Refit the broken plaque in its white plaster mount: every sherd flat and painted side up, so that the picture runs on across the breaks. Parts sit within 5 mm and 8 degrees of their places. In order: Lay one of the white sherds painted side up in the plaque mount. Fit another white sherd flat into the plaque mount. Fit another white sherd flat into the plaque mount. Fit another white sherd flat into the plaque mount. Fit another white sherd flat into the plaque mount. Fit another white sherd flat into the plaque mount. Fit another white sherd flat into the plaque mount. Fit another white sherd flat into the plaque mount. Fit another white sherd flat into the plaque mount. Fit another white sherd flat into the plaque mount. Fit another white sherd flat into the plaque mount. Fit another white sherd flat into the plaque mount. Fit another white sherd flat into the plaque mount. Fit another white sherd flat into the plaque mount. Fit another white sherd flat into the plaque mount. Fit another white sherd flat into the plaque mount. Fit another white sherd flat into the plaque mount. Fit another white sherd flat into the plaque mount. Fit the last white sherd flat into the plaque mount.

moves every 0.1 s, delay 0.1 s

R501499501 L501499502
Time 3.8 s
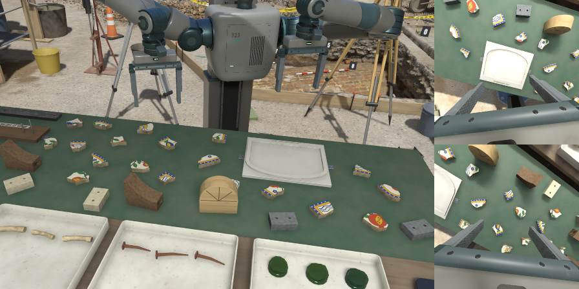C533 R455632513500600501403500474128e394544569 L571618522500600500403500474128e646569557

B501504495
B504513481
B508526463
R503498502 L503500501 B511537448
B513544439
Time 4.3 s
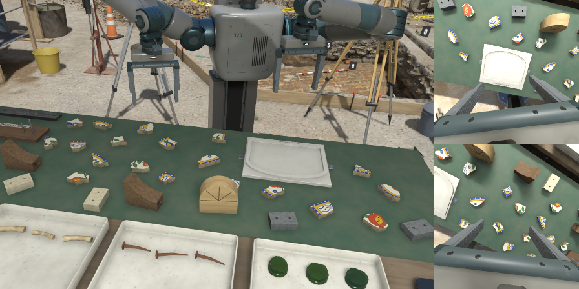C533 R453632519501600501402501482128e396544576 L569618519500600500402500481128e647569551

B514545436
B514542440
B511534450
B507523466
B503510484
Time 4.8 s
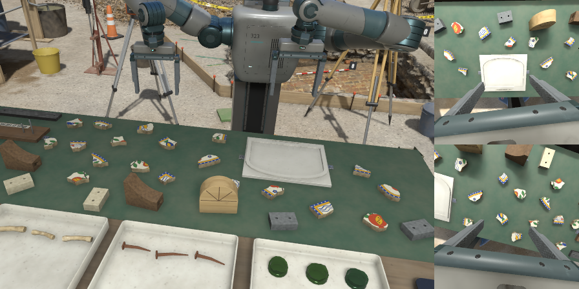C533 R451632535500600501400500503128e407545604 L565618510500600500400500502128e647569525

hold
hold
hold
hold
hold
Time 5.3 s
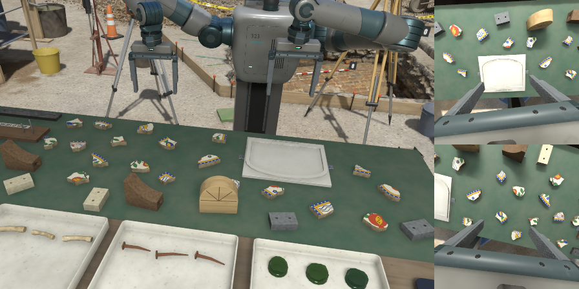C533 R450632537501600501400501504128e408545608 L563618510500600500400500504128e646569522

hold
hold
hold
hold
hold
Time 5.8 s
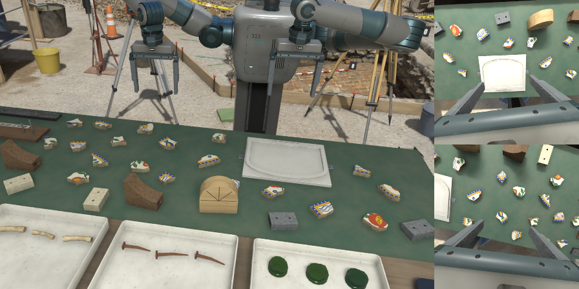C533 R451632536500600501400500504128e408545608 L564618510500600500400500504128e646569522

hold
hold
hold
R502498502
hold
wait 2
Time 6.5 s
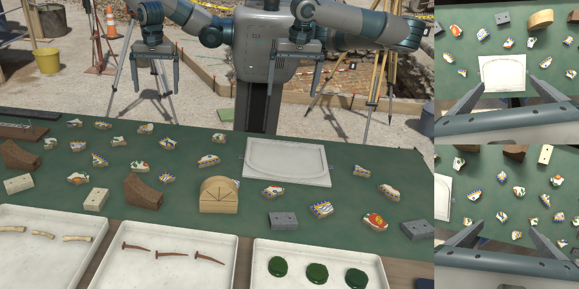C533 R451632536500600501400500504128e408544608 L564618510500600500400500504128e646569522

R497502502500501500460 L508503500500495500460e507495504
R492506503499503500460 L516507498500489500460e516491508
R482515505499507500460 L531514495500478500460e530495512
R473523507499510501484 L545521493500468500500e541504515
R462534508500513501500 L560532490500457500500e553515519
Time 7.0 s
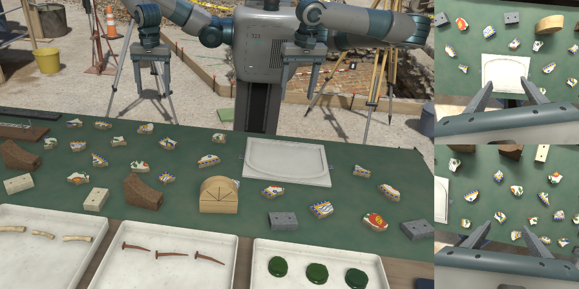C533 R447635537501600500400501509082e407547609 L570621509500600500401500487080e651567524

R455542509500515501500 L570540488500450500500e560523523
R451548510500516500500 L576546486500445500500e562527527
R449551511500517500500 L577549487500444500500e559528530
R449553511500517501500e484541517 L578549487500443500500
R450553510500517501500e489531513 L577550487499443500500e551534534
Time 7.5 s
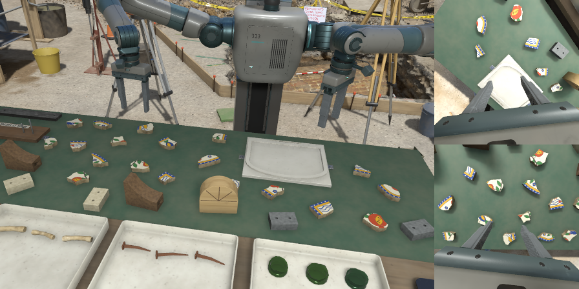C533 R427654541501600500405501532082e397565618 L600640502500600501438500422080e676576534

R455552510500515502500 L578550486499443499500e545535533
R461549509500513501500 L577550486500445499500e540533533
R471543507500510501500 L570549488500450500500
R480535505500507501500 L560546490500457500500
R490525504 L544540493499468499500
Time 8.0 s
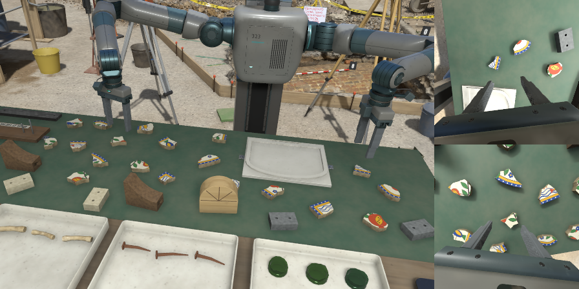C533 R410676545501600500413501550082e394576623 L632662495499600501515501401080e697590548

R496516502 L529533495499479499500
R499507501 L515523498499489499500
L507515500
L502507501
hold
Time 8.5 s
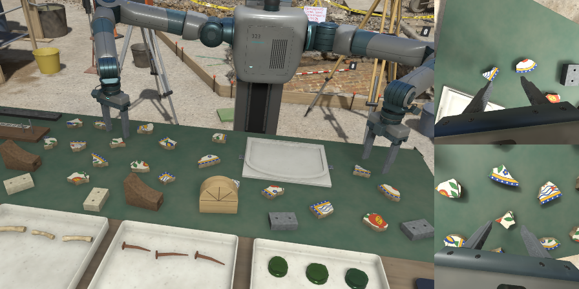C533 R408682545500600500414500552082e393580622 L642674493500600500539500408080e702596553

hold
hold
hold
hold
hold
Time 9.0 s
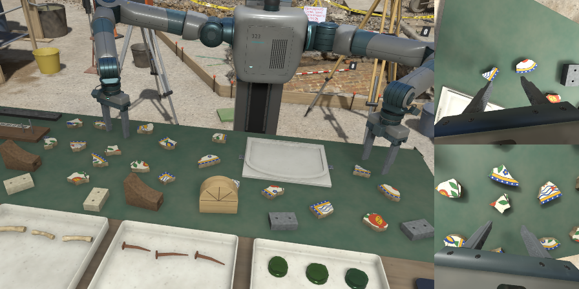C533 R408682545500600500414500552082e393580622 L642674493500600500539500408080e702597553

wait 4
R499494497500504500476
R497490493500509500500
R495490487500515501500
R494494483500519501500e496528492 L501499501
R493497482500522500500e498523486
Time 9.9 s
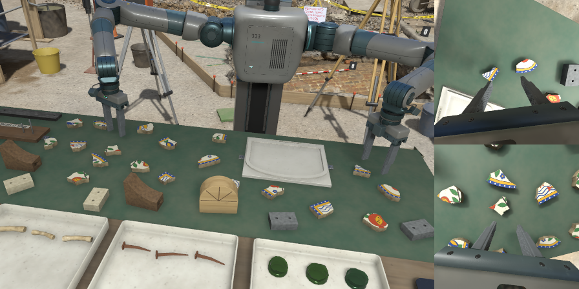C533 R407680543500600500419500559058e393582621 L642674493500600500539500408080e702597553

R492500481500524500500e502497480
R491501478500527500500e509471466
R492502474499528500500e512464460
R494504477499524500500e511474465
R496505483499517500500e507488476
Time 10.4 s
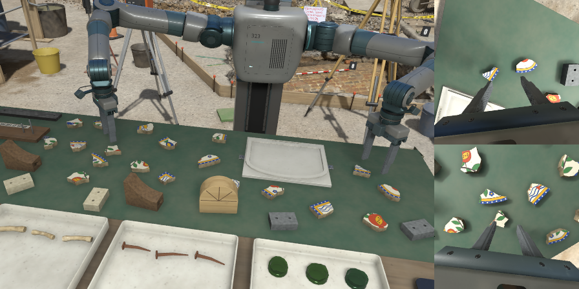C533 R403680533500600501446499584058e394580611 L642674493500600500539500408080e702597553

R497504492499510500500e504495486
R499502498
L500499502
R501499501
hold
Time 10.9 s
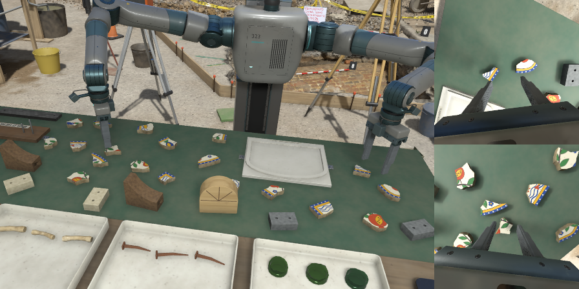C533 R402682529500600500461500592058e395577605 L642674493500600500539500408080e702597554

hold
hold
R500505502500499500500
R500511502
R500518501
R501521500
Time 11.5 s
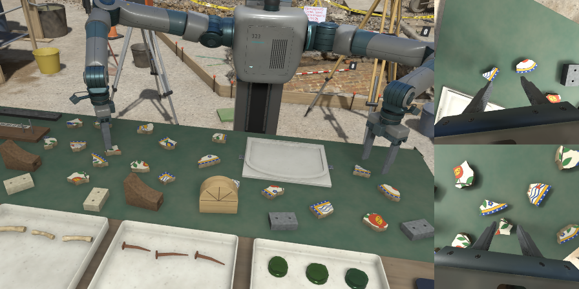C533 R402684529500600500460500592058e395578605 L642674493500600500539500408080e702597554

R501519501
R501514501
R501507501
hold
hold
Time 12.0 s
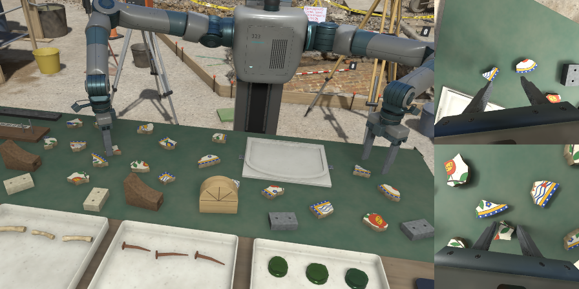C533 R402691529500600500460500592058e396579601 L642674493500600500539500408080e702597554

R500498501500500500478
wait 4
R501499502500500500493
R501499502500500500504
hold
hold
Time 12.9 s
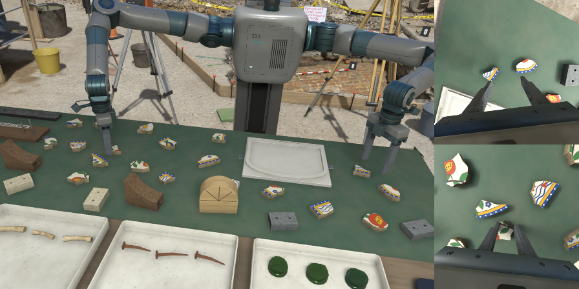C533 R402691529500600500460500592042e396579601 L642674493500600500539500408080e702597554

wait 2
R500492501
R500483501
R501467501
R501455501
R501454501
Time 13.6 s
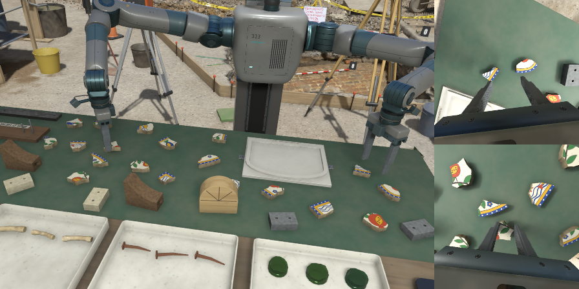C533 R402685529500600500460500592042e396578603 L642674493500600500539500408080e702597554

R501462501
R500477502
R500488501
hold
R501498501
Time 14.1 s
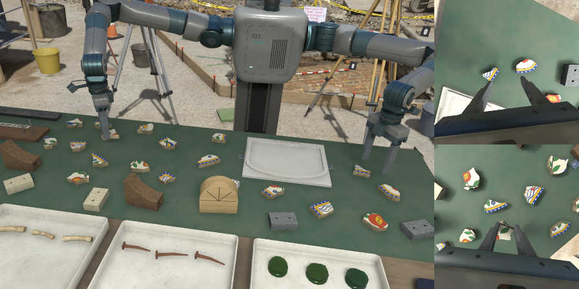C533 R402673529500600501460500592042e396575608 L642674493500600500539500408080e702597554

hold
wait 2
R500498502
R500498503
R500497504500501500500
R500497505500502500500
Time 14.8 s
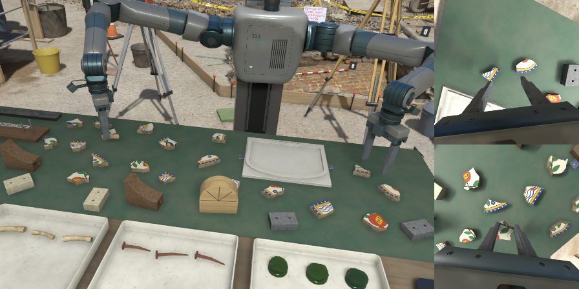C533 R402673529500600500460500592042e396575608 L642674493500600500539500408080e702597554

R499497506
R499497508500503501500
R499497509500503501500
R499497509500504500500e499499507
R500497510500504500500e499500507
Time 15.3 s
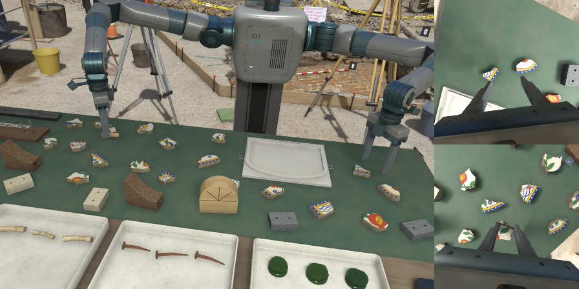C533 R401672531500600500463499593042e395576611 L642674493500600500539500408080e702597554

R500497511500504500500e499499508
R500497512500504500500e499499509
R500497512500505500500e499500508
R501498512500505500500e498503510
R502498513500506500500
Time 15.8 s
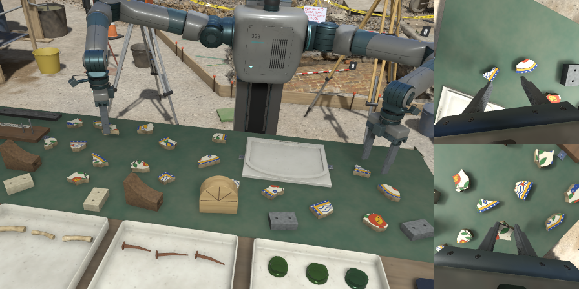C533 R401672536500600500470500595042e394576616 L642674493500600500539500408080e702597554

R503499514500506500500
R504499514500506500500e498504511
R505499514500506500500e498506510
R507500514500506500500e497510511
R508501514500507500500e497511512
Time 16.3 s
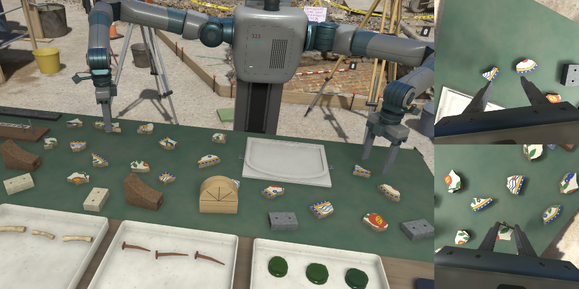C533 R403672541500600500478500598042e394577621 L642674493500600500539500408080e702597553

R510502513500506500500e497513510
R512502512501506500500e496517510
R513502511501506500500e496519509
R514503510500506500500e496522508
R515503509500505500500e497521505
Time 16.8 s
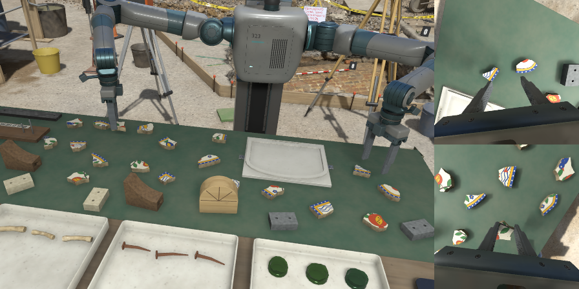C533 R407673546500600500488500599042e393582626 L642674493500600500539500408080e702597553

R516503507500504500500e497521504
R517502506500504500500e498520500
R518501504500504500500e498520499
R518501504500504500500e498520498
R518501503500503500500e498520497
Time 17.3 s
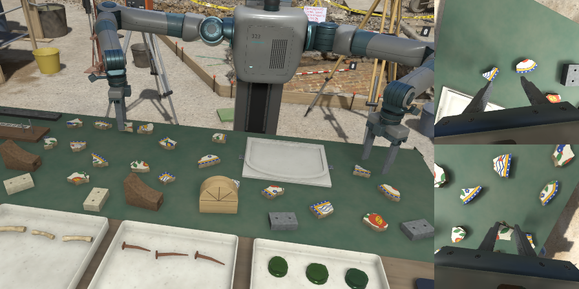C533 R414675548500600500495500600042e392589628 L642674493500600500539500408080e702597553

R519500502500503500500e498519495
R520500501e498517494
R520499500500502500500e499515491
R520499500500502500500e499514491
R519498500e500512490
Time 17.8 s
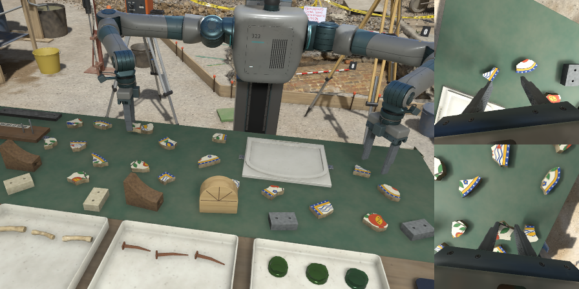C533 R422675548500600500498500600042e391596627 L642674493500600500539500408080e702597553

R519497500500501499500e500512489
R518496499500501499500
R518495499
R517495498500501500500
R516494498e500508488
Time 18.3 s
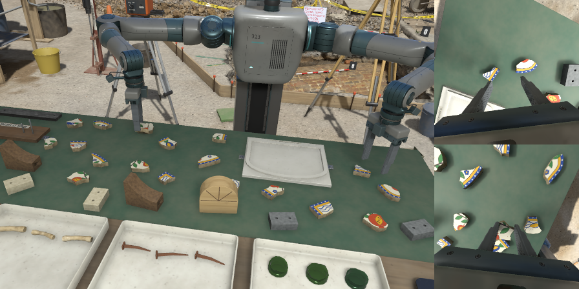C533 R430674547500600501500499600042e391600623 L642674493500600500539500408080e702597553

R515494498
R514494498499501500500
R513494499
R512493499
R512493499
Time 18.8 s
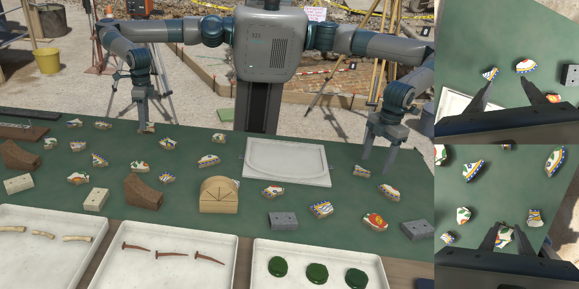C533 R436672546500600500502500600042e391603619 L642674493500600500539500408080e702596553

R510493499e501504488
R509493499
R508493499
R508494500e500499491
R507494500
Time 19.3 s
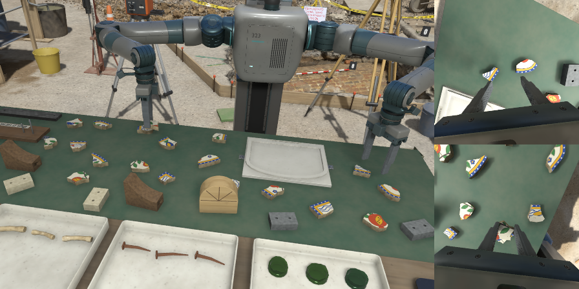C533 R440670545500600500502500600042e392604615 L642674493500600500539500408080e702596553

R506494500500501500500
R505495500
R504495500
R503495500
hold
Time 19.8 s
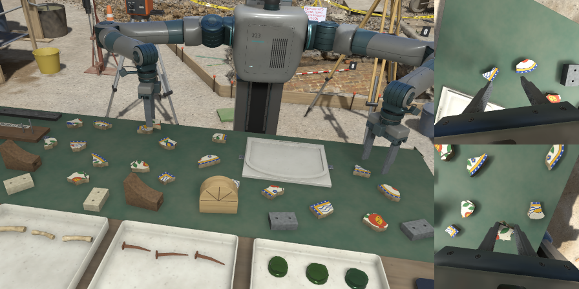C533 R442668544500600500503500600042e392604613 L642674493500600500539500408080e702596553

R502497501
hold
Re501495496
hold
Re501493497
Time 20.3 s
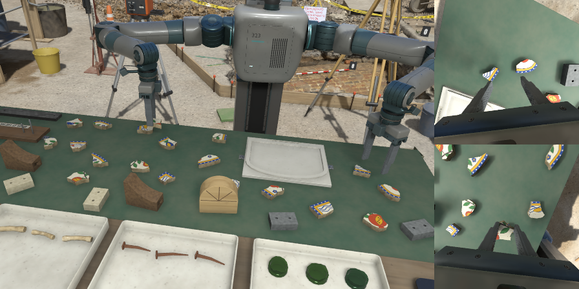C533 R442667544500600500502500600042e392604612 L642674493500600500539500408080e702596553

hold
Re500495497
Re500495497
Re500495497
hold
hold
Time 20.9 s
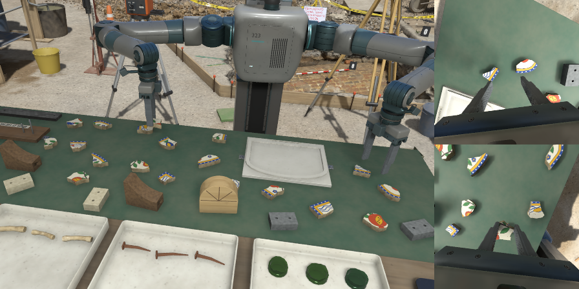C533 R442667544500600500502500600042e392603612 L642674493500600500539500408080e702596553

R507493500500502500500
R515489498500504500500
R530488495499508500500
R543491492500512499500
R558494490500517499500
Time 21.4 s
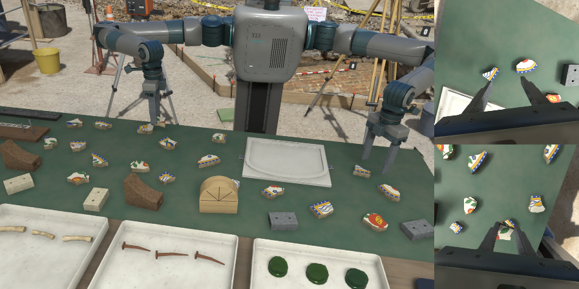C533 R449664543500600500509500600042e392603608 L642674493500600500539500408080e702596553

R568497488500520499500
R574498487500521500500e530514422
R576498487500522500500e539513419
R577498487500522499500e545509421
R577498487500522499500
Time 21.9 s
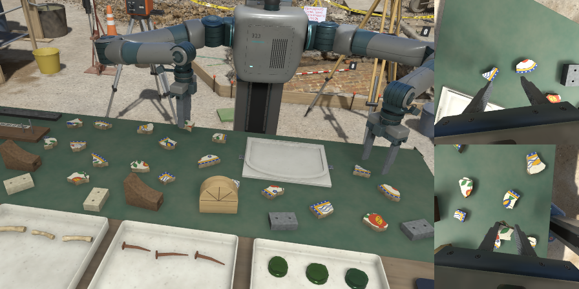C533 R478663536499600500538500593042e402609579 L642674493500600500539500408080e702596553

R576500487499522499500
R576500487499522499500
R576502487500523499500e564502439
R576505487500523499500e565494445
R576509487500522499500e568495451
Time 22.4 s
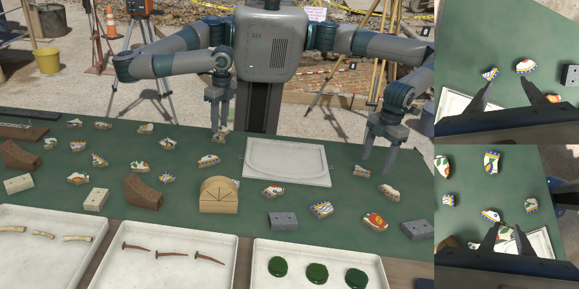C533 R511664529500600501566500575042e426612547 L642674493500600500539500408080e702596554

R575513487499522499500
R575516486499522499500
R575519486499522499500
R575520486499522499500
R574521487499522499500
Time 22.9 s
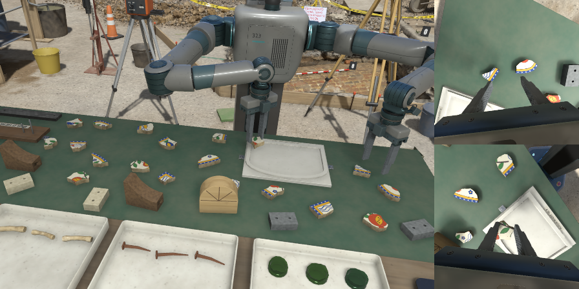C533 R544671522499600501587500550042e457613527 L642674493500600500539500408080e702596554

R570520488499521499500
R563519488499519499500
R549516491499515499500
R534514494500511499500
R518509496
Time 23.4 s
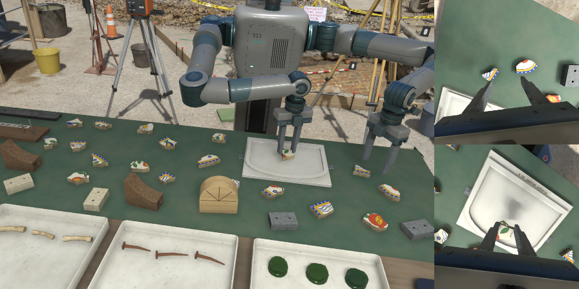C533 R571679516499600500597501524042e486619521 L643674493500600500539500408080e702596554

R507506498
R501502500499501499500
hold
hold
hold
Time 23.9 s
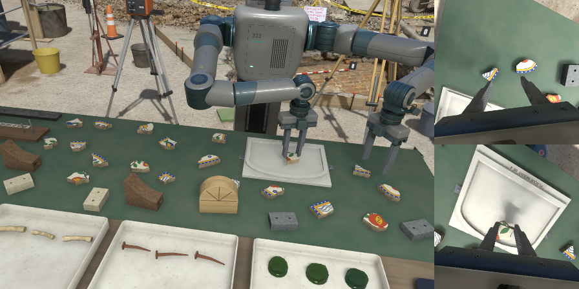C533 R575682515500600500598500520042e490621521 L642674493500600500539500408080e702596553

hold
hold
R497499500
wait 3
R499499501
hold
hold
R498499502
R497499504
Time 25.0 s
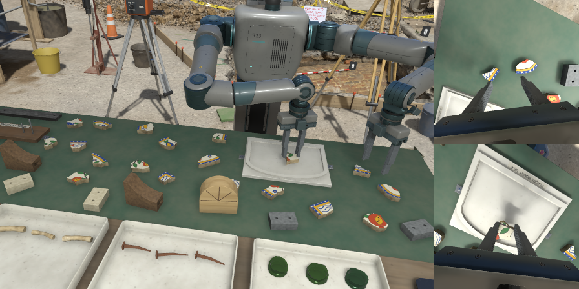C533 R574682515500600500598500520042e490621521 L642674493500600500539500408080e702596554

R496500504
R497502503
R498504502
R499505501
R500505501
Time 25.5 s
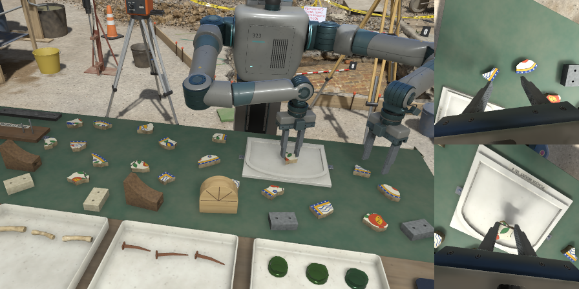C533 R573683516500600500598500520042e489622521 L642674493500600500539500408080e702596554

R500505501
R499505501
R499504501
R499504501
R499504501
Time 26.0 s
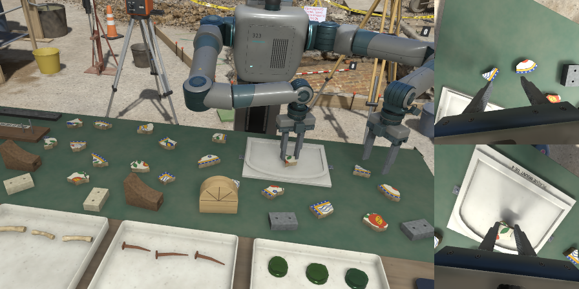C533 R573685516500600500598500520042e489624521 L642674493500600500539500408080e702596554

R499505501
R499505501
R499504501
R499503501
R499501501500500500510
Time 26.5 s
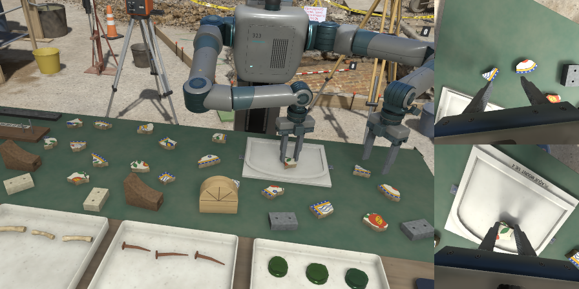C533 R573688516500600500598500520042e489625522 L642674493500600500539500408080e702596554

R499500501500500500506
hold
hold
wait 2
R499493501
R498486501
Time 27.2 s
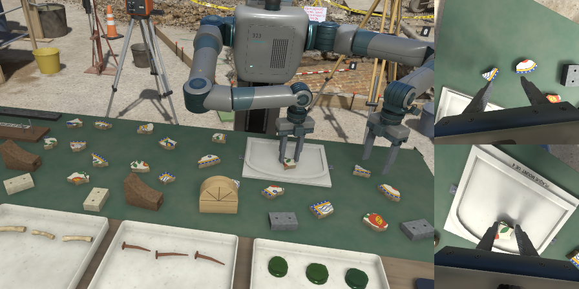C533 R573688516500600500598500520048e489625522 L642674493500600500539500408080e702596554

R493477502500499500500
R485473502500498500500
R470478503500495500500
R455487504500493500535
R439494505500491500500
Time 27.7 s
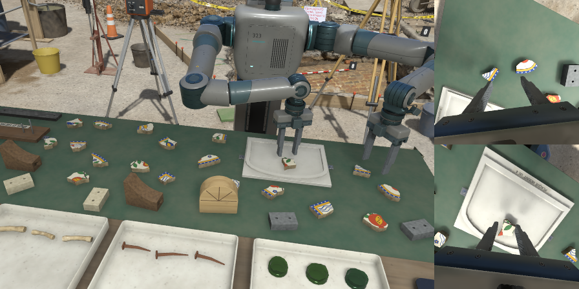C533 R569680516500600500598500522048e485621521 L643674493500600500539500408080e702596554

R428497505500490500500
R422499506500489500500
R420500507501488500500e425493527
R420500507501488501500
R420500506500488501500
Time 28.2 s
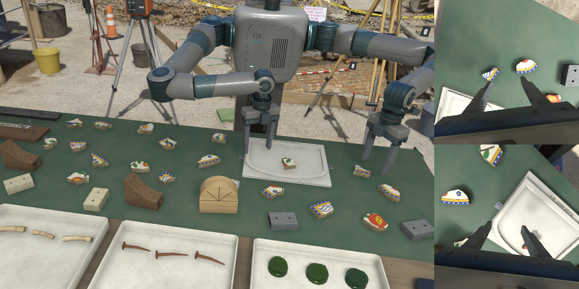C533 R539679519501600499593499537083e455619529 L642674493500600500539500408080e702596554

R420500506500488501500
R420500506500488501500
R420499507501488501500
R420499507500488501500
R420499507500488500500e445486560
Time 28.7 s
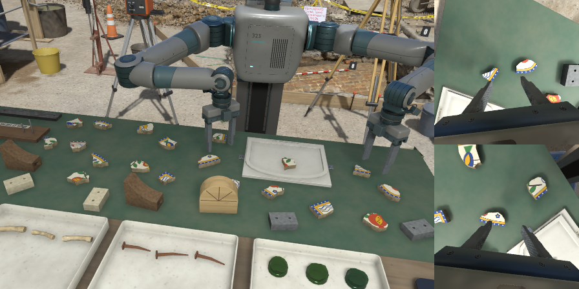C533 R505679522501600500585500553083e424616549 L642674493500600500539500408080e702596554

R421500506500488500500
R421500506500489501500
R421500506500488501500
R420499506500488501500
R420499506500488501500
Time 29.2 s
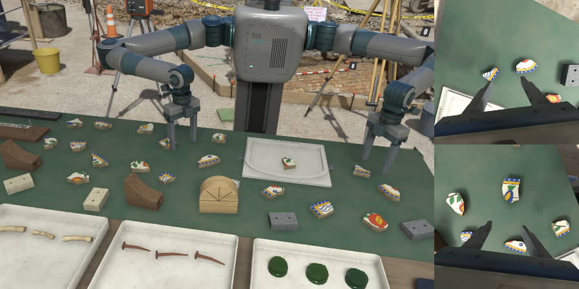C533 R471679526501600500574499567083e403610577 L642674493500600500539500408080e702596554

R421499506500488501500
R421500507500488501500
R421500507500488501500
R421499506500488501500
R421499506500488501500
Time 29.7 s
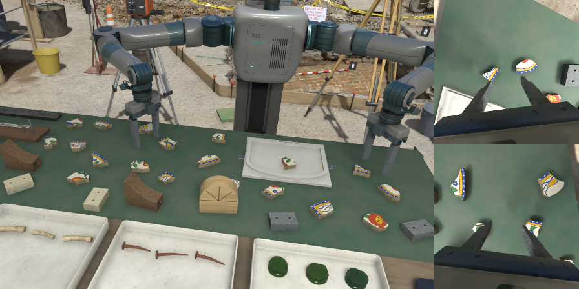C533 R436680529501600500561499580083e394606602 L642674493500600500539500408080e702596554

R421499507500488501500
R421499507500488501500
R421499506499488501500
R421499506499488501500
R422499506500488501500
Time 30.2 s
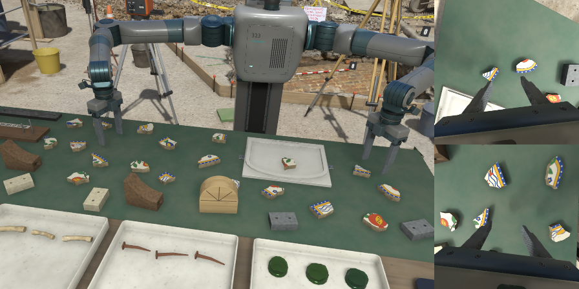C533 R402680532501600500545499589083e391602616 L642674493500600500539500408080e702596553

R422499506500488501500
R422499506500488501500
R422500506500488501500
R423500506500488501500e502504479
R430502506500489501500e504505473
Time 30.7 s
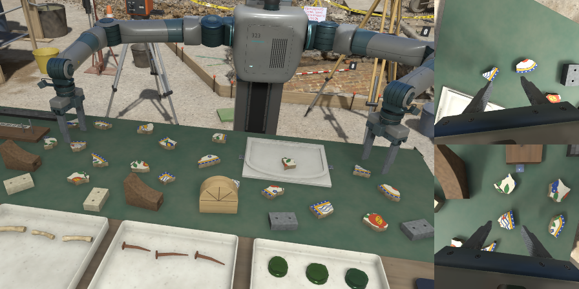C533 R368680535502600500529499596083e391603616 L642674493500600500539500408080e702596553

R440504505500490502500e505505471
R456505503500493502500
R471505502500495502500
R486504500
R495503500 L501499501
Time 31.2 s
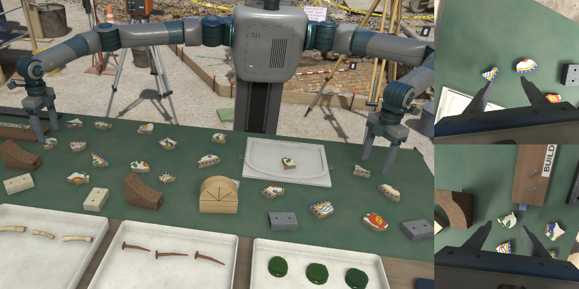C533 R343682538501600500516500599083e393605606 L642674493500600500539500408080e702596553

hold
hold
hold
hold
hold
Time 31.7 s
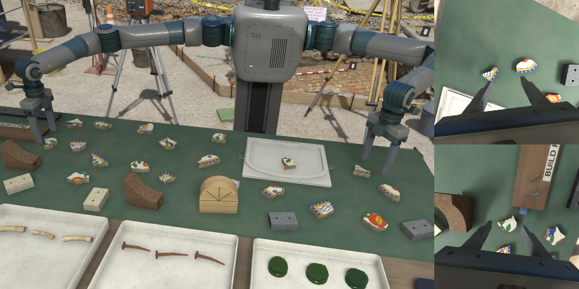C533 R341683538500600500515500599083e393605604 L642674493500600500539500408080e702596553

R502498501
R503497501
hold
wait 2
R502504502
R502510503
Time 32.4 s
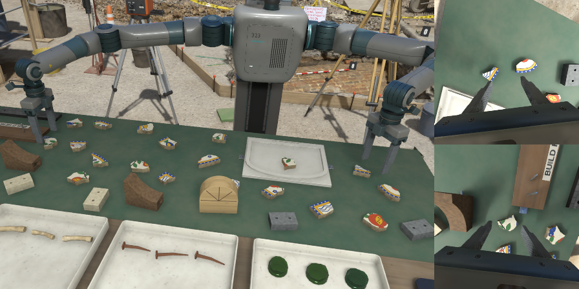C533 R342683538500600500515500599083e393605605 L642674493500600500539500408080e702596553

R502517504500501500500
R502519503
R502517502
R501512501
R501506501
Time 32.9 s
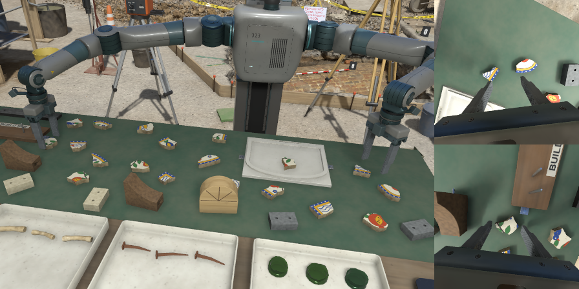C533 R342690538500600500516499599083e393607605 L642674493500600500539500408080e702596553

R501502501
hold
R501499501499500500478
R501498501
hold
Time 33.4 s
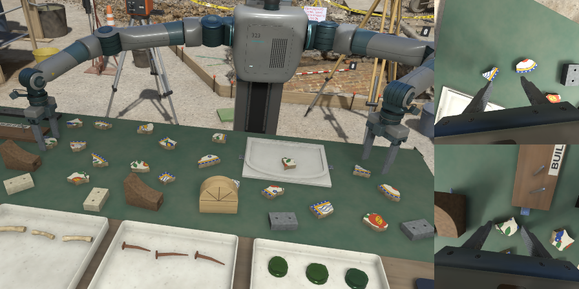C533 R342692538500600500516500599070e393607605 L642674493500600500539500408080e702596553

R501498501500500500500
hold
R501498501500500500492
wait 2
R501492501
R503485501
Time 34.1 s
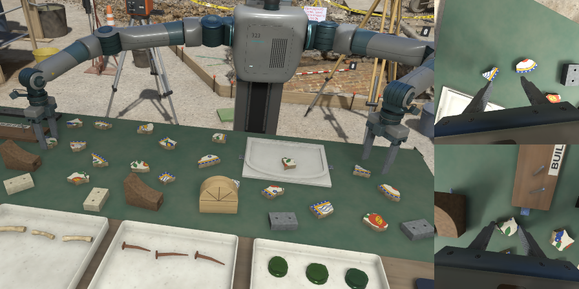C533 R342692538501600500516500599067e393607605 L642674493500600500539500408080e702596553

R510473500500500501500
R520466500
R537468498500501500500
R552477498500502500500
R566488496500503499500
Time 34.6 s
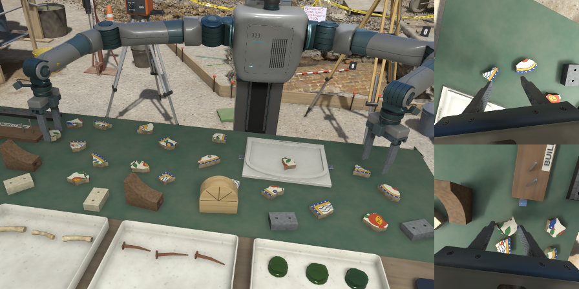C533 R350681538499600500517500599067e392604611 L642674493500600500539500408080e702596553

R575494496500503499500
R580498496500503499500
R581499496500503499500
R582499495500503499500
R582499495500503498500
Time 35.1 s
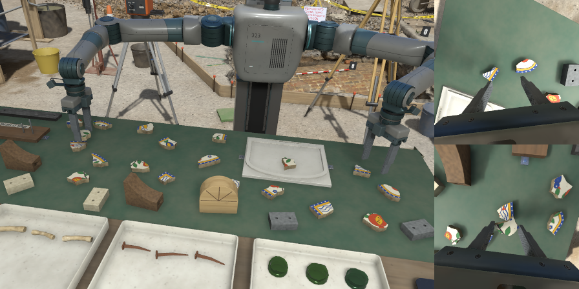C533 R382679535499600500521500598067e391601619 L642674493500600500539500408080e702596553

R582499495500503498500
R581500495500503499500
R581500495500503499500e503506473
R581499496500504499500e505506467
R581499496e507505462
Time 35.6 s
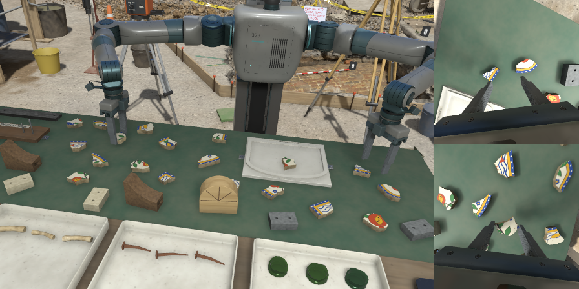C533 R416679531499600500526500597067e392603614 L642674493500600500539500408080e702596553

R581499495500503499500e510509456
R581499495500503499500e513512451
R581499496500503499500e517512446
R581499496500503499500
R580499496500503499500
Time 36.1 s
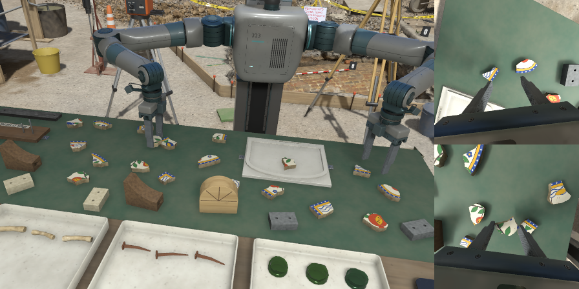C533 R451679528499600500530500595067e396607595 L642674493500600500539500408080e702596553

R580499496500503499500
R580499496500503499500
R580499496500503499500e545511433
R580499496500503499500e549511435
R579498496500503499500e555510437
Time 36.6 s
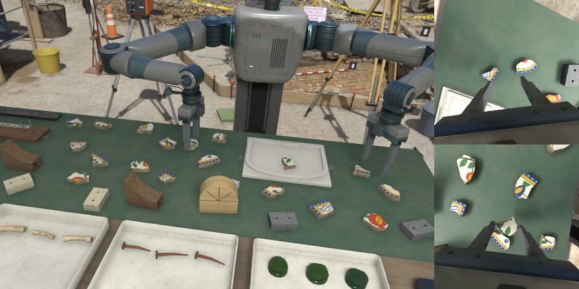C533 R486679525500600500535500594067e409613568 L642674493500600500539500408080e702596553

R579499496500503499500e560510440
R579499496500504499500e564509444
R579499496e569508448
R579499496500503499500e573507453
R578500496499503499500
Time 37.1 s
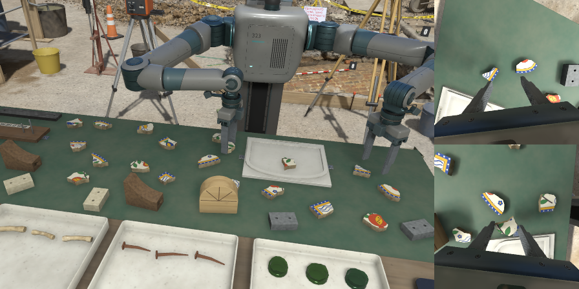C533 R520679522500600501539500592067e434616541 L642674493500600500539500408080e702596554

R574502496499503499500
R568503497499503499500
R554505498
R538505499
R521505500500501499500
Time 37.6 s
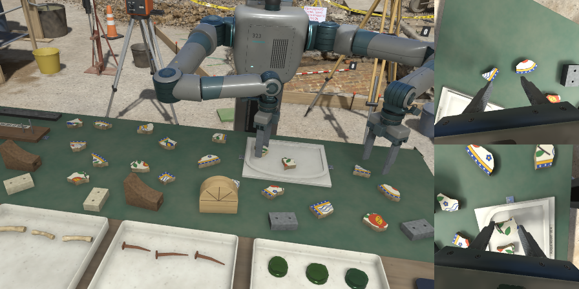C533 R549681519500600500543500590067e464619526 L643674493500600500539500408080e702596554

R509503500
hold
hold
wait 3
R498499502
R497499502
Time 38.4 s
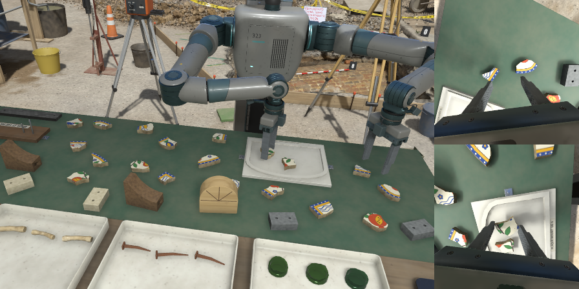C533 R553682519500600500544499590067e469621524 L642674493500600500539500408080e702596554

hold
hold
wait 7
R498500500
R497500499
R497501499
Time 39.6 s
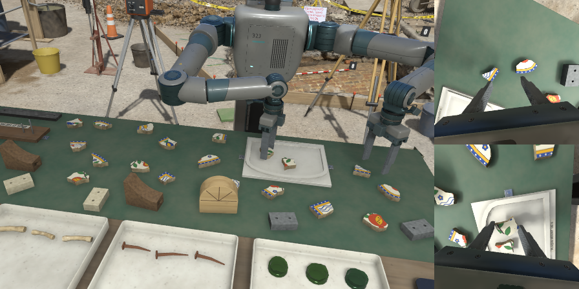C533 R553682519500600500544500590067e468621525 L642674493500600500539500408080e702596554

R498502500
R499503500
R499504501
R499505501
R499505501
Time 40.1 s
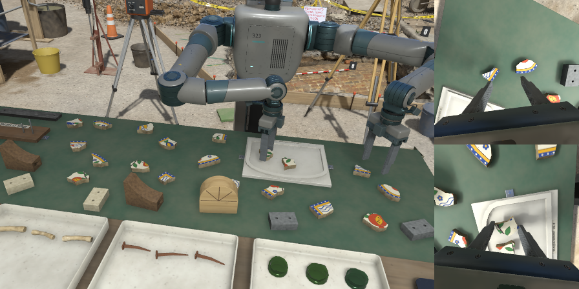C533 R552684518500600500544499590067e468622525 L642674493500600500539500408080e702596554

R499505501
R499504501
R499504501
R499504501
R500505501
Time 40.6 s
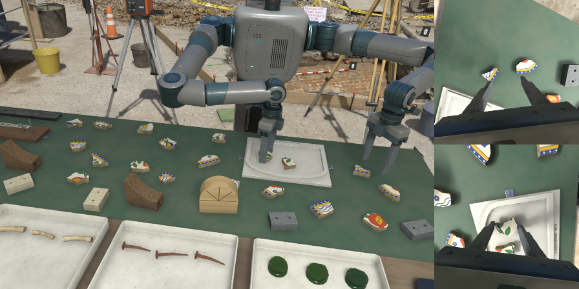C533 R552686518500600500544499590067e468623525 L642674493500600500539500408080e702596554

R500505501
R500504501
R499503501
R499502501500500500510
R499500501500500500506
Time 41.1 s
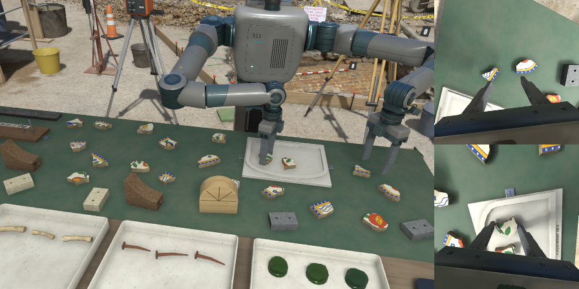C533 R552689518500600500544499590070e468624526 L642674493500600500539500408080e702596554

hold
R499499501
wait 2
R499494501499500500500
R499488501
R503479500
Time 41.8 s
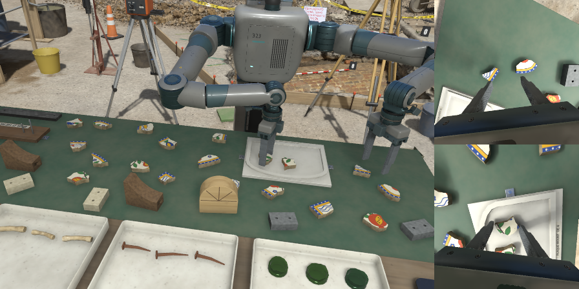C533 R552688518500600500544500590073e468624526 L642674493500600500539500408080e702596554

R510475499
R523479495
R535489493500500501460
R543498491500500501460
R544502491500500500460
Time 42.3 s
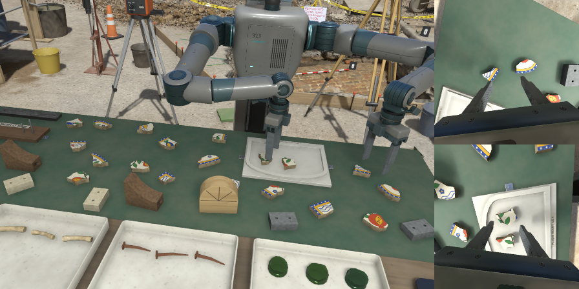C533 R559681517500600500544500590073e475620523 L642674493500600500539500408080e702596554

R534504493
R522505495
R511504498499500499460
R504503500499500499467
R501504501
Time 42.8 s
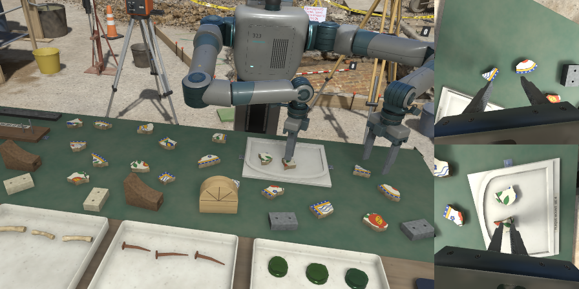C533 R572683513499600500544500590009e488620521 L642674493500600500539500408080e702596553

R499506501
R499506501500500500500
R499505500
hold
R499501501
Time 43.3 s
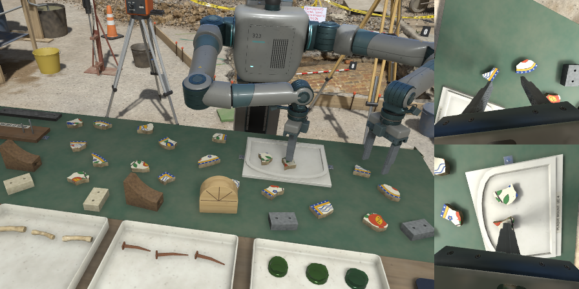C533 R573685513500600500544500590000e489622521 L642674493500600500539500408080e702596554

hold
hold
R499500501
R499501501
R499502501
R499502501
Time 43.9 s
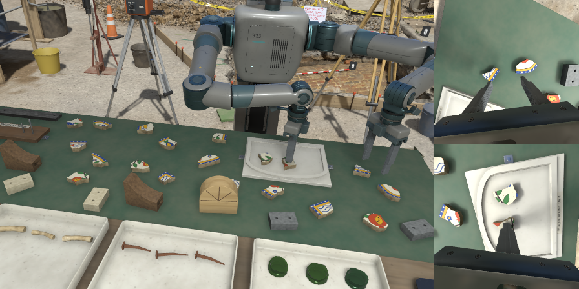C533 R573686513500600500544500590000e488622521 L642674493500600500539500408080e702596554

R499502501
R499502501
R499502501
R499503501
R500502501
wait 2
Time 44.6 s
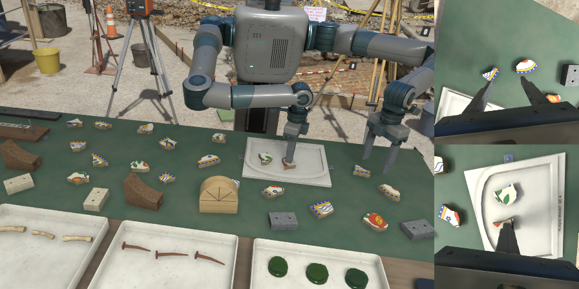C533 R573687513500600500544500590000e488623521 L642674493500600500539500408080e702596553

R501502500
hold
R502501500
hold
hold
hold
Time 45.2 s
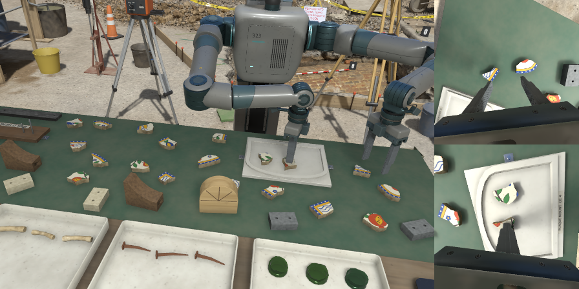C533 R573687513500600500544500590000e489623521 L642674493500600500539500408080e702596553

hold
R499494501
R497489500
R488481498499501499500
R475478495500502499500
R457482491500503499500
R441490487500503500540
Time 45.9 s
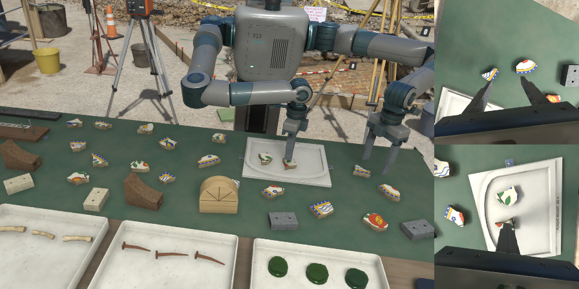C533 R570682512500600499544500590000e486620521 L643674493500600500539500408080e702596554

R430497485500504500540
R425499484500504500540
R423499484500505500523
R422499483500505501500
R422500483500505501500
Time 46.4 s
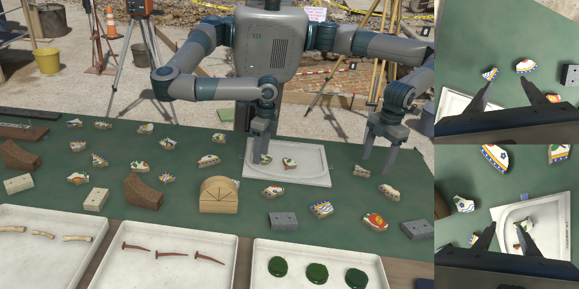C533 R542680506501600499550500587060e459618527 L642674493500600500539500408080e702596554

R422500483500504501500
R421500483500504500500
R421499483500505500500
R421499483500505501500
R422499483500505501500
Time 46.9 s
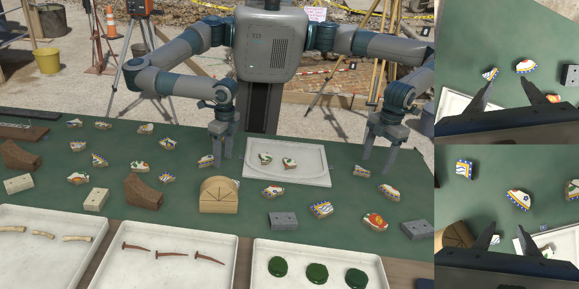C533 R508680499501600500555500583060e433616542 L642674493500600500539500408080e702596554

R422500483500504501500
R423501483500504500500
R430503485500504500500e474494526
R439504487500504501500
R455505491499503501500
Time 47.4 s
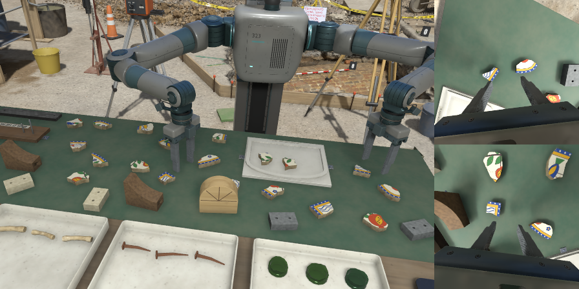C533 R474680492501600500561499579060e418614556 L642674493500600500539500408080e702596554

R471505494499502501500
R485505497
hold
hold
R500500501
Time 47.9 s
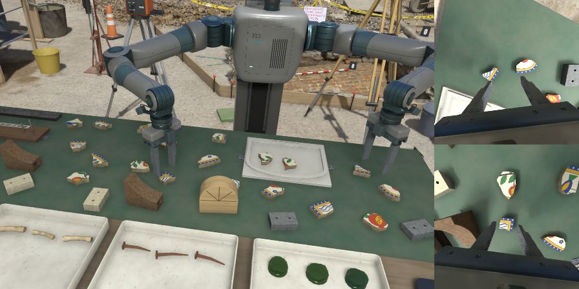C533 R461683489501600500563500578060e414613561 L642674493500600500539500408080e702596554

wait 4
R501499501
hold
hold
hold
R500504502
R499510502
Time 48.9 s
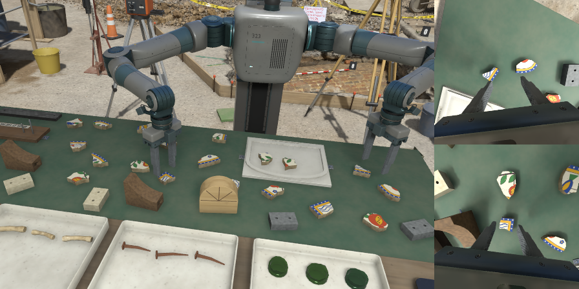C533 R462683489500600500563500578060e414613561 L642674493500600500539500408080e702596554

R499517502501500500500
R499519501
R500517501
R500513502
R500507502
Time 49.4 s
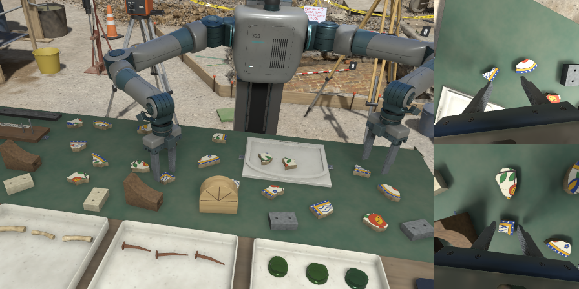C533 R461689490500600501563499578060e415616560 L642674493500600500539500408080e702596554

hold
hold
R500499501499500500478
hold
hold
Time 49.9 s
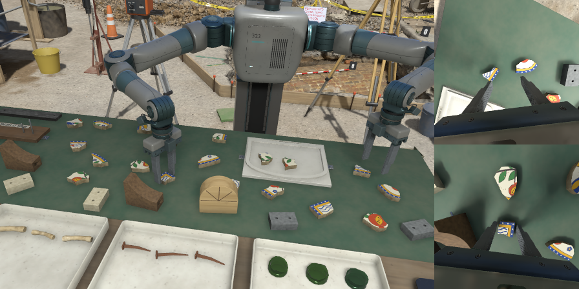C533 R461691490500600500563500578043e414617561 L642674493500600500539500408080e702596554

hold
R500499501500500500494
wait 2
R501493501
R504485502
R513473505500502500500
R525466510501505500500
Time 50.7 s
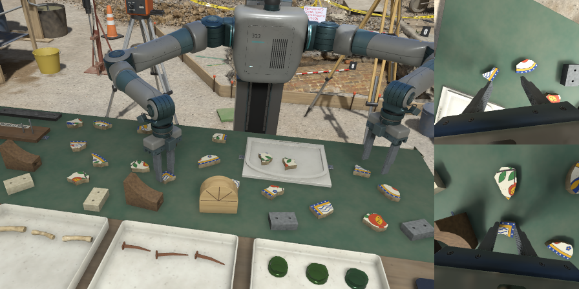C533 R462690490500600500563500578043e414617561 L642674493500600500539500408080e702596554

R543469517501509500500
R557478522500512500500
R568489526500515500500e523500475
R573495528500516500500
R576497529501516499500
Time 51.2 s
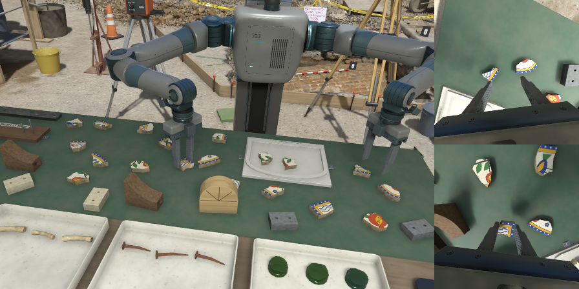C533 R480679496500600500573500568043e419614555 L642674493500600500539500408080e702596554

R576498530501516499500
R576499530501517499500
R576499530500517499500
R576499530500517499500
R575499530500516499500
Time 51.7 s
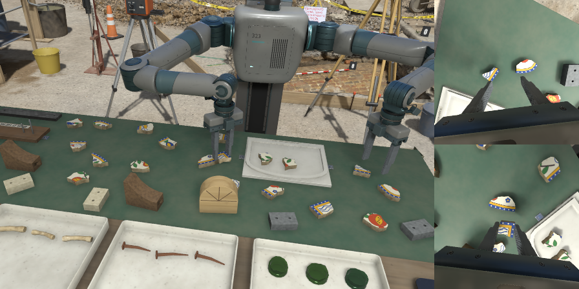C533 R513679508500600501588500548043e436617540 L642674493500600500539500408080e702596554

R575499530500516499500e565507469
R575499530500517500500
R575499529500517500500
R576499530500517499500
R576498529500516499500
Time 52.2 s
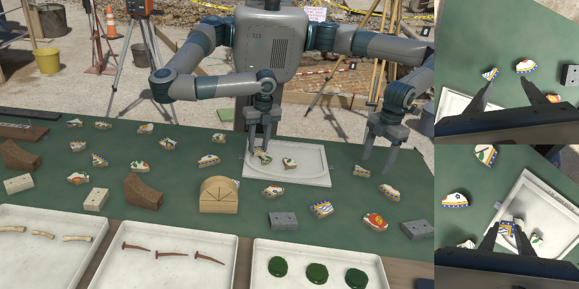C533 R547679519499600500597501525043e463621526 L642674493500600500539500408080e702596554

R575498530500516499500e574491486
R575499530500516499500e575486490
R574500529500516499500e575490496
R571502529500516499500e573502503
R565503526500515499500
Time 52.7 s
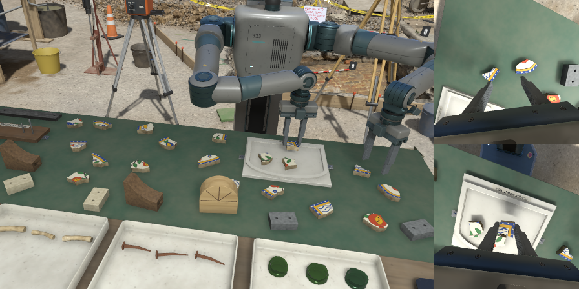C533 R580679531499600501600501501043e497619520 L642674493500600500539500408080e702596554

R552505521500512499500
R537505515500508499500
R521504509
R509503505500502499500
hold
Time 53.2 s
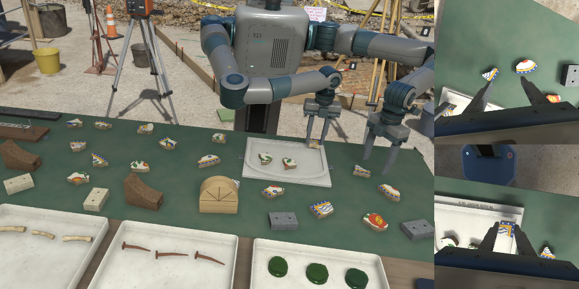C533 R602681538500600501599500485043e519621522 L642674493500600500539500408080e702596553

hold
hold
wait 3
R498499501
hold
hold
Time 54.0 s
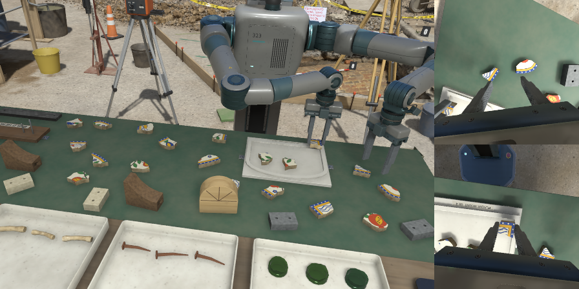C533 R603682538500600501599500484043e520622523 L642674493500600500539500408080e702596553

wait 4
R499499501499500500500
R500500499
R500501499498501500500
R500503499499501500500
R500505500
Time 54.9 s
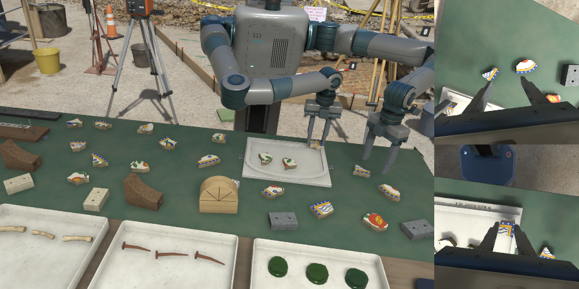C533 R603682538500600500599500484043e520622523 L642674493500600500539500408080e702596553

R500506501
R499506501
R499506501
R499506501
R499505501
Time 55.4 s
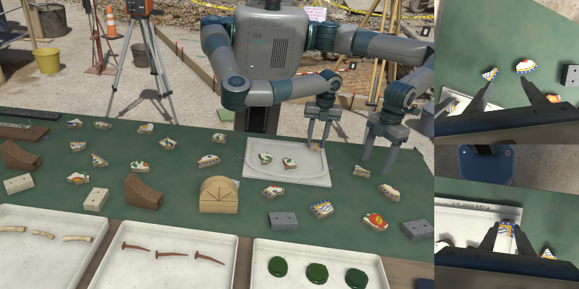C533 R603685538500600500599500483043e520623523 L642674493500600500539500408080e702596553

R499505501
R499505501
R499505501
R499503501
R499502501500500500510
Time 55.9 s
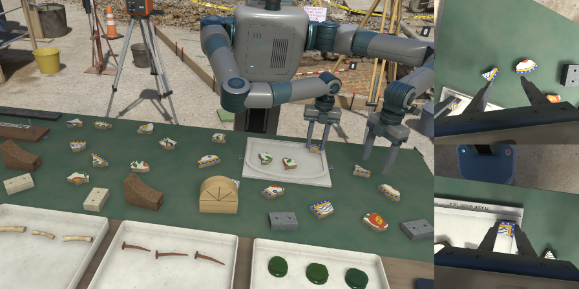C533 R603688538500600500599500483043e520625523 L642674493500600500539500408080e702596553

R499500501500500500506
hold
hold
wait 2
R499493501
R498486501
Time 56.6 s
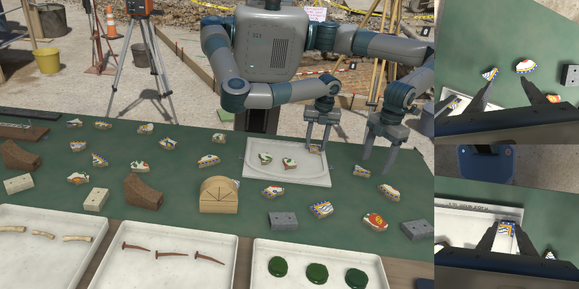C533 R603688538500600500599500483049e520625523 L642674493500600500539500408080e702596553

R492477500
R483473499
R466478497
R450487496500500500540
R434495495501500500540
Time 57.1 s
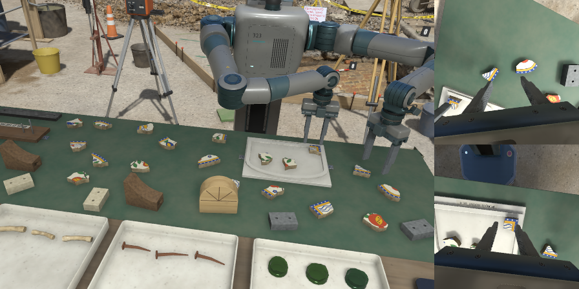C533 R598680538500600499599500483049e515621522 L643674493500600500539500408080e702596553

R424498496501500500540
R419499497
R417499498
R417500499
R417500500
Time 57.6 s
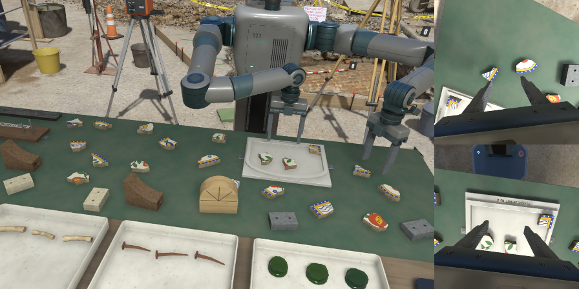C533 R567679536501600500599499483101e483621521 L642674493500600500539500408080e702596553

R417500502
R417500503500501501500
R417500504
R418500505e419490545
R418500507
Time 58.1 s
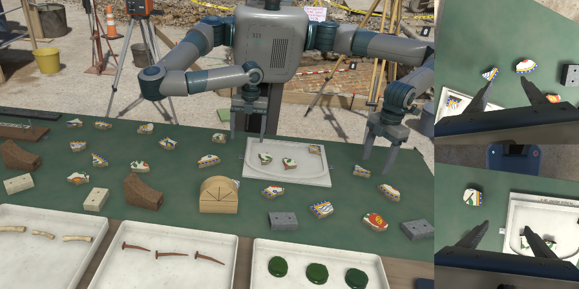C533 R531679537501600500598499483101e446620534 L642674493500600500539500408080e702596554

R419500509
R419500510
R419500511
R419499512e440484579
R420499513e446480583
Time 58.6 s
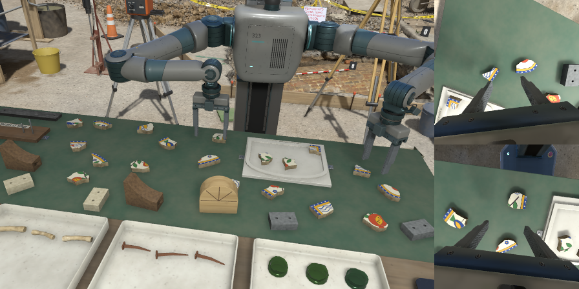C533 R496679541501600500598499482101e413615562 L642674493500600500539500408080e702596554

R420499515e454478586
R421500516
R420500518
R421500519
R421499520500501501500
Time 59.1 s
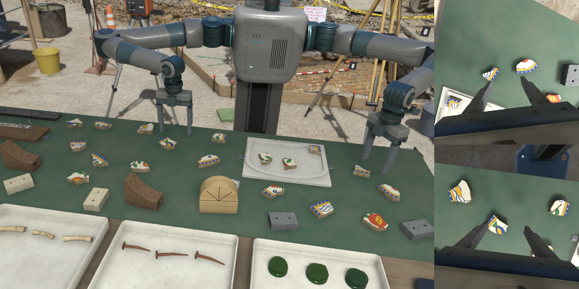C533 R462679548501600500598499482101e394607601 L642674493500600500539500408080e702597554

R421499521
R421499523
R422499524
R422499525
R422499527
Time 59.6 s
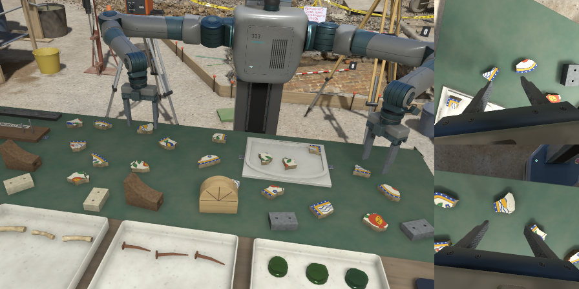C533 R428680558502600500598498481101e391598634 L642674493500600500539500408080e702597553

R423500528e507489544
R424500529500500502500
R430502528
R439504526
R454506520
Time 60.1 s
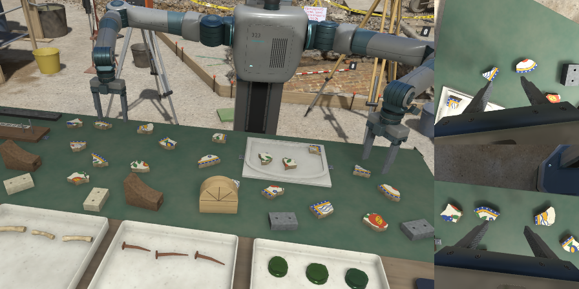C533 R395680571501600500598499481101e395592653 L642674493500600500539500408080e701596553

R470505514
R484504508
R494503504
hold
hold
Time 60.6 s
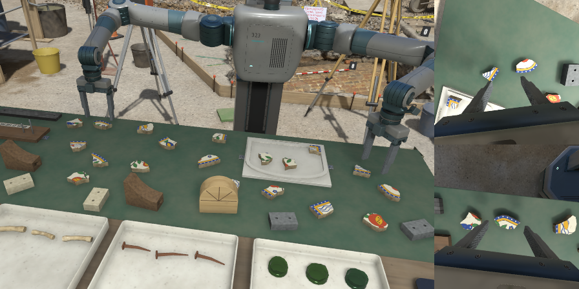C533 R382683577501600500598499481101e396590657 L642674493500600500539500408080e701596553

hold
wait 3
R502499500
hold
hold
hold
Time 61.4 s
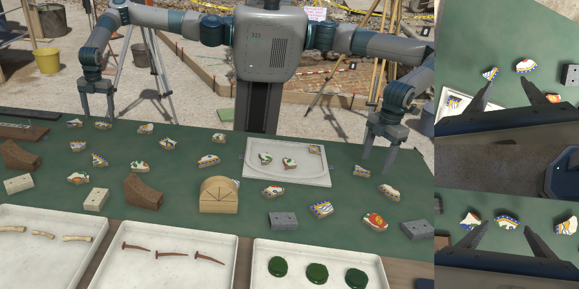C533 R382683576500600500598500481101e396591657 L642674493500600500539500408080e701596553

R502504503
R503510504
R503516505
R502518503e499505497
R502516502
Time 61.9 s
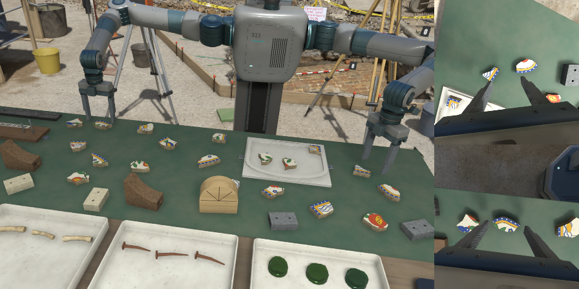C533 R382687577500600500598500481101e396590657 L642674493500600500539500408080e701596553

R501512501
R501506501500501500500
hold
hold
R500499501500500500478
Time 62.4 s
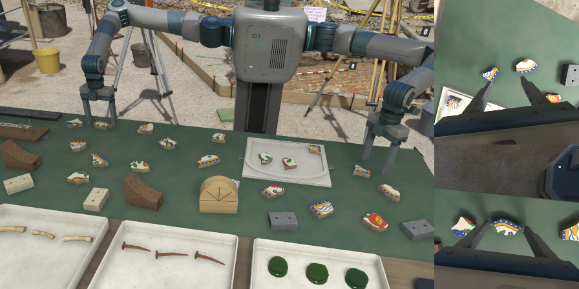C533 R383691578500600500598500480101e396592655 L642674493500600500539500408080e702597553

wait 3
R501499501500500500492
hold
hold
R502493501
R504486500500499500500
R512474497500496500500
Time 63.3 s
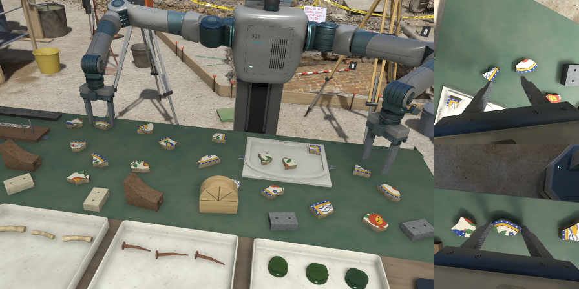C533 R383690578500600500598500481086e396592655 L642674493500600500539500408080e701597553

R524467493500492500500
R541469487500486500500
R555477482500481500500
R566488478500477500500e493509478
R571494476500476500500
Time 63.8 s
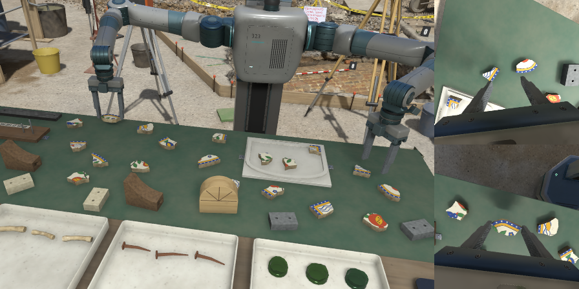C533 R397679572500600500600500498086e396591655 L642674493500600500539500408080e701597553

R574497475500475499500
R575499476500474499500
R575499476500474499500
R575499476500474499500
R575498476500475499500
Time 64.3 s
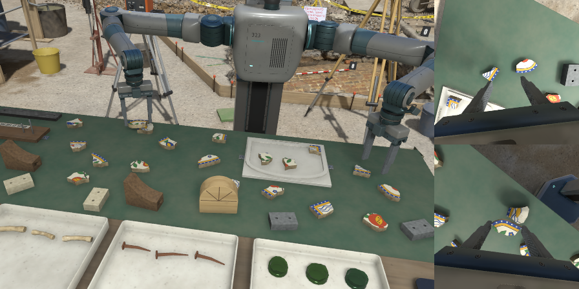C533 R429679560500600500593500536086e392596638 L642674493500600500539500408080e701596553

R575499476500475499500
R575499476500475499500
R575499476500474499500
R575498476499474499500e525521412
R575498476499474500500
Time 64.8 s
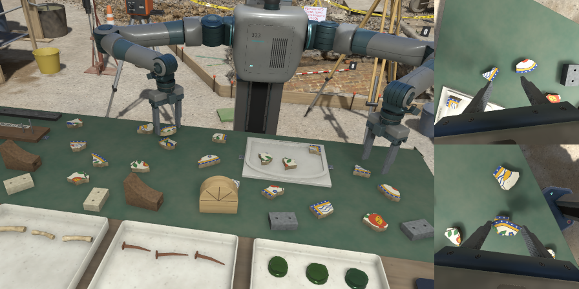C533 R461679549500600501573499569086e393606605 L642674493500600500539500408080e701596553

R575498476499474500500
R575498476500474500500
R575499476500475499500
R575499476500475499500e558510425
R575499476500475499500e562507431
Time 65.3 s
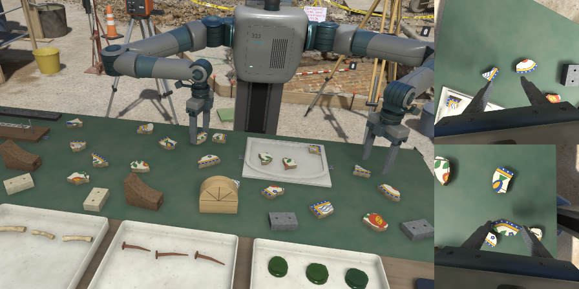C533 R493679537500600501541500591086e410614566 L642674493500600500539500408080e702596553

R574499476499474500500e565505437
R574499476499474500500e568506444
R574500476499475499500e569504451
R570501477499476499500
R563504480499478499500
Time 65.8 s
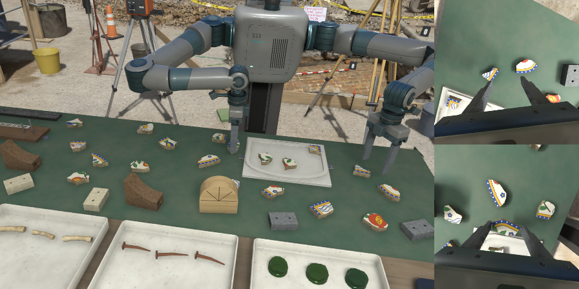C533 R525679525500600501504499600086e438616538 L642674493500600500539500408080e702596554

R549505484499483499500
R535506489499488499500
R519504494500493499500
R508503498
hold
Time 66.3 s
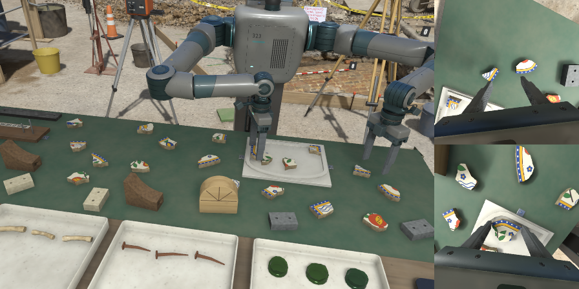C533 R542681518500600500482500598086e458618528 L642674493500600500539500408080e702596554

hold
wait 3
R498499501
R497499501
hold
hold
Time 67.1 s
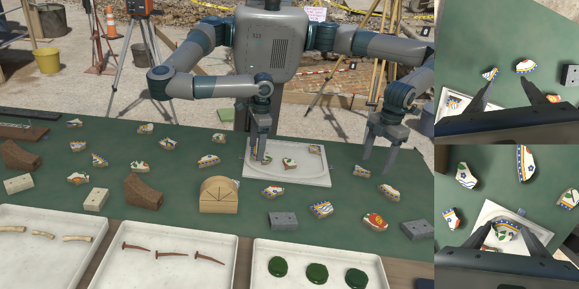C533 R542682518500600500482500598086e458618528 L642674493500600500539500408080e702596554

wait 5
R498499499
R498501498
R498503499
R499504500
R499505501
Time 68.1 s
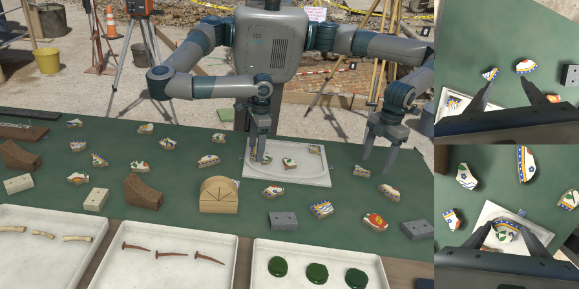C533 R542682518500600501482499598086e457618528 L642674493500600500539500408080e702596554

R499505501
R499505501
R500505501
R501505501
R501505501
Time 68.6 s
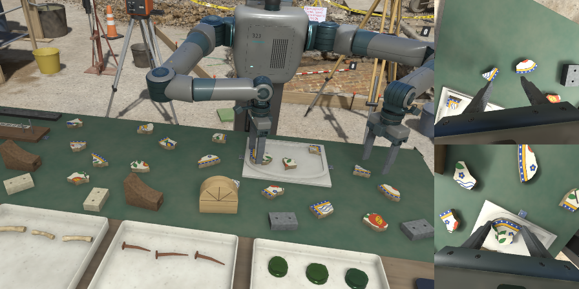C533 R542685518500600500482500598086e457620528 L642674493500600500539500408080e702596554

R500505501
R500505501
R499505501
R499504501
R499503501
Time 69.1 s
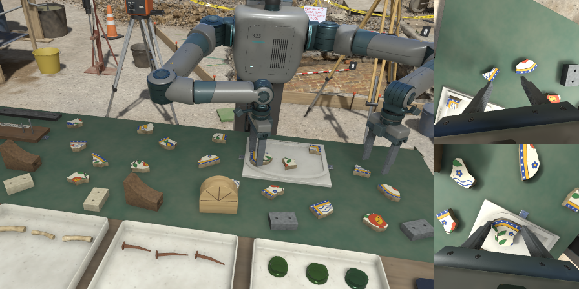C533 R542687518500600501482499598086e458622528 L642674493500600500539500408080e702596554

R499501501499500500510
R499500501499500500506
hold
hold
hold
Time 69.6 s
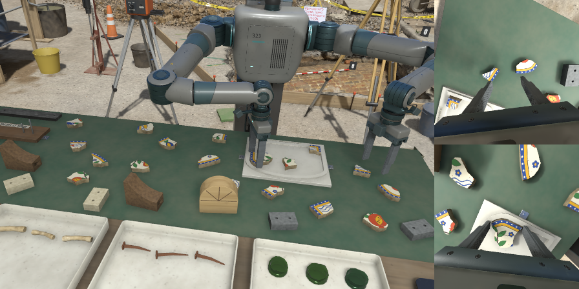C533 R542688518500600500482500598092e458622529 L642674493500600500539500408080e702596554

hold
R500493501
R499486501501500500500
R494477501501501500500
R486474500500503500500
R470478500500507500500
R456486499500510500461
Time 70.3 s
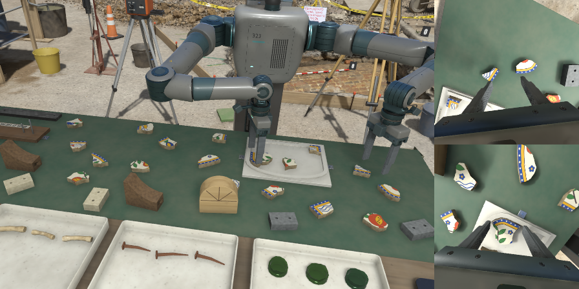C533 R541682518500600501483500599092e456619528 L642674493500600500539500408080e702596554

R440494499500513500500
R430498498500516500500
R423499498500517500500e437492541
R421499498500518500500
R421499497500518501500
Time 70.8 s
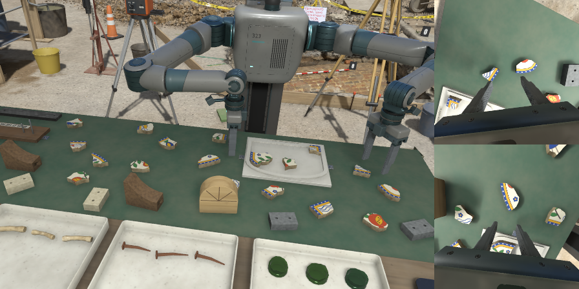C533 R516679517501600500503500600053e434616541 L642674493500600500539500408080e702596554

R421499497500518501500
R421500498501518501500
R421500498500518500500
R421499498500518500500
R421499497500518501500
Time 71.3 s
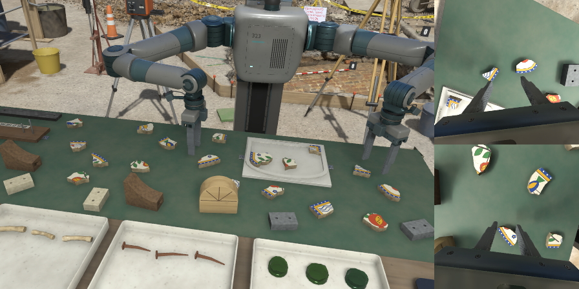C533 R482679517501600501530499595053e411612564 L642674493500600500539500408080e702596554

R422499497500518501500e473488545
R422499497500518501500
R422499497500518501500
R422499498500518501500
R422499498500518501500
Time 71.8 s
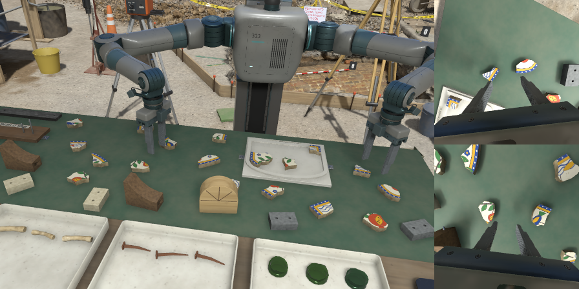C533 R448679516501600501555499584053e399608585 L642674493500600500539500408080e702597554

R421499498500518501500
R422500498499518501500
R424501497499517501500
R431502498499516501500
R440504498500514501500
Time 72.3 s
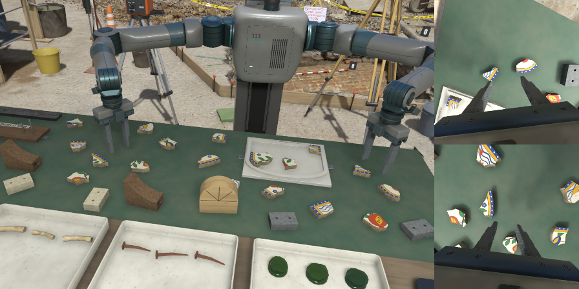C533 R414679515501600501575499566053e395606598 L642674493500600500539500408080e702596554

R456505499500510501500
R472505499500506501500
R486504500
R495502500
hold
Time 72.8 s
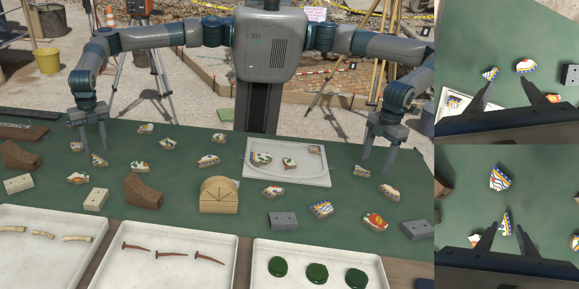C533 R395682515501600501584499555053e394607600 L642674493500600500539500408080e702597553

hold
hold
hold
R502499501
R503499501
hold
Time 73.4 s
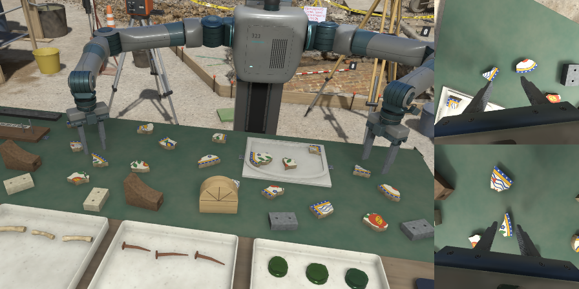C533 R395682515500600501584499555053e394607599 L642674493500600500539500408080e702596553

hold
hold
R501504501499501500500
R501511501
R501517502
R501520502e501501497
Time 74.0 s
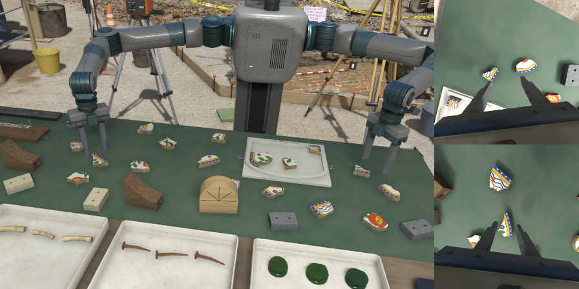C533 R395684515500600500584500554053e394607600 L642674493500600500539500408080e702596553

R501518501e501501497
R501513501
R501507501
hold
hold
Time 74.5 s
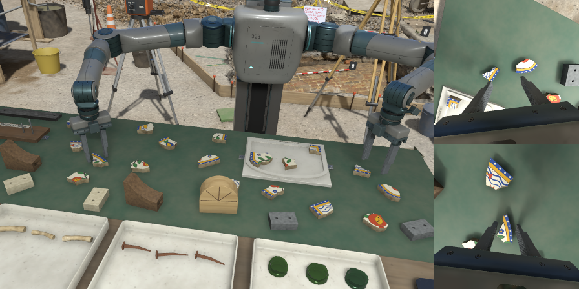C533 R395691515500600500584500554053e395608599 L642674493500600500539500408080e702597554

R500499501500500500478
hold
hold
hold
hold
R501499501499500500494
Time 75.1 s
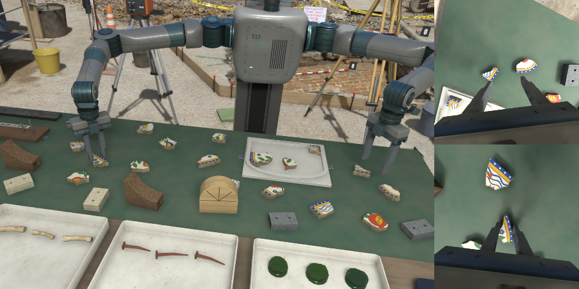C533 R395691515500600500584500554035e395608599 L642674493500600500539500408080e702597554

hold
hold
hold
R502492501501499500500
R504485500501498500500
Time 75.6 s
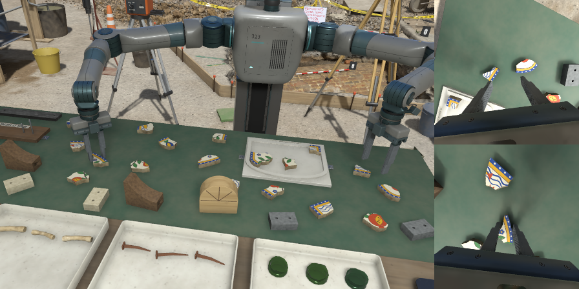C533 R395691515500600499584500554035e394608600 L642674493500600500539500408080e702597554

R514473499501492501500
R527466500500484501500
R545468499500473500500
R560476498500464500500
R572488497501457499500
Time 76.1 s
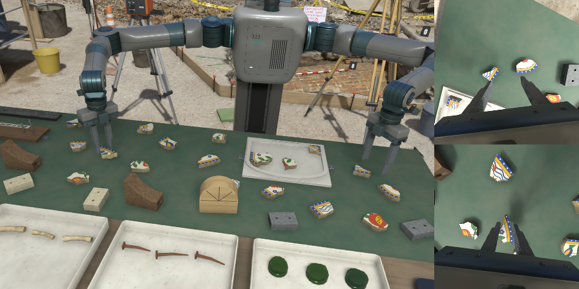C533 R406681514500600500570500571035e394606599 L642674493500600500539500408080e702597554

R578495497501453500500
R580498497500452499500
R581499498500451499500
R581498498500451499500
R582499498501451499500e523505453
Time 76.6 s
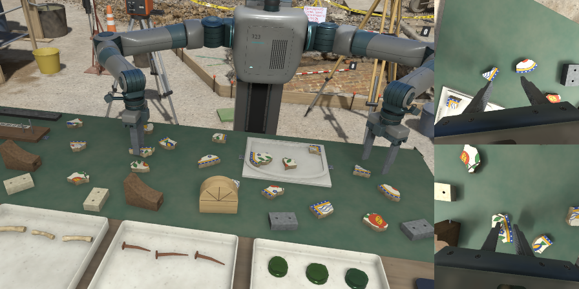C533 R439679512499600500507500600035e398608588 L642674493500600500539500408080e702597553

R581499497501451500500
R581499497500451500500
R581499497500451499500
R581499497500451499500
R581499498500452499500e545505446
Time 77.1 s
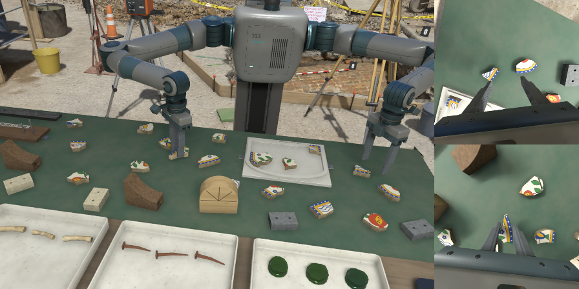C533 R474679509499600500437499578035e409611567 L642674493500600500539500408080e702596553

R580499498500452500500e549504447
R580499498500451500500e554502448
R580498497500451499500
R580498497500451499500
R580499498500451499500
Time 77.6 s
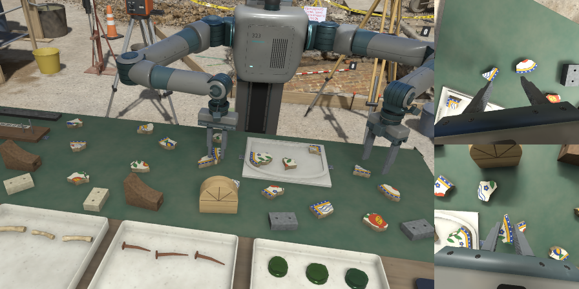C533 R509679507499600501401499515035e430612544 L642674493500600500539500408080e702596554

R580500498500451500500
R579500498500452499500
R576502498499454499500
R569504498499458499500
R555505498499466499500
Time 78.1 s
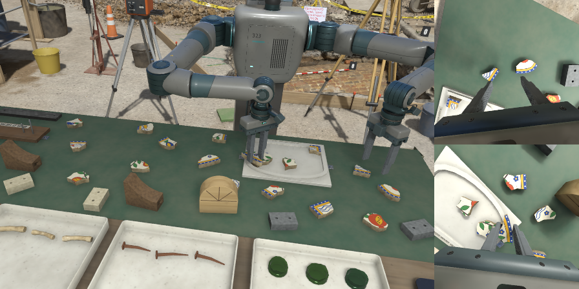C533 R543680504500600501416500446035e458613527 L642674493500600500539500408080e702596554

R539505499499475499500
R522504500500485499500
R509503501
R502501501500498500500
hold
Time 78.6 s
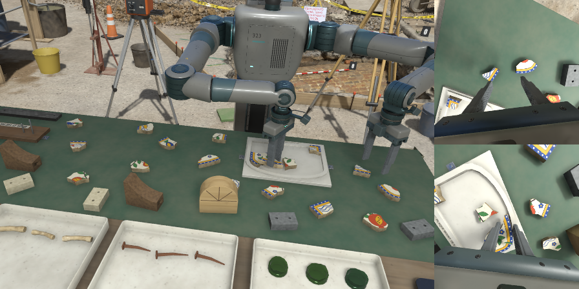C533 R557682503500600501435501424035e474614522 L642674493500600500539500408080e702596554

hold
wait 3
R497499501
hold
hold
hold
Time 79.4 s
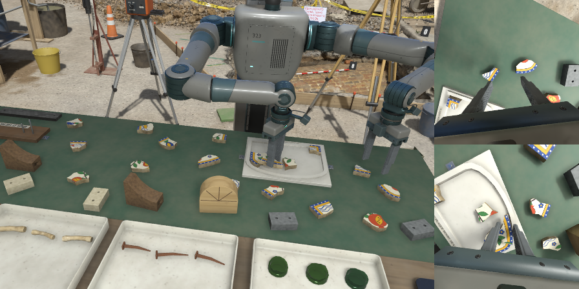C533 R556682503500600501435500424035e474614522 L642674493500600500539500408080e702596554

hold
R499499501
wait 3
R500500500
R501502499
R501504500
R500505500
R499505501
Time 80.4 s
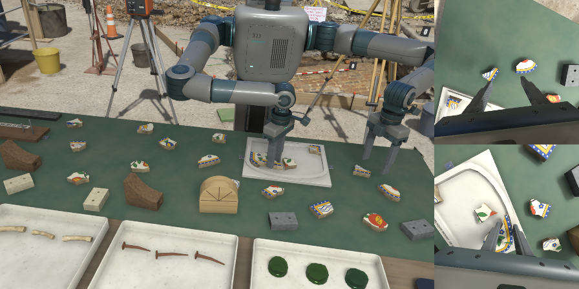C533 R557683503500600501435500424035e474615522 L642674493500600500539500408080e702596554

R499505501
R498505502
R498505502
R499505502500501500500
R499505501
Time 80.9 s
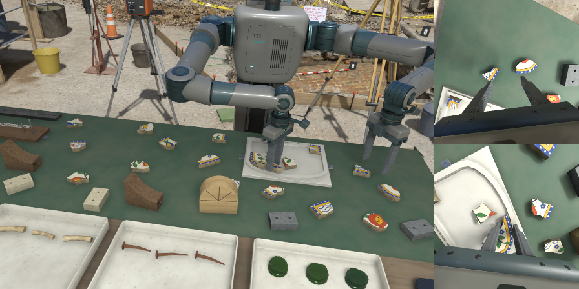C533 R557686503500600501435500424035e474616522 L642674493500600500539500408080e702596554

R499504501
R499504501
hold
R499502501500500500510
R499500501500500500506
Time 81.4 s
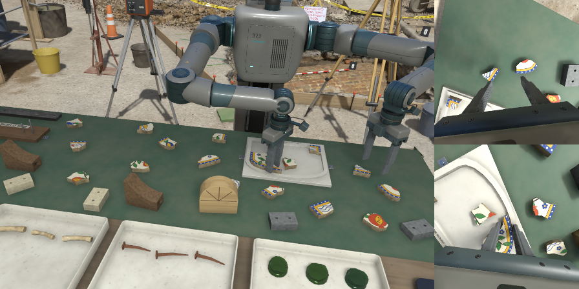C533 R557688503500600501435500424035e474618522 L642674493500600500539500408080e702596554

hold
hold
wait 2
R500493501499500499500
R499486501
R494477500499501499500
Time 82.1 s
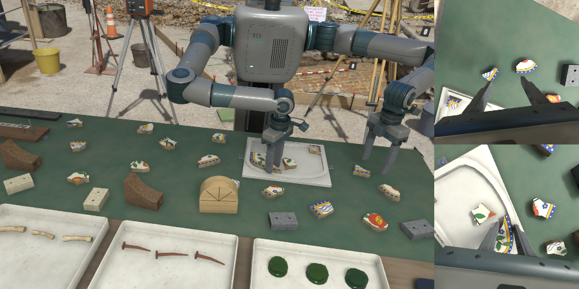C533 R557688503500600501435500424041e474618522 L642674493500600500539500408080e702596554

R486473501499503500500
R471478502500507500500
R457486502500511500540
R440494501500516500540
R430497502500519500533
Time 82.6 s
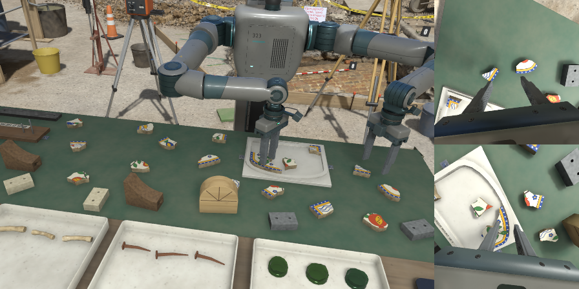C533 R549679503500600499429500429050e466612524 L643674493500600500539500408080e702596554

R423499502501521500500
R422500503501521500500
R421500502501521500500
R422500502500521500500
R421499502500521500500
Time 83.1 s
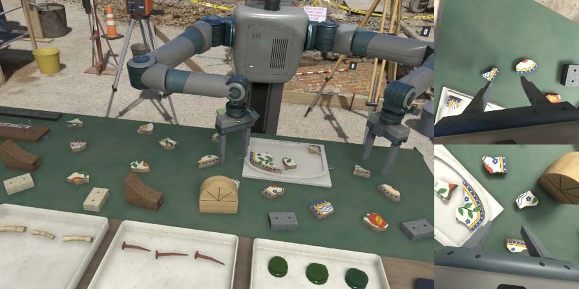C533 R517679505501600500412500453083e438612538 L642674493500600500539500408080e702596554

R421500503500521500500e448495545
R421500503500521500500e451493547
R422500502500521501500e457494546
R422499502500521501500e462495546
R422499502500521501500e467494544
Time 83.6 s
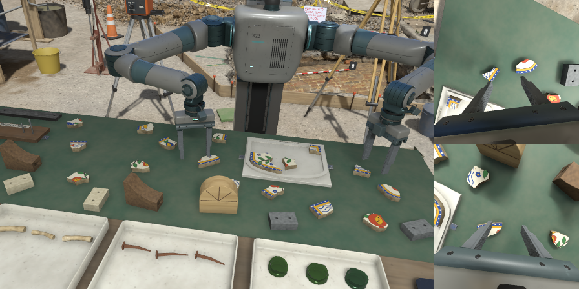C533 R483679506501600499401501483083e415610559 L642674493500600500539500408080e702596554

R422500502500521500500
R423501502500520500500
R430502502500518500500
R440504502500516501500
R457505502500512501500
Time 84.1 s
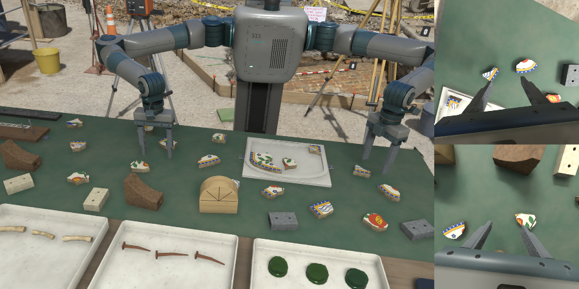C533 R450680507501600499401501514083e402608579 L642674493500600500539500408080e702596554

R472506501500508501500
R486505501
hold
hold
hold
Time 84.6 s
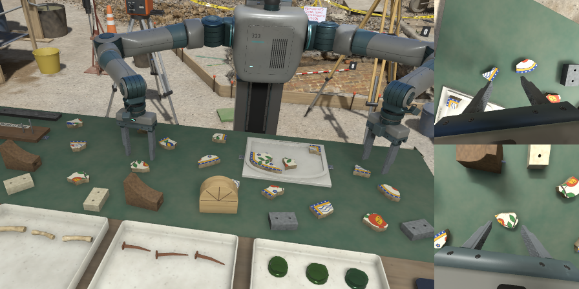C533 R437682508501600500403501526083e400608584 L642674493500600500539500408080e702596554

hold
hold
hold
R502499501
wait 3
R501505501
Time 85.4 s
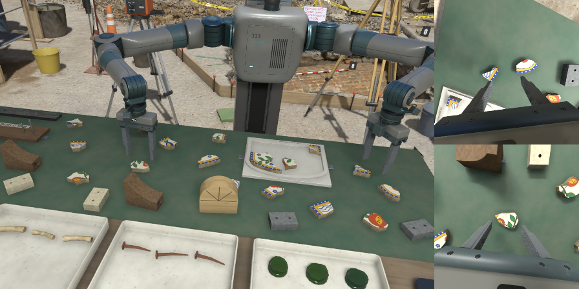C533 R438682508500600500403500526083e400608584 L642674493500600500539500408080e702596554

R501511502
R501518502501500500500
R501520502
R501519502
R501514501
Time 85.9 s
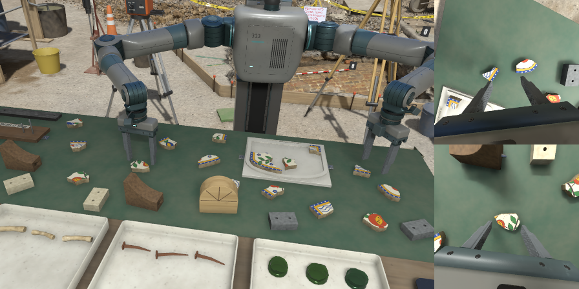C533 R438689508500600501403500526083e400610584 L642674493500600500539500408080e702596554

hold
hold
R500500501
R500499501499500500478
hold
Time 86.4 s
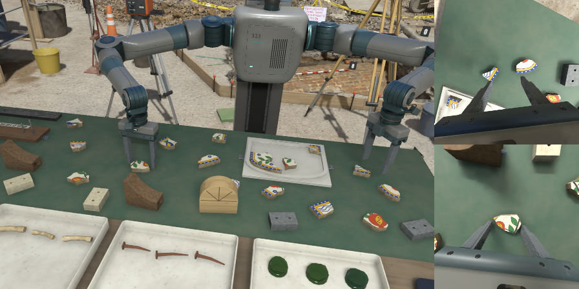C533 R438692508500600500403500526078e400611583 L642674493500600500539500408080e702596554

hold
hold
R500499501500500500494
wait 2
R501493501
R504486501500501500500
R513474502500503500500e503491492
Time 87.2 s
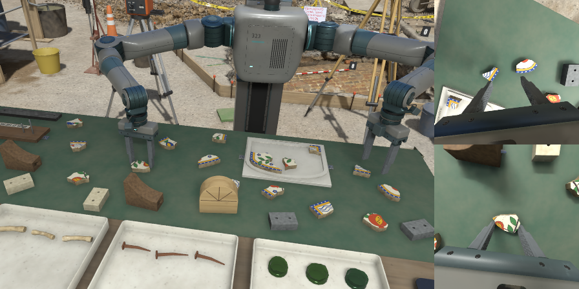C533 R438691508500600500403500526066e400611584 L642674493500600500539500408080e702596554

R525467502500506500500e505488487
R542469503500509500500
R557477504501512500500
R569487505501514500500
R575494504500515500500
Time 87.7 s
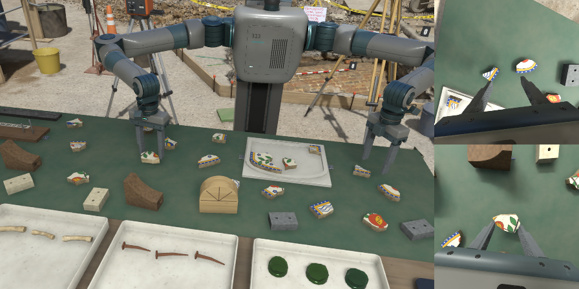C533 R450680509500600500406500535066e402608579 L642674493500600500539500408080e702597554

R578498505500516500500
R579499505500516499500
R579499506500517499500e539507452
R578499505500517499500e545506451
R578499505500517499500
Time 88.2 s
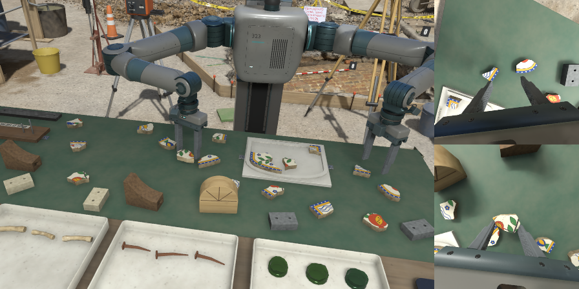C533 R484679509499600501417499556066e415611559 L642674493500600500539500408080e702597554

R578499505500516499500
R578499506500516499500
R578499506500516499500
R578499505500517499500
R578499505499517499500
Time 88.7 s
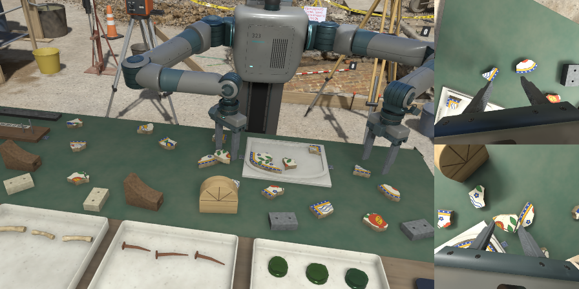C533 R518679510500600501434499575066e438614538 L642674493500600500539500408080e702596554

R578499505499517500500
R577500505499516500500e572503473
R572502505500515499500
R565503505500514499500
R551504504500511499500
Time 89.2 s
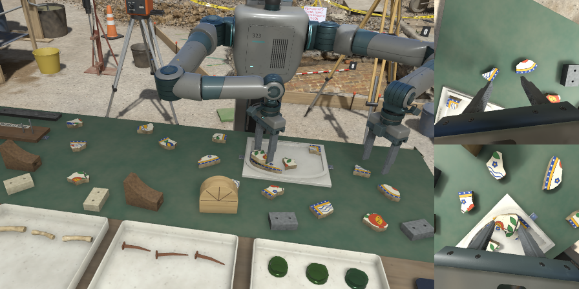C533 R554680511499600501456499590066e473617523 L643674493500600500539500408080e702596554

R537505503499508499500
R520504502
R509503502
hold
hold
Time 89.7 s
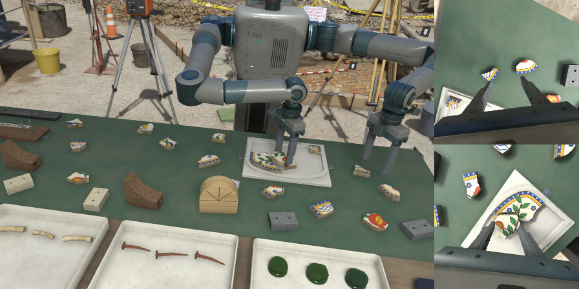C533 R567682511500600500464500593066e483619521 L642674493500600500539500408080e702596553

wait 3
R498499501
hold
hold
R498499501
hold
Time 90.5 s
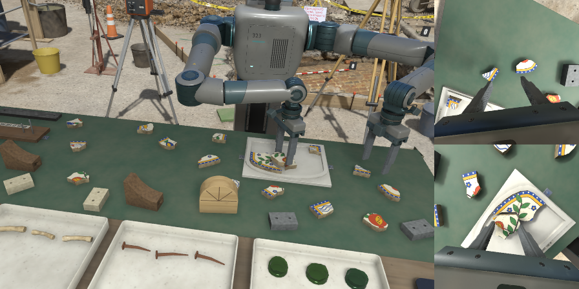C533 R567682511500600500464500593066e483619521 L642674493500600500539500408080e702596554

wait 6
R498500502
R498502502
R498504502
R499504502
R499505501
R499505501
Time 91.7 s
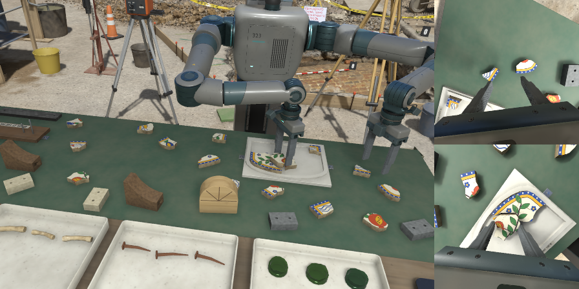C533 R566684512500600500464500593066e482620521 L642674493500600500539500408080e702596554

R499505500
R499505500
R499505500
R499505501
R499505501
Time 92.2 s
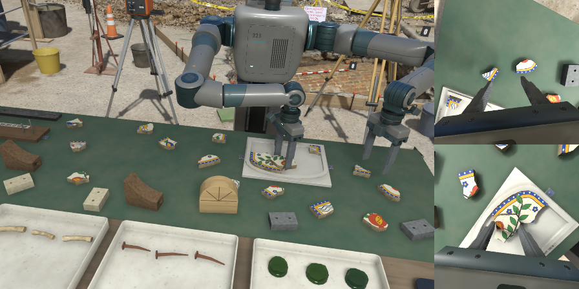C533 R566686512500600500464500593066e482621522 L642674493500600500539500408080e702596554

R499504501
R499503501
R499502501500501500510
R500501501500501500506
hold
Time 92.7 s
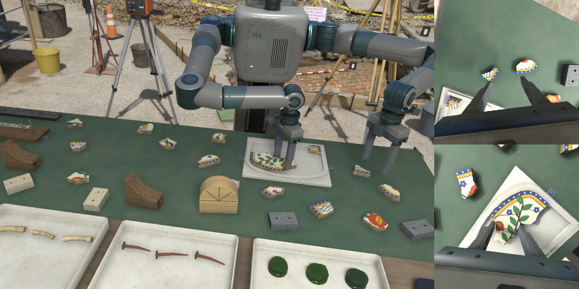C533 R566688512500600500464500593068e482622522 L642674493500600500539500408080e702596554

hold
hold
hold
R499493501 L499501508
R498485501 L499503516
R493471501499499499500 L499507528
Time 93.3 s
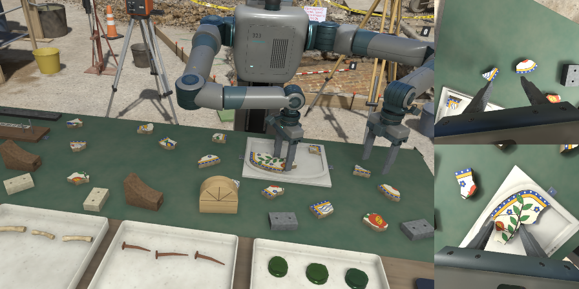C533 R566688512500600500465500594072e482622522 L642674494500600500539500408080e702596554

R485461502499498500500 L499511537
R469459503500496500500 L499514535
R454465504500494500514 L498514528501500500500
R438478504500492500500 L498511515
R428489504500491500500 L498508507
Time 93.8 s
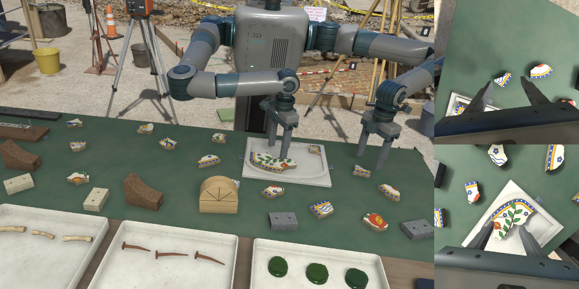C533 R558674512500600500461501592081e473614522 L643679506500600500539499408080e707599560

R422496505501490500500
R421498505501490501500
R420499506500490501500
R421499506500490501500
R420500506500490501500
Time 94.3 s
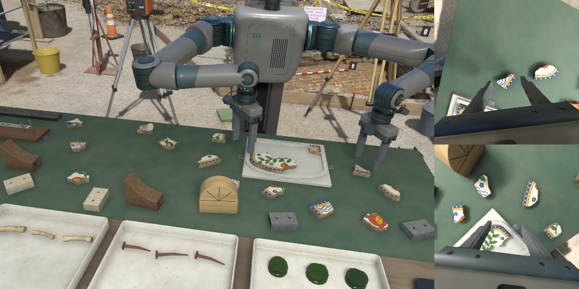C533 R526671515501600500448501585086e443612534 L642682508500600501539500408080e707600561

R420500505501490501500
R420501505500490501500
R422501505500490501500
R428502505500490501500e456493551
R438504505500492501500e466493544
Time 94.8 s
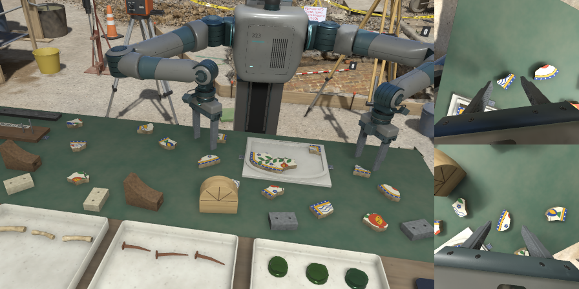C533 R492672518501600500436501576086e416610557 L642682508500600501539500408080e707600561

R454506504500494501500
R470506503
R485505501500498500500
hold
hold
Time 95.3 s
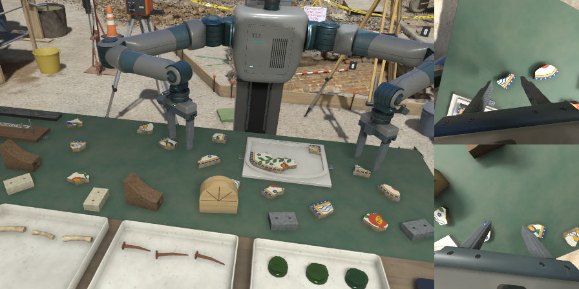C533 R473674519501600500429501571086e406609572 L642682508500600501539500408080e707600561

R500500501
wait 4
R501499501
hold
hold
hold
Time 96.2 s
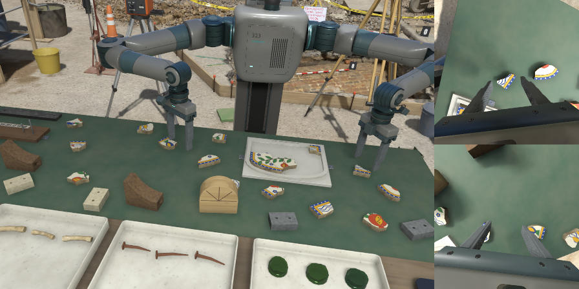C533 R472675519501600500429500570086e406609572 L642682508500600501539500408080e707600561

L500505502
L501512502499500501500
L501519502
L501522502
L500520502
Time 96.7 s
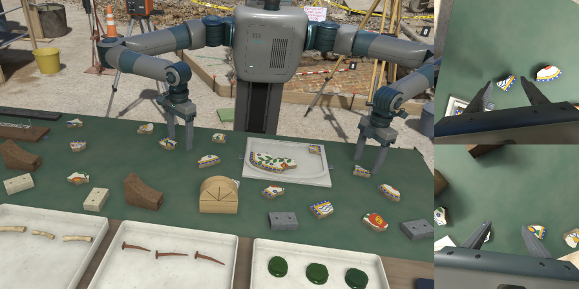C533 R472675519501600500429501570086e406609572 L643686508500600500539500408080e707602561

R500500501 L500515501
L500508501
hold
hold
L500499501500500500478
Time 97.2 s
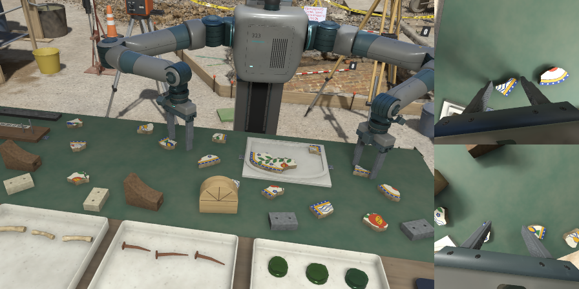C533 R472675519501600500429501570086e406609572 L643691508499600500539500408080e707604561

hold
hold
hold
L500499501500500500493
L500499501500500500504
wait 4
L499493501500501499500
L498486502500503499500e498491496
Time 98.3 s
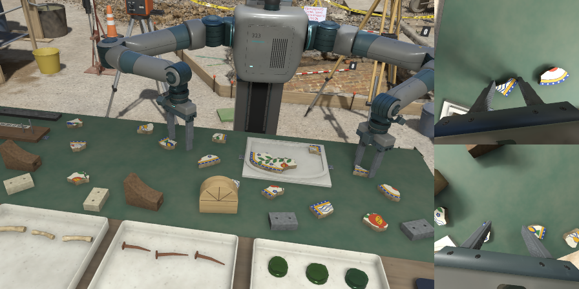C533 R472675519501600500429500570086e406609572 L643691508500600500539500408064e707604561

L494474504500509499500
L489467507500517500500
L480468511500530500500
L473476515500541500500
L468486518500550500500
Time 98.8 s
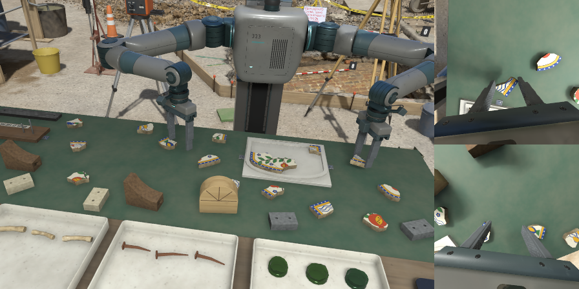C533 R472675519501600500429500570086e406609572 L638681511500600500515500401064e707600560

L465493519501554500500e487495481
L464498520501557500500e484495478
L464499520501557500500
L463500521500558500500
L463499521500558500500
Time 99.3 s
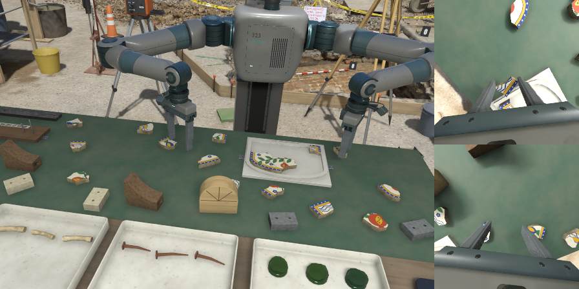C533 R472675519501600500429500570086e406609572 L623678519501600500438500422064e701597553

L463499521500558500500e478499475
L464499520501557500500e476498474
L464500520501557500500e473497473
L464499521501557500500e471497473
L464501521501558500500e468498472
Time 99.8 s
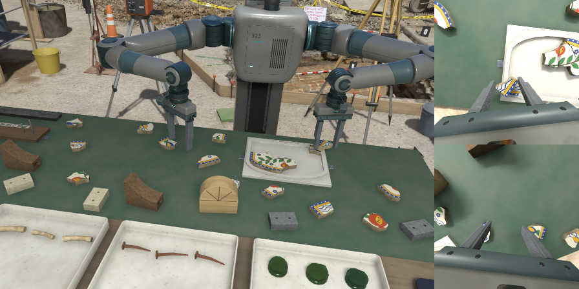C533 R472675519501600500429501570086e406609572 L607678528501600500400501497064e691597542

L464502521501557500500e466499472
L466503519501554500500e466501474
L469506518500549501500e468503478
L476507514500539501500
L483506510500528501500
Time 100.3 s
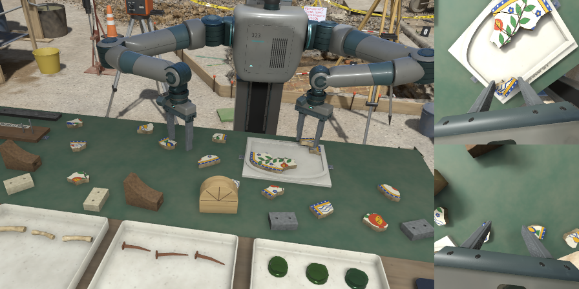C533 R472675519501600500429501570086e406609572 L593680536501600500429501571064e676597531

L491505506500516500500
hold
L500502502
hold
hold
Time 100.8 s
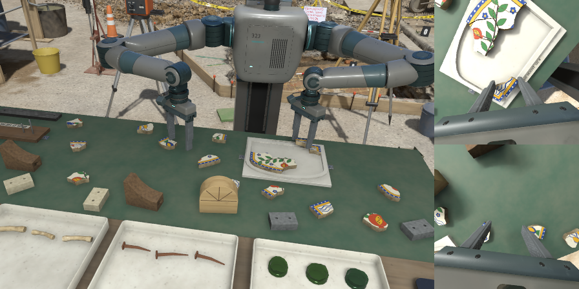C533 R472675519501600500429501570086e406609572 L589682538501600500444501583064e671598527

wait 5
L500501501
L500502501
L501504501
L501504501
L501505501
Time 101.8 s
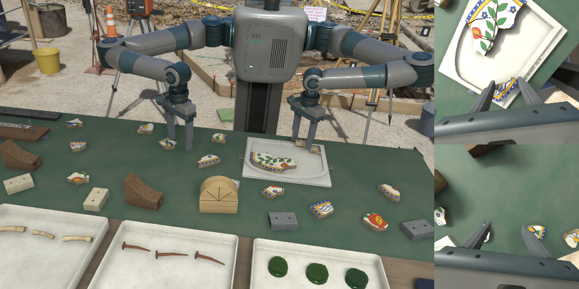C533 R472675519501600500429501570086e406609572 L589683538501600500444501583064e671599527

L501505500
L501505500
L501505500
L501505501
L501505501
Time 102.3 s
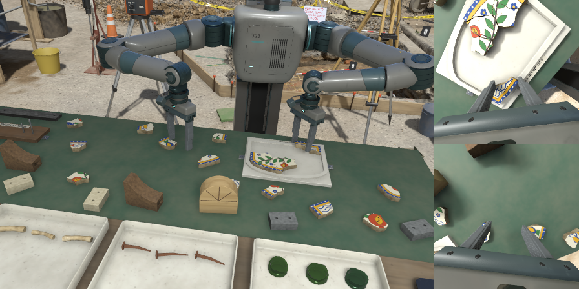C533 R472675519501600500429501570086e406609572 L589686538501600500444501583064e671601527

L501505501
L501505501
hold
L501502501500500500510
L501500501500500500506
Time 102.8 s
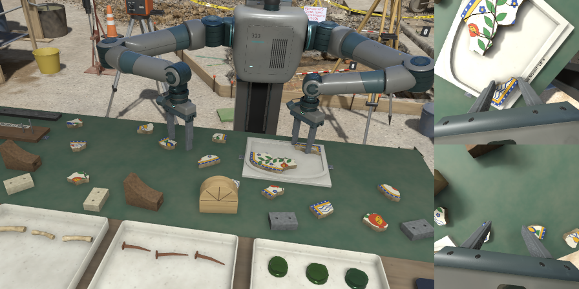C533 R472675519501600500429501570086e406609572 L590688538501600500444501583064e671602527

hold
hold
L500500501
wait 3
L501493501500500501500
L500486501
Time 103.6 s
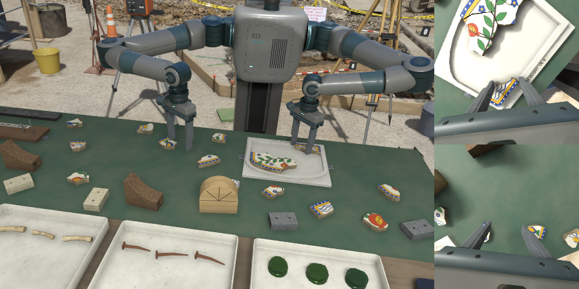C533 R472675519501600500429501570086e406609572 L590689538501600500444501583070e671603527

L495476502500498501500
L486472504500496500500
L470477508500491500500e469484482
Re501500498 L455486512500487500504
L440494515500482500500
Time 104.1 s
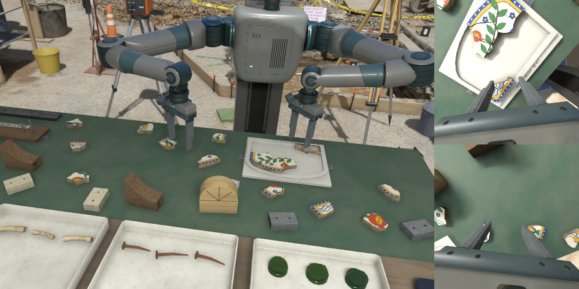C533 R472675519501600500429500570086e406609572 L585680539500600500441500580070e667597525

L430499518501479500500e419507471
L424498518500478501500e413504475
L423499520500477501500
L423499520500477501500
L423500520500477501500
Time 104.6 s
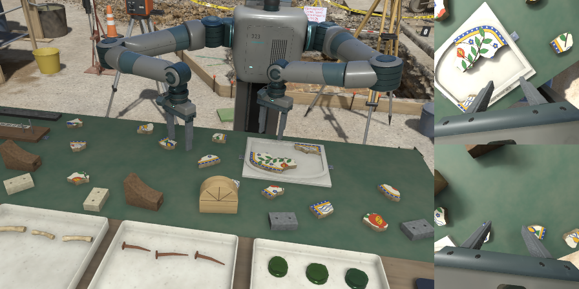C533 R472675519501600500429501570086e406609572 L556679546500600500419500559074e633598514

L423500519500477501500
L424500519500478501500
L430501518500479501500
L439503516500482501500
L455505512499487501500
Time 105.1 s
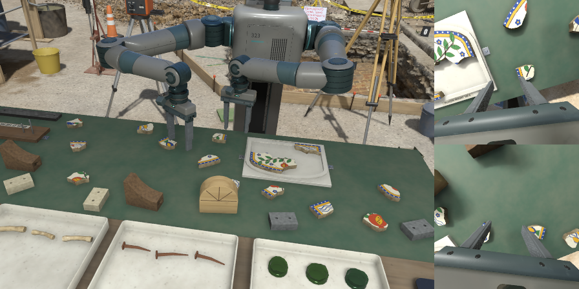C533 R472675519501600500429501570086e406609572 L523679555501600501404501529074e597602516

L471506508499491501500
L486505504
L495503502
hold
hold
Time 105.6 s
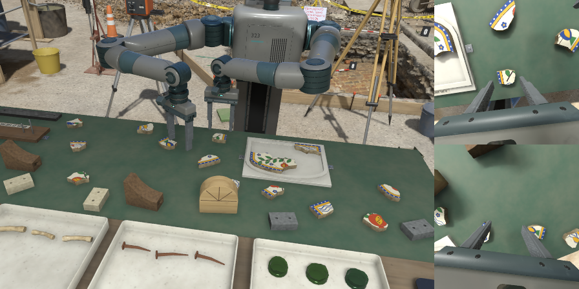C533 R472675519501600500429501570086e406609572 L510681559500600500401500515074e584604519

hold
L501506501
L500513501
L500520501
L500522501
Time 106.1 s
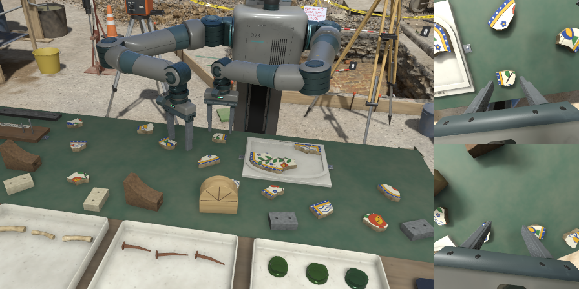C533 R472675519501600500429501570086e406609572 L509684559500600500401500516074e584606519

L500519501
L501514501
L501508502
hold
hold
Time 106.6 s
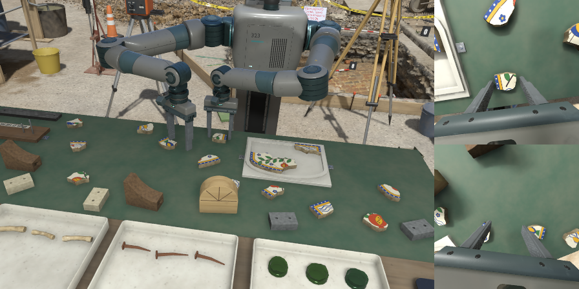C533 R472675519501600500429501570086e406609572 L509691559500600500401500516074e583610520

L501499501500500500478
hold
hold
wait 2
L501499501500500501494
hold
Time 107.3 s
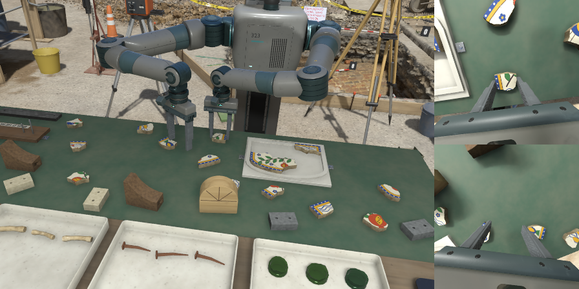C533 R472675519501600500429501570086e406609572 L509692559500600500401500516057e583611520

hold
hold
L502492500
L505484499500500499500
L515473496
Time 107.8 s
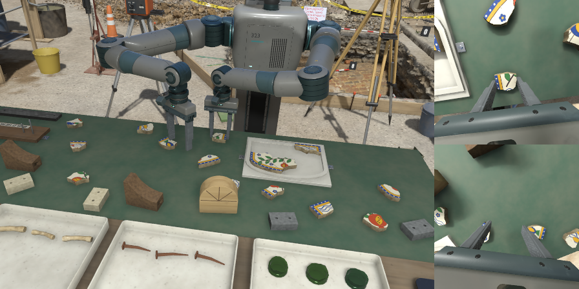C533 R472675519501600500429501570086e406609572 L509690559499600500401499516057e584611520

L528467492
L546470486
L561479482e562481487
L572489479
L577495477
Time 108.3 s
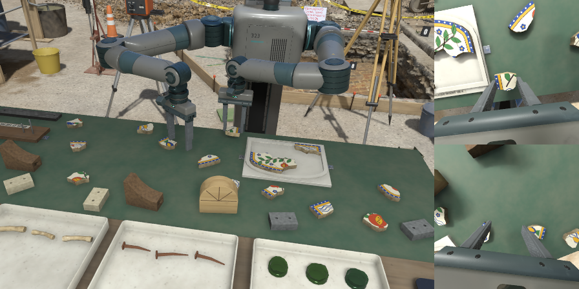C533 R472675519501600500429501570086e406609572 L526680553500600500401500516057e598602515

L579498477
L580499477500499499500
L581500476
L581499476e592494520
L581500476e589494527
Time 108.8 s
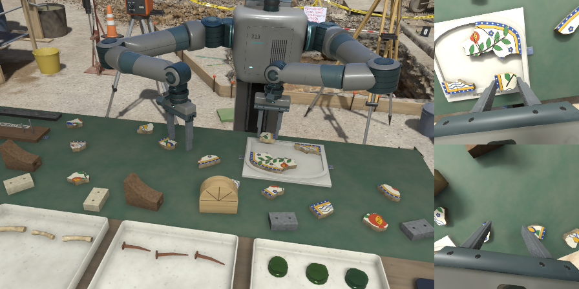C533 R472675519501600500429501570086e406609572 L563679541500600500401499515057e644600516

Re501497499 L579500477e586493534
L576502478
L571504479
L558505483
L543506488
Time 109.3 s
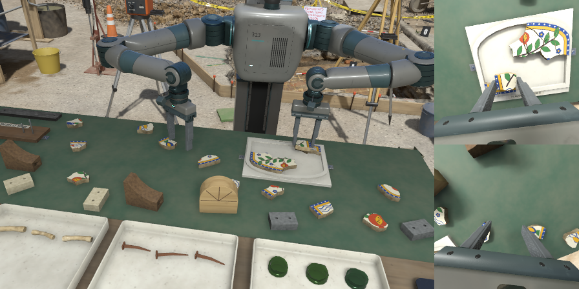C533 R472675519501600500429501570086e406608572 L592680531500600500401500515057e673598528

L524505493
L511503497
hold
L501500501
hold
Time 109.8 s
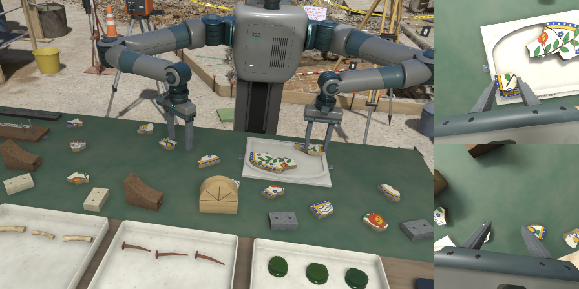C533 R472675519501600500429501570086e406608572 L600682528500600500401500515057e683599536

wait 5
L500500500
L500502499
L500504499
L500505500
L500506501
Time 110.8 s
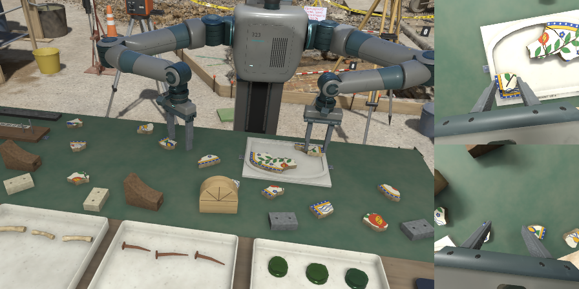C533 R472675519501600500429501570086e406608572 L600683527500600500401500515057e683600535

L500506502
L500506502
L500505502
L500505501
L500506501
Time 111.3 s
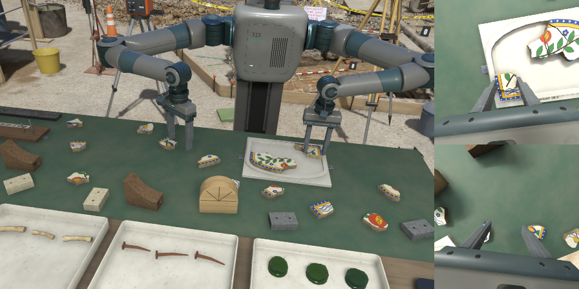C533 R472675519501600500429501570086e406608572 L600686528500600500401500515057e683602535

L501506501
L501505501
L501503501
L500502501500500500510
L500500501500500500506
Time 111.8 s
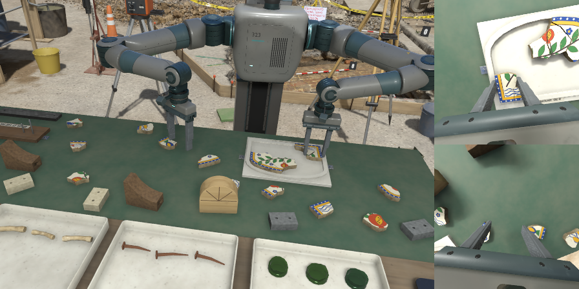C533 R472675519501600500429501570086e406608572 L600688528500600500401500515057e683604535

hold
hold
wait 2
L500493501
L500486500e500488499
L499477493
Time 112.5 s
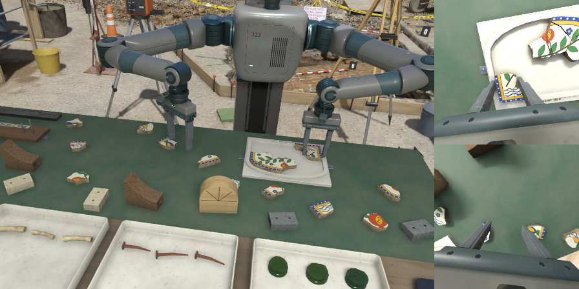C533 R472675519501600500429501570086e406608572 L600688528500600500401500515063e683604535

L499473485500499500500
L496477467500497500500
L495486451500495500525
L493495435500494500500
L492498425499493500500e474498482
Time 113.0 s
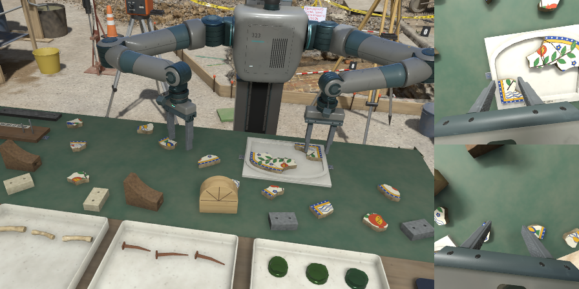C533 R472675519501600500429501570086e406609572 L599679518500600500401500512072e681597534

L491499421499493500500
L491499419499492500500
L491499418499492500500
L491500419499492500500
L492502424498493500500
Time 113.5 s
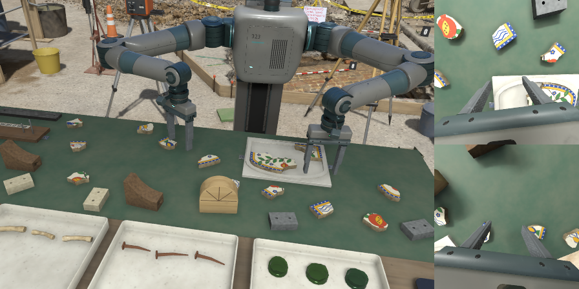C533 R472675519501600500429501570086e406609572 L594679484500600501400500501088e667598525

L492504433498494500500
L495506449498495500500
L497506466
L499505482498498500500
L500504493
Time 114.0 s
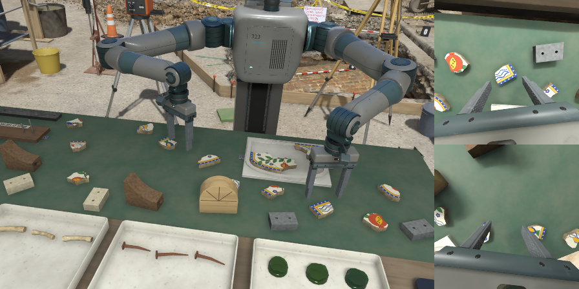C533 R472675519501600500429501570086e406609572 L590681457500600501400500492088e649601518

hold
hold
hold
L502505501
L503512501
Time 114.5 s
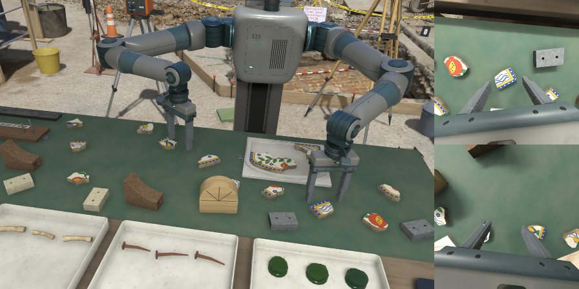C533 R472675519501600500429501570086e405609572 L590682455500600500400500492088e647602518

L503519501
L502521501500499500500
L501519502e493509498
L501514502
L501507501
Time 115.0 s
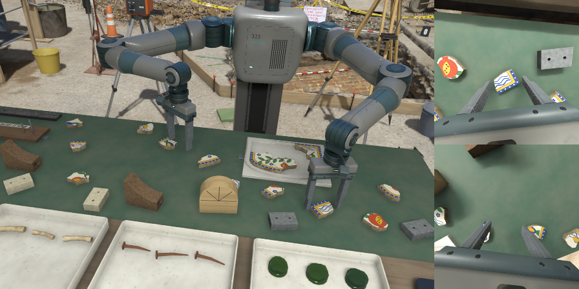C533 R472675519501600500429501570086e406609572 L590689455500600500400500491088e647606518

hold
hold
L501499501500500500478
hold
hold
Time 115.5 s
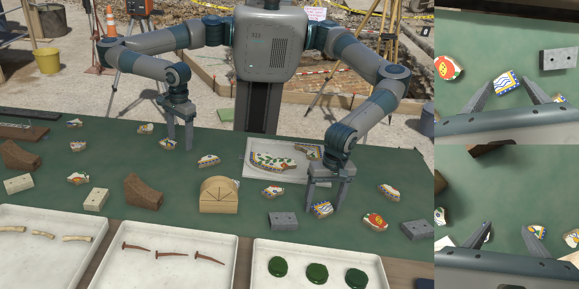C533 R472675519501600500429501570086e406608572 L590691455500600500400500491077e647606518

hold
hold
L501499501500500500493
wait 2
L500494502
L499487504499501500500
L495475511499502500500
L491467522500504500500
L484468536500507500500
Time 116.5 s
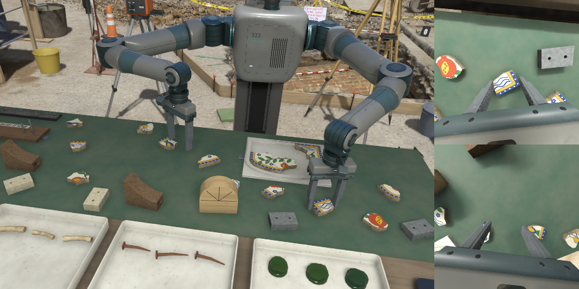C533 R472675519501600500429501570086e406608572 L590688457500600499400500492072e648604518

L478476550501509500500
L472487560501511500500
L470494566501512500500
L468498569501513500500
Re501500498 L468500571501514500500e496497499
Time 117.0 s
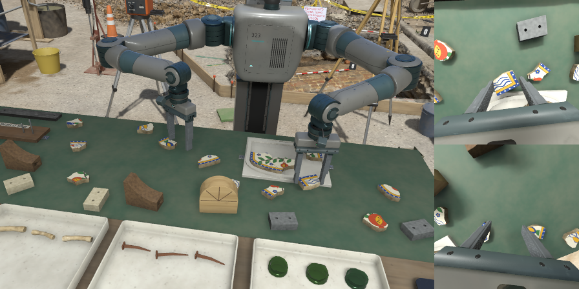C533 R472675519501600500429501570086e406608572 L580679477501600499400501505072e653598519

L467500571501514500500e489497496
Re502503498 L467500571501513500500e484498496
L467499571501513500500e479499493
L467501571502513500500
L467500570501514500500
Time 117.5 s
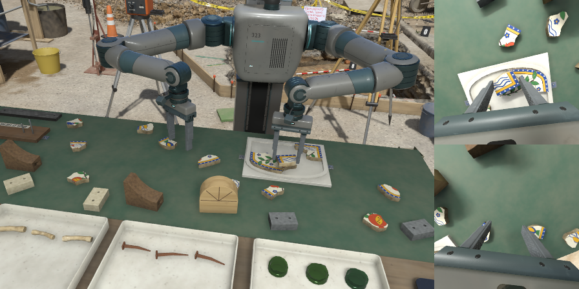C533 R472675519501600500429501570086e406609572 L567679507501600499403501525072e649597518

L468501569501513501500
L470503566501512501500
L473505559501511500500
L479506546501509500500
L486506533501506500500
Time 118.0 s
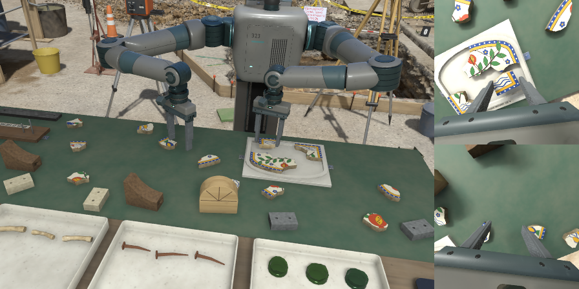C533 R472675519501600500429501570086e406609572 L554680536500600499410501543072e634599515

L493505519
L497503510
L500501504500501501500
Le499497500
hold
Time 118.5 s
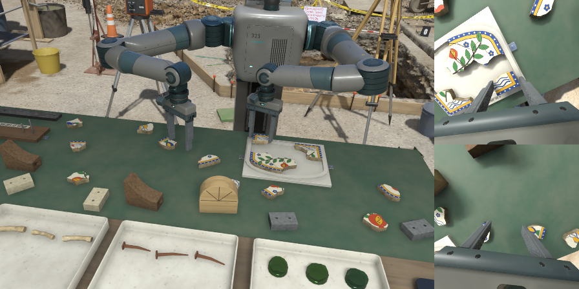C533 R472675519501600500429501570086e406609572 L550682545500600500412500548072e627601514

hold
hold
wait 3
L501499500
L500500499500499500500
L500502499
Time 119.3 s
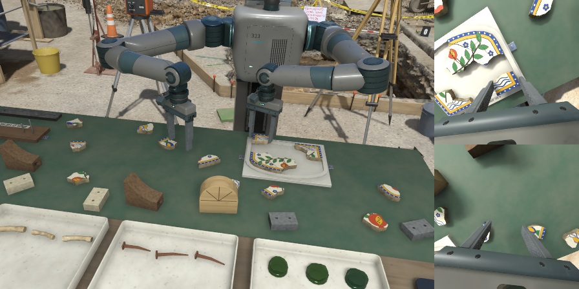C533 R472675519501600500429501570086e406609572 L550683545500600500412500548072e627600514

L500504500
L501505501
L501505501
L501504501
L501504501
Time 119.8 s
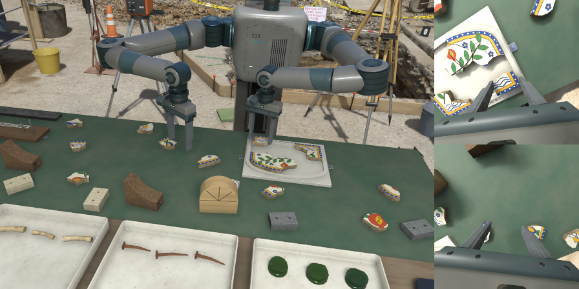C533 R472675519501600500429501570086e406609572 L550684544500600500412500547072e627601514

L501505501
L501505501
L501505501
L501505501
L501504501
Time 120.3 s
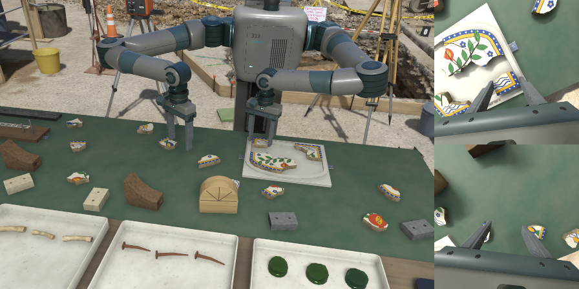C533 R472675519501600500429501570086e406609572 L550687544500600500412500547072e627603514

L501503501
L501502501500500500510
L501501501500500500506
hold
hold
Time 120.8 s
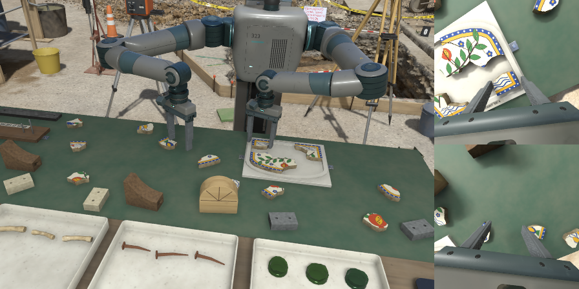C533 R472675519501600500429501570086e406609572 L550689544500600500412500547078e627604514

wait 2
R497499507500500501500 L500493501
R492500515 L501485500
R483502529 L506476498499499500500
R475505542 L514472494500497500500
R469508550 L527477486500494500500
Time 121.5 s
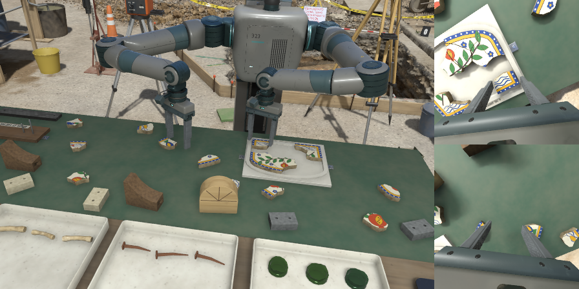C533 R470675523500600500429500570086e403609576 L550685544500600500412500547078e627602514

R469511551 L541486478500490500486
R476512541 L555494469500487500500
R484511529 L564498463500485500500
R492508516 L569499461500484500500e573494527
R496505507 L570499460500484500500e569496531
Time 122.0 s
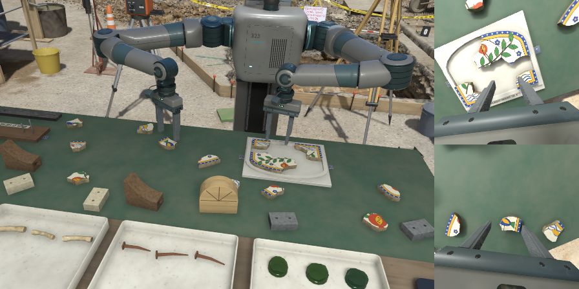C533 R458680542500600500429500570086e395607598 L567679533500600500406500534064e650597518

L570499460499484499500e564496533
R500501501 L570499460499483499500e559500535
L570499460499483499500e552499535
Re501499497 L570499461500483500500e546499535
L570499461500484500500
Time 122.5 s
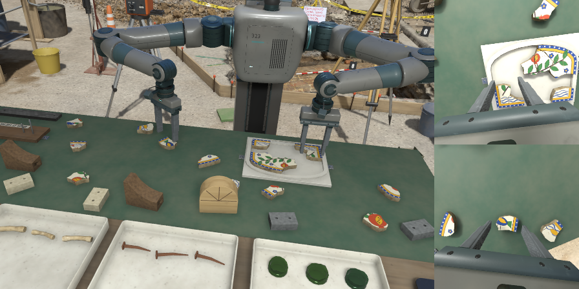C533 R457682544500600500429500570086e394608600 L597679515500600500400500509064e679596532

L571499461500484500500
L570500461499484499500
L570499460499483499500
L570499460499483499500
L569500461499483499500e514500516
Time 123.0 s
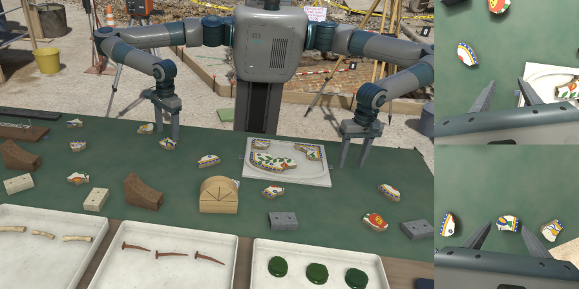C533 R457682544500600500429500570086e394607600 L627679496500600500401500485064e695597546

L563502464499485499500e507500508
L555503468499487500500
L541505476499491500500
L527506485499494499500
L513505493499497499500
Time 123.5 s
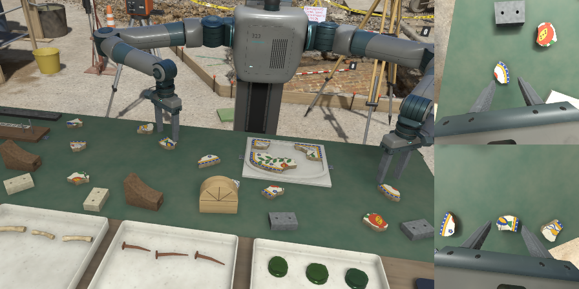C533 R457682544500600500429500570086e394607600 L652680481499600500407499464064e699598551

L505503497
hold
hold
hold
R499505501
R499512502
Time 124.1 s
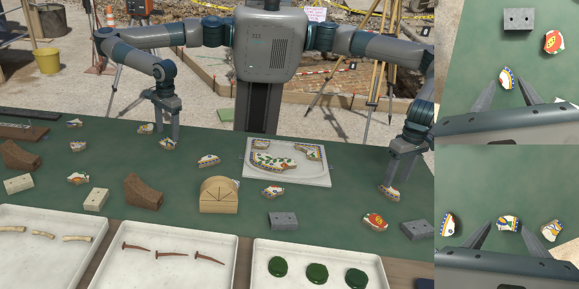C533 R457682544500600500429500570086e394607600 L656682478500600499408500461064e699598550

R498519502
R499522502500501500500
R499520501
R500515501
R501508501
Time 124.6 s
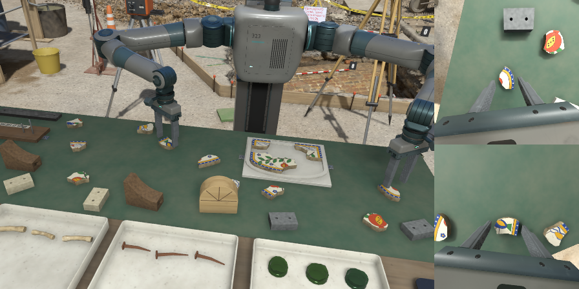C533 R457689544500600500430500571086e394609600 L656682478500600499408500461064e699598550

hold
hold
R500499501500500500478
hold
hold
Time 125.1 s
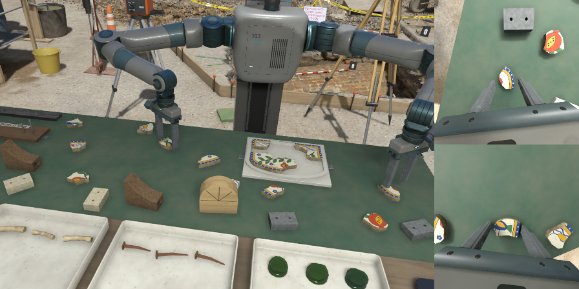C533 R457692544500600500430500571070e395610600 L656682478500600499408500461064e699598550

hold
R500499500499500500494
hold
R500499501
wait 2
R501493501
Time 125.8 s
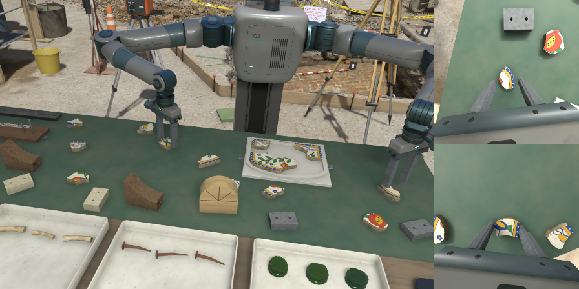C533 R457692544500600500430500571070e394610600 L656682478500600499408500461064e699598550

R504486501501499500500
R514474499501497500500
R527467498500494500500
R545469496500491500500e515498455
R560478495500489500500e525504438
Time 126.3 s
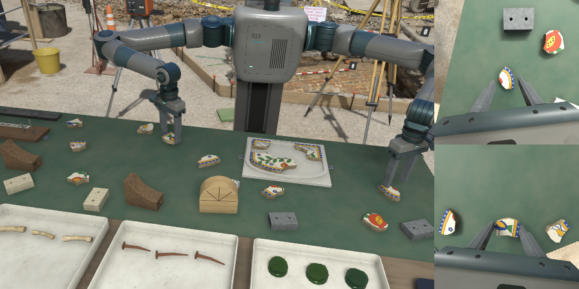C533 R462683543500600500427500568070e395609597 L655681478500600499408500461064e699598550

R571488494500486500500e536510425
R577495493500485500500e545514420
R579498493500485500500e555515419
R580499493500485499500e562513423
R581499494500484499500
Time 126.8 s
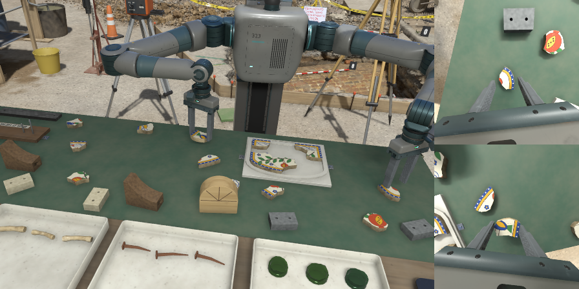C533 R493679539499600500414499551070e410613566 L656682478500600499408500461064e699598550

R580499494500484499500
R580499494500484499500
R579500493500485499500
R576502493500485499500
R569504494499486499500
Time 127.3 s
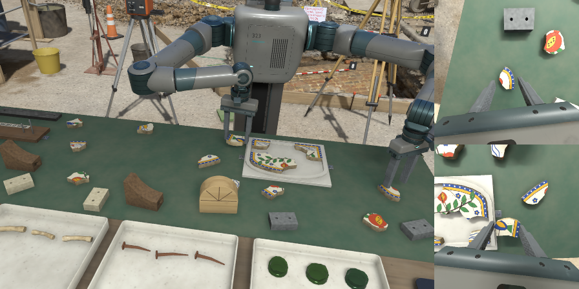C533 R528679535499600501405499530070e441618537 L656682478500600499408500461064e699598551

R555505496499489499500
R540505498499492499500
R522504499
R509503500
hold
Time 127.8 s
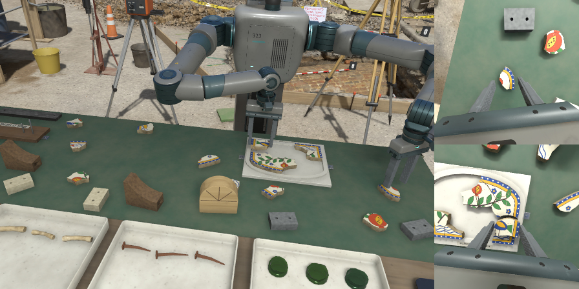C533 R548682532500600500401500517070e464621526 L656682478500600499408500461064e699598551

hold
R499500501
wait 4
R498498501
hold
hold
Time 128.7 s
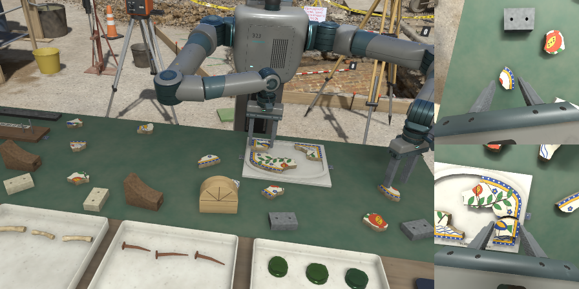C533 R548682532500600500401500517070e464621526 L656682478500600499408500461064e699598551

hold
R499499501
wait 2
R499500500
R499501499
R499502499
R499503500
R499504501
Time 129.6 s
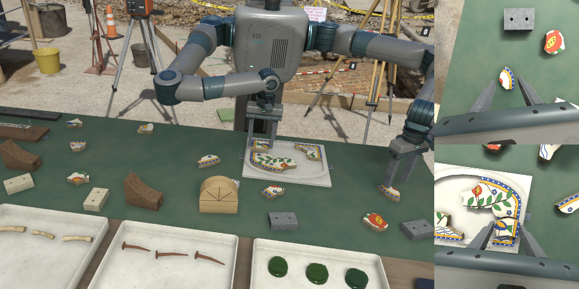C533 R548683532500600500401500517070e464621526 L656682478500600499408500461064e699598551

R499505501e500500500
R500505501500499500500
R500505500
R501505501
R500505501
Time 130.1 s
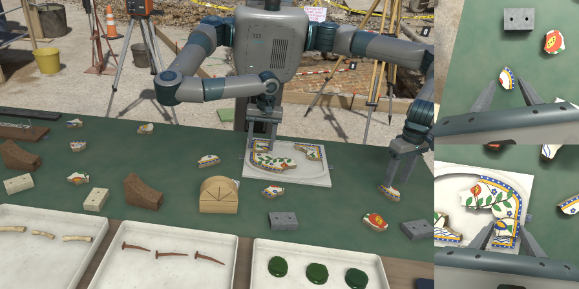C533 R548686532500600500401500516070e464622526 L656682478500600499408500461064e699598551

R500505501
R499505501
R499504501
R499503501
R499502501500500500510
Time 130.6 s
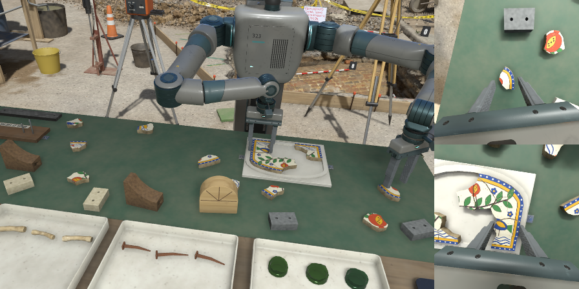C533 R548688532500600500401500516070e464624527 L656682478500600499408500461064e699598551

R499501501500500500506
hold
R499499501
hold
hold
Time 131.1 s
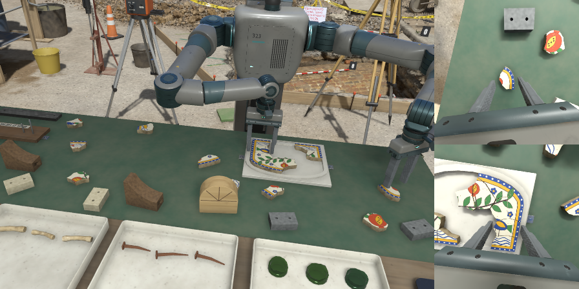C533 R548689532500600501401500516079e464624527 L656682478500600499408500461064e699598551

hold
hold
R499494501 L499505502501499500500
R499487500 L499511503
R495478499499503500500 L498519503
R489473497499508500500 L499521503
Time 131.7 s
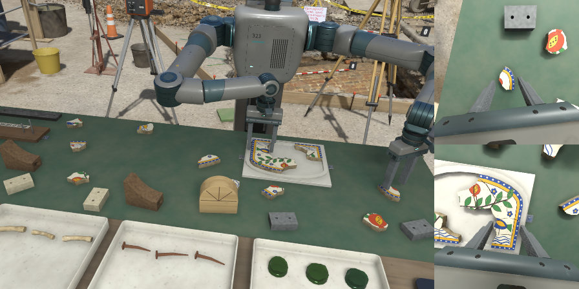C533 R548686532500600500401500516076e464623526 L656684479500600500408500461064e699599550

R476477494500518499500 L499519502
R462485490500528499488 L499514501
R447493485500539500500
R436497481500546500500 L498502501
R431499480501551500500 L499499501
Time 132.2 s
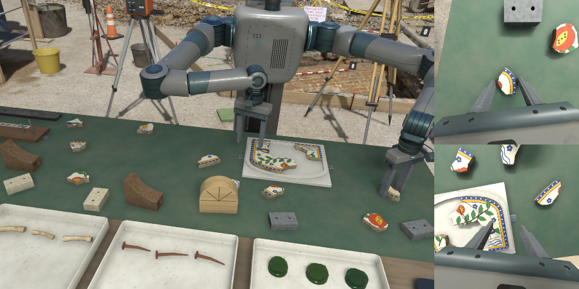C533 R534679528500600500414500551076e452618530 L656691479500600501408500461064e698603550

R430501479500551500500 L499499501500500500478
R437503482500547500500
R447505484500539500500
R462506489500528500500 L500499501
R475506493500518501500 L500499501500500500493
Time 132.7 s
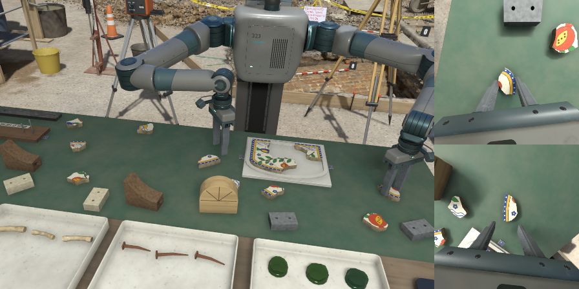C533 R507680520501600500466500594064e428619547 L655691479500600501408500461048e698603550

R487504497500509501500 L500499501500500500504
R495502499
R499501500499501500500
hold
hold
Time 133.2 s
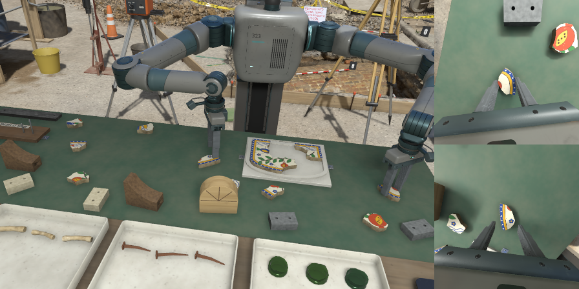C533 R503682519500600500477500597064e424619551 L655691479500600501408500461048e698603550

R500499501500500500500
hold
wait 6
L499492501
L496485502499497500500
R500499501 L486472506499490500500
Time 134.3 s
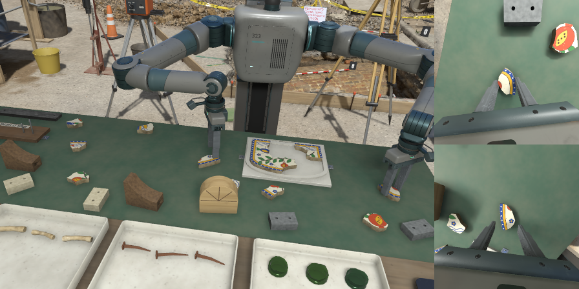C533 R503682518500600500478500597064e424619551 L655690479500600500408500460048e699602550

L474465511499481500500
L458467518500470500500e492483491
L445476522500461500500
L437488526501455500500
L435495526501453500500
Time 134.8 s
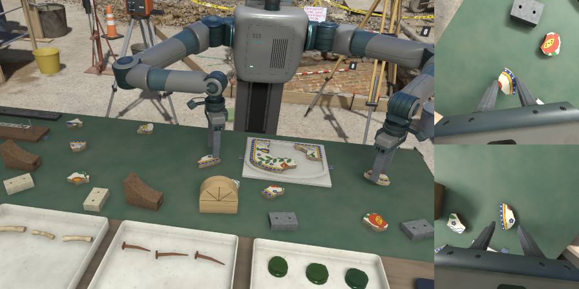C533 R503682519500600500478500597064e424619550 L640679485501600499430500429048e697597548

L435498526500452501500
L435500527500452501500
L434501527500451501500e469501472
L434503527500451501500e463501469
L438505525500454501500e463502471
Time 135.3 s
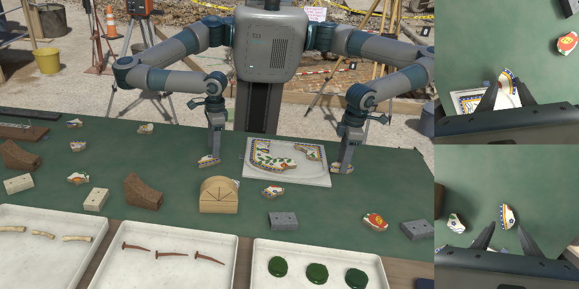C533 R503682519500600500478500597064e424619550 L612679497501600500494500400048e687596539

L449507521500463501500
L464508515500473501500
L481505509500484500500
L492503505
hold
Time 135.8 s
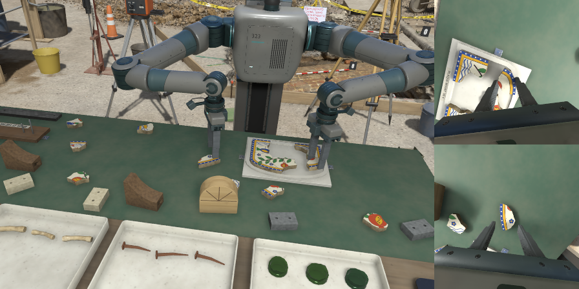C533 R503682518500600500477500597064e424619550 L595682504501600500538500408048e674598529

hold
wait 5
L501500502500500501500
L501502502
L501504502
L501505501
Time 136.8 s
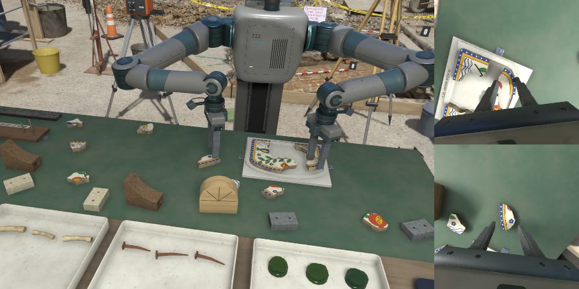C533 R503682519500600500478500597064e424619550 L595683505500600500539500408048e674598529

L500505501
L500505501
L500505501
L500505501
L500505501
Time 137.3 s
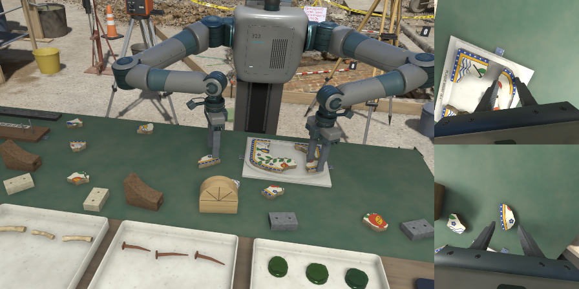C533 R503682519500600500478500597064e424619550 L595685505500600500539500408048e674600529

L500505501
L500505501
L500504501
L500503501
L500502501500500500510
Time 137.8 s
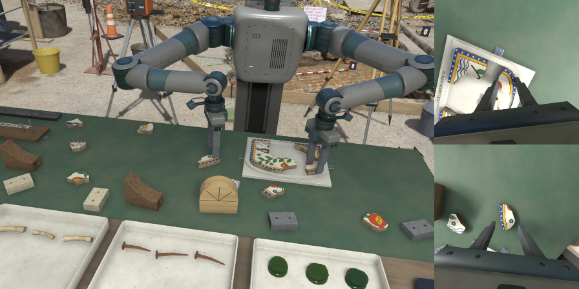C533 R503682519500600500478500597064e424619550 L595688505500600500539500408048e674602529

L500500501500500500506
hold
hold
hold
hold
R500505501e500500500 L501493501499500500500
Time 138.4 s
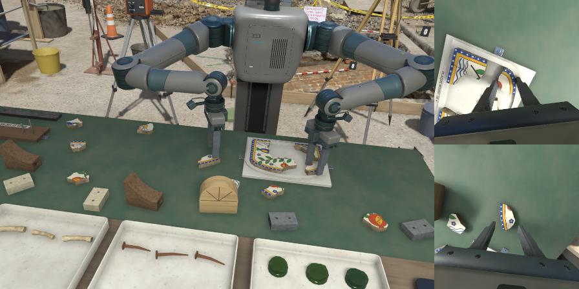C533 R503682519500600500478500597064e424619550 L595688505500600500539500408054e674602529

R499512502 L501486500
R499519502 L504477495499498500500
R499522502 L508473488500496500500
R499519501 L516478473500491500500
R500514501 L524486460500487500533
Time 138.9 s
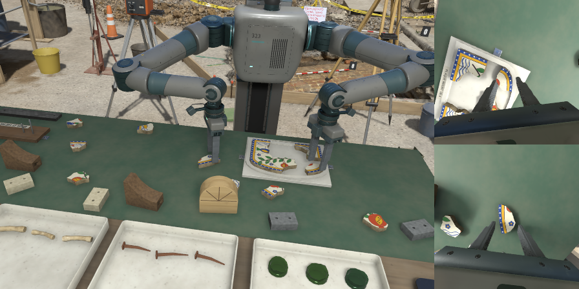C533 R502689519500600500478500597064e424621551 L596681502500600499542499409054e675599530

R500507501 L533494446500483500500e503497502
L539497438500480500500e497499498
L542498433500479500500e494501496
R500500501500500500478 L542499431499478500500e487504491
R500499501 L542499430499478499500
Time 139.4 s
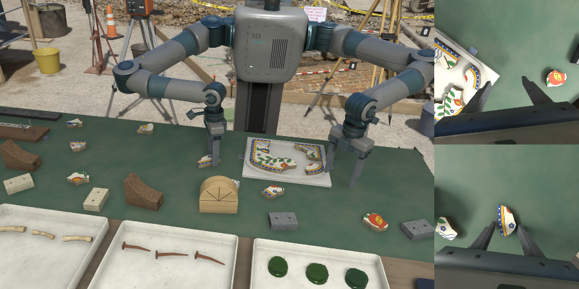C533 R502692519500600500478500597064e424624552 L611679477500600501565501424087e676597530

L541500432499478499500
L538502437499480499500
L533504445498482499500
R500499501500500500492 L525505459498487499500
L517505473498491499500
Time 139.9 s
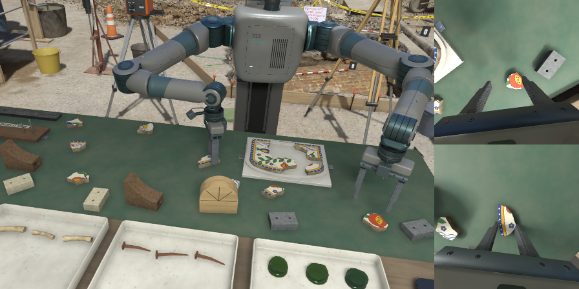C533 R502691519500600500478500597048e424623552 L626680449500600501585501447087e666600525

L509505486
hold
hold
hold
L500499501
hold
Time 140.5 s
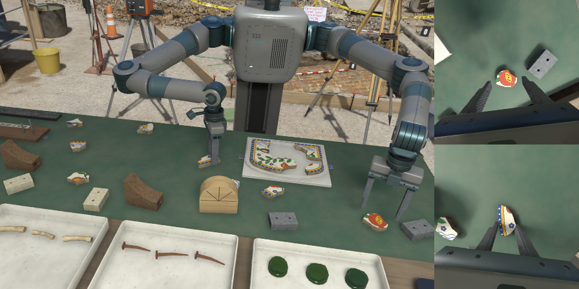C533 R502691519500600500478500597048e424623552 L629682443500600500587500451087e661602522

hold
R501493501
R504485500500501501500
R515473498500503501500
R528466495500505500500
R547469492500508500500
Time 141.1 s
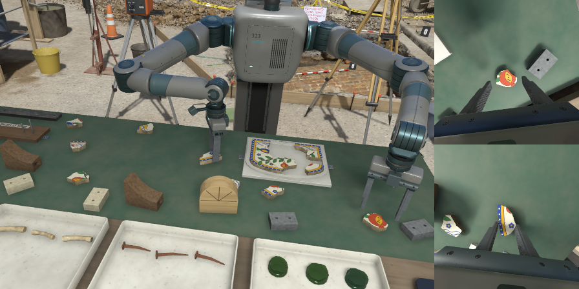C533 R505686518500600500480500598048e425622550 L629682443500600500587499451087e661602522

R561479489500511500500
R573489486500513500500
R579495485500514500500e573501459
R580498485499514500500
R581499485499514499500
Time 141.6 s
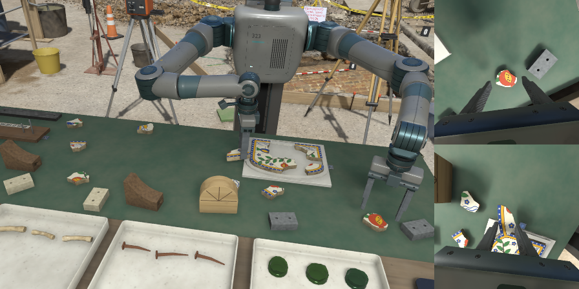C533 R533679512499600501497499600048e448620533 L629682443500600500587499451087e661602522

R580500485499515499500
R580500485499515499500
R576502485499514499500
R571504486499513499500
R557505489499510499500
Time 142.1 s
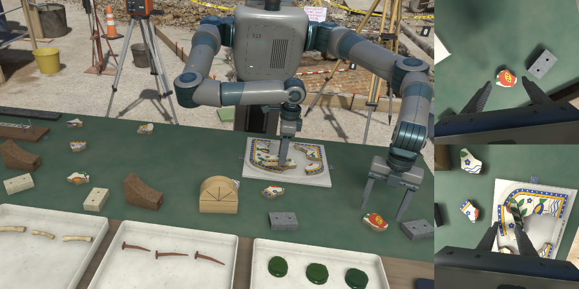C533 R567680504499600501518499598048e482620521 L630682443500600500587500451087e661602522

R541506492499507499500
R522505496498504499500
R509504498
hold
hold
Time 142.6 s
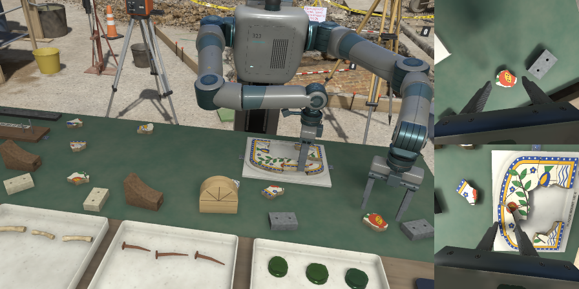C533 R581682501500600500527500596048e499621520 L630682443500600500587500451087e661602522

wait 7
R499498501
hold
hold
R498499501500501500500
R498500502
R498502502
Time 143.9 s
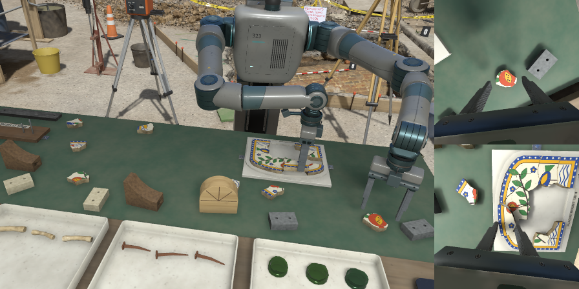C533 R581682500500600500527500596048e499621520 L630682443500600500587500451087e661602522

R498503502
R498504501
R499504501
R499505501
R500505502
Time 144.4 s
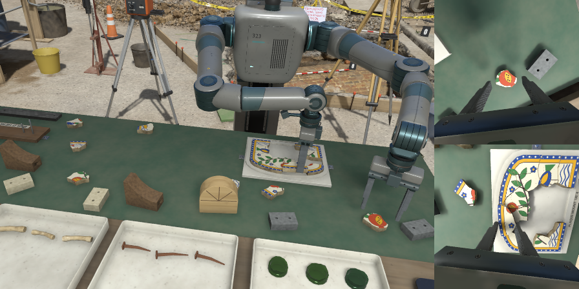C533 R581684501500600500528500596048e498622521 L630682443500600500587500451087e661602522

R499505502
R499504502
R499504502
R499504501
R499504501
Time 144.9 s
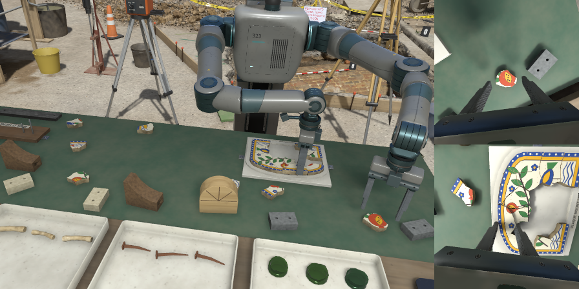C533 R581687501500600500528500596048e498624521 L630682443500600500587500451087e661602522

hold
R499501501500500500510
R499500501500500500506
hold
hold
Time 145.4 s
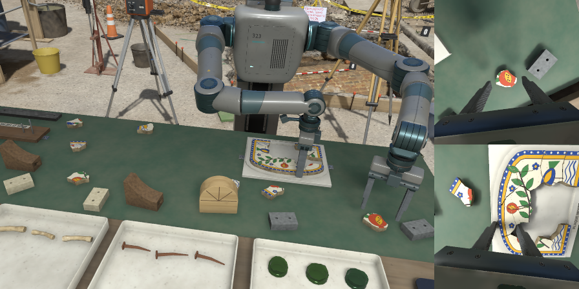C533 R581688501500600500528500596054e498625521 L630682443500600500587500451087e661602522

hold
hold
R500493501
R499486501500500499500
R494476499500501499500
R485471497500503500500
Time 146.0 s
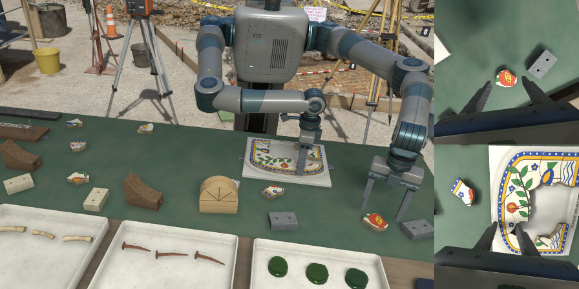C533 R581686501500600500528500596054e498624521 L630682443500600500587500451087e661602522

R470475491500505500500
R456484487500508500531
R441492482500510500500
R431497479500512500500
R426499477500513500500
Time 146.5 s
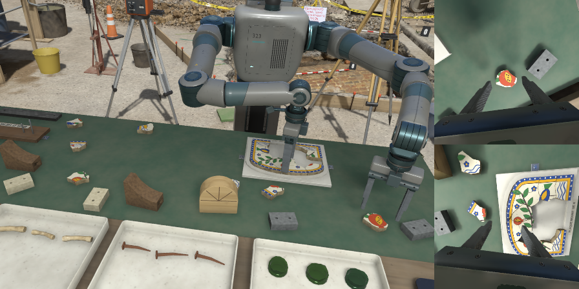C533 R565678496500600500537500593085e486619521 L630682443500600500587500451087e661602522

R424500476500514500500
R424500476500514500500
R425501477500513500500
R432504479500512500500
R440506482500511501500
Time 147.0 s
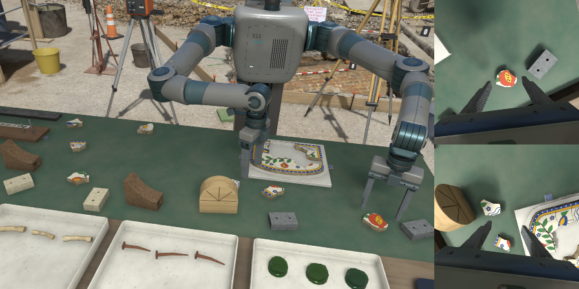C533 R532679486501600500555500583085e460619527 L630682443500600500587500451087e661602522

R456507486500508501500
R471507491500505501500
R486506496
R494504499
hold
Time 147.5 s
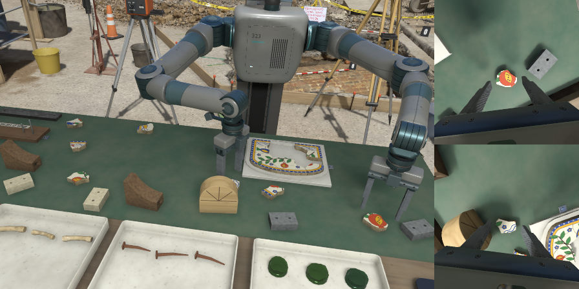C533 R517682482500600500563500578085e448619533 L629682443500600500587500451087e661602522

hold
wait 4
R501499501
hold
hold
hold
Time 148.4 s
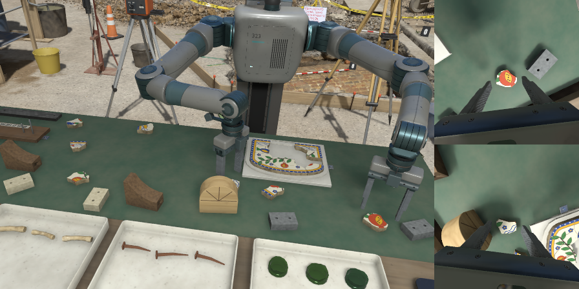C533 R517682481500600500563500578085e448620533 L629682443500600500587500451087e661602522

R499505502
R499512503
R498519503
R499521502
R499519502
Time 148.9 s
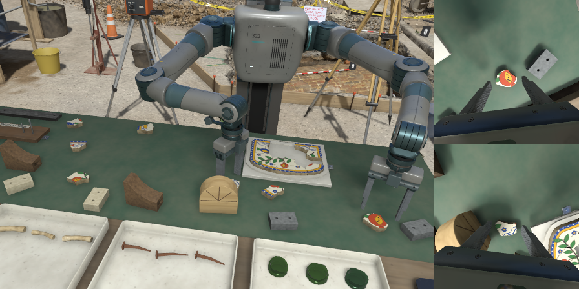C533 R516687482500600500563500578085e448622533 L629682443500600500587500451087e661602522

R500514502
R500507501
hold
hold
R500499501500500500478
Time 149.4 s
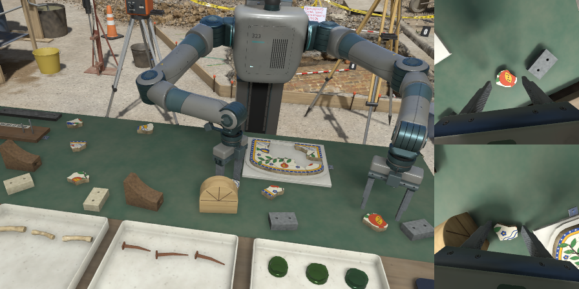C533 R516692482500600500563500578085e448625534 L629682443500600500587500451087e661602522

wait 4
R500499501500500500494
hold
hold
R500493502
R503485503500498499500
R512472509500494499500
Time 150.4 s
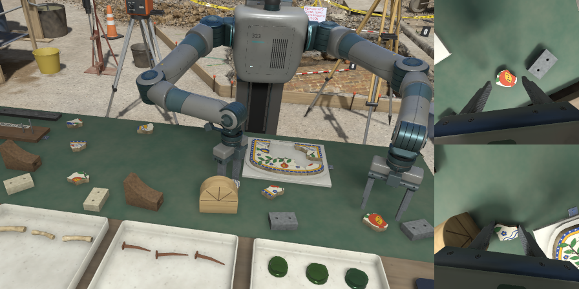C533 R516691482500600500563500578067e449624534 L629682443500600500587500451087e661602522

R523465517500488500500
R539469530500479500500
R551479539500472500500
R560489546500467500500
R564495548500464500500
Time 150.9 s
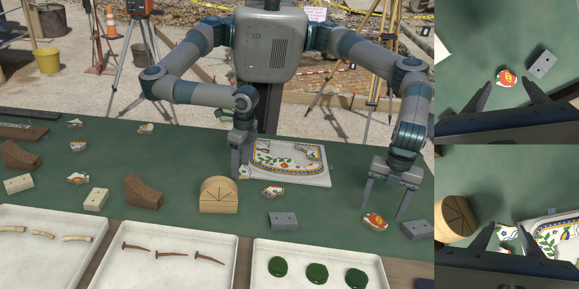C533 R528680490501600500544500590067e453619530 L629682443500600500587499451087e661602522

R567497550500463500500
R567498550501463500500
R567499551501464500500
R566500550500464500500
R564501548500465499500
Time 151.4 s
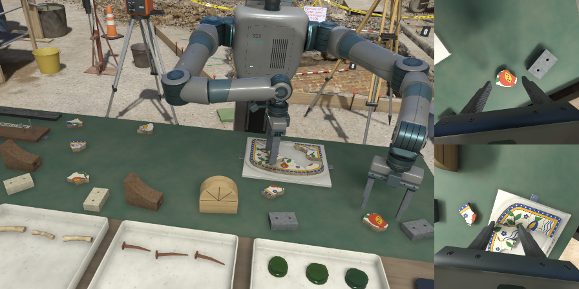C533 R557679510500600500491500600067e474620523 L630682443500600500587500451087e661602522

R559503544500467499500
R547504536500474499500
R534506527500481499500
R519505516500489499500
R509503508
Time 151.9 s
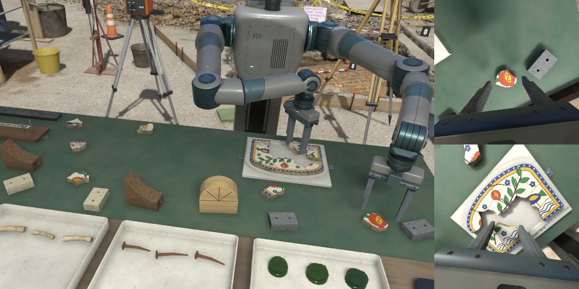C533 R582681527500600500449500586067e497621520 L630682443500600500587500451087e661602522

R502501504500498500500
R500500502
hold
hold
hold
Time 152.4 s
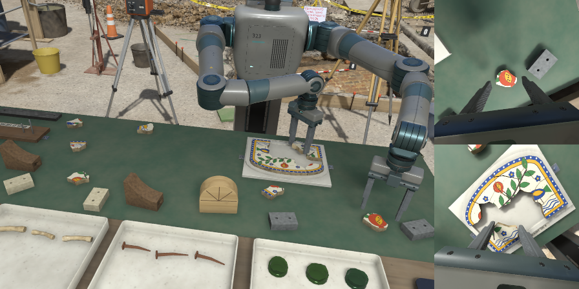C533 R584682529500600500445500583067e500621520 L630682443500600500587500451087e661602522

hold
hold
R498499501
hold
R498499501
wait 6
R499500501
R499502502
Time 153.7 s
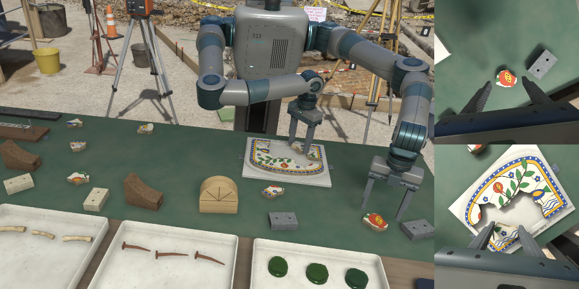C533 R584682529500600500445500583067e500621520 L630682443500600500587500451087e661602522

R499504502
R499505501
R499505501
R500505501
R500505501
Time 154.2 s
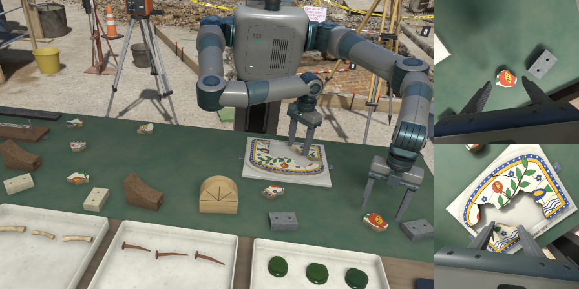C533 R584684529500600500445500583067e500622521 L630682443500600500587500451087e661602522

R500505501
R500505501
R500505502
R500505502
R499505501
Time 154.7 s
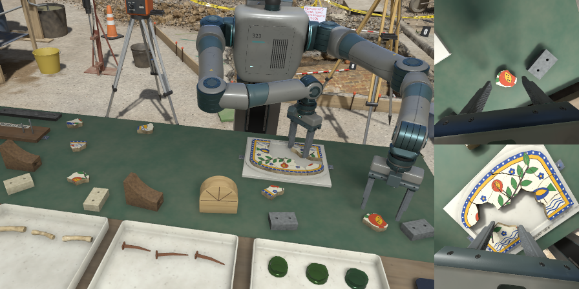C533 R584687529500600500445500583067e500624521 L630682443500600500587500451087e661602522

hold
R499502501500500499510
R499500501500500499506
R499500501
hold
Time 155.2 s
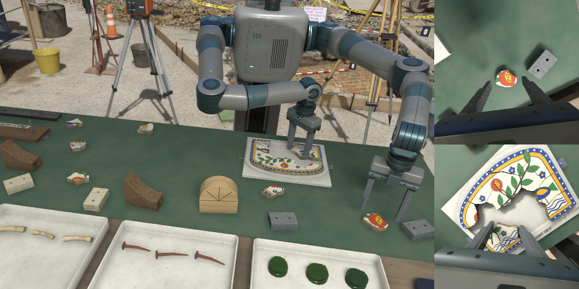C533 R584688529501600500445500583073e500625521 L630682443500600500587500451087e661602522

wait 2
R499493501500500501500
R499487500
R497478497500503501500e500491498
R493473491500506500500
R487477478500514500500
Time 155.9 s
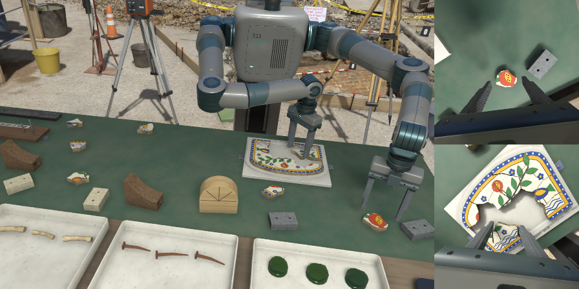C533 R584685528500600500445500584073e500623521 L630682443500600500587500451087e661602522

R480485465500521500506
R473493452500530500500
R467497442499535500500
R465498436499539500500
R464499434499540500500
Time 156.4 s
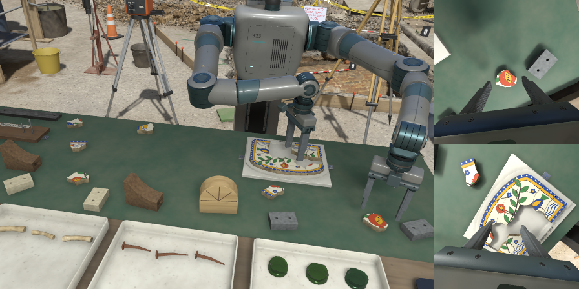C533 R575679513500600501476499597079e491620520 L630682443500600500587500451087e661602522

R464500434500541500500
R464501435499540500500
R467502442499536500500
R472504451499530500500
R480505465499522500500
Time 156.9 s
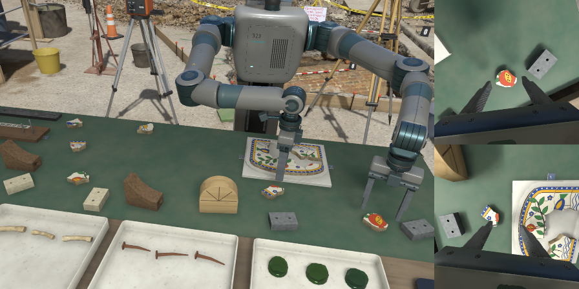C533 R559679485500600501535499594079e483618521 L630682443500600500587500451087e661602522

R487505477499514500500
R493504489499507500500
R497503496499503500500
hold
hold
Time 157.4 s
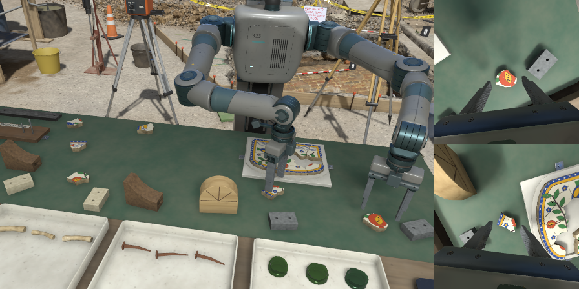C533 R554682474500600501554499584079e482619521 L630682443500600500587500451087e661602522

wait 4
R500498502
hold
hold
hold
R498505502
R497512502
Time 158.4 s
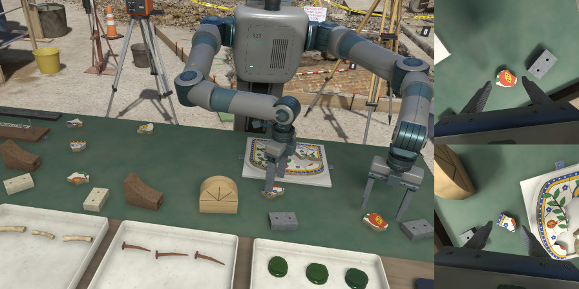C533 R554682475500600500554500584079e483619521 L630682443500600500587500451087e661602522

R497520503
R497522502
R498520502
R498514501
R499507501
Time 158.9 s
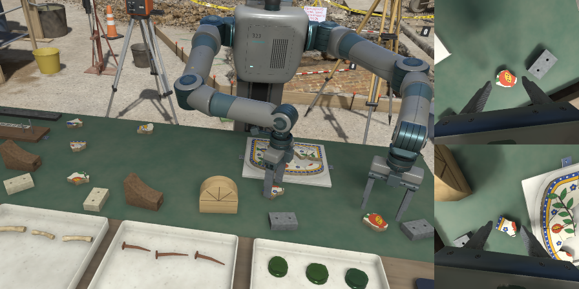C533 R553689475500600500554500584079e482623522 L630682443500600500587500451087e661602522

hold
hold
R499499501499500500477
hold
hold
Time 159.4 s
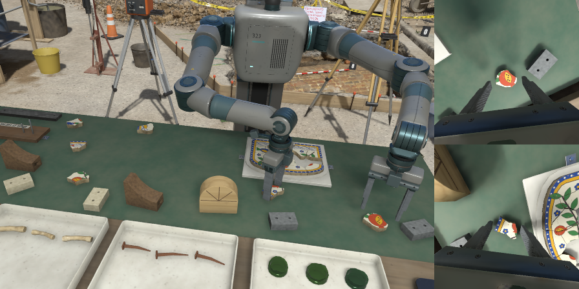C533 R553691475500600500554500584071e482624522 L630682443500600500587500451087e661602522

hold
hold
R499499501500500500494
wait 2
R500493502500499499500
R501486503501498499500
R505474507501491499500
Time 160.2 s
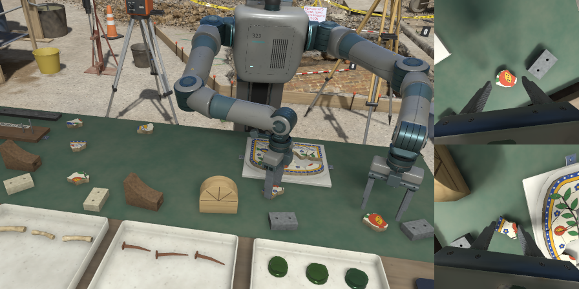C533 R553691475500600500554500584062e482624522 L630682443500600500587500451087e661602522

R511467513500483500500
R520468521500470500500
R528477528500460500500
R534487533500451500500
R536494537500446500500
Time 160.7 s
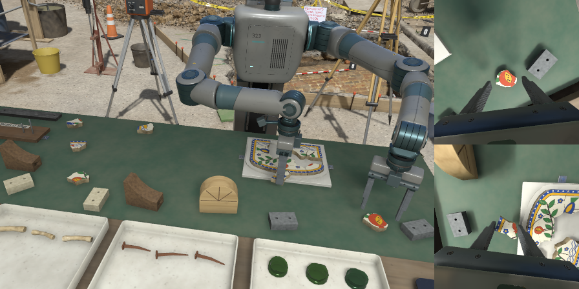C533 R561680482501600500519500598062e484618521 L630682443500600500587500451087e661602522

R538497538500443500500e527499498
R538498539500443500500e528501499
R538498539500443500500
R538498539500443500500
R538499538500443500500
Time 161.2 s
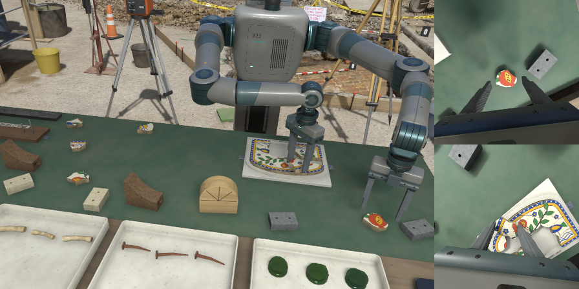C533 R578679498500600500438500579062e495616520 L630682443500600500587500451087e661602522

R538500538500443499500
R536502536500446499500
R532504533500451499500
R525505526500462500500
R517506519500473500500
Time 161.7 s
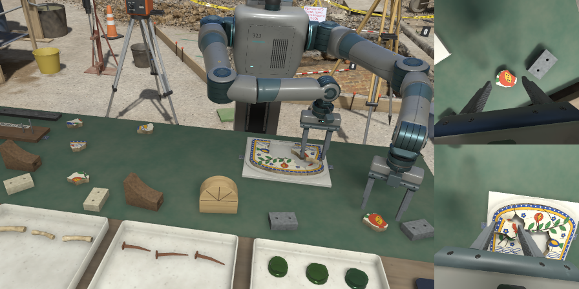C533 R594680512500600500401500510062e508615520 L630682443500600500587500451087e661602522

R510504511500485500500
R503503506500493500500
hold
hold
R499499501
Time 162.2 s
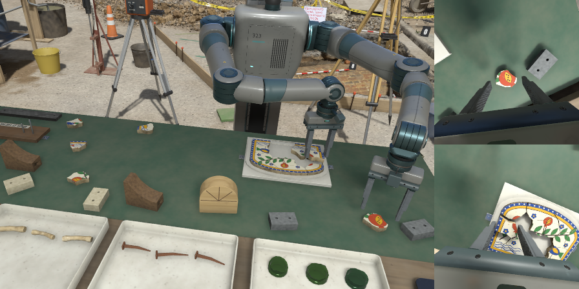C533 R598682516500600501400500491062e513615520 L630682443500600500587500451087e661602522

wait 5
R500499501
R500500500500499499500
R501502500
R500503500
R500504501
R499505501
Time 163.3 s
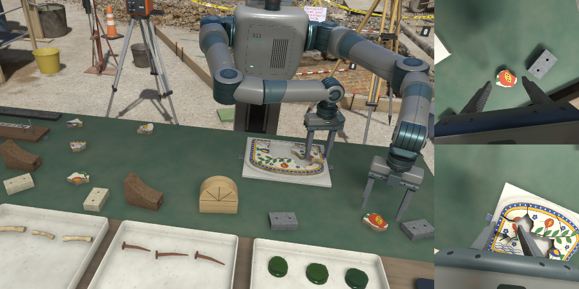C533 R598683516501600501400501491062e513616520 L630682443500600500587500451087e661602522

R499505501
R499505501
R499505501
R499505501
R499505501
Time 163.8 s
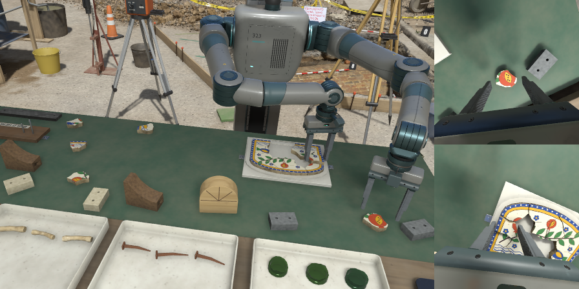C533 R598686516501600501400501491062e513618521 L630682443500600500587500451087e661602522

R499505501
R499505501
hold
R499502501500501500510
R499500501500501500506
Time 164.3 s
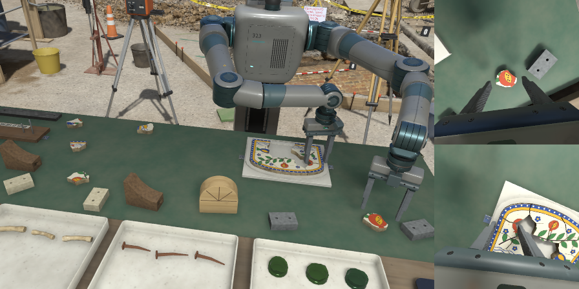C533 R598688516501600501400501491062e513619521 L630682443500600500587500451087e661602522

hold
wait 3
R499493501
R498485501499500501500
R492476502499501501500
R483472502499503500500e486489496
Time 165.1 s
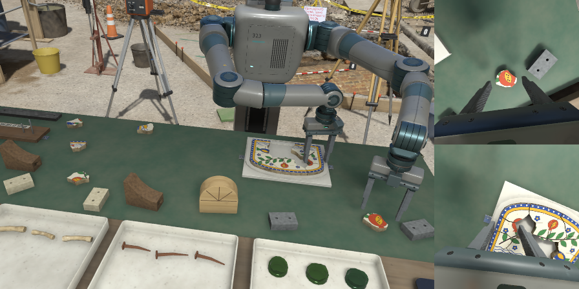C533 R598687516501600501400501492068e513618521 L630682443500600500587500451087e661602522

R466478502500506500500
R450487503500510500500
R434495504500513500500
R424497505500515500500
R419499506501516500500
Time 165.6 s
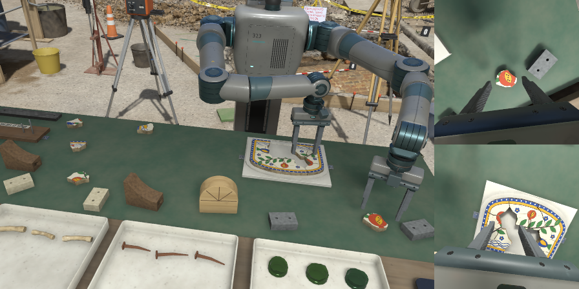C533 R583679517500600499400500502068e498615519 L630682443500600500587500451087e661602522

R417499506501517500500
R417500506501517500500
R416500505501517501500
R416500505501516501500
R416500505501516501500
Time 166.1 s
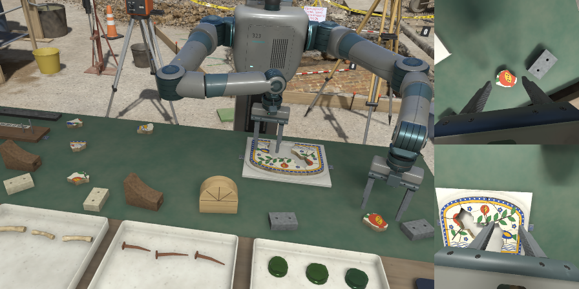C533 R548679520501600500404501526068e463616525 L630682443500600500587500451087e661602522

R417500506500517501500
R417500506500517501500
R417500506500517501500
R417500505501516501500
R417499505500516500500
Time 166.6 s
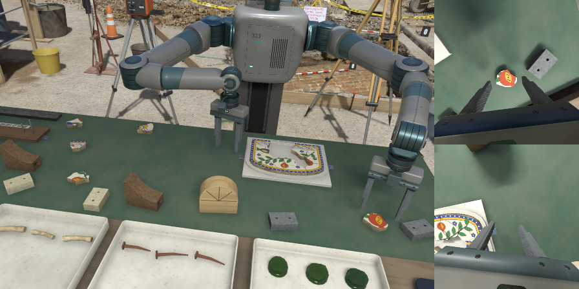C533 R512679522501600500413501550068e430615544 L629682443500600500587500451087e661602522

R418499505500516500500
R418499506500517501500
R418499506500517501500e456487564
R418499505500517501500e462485563
R418499505500516501500
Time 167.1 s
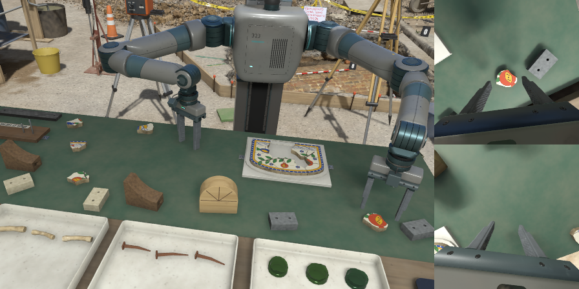C533 R476679525501600500428501569068e406611573 L629682443500600500587499451087e661602522

R418499505500516501500
R418499505500516501500
R418499506500517501500
R418499506500517500500
R419499505500517500500
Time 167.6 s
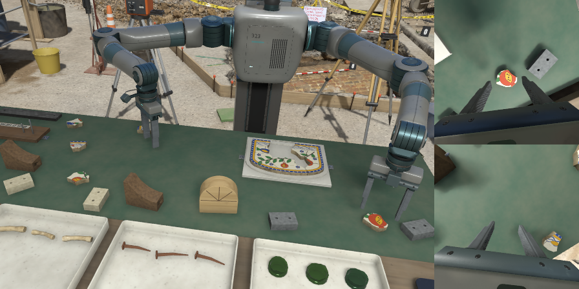C533 R441679528501600500447500585068e394606600 L629681443500600500587499451087e661602522

R418499505500516501500
R419499505500516501500
R419499505500516501500 L501500501
R419499506500517501500
R420500506500517501500
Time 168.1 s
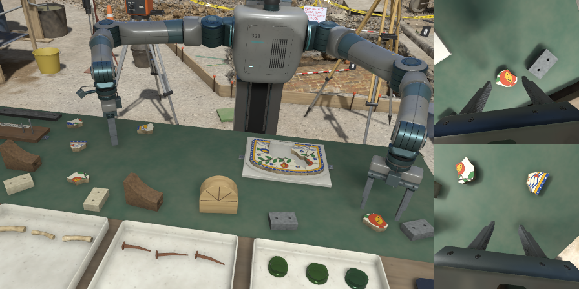C533 R405679531501600500470500595068e392603615 L629682443500600500587499451087e661602522

R426501505500515501500
R434503504500513502500
R451505503500510502500
R468506502500507501500
R484505501
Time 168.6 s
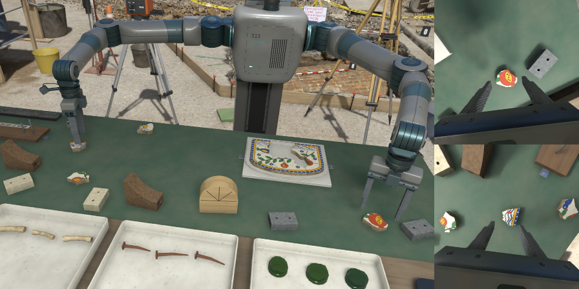C533 R372681534501600500493500600068e391603616 L629682443500600500587499451087e661602522

hold
hold
hold
hold
hold
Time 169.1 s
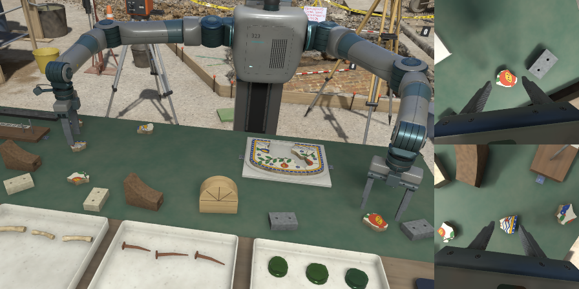C533 R369682534501600500494500600068e392603615 L629682443500600500587499451087e661602522

hold
R503499500
hold
hold
hold
R502504502499500501500
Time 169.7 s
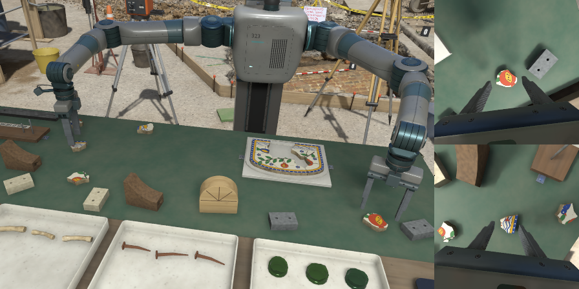C533 R370682533501600500494500600068e392603615 L629682443500600500587499451087e661602522

R502510504
R502517504
R501520503
R501518502
R501513501
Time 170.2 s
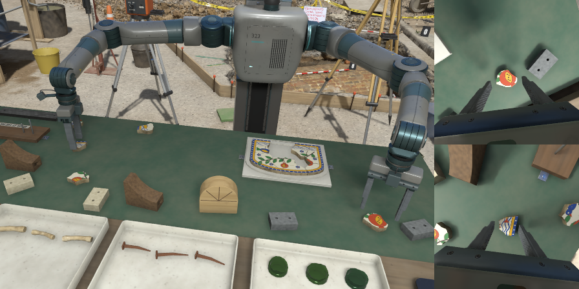C533 R370689534500600500494500600068e392604616 L629682443500600500587499451087e661602522

R501506501
R501502501
hold
R501499501500501500479
hold
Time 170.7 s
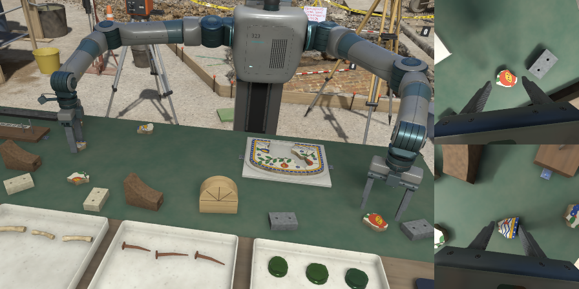C533 R370692534500600500494500600066e392605615 L629682443500600500587499451087e661602522

hold
hold
R501498501500500500493
R501498501500500500504
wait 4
R502492501
R505485501
R515473502
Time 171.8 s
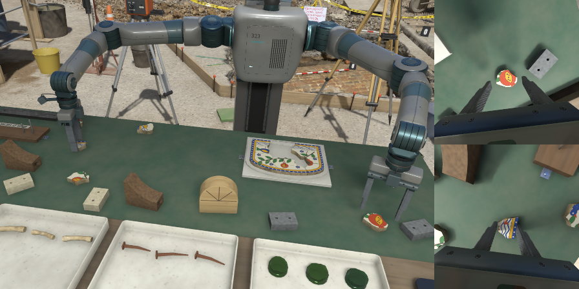C533 R370691534500600500495500600053e392605615 L629682443500600500587499451087e661602522

R528466502
R546468503500501500500
R561478504
R573488505500502500500
R579495506500502499500
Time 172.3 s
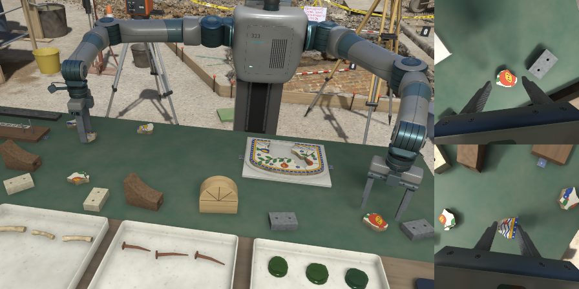C533 R384680534499600500496500600053e391602619 L629682443500600500587499451087e661602522

R581498506500502499500
R582499505500502499500e501504483
R583500505500502499500e502504475
R584500505500502499500e503505469
R583499506500502499500
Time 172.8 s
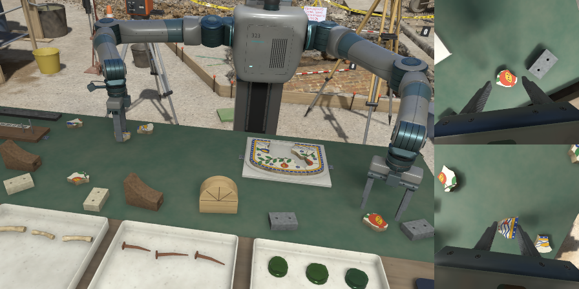C533 R418679536499600500499500600053e391602616 L629682443500600500587499451087e660602522

R583499506500502499500
R583499505500502499500
R583499505501502499500
R583499505501502499500
R582499506500502499500e527513433
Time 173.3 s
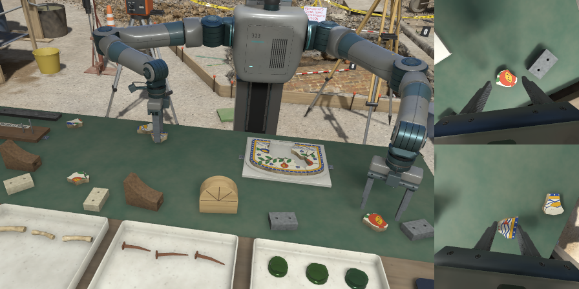C533 R457679537499600500503500600053e397608592 L629682443500600500587499451087e660602522

R582499506500502499500
R582499506500502499500
R582499506500502499500
R582499506500502499500
R582499506500502499500e564514430
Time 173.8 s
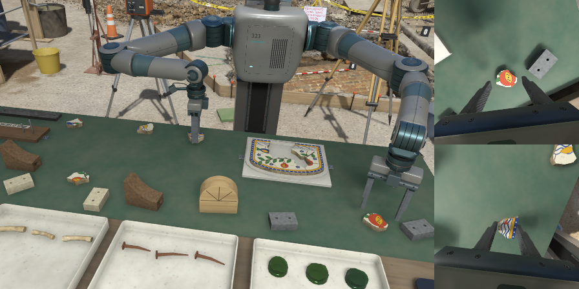C533 R489679538499600500505500600053e410613566 L629682443500600500587499451087e661602522

R582499506500503499500
R581499506
R581499506500502499500
R581499506500502499500
R581499506500502499500e585506461
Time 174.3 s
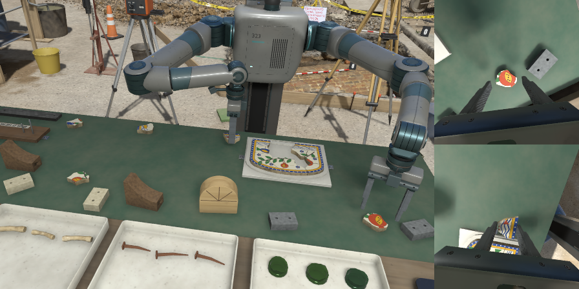C533 R524680539499600500509500600053e440619537 L629682443500600500587499451087e661602522

R581499506500502499500
R580500506500502499500
R577502506500502499500
R570504505499502499500
R556505504
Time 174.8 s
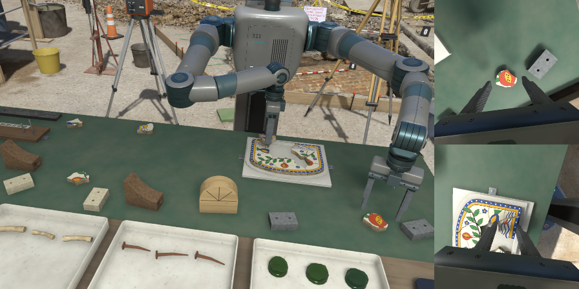C533 R559680540499600501512500599053e478622522 L630682443500600500587500451087e661602522

R540506503499501499500
R522505502
R509503501
hold
hold
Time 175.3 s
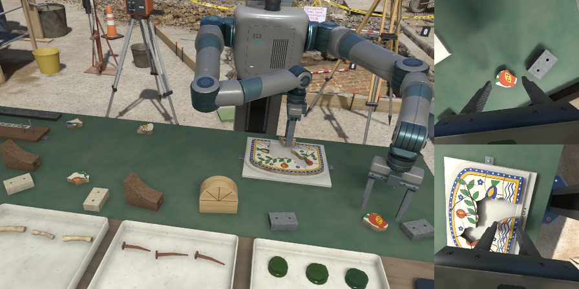C533 R576683540499600500513500599053e495624521 L630682443500600500587500451087e661602522

hold
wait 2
R498499501
R497499501
hold
hold
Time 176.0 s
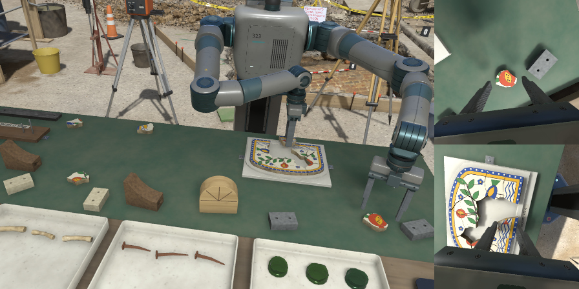C533 R576683540500600500513500599053e495624521 L630682443500600500587500451087e661602522

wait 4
R499499500
R498499499
R498501498
R498503499
R499504500
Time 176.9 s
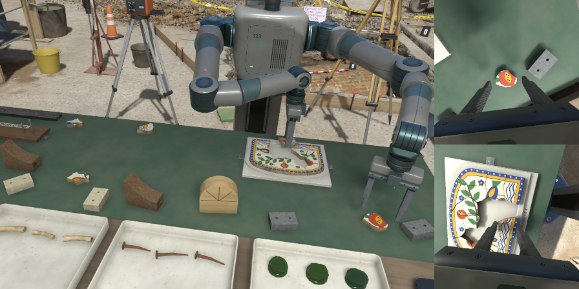C533 R575683540500600500513500599053e494624521 L630682443500600500587500451087e661602522

R499505501500501500500
R500505501
R500505501
R500505501
R500505501
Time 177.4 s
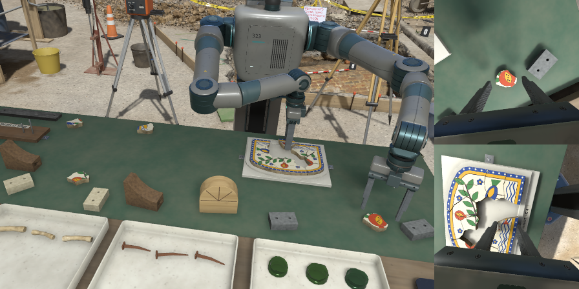C533 R576686539500600500514500599053e494626521 L630682443500600500587500451087e661602522

R499505501
R499505501
R499505500
hold
R499502501500500500510
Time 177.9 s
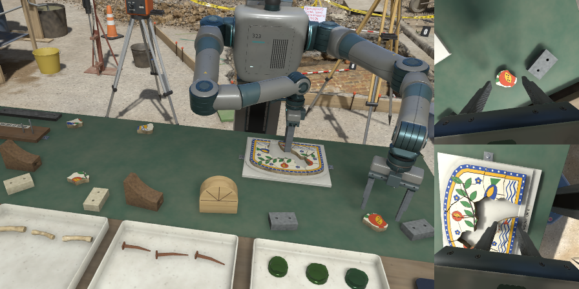C533 R576688539500600500514500599053e494627522 L630682443500600500587500451087e661602522

R499500501500500500506
hold
hold
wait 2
R500493501500500499500 L499504502
R499486501 L498511503
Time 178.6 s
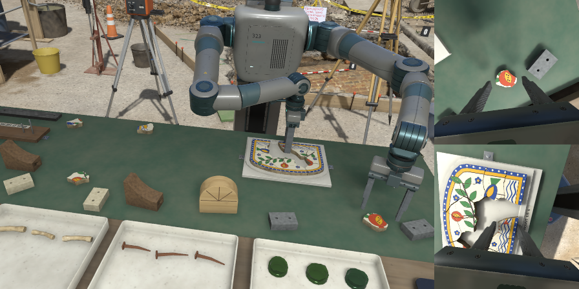C533 R576689539499600500514500599059e494628522 L630682443500600500587500451087e661602522

R493477499 L498518503501499500500
R485473497500499500500 L498521503
R470477492 L499519502
R455486487500498500513 L499514502
R439494482500498500500 L499507502
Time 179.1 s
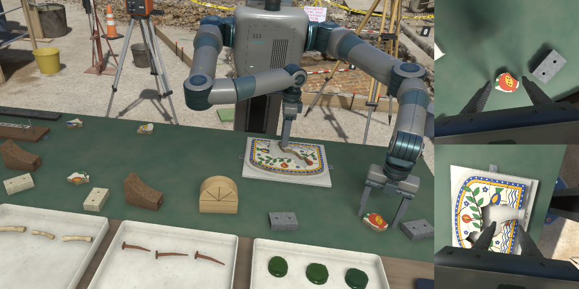C533 R570680537500600500513500599059e489622521 L629690444500600501588500452087e660606522

R430498479500497500500
R424499478500497500500
R423500477500497500500 L499499501499500500478
R422500477500497501500
R423500477500497501500
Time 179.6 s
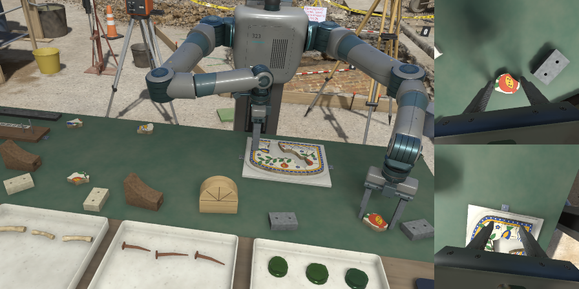C533 R539679528501600500509500600072e458620528 L629691444500600500588500452070e660607522

R423500477500497501500
R423500477500497501500
R422500476500497501500 L500498501500500500493
R423499476500497500500e446487545 L500498501500500500504
R423499476499497500500
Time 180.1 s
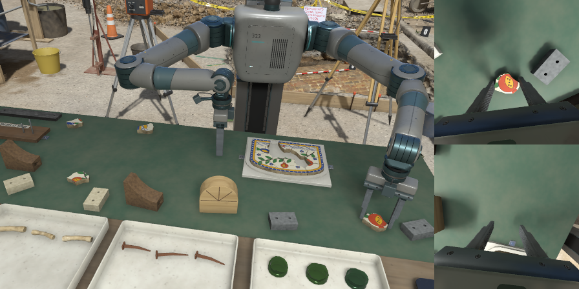C533 R505679519501600501504499600072e428617546 L629691444500600500588500452070e660607522

R423499477499497501500
R423499477499497501500 L500499502
R423499477500497501500
R423499476500497501500
R423500477500497501500
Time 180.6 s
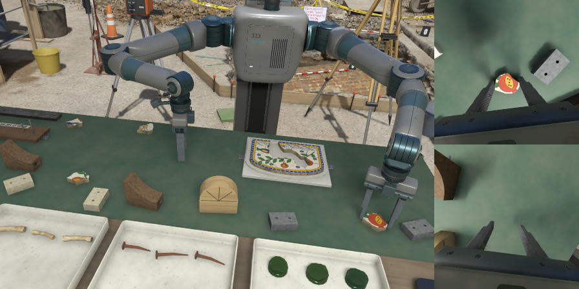C533 R472679509501600500500500600072e410612566 L629691444500600500588500452070e660607522

R424500477499496501500
R424500477
R424499477499497501500e492494513
R424499477500497501500e496493506
R424499476500497501500
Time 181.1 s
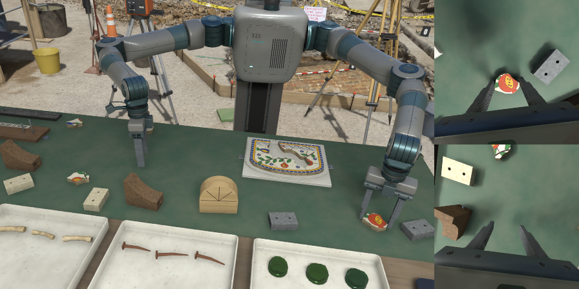C533 R438680499501600500495500600072e403610577 L629691444500600500588500452070e660607522

R424499476499497501500
R424499476499497501500
R426500477499497501500
R433502479500497501500
R442504481500497502500
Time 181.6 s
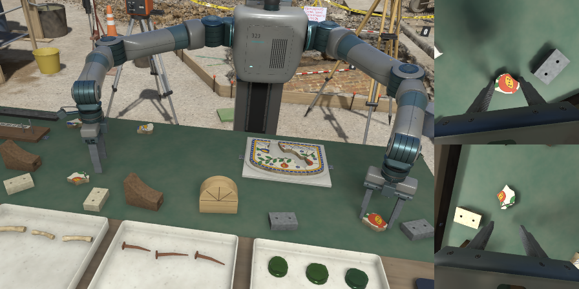C533 R404680490502600500490500600072e403609576 L629691444500600500588500452070e660607522

R457505486
R472505490499498502500
R487504495
R495502498
hold
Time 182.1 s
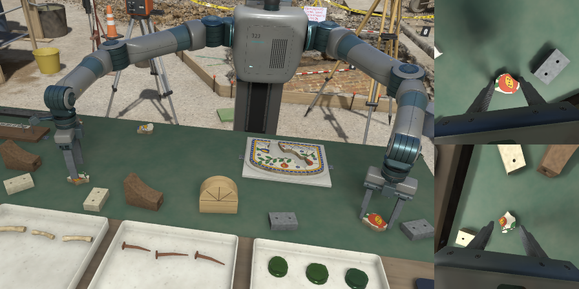C533 R388683485501600500488500599072e408610568 L629691444500600500588500452070e660607522

hold
hold
R502499501
hold
L500496502
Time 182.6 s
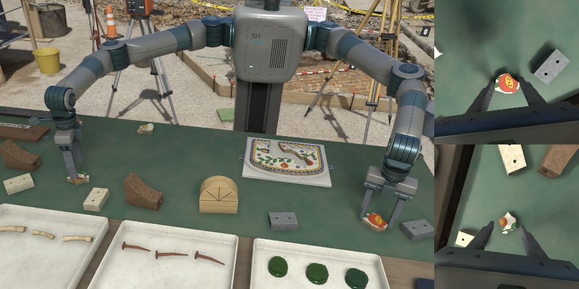C533 R388683485500600500487500599072e408610568 L629691444500600500588500452070e660607522

L500490502500501501500
L498480506500506501500
L494470512500513500500
L487467522500524500500
L480472531500536500500
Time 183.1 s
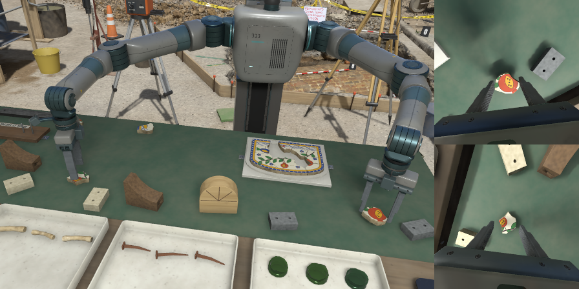C533 R388683485500600500487500599072e408610568 L628685446500600500583500444070e662604523

L475483540501546500500
Re503500495 L471491546501553500500e516492509
L469497549501556500500e514496508
L468499550501557501500e510497506
L468499550501558501500e507499504
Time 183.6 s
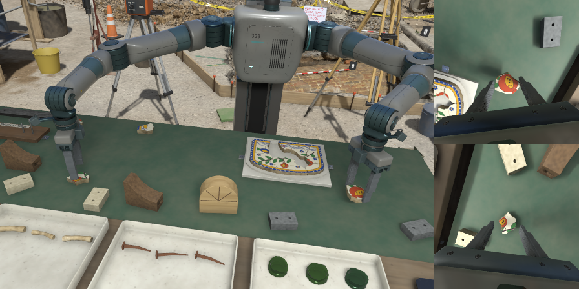C533 R388683485500600500487500599072e408610568 L616679464501600499525499403070e671598527

L468499550501558501500e505501503
L468499550501558500500e503500502
L468500550501558500500e500500500
L468500550501558500500e497500498
L468499550501558500500e494501496
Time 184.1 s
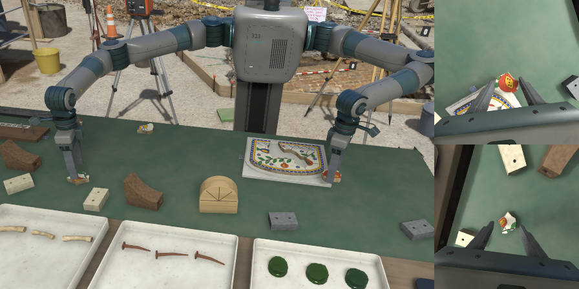C533 R388683485500600500487500599072e408609568 L603679485500600499442500418070e674597529

L468499550501557500500e491501494
L468499550501557500500e487499492
L468500550501557500500e486499491
L468500549501558501500e483499490
L469501547501556501500
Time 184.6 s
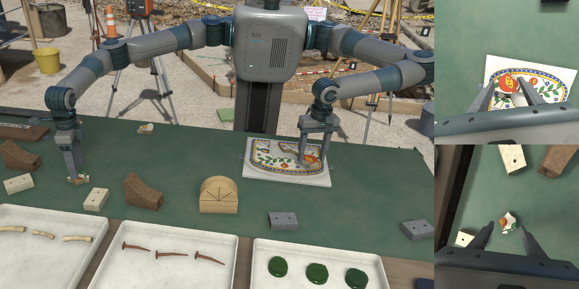C533 R388683485500600500487500599072e408609568 L589679507500600500400500492070e671597527

L472503544501552500500
L476505538500544500500
L482506530500533500500
L489505519500521501500
L495503510500511501500
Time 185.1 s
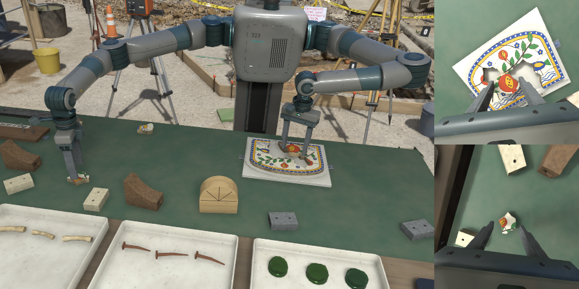C533 R388683485500600500487500599072e408609568 L578681523500600500417500556070e662598523

L499502504
L500500502500501500500
hold
hold
hold
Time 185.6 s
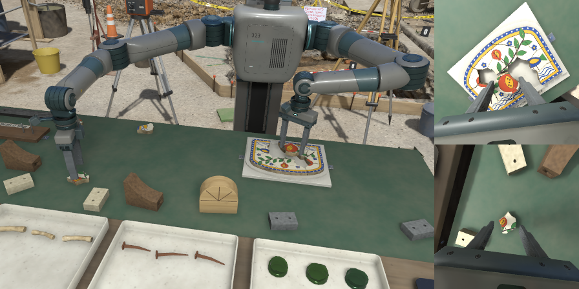C533 R388683485500600500487500599072e408609568 L577682525500600500421500561070e661599522

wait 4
L501500501
L501501500
L501502500
L501504500
L500505501
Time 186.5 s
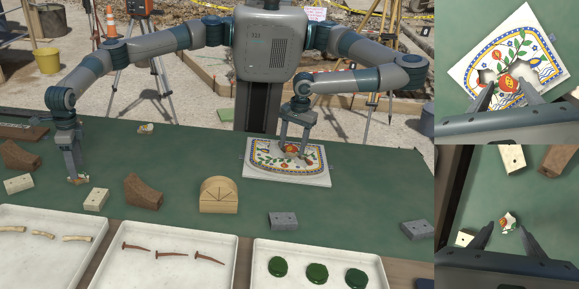C533 R388683485500600500487500599072e408609568 L577682524500600500421500561070e661599522

L500506501
L501506501
L501506501500499500500
L502506502
L501506502
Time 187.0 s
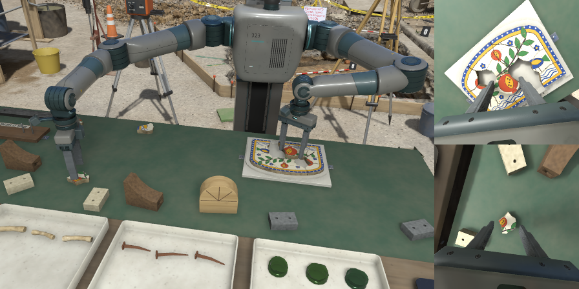C533 R388683485500600500487500599072e408609568 L577685524500600500421500561070e661601522

L501506501
L501506501
L501505501
L501503501
L501502501500500500510
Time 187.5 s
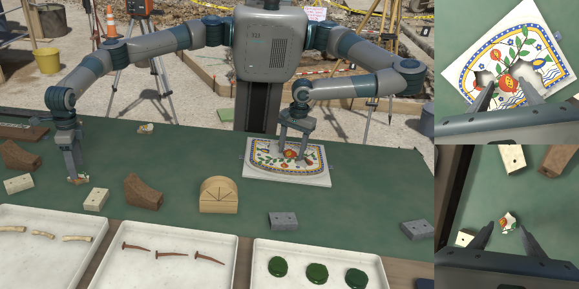C533 R388683485500600500487500599072e408609568 L577688524500600500420500561070e660603522

L501500501500500500506
L501500501
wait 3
R502503502 L501493501
R502508502 L502485501e501488500
R502514503500501500500e503504495 L508470502500499500500e507478503
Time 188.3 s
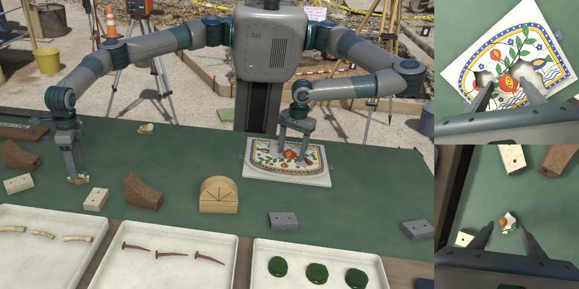C533 R388683485500600500487500599072e408609568 L577688524500600500420500561076e660603522

R501516502e504511496 L516460504500498500500e517472508
R501514502 L533459507500495500500e533473518
R501510502 L548466510500492500540
L565479512500489500540
L575490514500488500540
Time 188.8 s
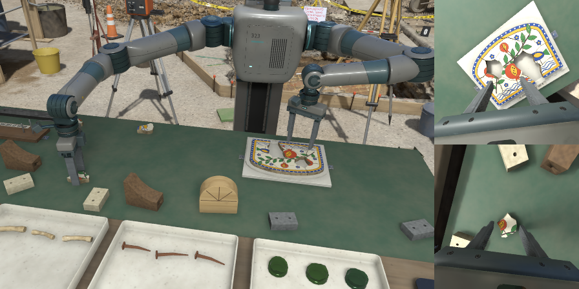C533 R388690485501600500488500599072e409612568 L586674526500600500417500556088e671593527

L580497516500487500500e571502561
R501499501500500500478 L579500516501487500500e566503566
L573502515501488499500e558505565
L565504513501490499500e546507560
L550506510500492499500e532506547
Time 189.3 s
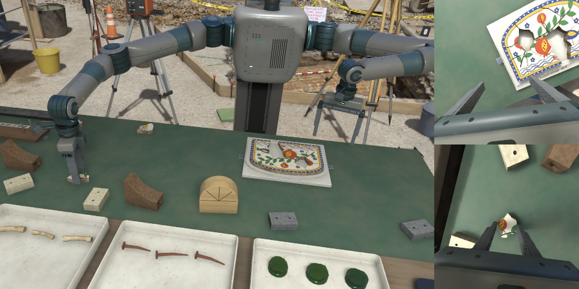C533 R389691485501600500488500599056e409613568 L619672531499600500408499540128e701593553

L534507507500495499500
R501499501500500500493 L517505503500497499500
R500499501500500500504 L507503501
hold
hold
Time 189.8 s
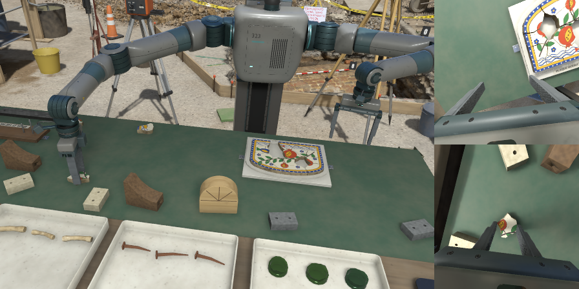C533 R389691486501600500488500599056e409613568 L633674533500600500406500533128e711595567

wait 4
R501499501
R502499501
hold
hold
hold
R502493502
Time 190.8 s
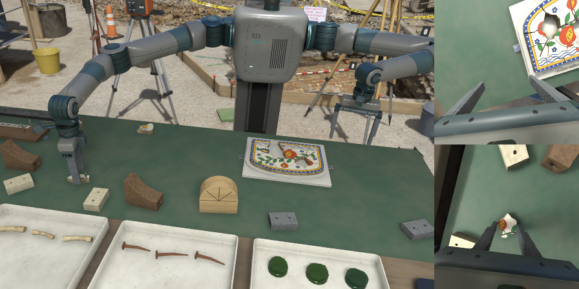C533 R389691485500600500488500599056e409613568 L633674533500600500405500533128e711596566

R505485502500499500500
R513473503499497501500
R525466505499495501500
R542468508500492500500
R557476511500489500500
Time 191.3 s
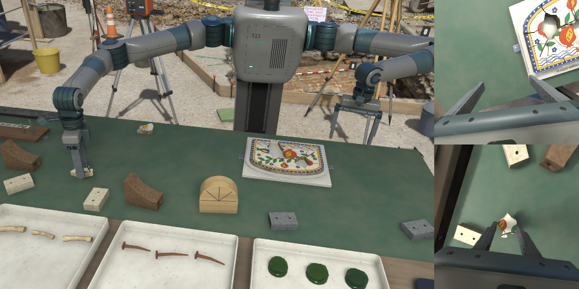C533 R394682486499600499484501599056e407610571 L633674533500600500405500533128e711596566

R569487513501486499500 L501500501
R575494514500485499500
R579498514501484499500
R580499515500484499500
R580499515501484499500e509503486
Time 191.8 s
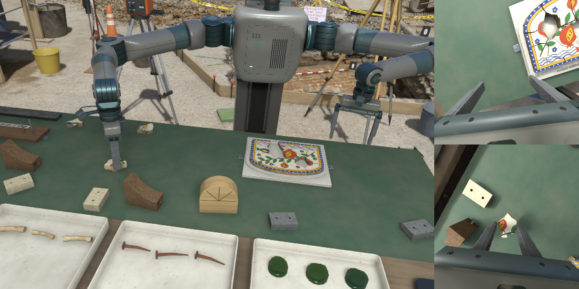C533 R424678491499600500464500593056e404609574 L633674533500600500405500533128e711596567

R580499515500484499500e512501481
R580499514501484499500
R580500514500484499500
R579499515501485499500
R579499515500485499500
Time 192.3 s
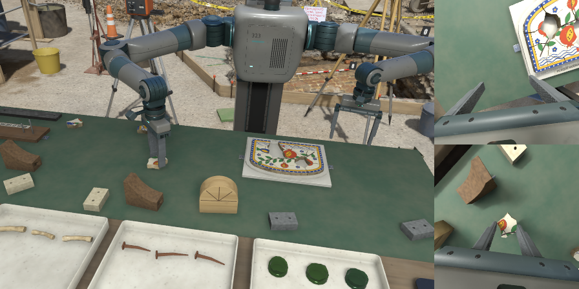C533 R458678496499600500443500582056e409610567 L633675533500600500405500533128e711595566

R578499515500485499500
R578499514500484500500
R578499515500484500500e538504461
R578499515501484500500e544503459
R578499515500485499500e548504460
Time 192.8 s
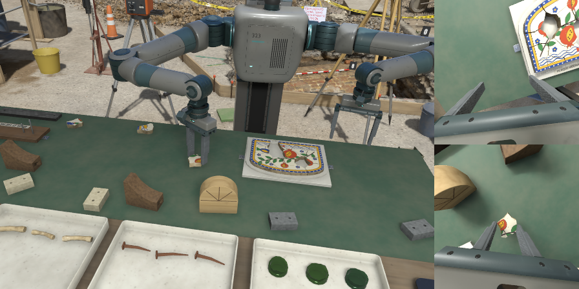C533 R492678501499600499426500567056e422612552 L634675533500600500405500533128e711595566

R578499515500485499500e552505461
R578499515500484499500e557505462
R578498514500484499500e560503464
R577498514500484499500
R577499515500485499500
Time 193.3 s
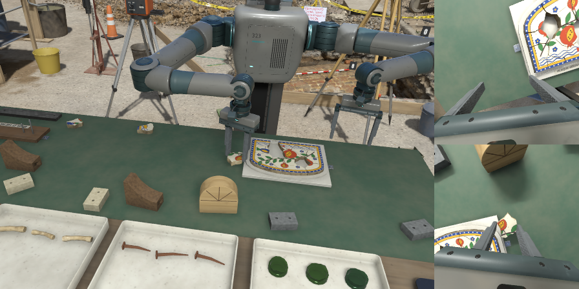C533 R527678506500600500412500548056e444614534 L634675533500600500405500533128e711595567

R577499515500485500500
R577499515500485500500
R577499515500484499500
R576500515500484499500
R572502514499485499500
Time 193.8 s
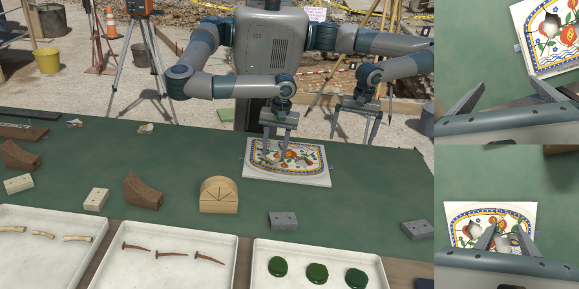C533 R560678511499600501403499526056e474614522 L634675533500600500405500533128e711595567

R565504513499487499500
R552505510499490499500
R537505508500492499500
R520504505
R508503503
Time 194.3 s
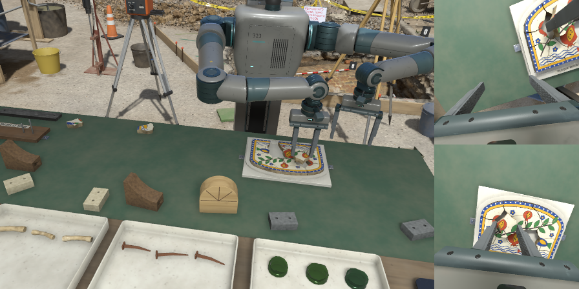C533 R585680514500600500400499509056e499615519 L634675533500600500405500533128e710595566

hold
hold
hold
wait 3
R498498501
hold
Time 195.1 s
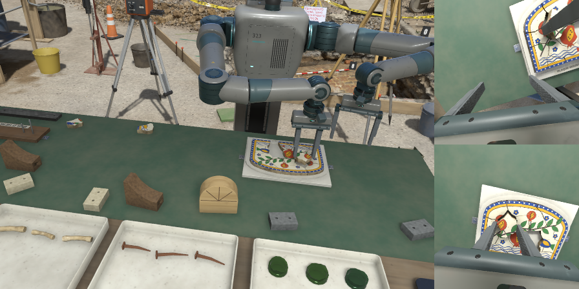C533 R586681515500600500400500508056e501616519 L634675533500600500405500533128e711595566

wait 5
R499499500
R499499498
R500500497
R500502498
R500504500
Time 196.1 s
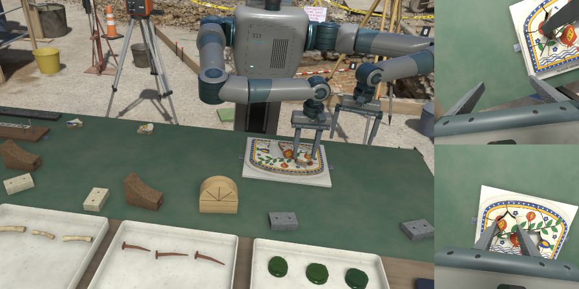C533 R586681514500600500400500509056e501616519 L634675533500600500405500533128e711595566

R499504501
R499504502
R499504501
R499505501
R499505501
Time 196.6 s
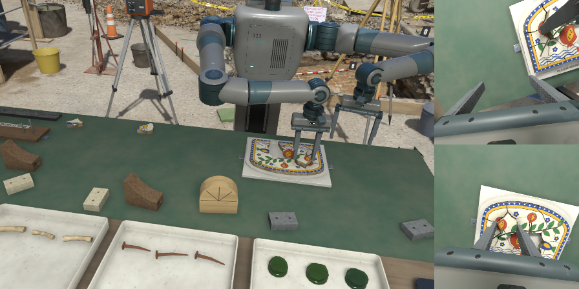C533 R586683514500600500400500509056e501617520 L634675533500600500405500533128e711595566

R499504501
R499504501
R499503501
R499503501
R499501501500500500510
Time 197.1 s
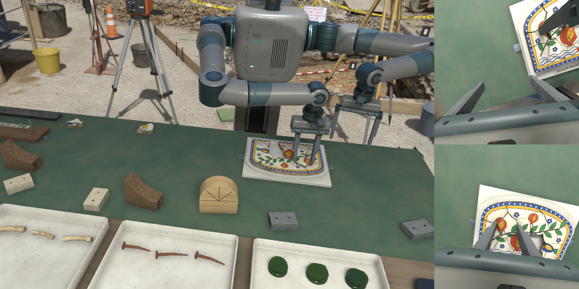C533 R586686514500600500400500508056e501618520 L634675533500600500405500533128e711595566

R499500501500500500509
hold
hold
hold
hold
R497493501
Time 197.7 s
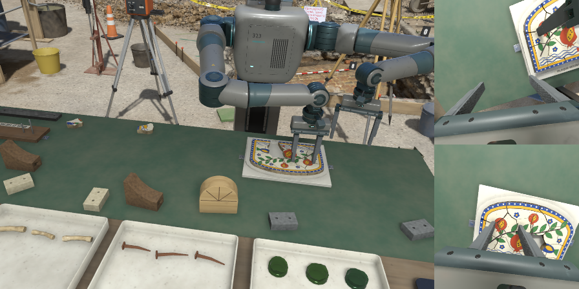C533 R586686514500600500400500508065e501619520 L634675533500600500405500533128e711595566

R493487501
R481480502
R468478504500499500500
R451483506500498500500
R438491509500498500520
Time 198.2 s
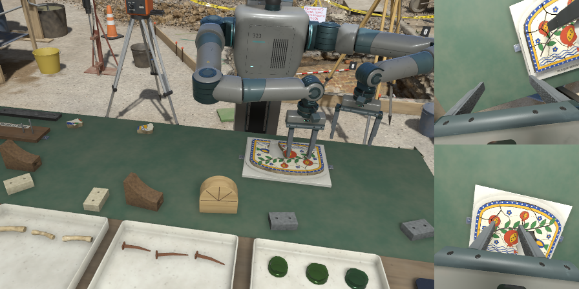C533 R579680514500600500400500508065e496616519 L634675533500600500405500533128e710595566

R428497510500498500500
R424499512
R423499514500498500500
R423499516
R423499517501498501500
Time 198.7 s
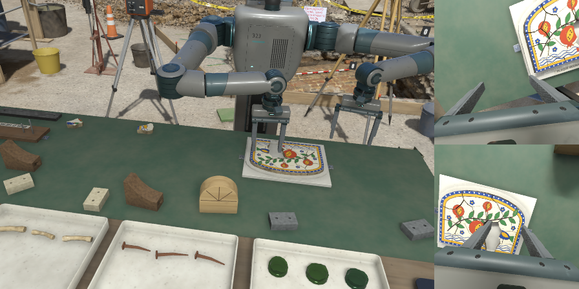C533 R548679520501600499400501505085e467615524 L634675533500600500405500533128e711595566

R423500519501498501500
R424500520
R424500522501498501500
R425500523
R426500524500498501500
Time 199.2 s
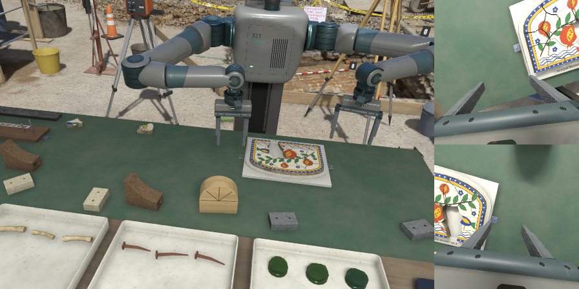C533 R516679528501600500400501502085e435614540 L634675533500600500405500533128e711596567

R427500525
R427499526500498501500
R427499528
R428500530501498501500
R429500532
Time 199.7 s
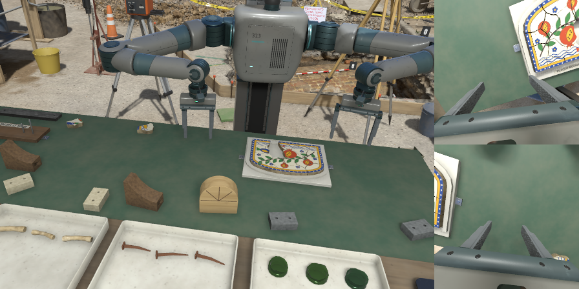C533 R484679540501600500400501500085e408611569 L634675533500600500405500533128e711596567

R429500533500498501500
R430499534500498500500
R430499535500498501500
R431499536500498501500
R433501537
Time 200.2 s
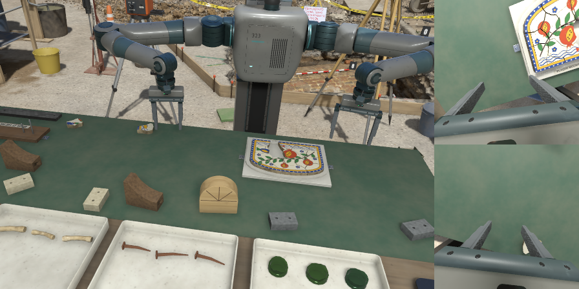C533 R454679555501600500400501497085e392604609 L633674533500600500405500533128e711596567

R439502535500499501500e498482577
R448504531e502488564
R463505523500499500500e504492545
R476506515
R488505508
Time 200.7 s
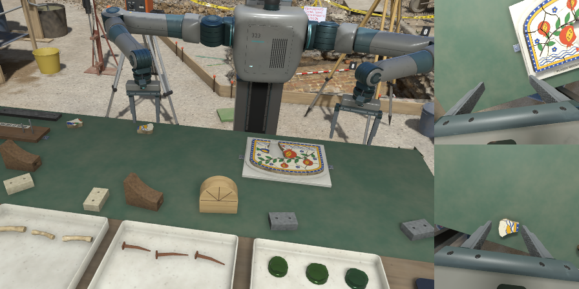C533 R432681569501600500400501495085e392597641 L633674533500600500405500533128e711595566

hold
hold
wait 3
R501500501
R502500501
hold
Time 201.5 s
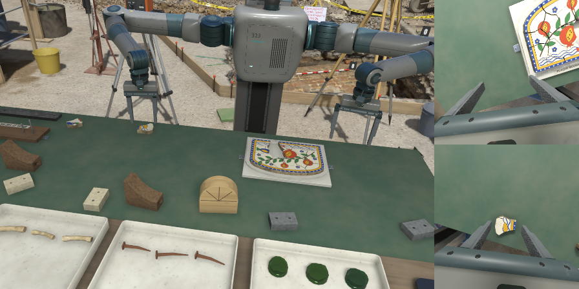C533 R430682570501600500400501495085e393596644 L633674533500600500405500533128e710595566

hold
hold
R501505502
R502511503500499501500
R502518503
R502520502
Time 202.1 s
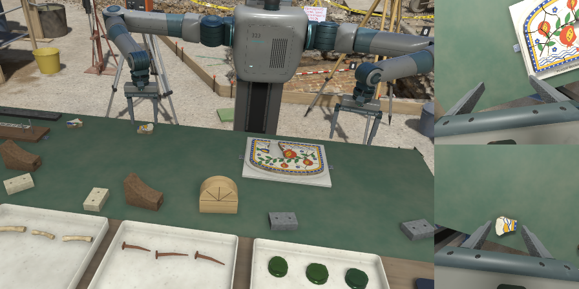C533 R430684570500600500400500495085e393596644 L633674533500600500405500533128e711595566

R501518501
R500514502
R501507501
R501503501
hold
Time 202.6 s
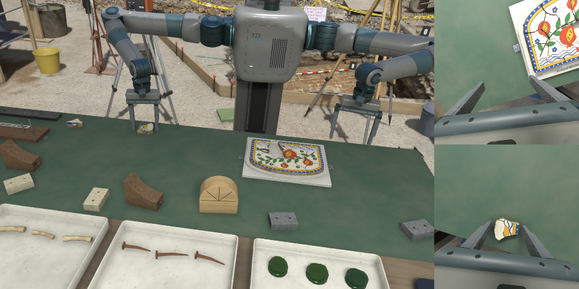C533 R430691571500600500400500494085e392597641 L633674533500600500405500533128e711595566

R500499501500500500478
R500499501
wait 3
R501499501500500500494
hold
hold
R502492500500501500500
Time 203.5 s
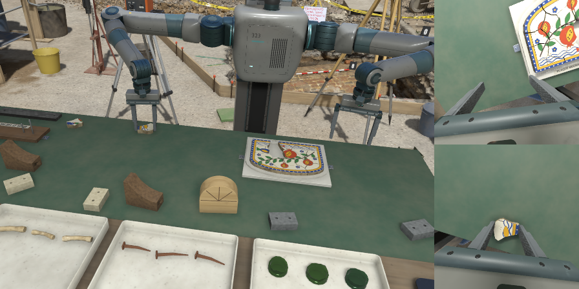C533 R430692571500600500400500494067e392597641 L633674533500600500405500533128e711595566

R504485499500502499500
R513473494500506499500
R525466488500511500500
R543469479500517500500
R557479473500523500500
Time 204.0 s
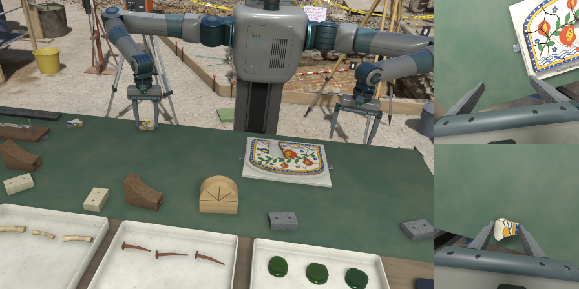C533 R434684569500600500400500501067e392597639 L633674533500600500405500533128e711595566

R569490470500528499500
R574495470500530499500
R577498472500531499500e520520399
R578498474500532499500e529518398
R579499476499532499500e539516399
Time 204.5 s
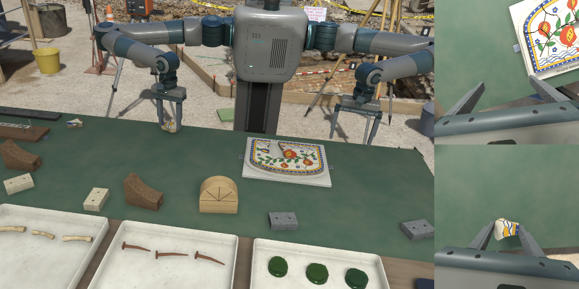C533 R462679555500600501408500539067e393605604 L633675533500600500405500533128e710595566

R579499479499532499500e548516403
R580499481500532499500e555516408
R580498484500532499500e563516414
R580498486500532499500e570514421
R580499489500532499500
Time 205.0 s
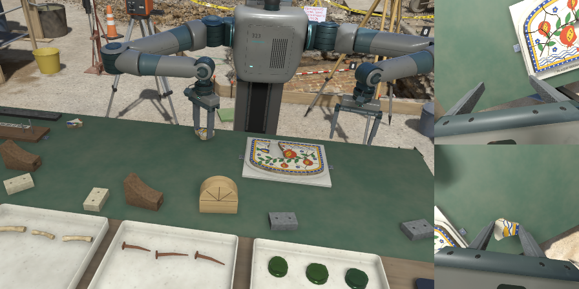C533 R496679545500600501436499577067e413612561 L634675533500600500405500533128e711595566

R581499491500532499500
R581499493499532499500
R582499496499532499500
R582499498499532499500e584511461
R579501501500531499500e582509469
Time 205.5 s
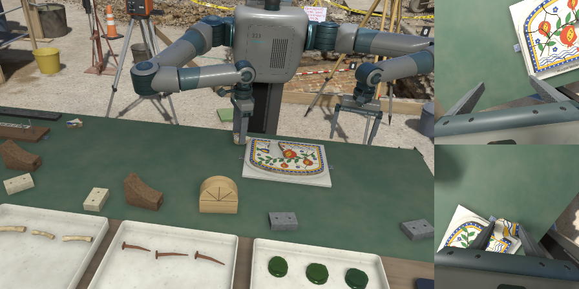C533 R531679539499600500479499598067e447618533 L634675533500600500405500533128e711595566

R573503502500528499500
R558505503500523499500
R542505503499517499500
R523505502
R510503502499504499500
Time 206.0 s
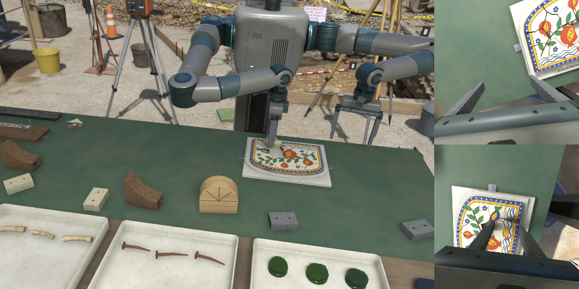C533 R560681539499600501518500598067e478622523 L634675533500600500405500533128e711595566

R502501501500501499500
R500500501
hold
hold
hold
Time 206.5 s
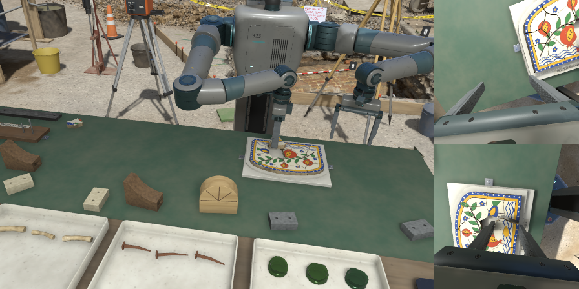C533 R563682539500600500521500598067e480623522 L634675533500600500405500533128e711595566

hold
hold
R498499501
R497499501
hold
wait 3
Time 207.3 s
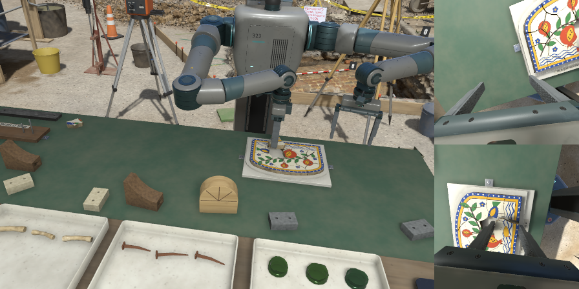C533 R563682539500600500521500598067e480623522 L634675533500600500405500533128e711595566

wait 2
R499499502
R498500503
R498502504
R498504503
R499505502
R499505501
R499505501
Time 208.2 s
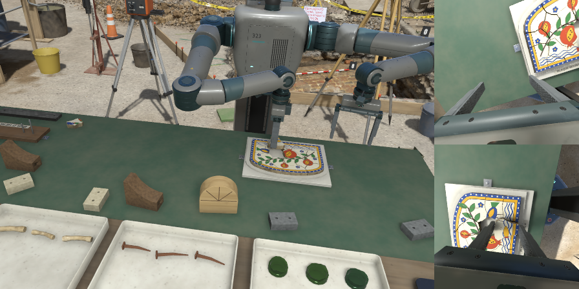C533 R562683540500600500521500598067e480624523 L634675533500600500405500533128e711595566

R499505501
R500506501
R500506502
R500506502
R499505502
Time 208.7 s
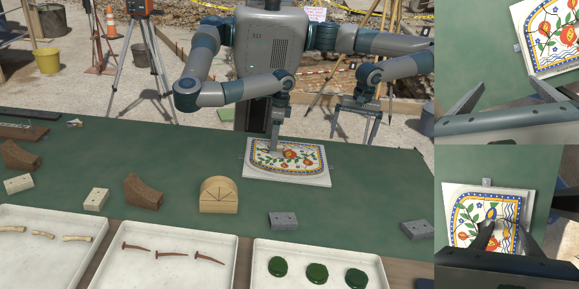C533 R562686540500600500521500598067e480626523 L634675533500600500405500533128e711595566

R499504501
R499503501
R499502501500500500510
R499500501500500500506
hold
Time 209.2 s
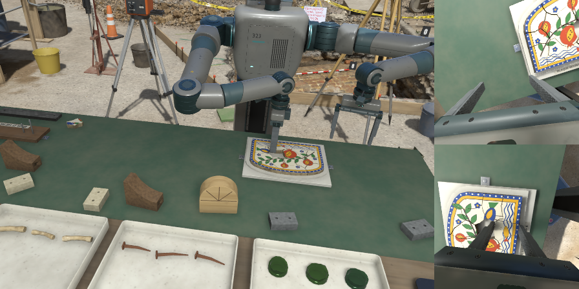C533 R562688540500600500521500598067e480628524 L634675533500600500405500533128e711595566

hold
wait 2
R499493501
R497486501
R489477500
R478473500499501500500
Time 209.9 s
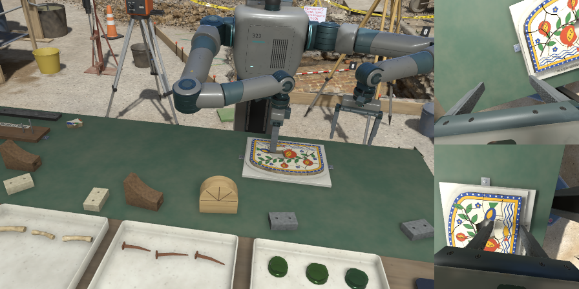C533 R562687540500600500521500598073e480627523 L634675533500600500405500533128e711595566

R460478500500503500500
R444487500500505500506
R430495500500506500500
R422499501500506500500
R418500502500507500500
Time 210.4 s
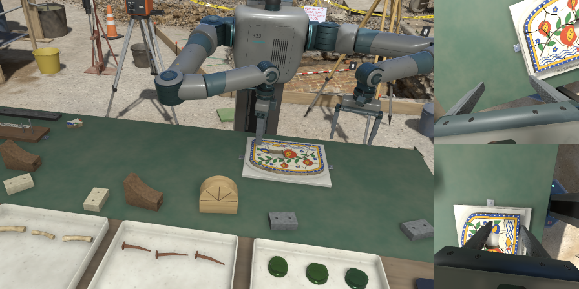C533 R545679540500600500526500597079e461622527 L634675533500600500405500533128e711595566

R418500503500507500500e415491548
R418500504500507501500e417489555
R418500505500506501500e422486562
R418500506501506501500
R418500507501506501500
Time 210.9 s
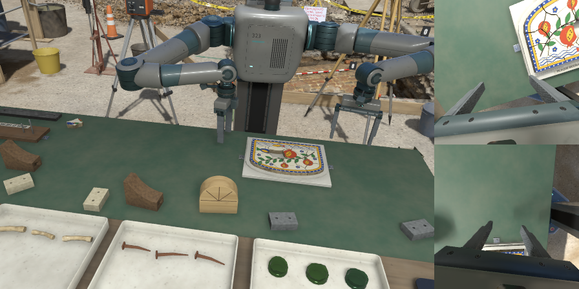C533 R510679541501600499535500594079e425618549 L634675533500600500405500533128e711595567

R419499509500507501500
R419499509500507501500
R419499510500507501500
R419500511500507501500
R419500512500507501500
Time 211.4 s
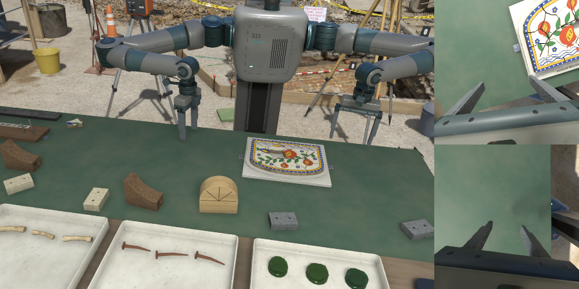C533 R475679546501600500544499590079e399611586 L633674533500600500405500533128e711596567

R419499513500506501500
R420499514500506501500
R420499514500507501500
R421499515500507501500
R421499516500507501500
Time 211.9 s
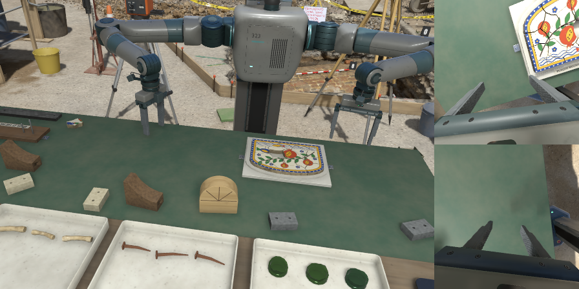C533 R440680552501600500553499585079e391602621 L633674533500600500405500533128e711596567

R421499518500506501500e502486549 Le499500498
R421500519499506501500e503490544
R421500520499507500500
R421500521500507501500
R422500522500507501500
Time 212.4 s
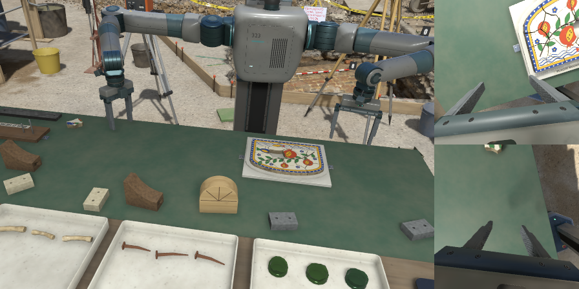C533 R405680560501600500561499579079e392595642 L633674533500600500405500533128e711595566

R422499522500506501500
R422499524500507501500
R423499524500507501500e501500505
R430502523500506501500e500504501
R439503521500505501500
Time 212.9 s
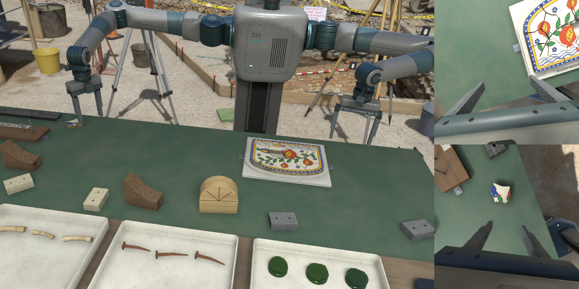C533 R371680570501600500569499572079e394592649 L633674533500600500405500533128e710595566

R455505516500504501500
R470505511
R485504505
R494503503
hold
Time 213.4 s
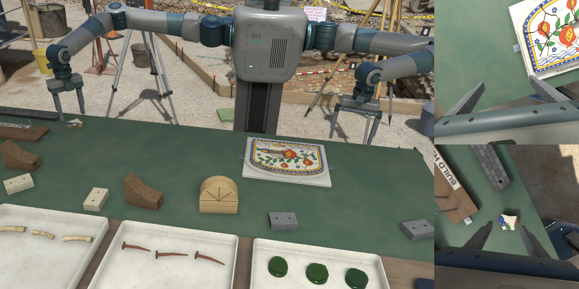C533 R352682577501600500573499569079e394594648 L633674533500600500405500533128e711595566

hold
hold
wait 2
R502498500
R503498500
hold
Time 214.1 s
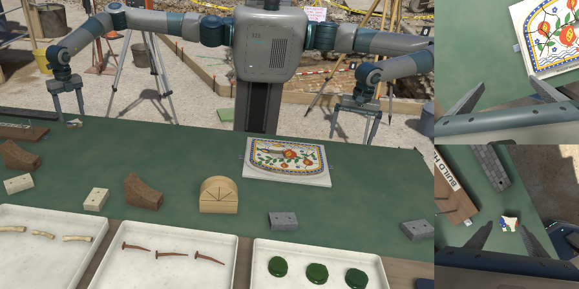C533 R352683577501600500573500569079e394594648 L633674533500600500405500533128e710595566

hold
hold
R502504502500501501500
R502509504
R502514505
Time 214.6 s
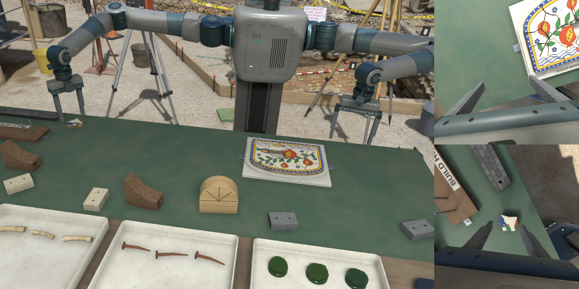C533 R353684577500600500573500568079e394594648 L633674533500600500405500533128e710595566

R501516504
R501515502
R501511501
R501506501
hold
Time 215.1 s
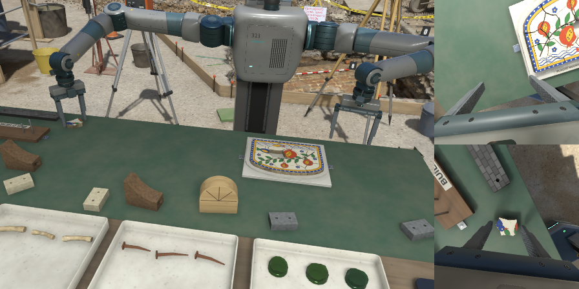C533 R353690578500600500573500568079e393594647 L633674533500600500405500533128e710595566

hold
R501498501500500500478
hold
hold
hold
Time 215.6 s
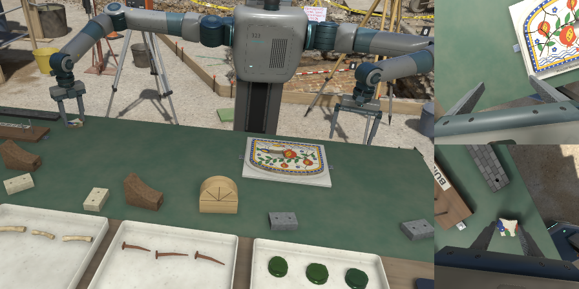C533 R353691578500600500573500568063e393594647 L633674533500600500405500533128e711595566

hold
R501499501500500501493
R501499501500500500504
hold
R501499501500500500500
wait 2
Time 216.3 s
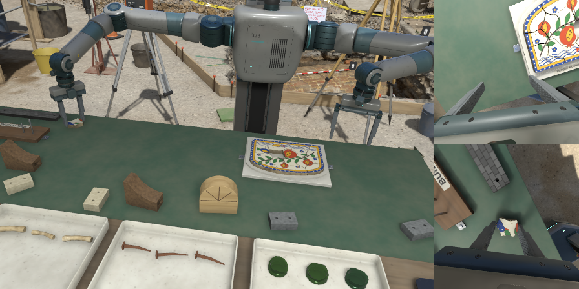C533 R353691578500600500573500568063e393594647 L633674533500600500405500533128e711595566

hold
R502493500
R505485500500501500500
R514473498500502500500
R526466495500503500500
R543469491500505500500e503496513
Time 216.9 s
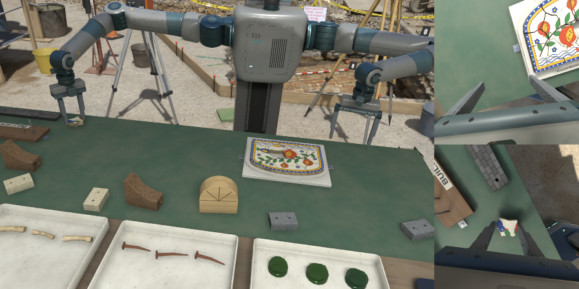C533 R354687578500600500574500567063e394593649 L633674533500600500405500533128e710595566

R558477488500507500500e503497512
R570488485499508500500e501501505
R576494484499509499500
R578498483499509499500
R579499483500509499500
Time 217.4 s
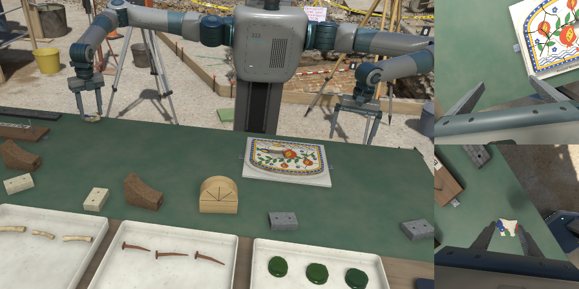C533 R378678572499600500580501560063e395592653 L633674533500600500405500533128e710595566

R580499483500509499500
R580499483500509499500
R580499483500509498500e494515464
R580499483500510499500
R579499483500510499500
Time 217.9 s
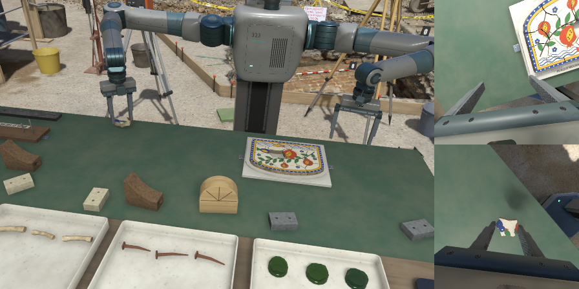C533 R412678563499600500588501548063e393593644 L633675533500600500405500533128e710595566

R579499483499510499500
R579499483499509499500
R579499483500509499500
R579499483500509499500
R579499483500510499500e518523413
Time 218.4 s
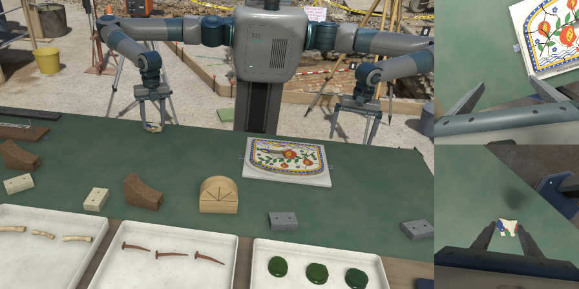C533 R446678554499600500594501535063e391602619 L633674533500600500405500533128e710595566

R579499483500510499500
R578499483500510499500
R579499484500509499500
R579499484500509499500
R579498484499509499500
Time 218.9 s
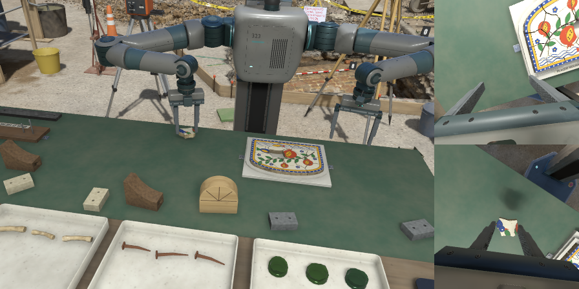C533 R479678546500600500598500521063e402612580 L633675533500600500405500533128e710595566

R578499484499510499500e566515423
R578499484499510499500e570512430
R578499483500510499500e573510437
R578499484500509499500e576511445
R578499484500509499500e577508452
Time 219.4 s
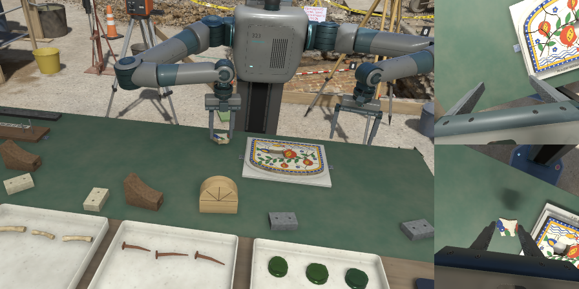C533 R513678537500600500600500507063e430619545 L634675533500600500405500533128e711595566

R578499484499509499500
R577500484499509499500
R573501484499509499500
R566503486500508499500
R552505489500507499500
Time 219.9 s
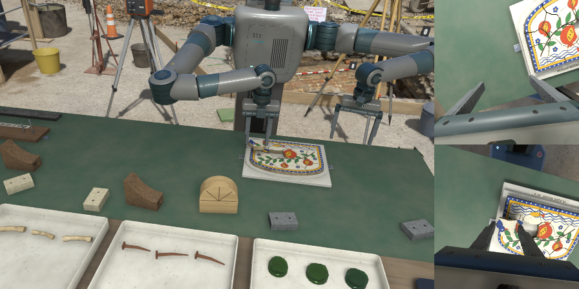C533 R547679529499600500600501494063e463622527 L634675533500600500405500533128e711595566

R538506492
R521505495499503499500
hold
R501501500
hold
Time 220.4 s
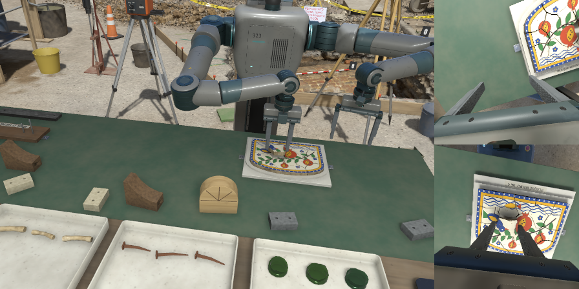C533 R563681525500600500599500487063e479624523 L634675533500600500405500533128e710595566

hold
hold
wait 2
R498499501
R497499501
hold
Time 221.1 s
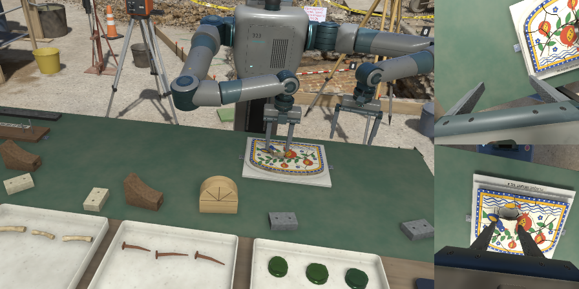C533 R563681525500600500599500486063e479624523 L634675533500600500405500533128e711595566

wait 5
R499499502
R500500503
R500502503
R500503503
R500504502
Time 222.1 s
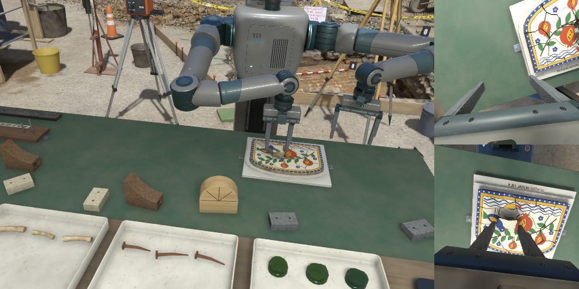C533 R562682525500600500599500487063e478625523 L634675533500600500405500533128e711595566

R499504501
R499505501
R499505501
R499505501
R499504501
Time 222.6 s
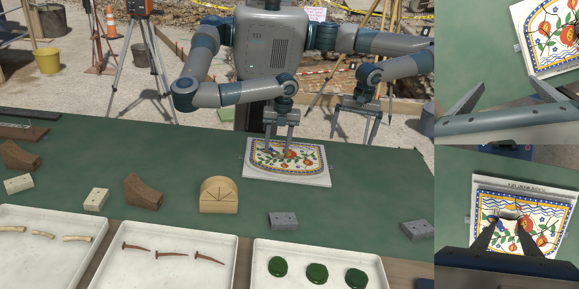C533 R562684525500600500599500487063e478626523 L634675533500600500405500533128e711595566

R499503501
R499502501
R499502501500500500510
R499501501500500500509
hold
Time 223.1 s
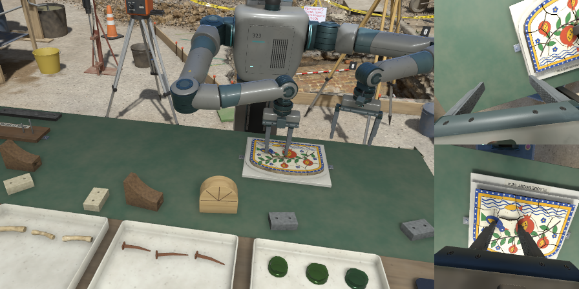C533 R562686525500600500599500486068e478627524 L634675533500600500405500533128e711595566

R500499501
hold
hold
hold
R497494501
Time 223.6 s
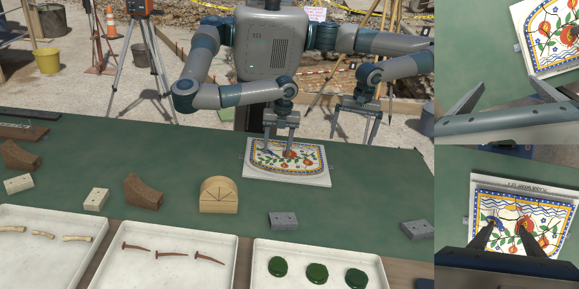C533 R563686525500600500599500486072e478627524 L634675533500600500405500533128e711595566

R493487501
R483474501
R471462501e474471499
R454453501e456453502
R441450501500500500540e444447508
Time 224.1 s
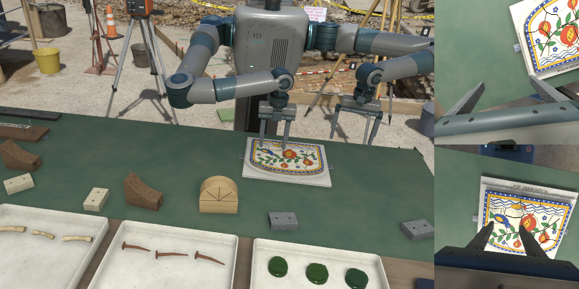C533 R556677526500600500599500487072e474623524 L634675533500600500405500533128e711595566

R431453502500500500540
R426461503500499500540
R424475502500500501520
R425489502
R432499502501500501500
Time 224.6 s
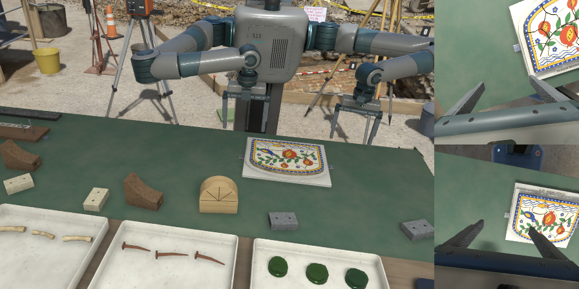C533 R524660527500600499599499487128e440606536 L634675533500600500405500533128e711595567

R441503502
R456504502
R471503502
R485502501
hold
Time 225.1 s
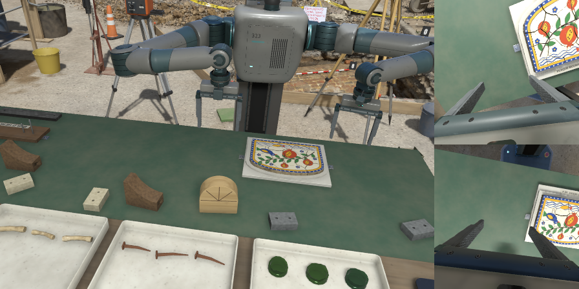C533 R506662528501600500599499487128e425607547 L634674533500600500405500533128e711595567

hold
hold
hold
hold
hold
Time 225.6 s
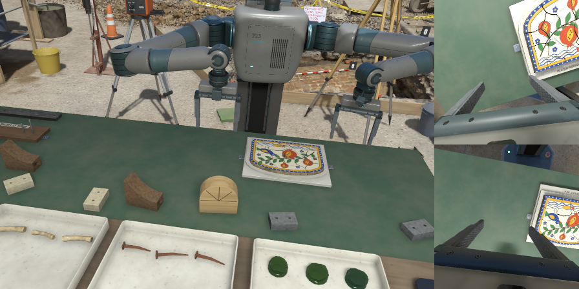C533 R505662527500600500599500487128e424607548 L634675533500600500405500533128e711595567

hold
hold
hold
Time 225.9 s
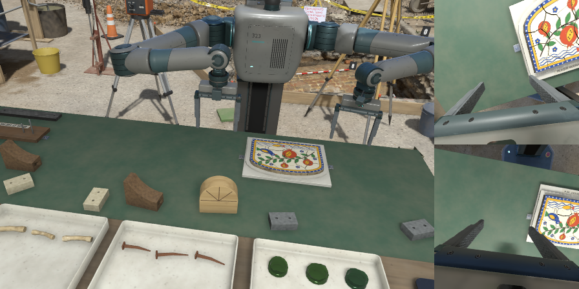C533 R505662527500600500599500487128e424607548 L634675533500600500405500533128e711595567

hold
hold
hold
hold
hold
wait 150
done
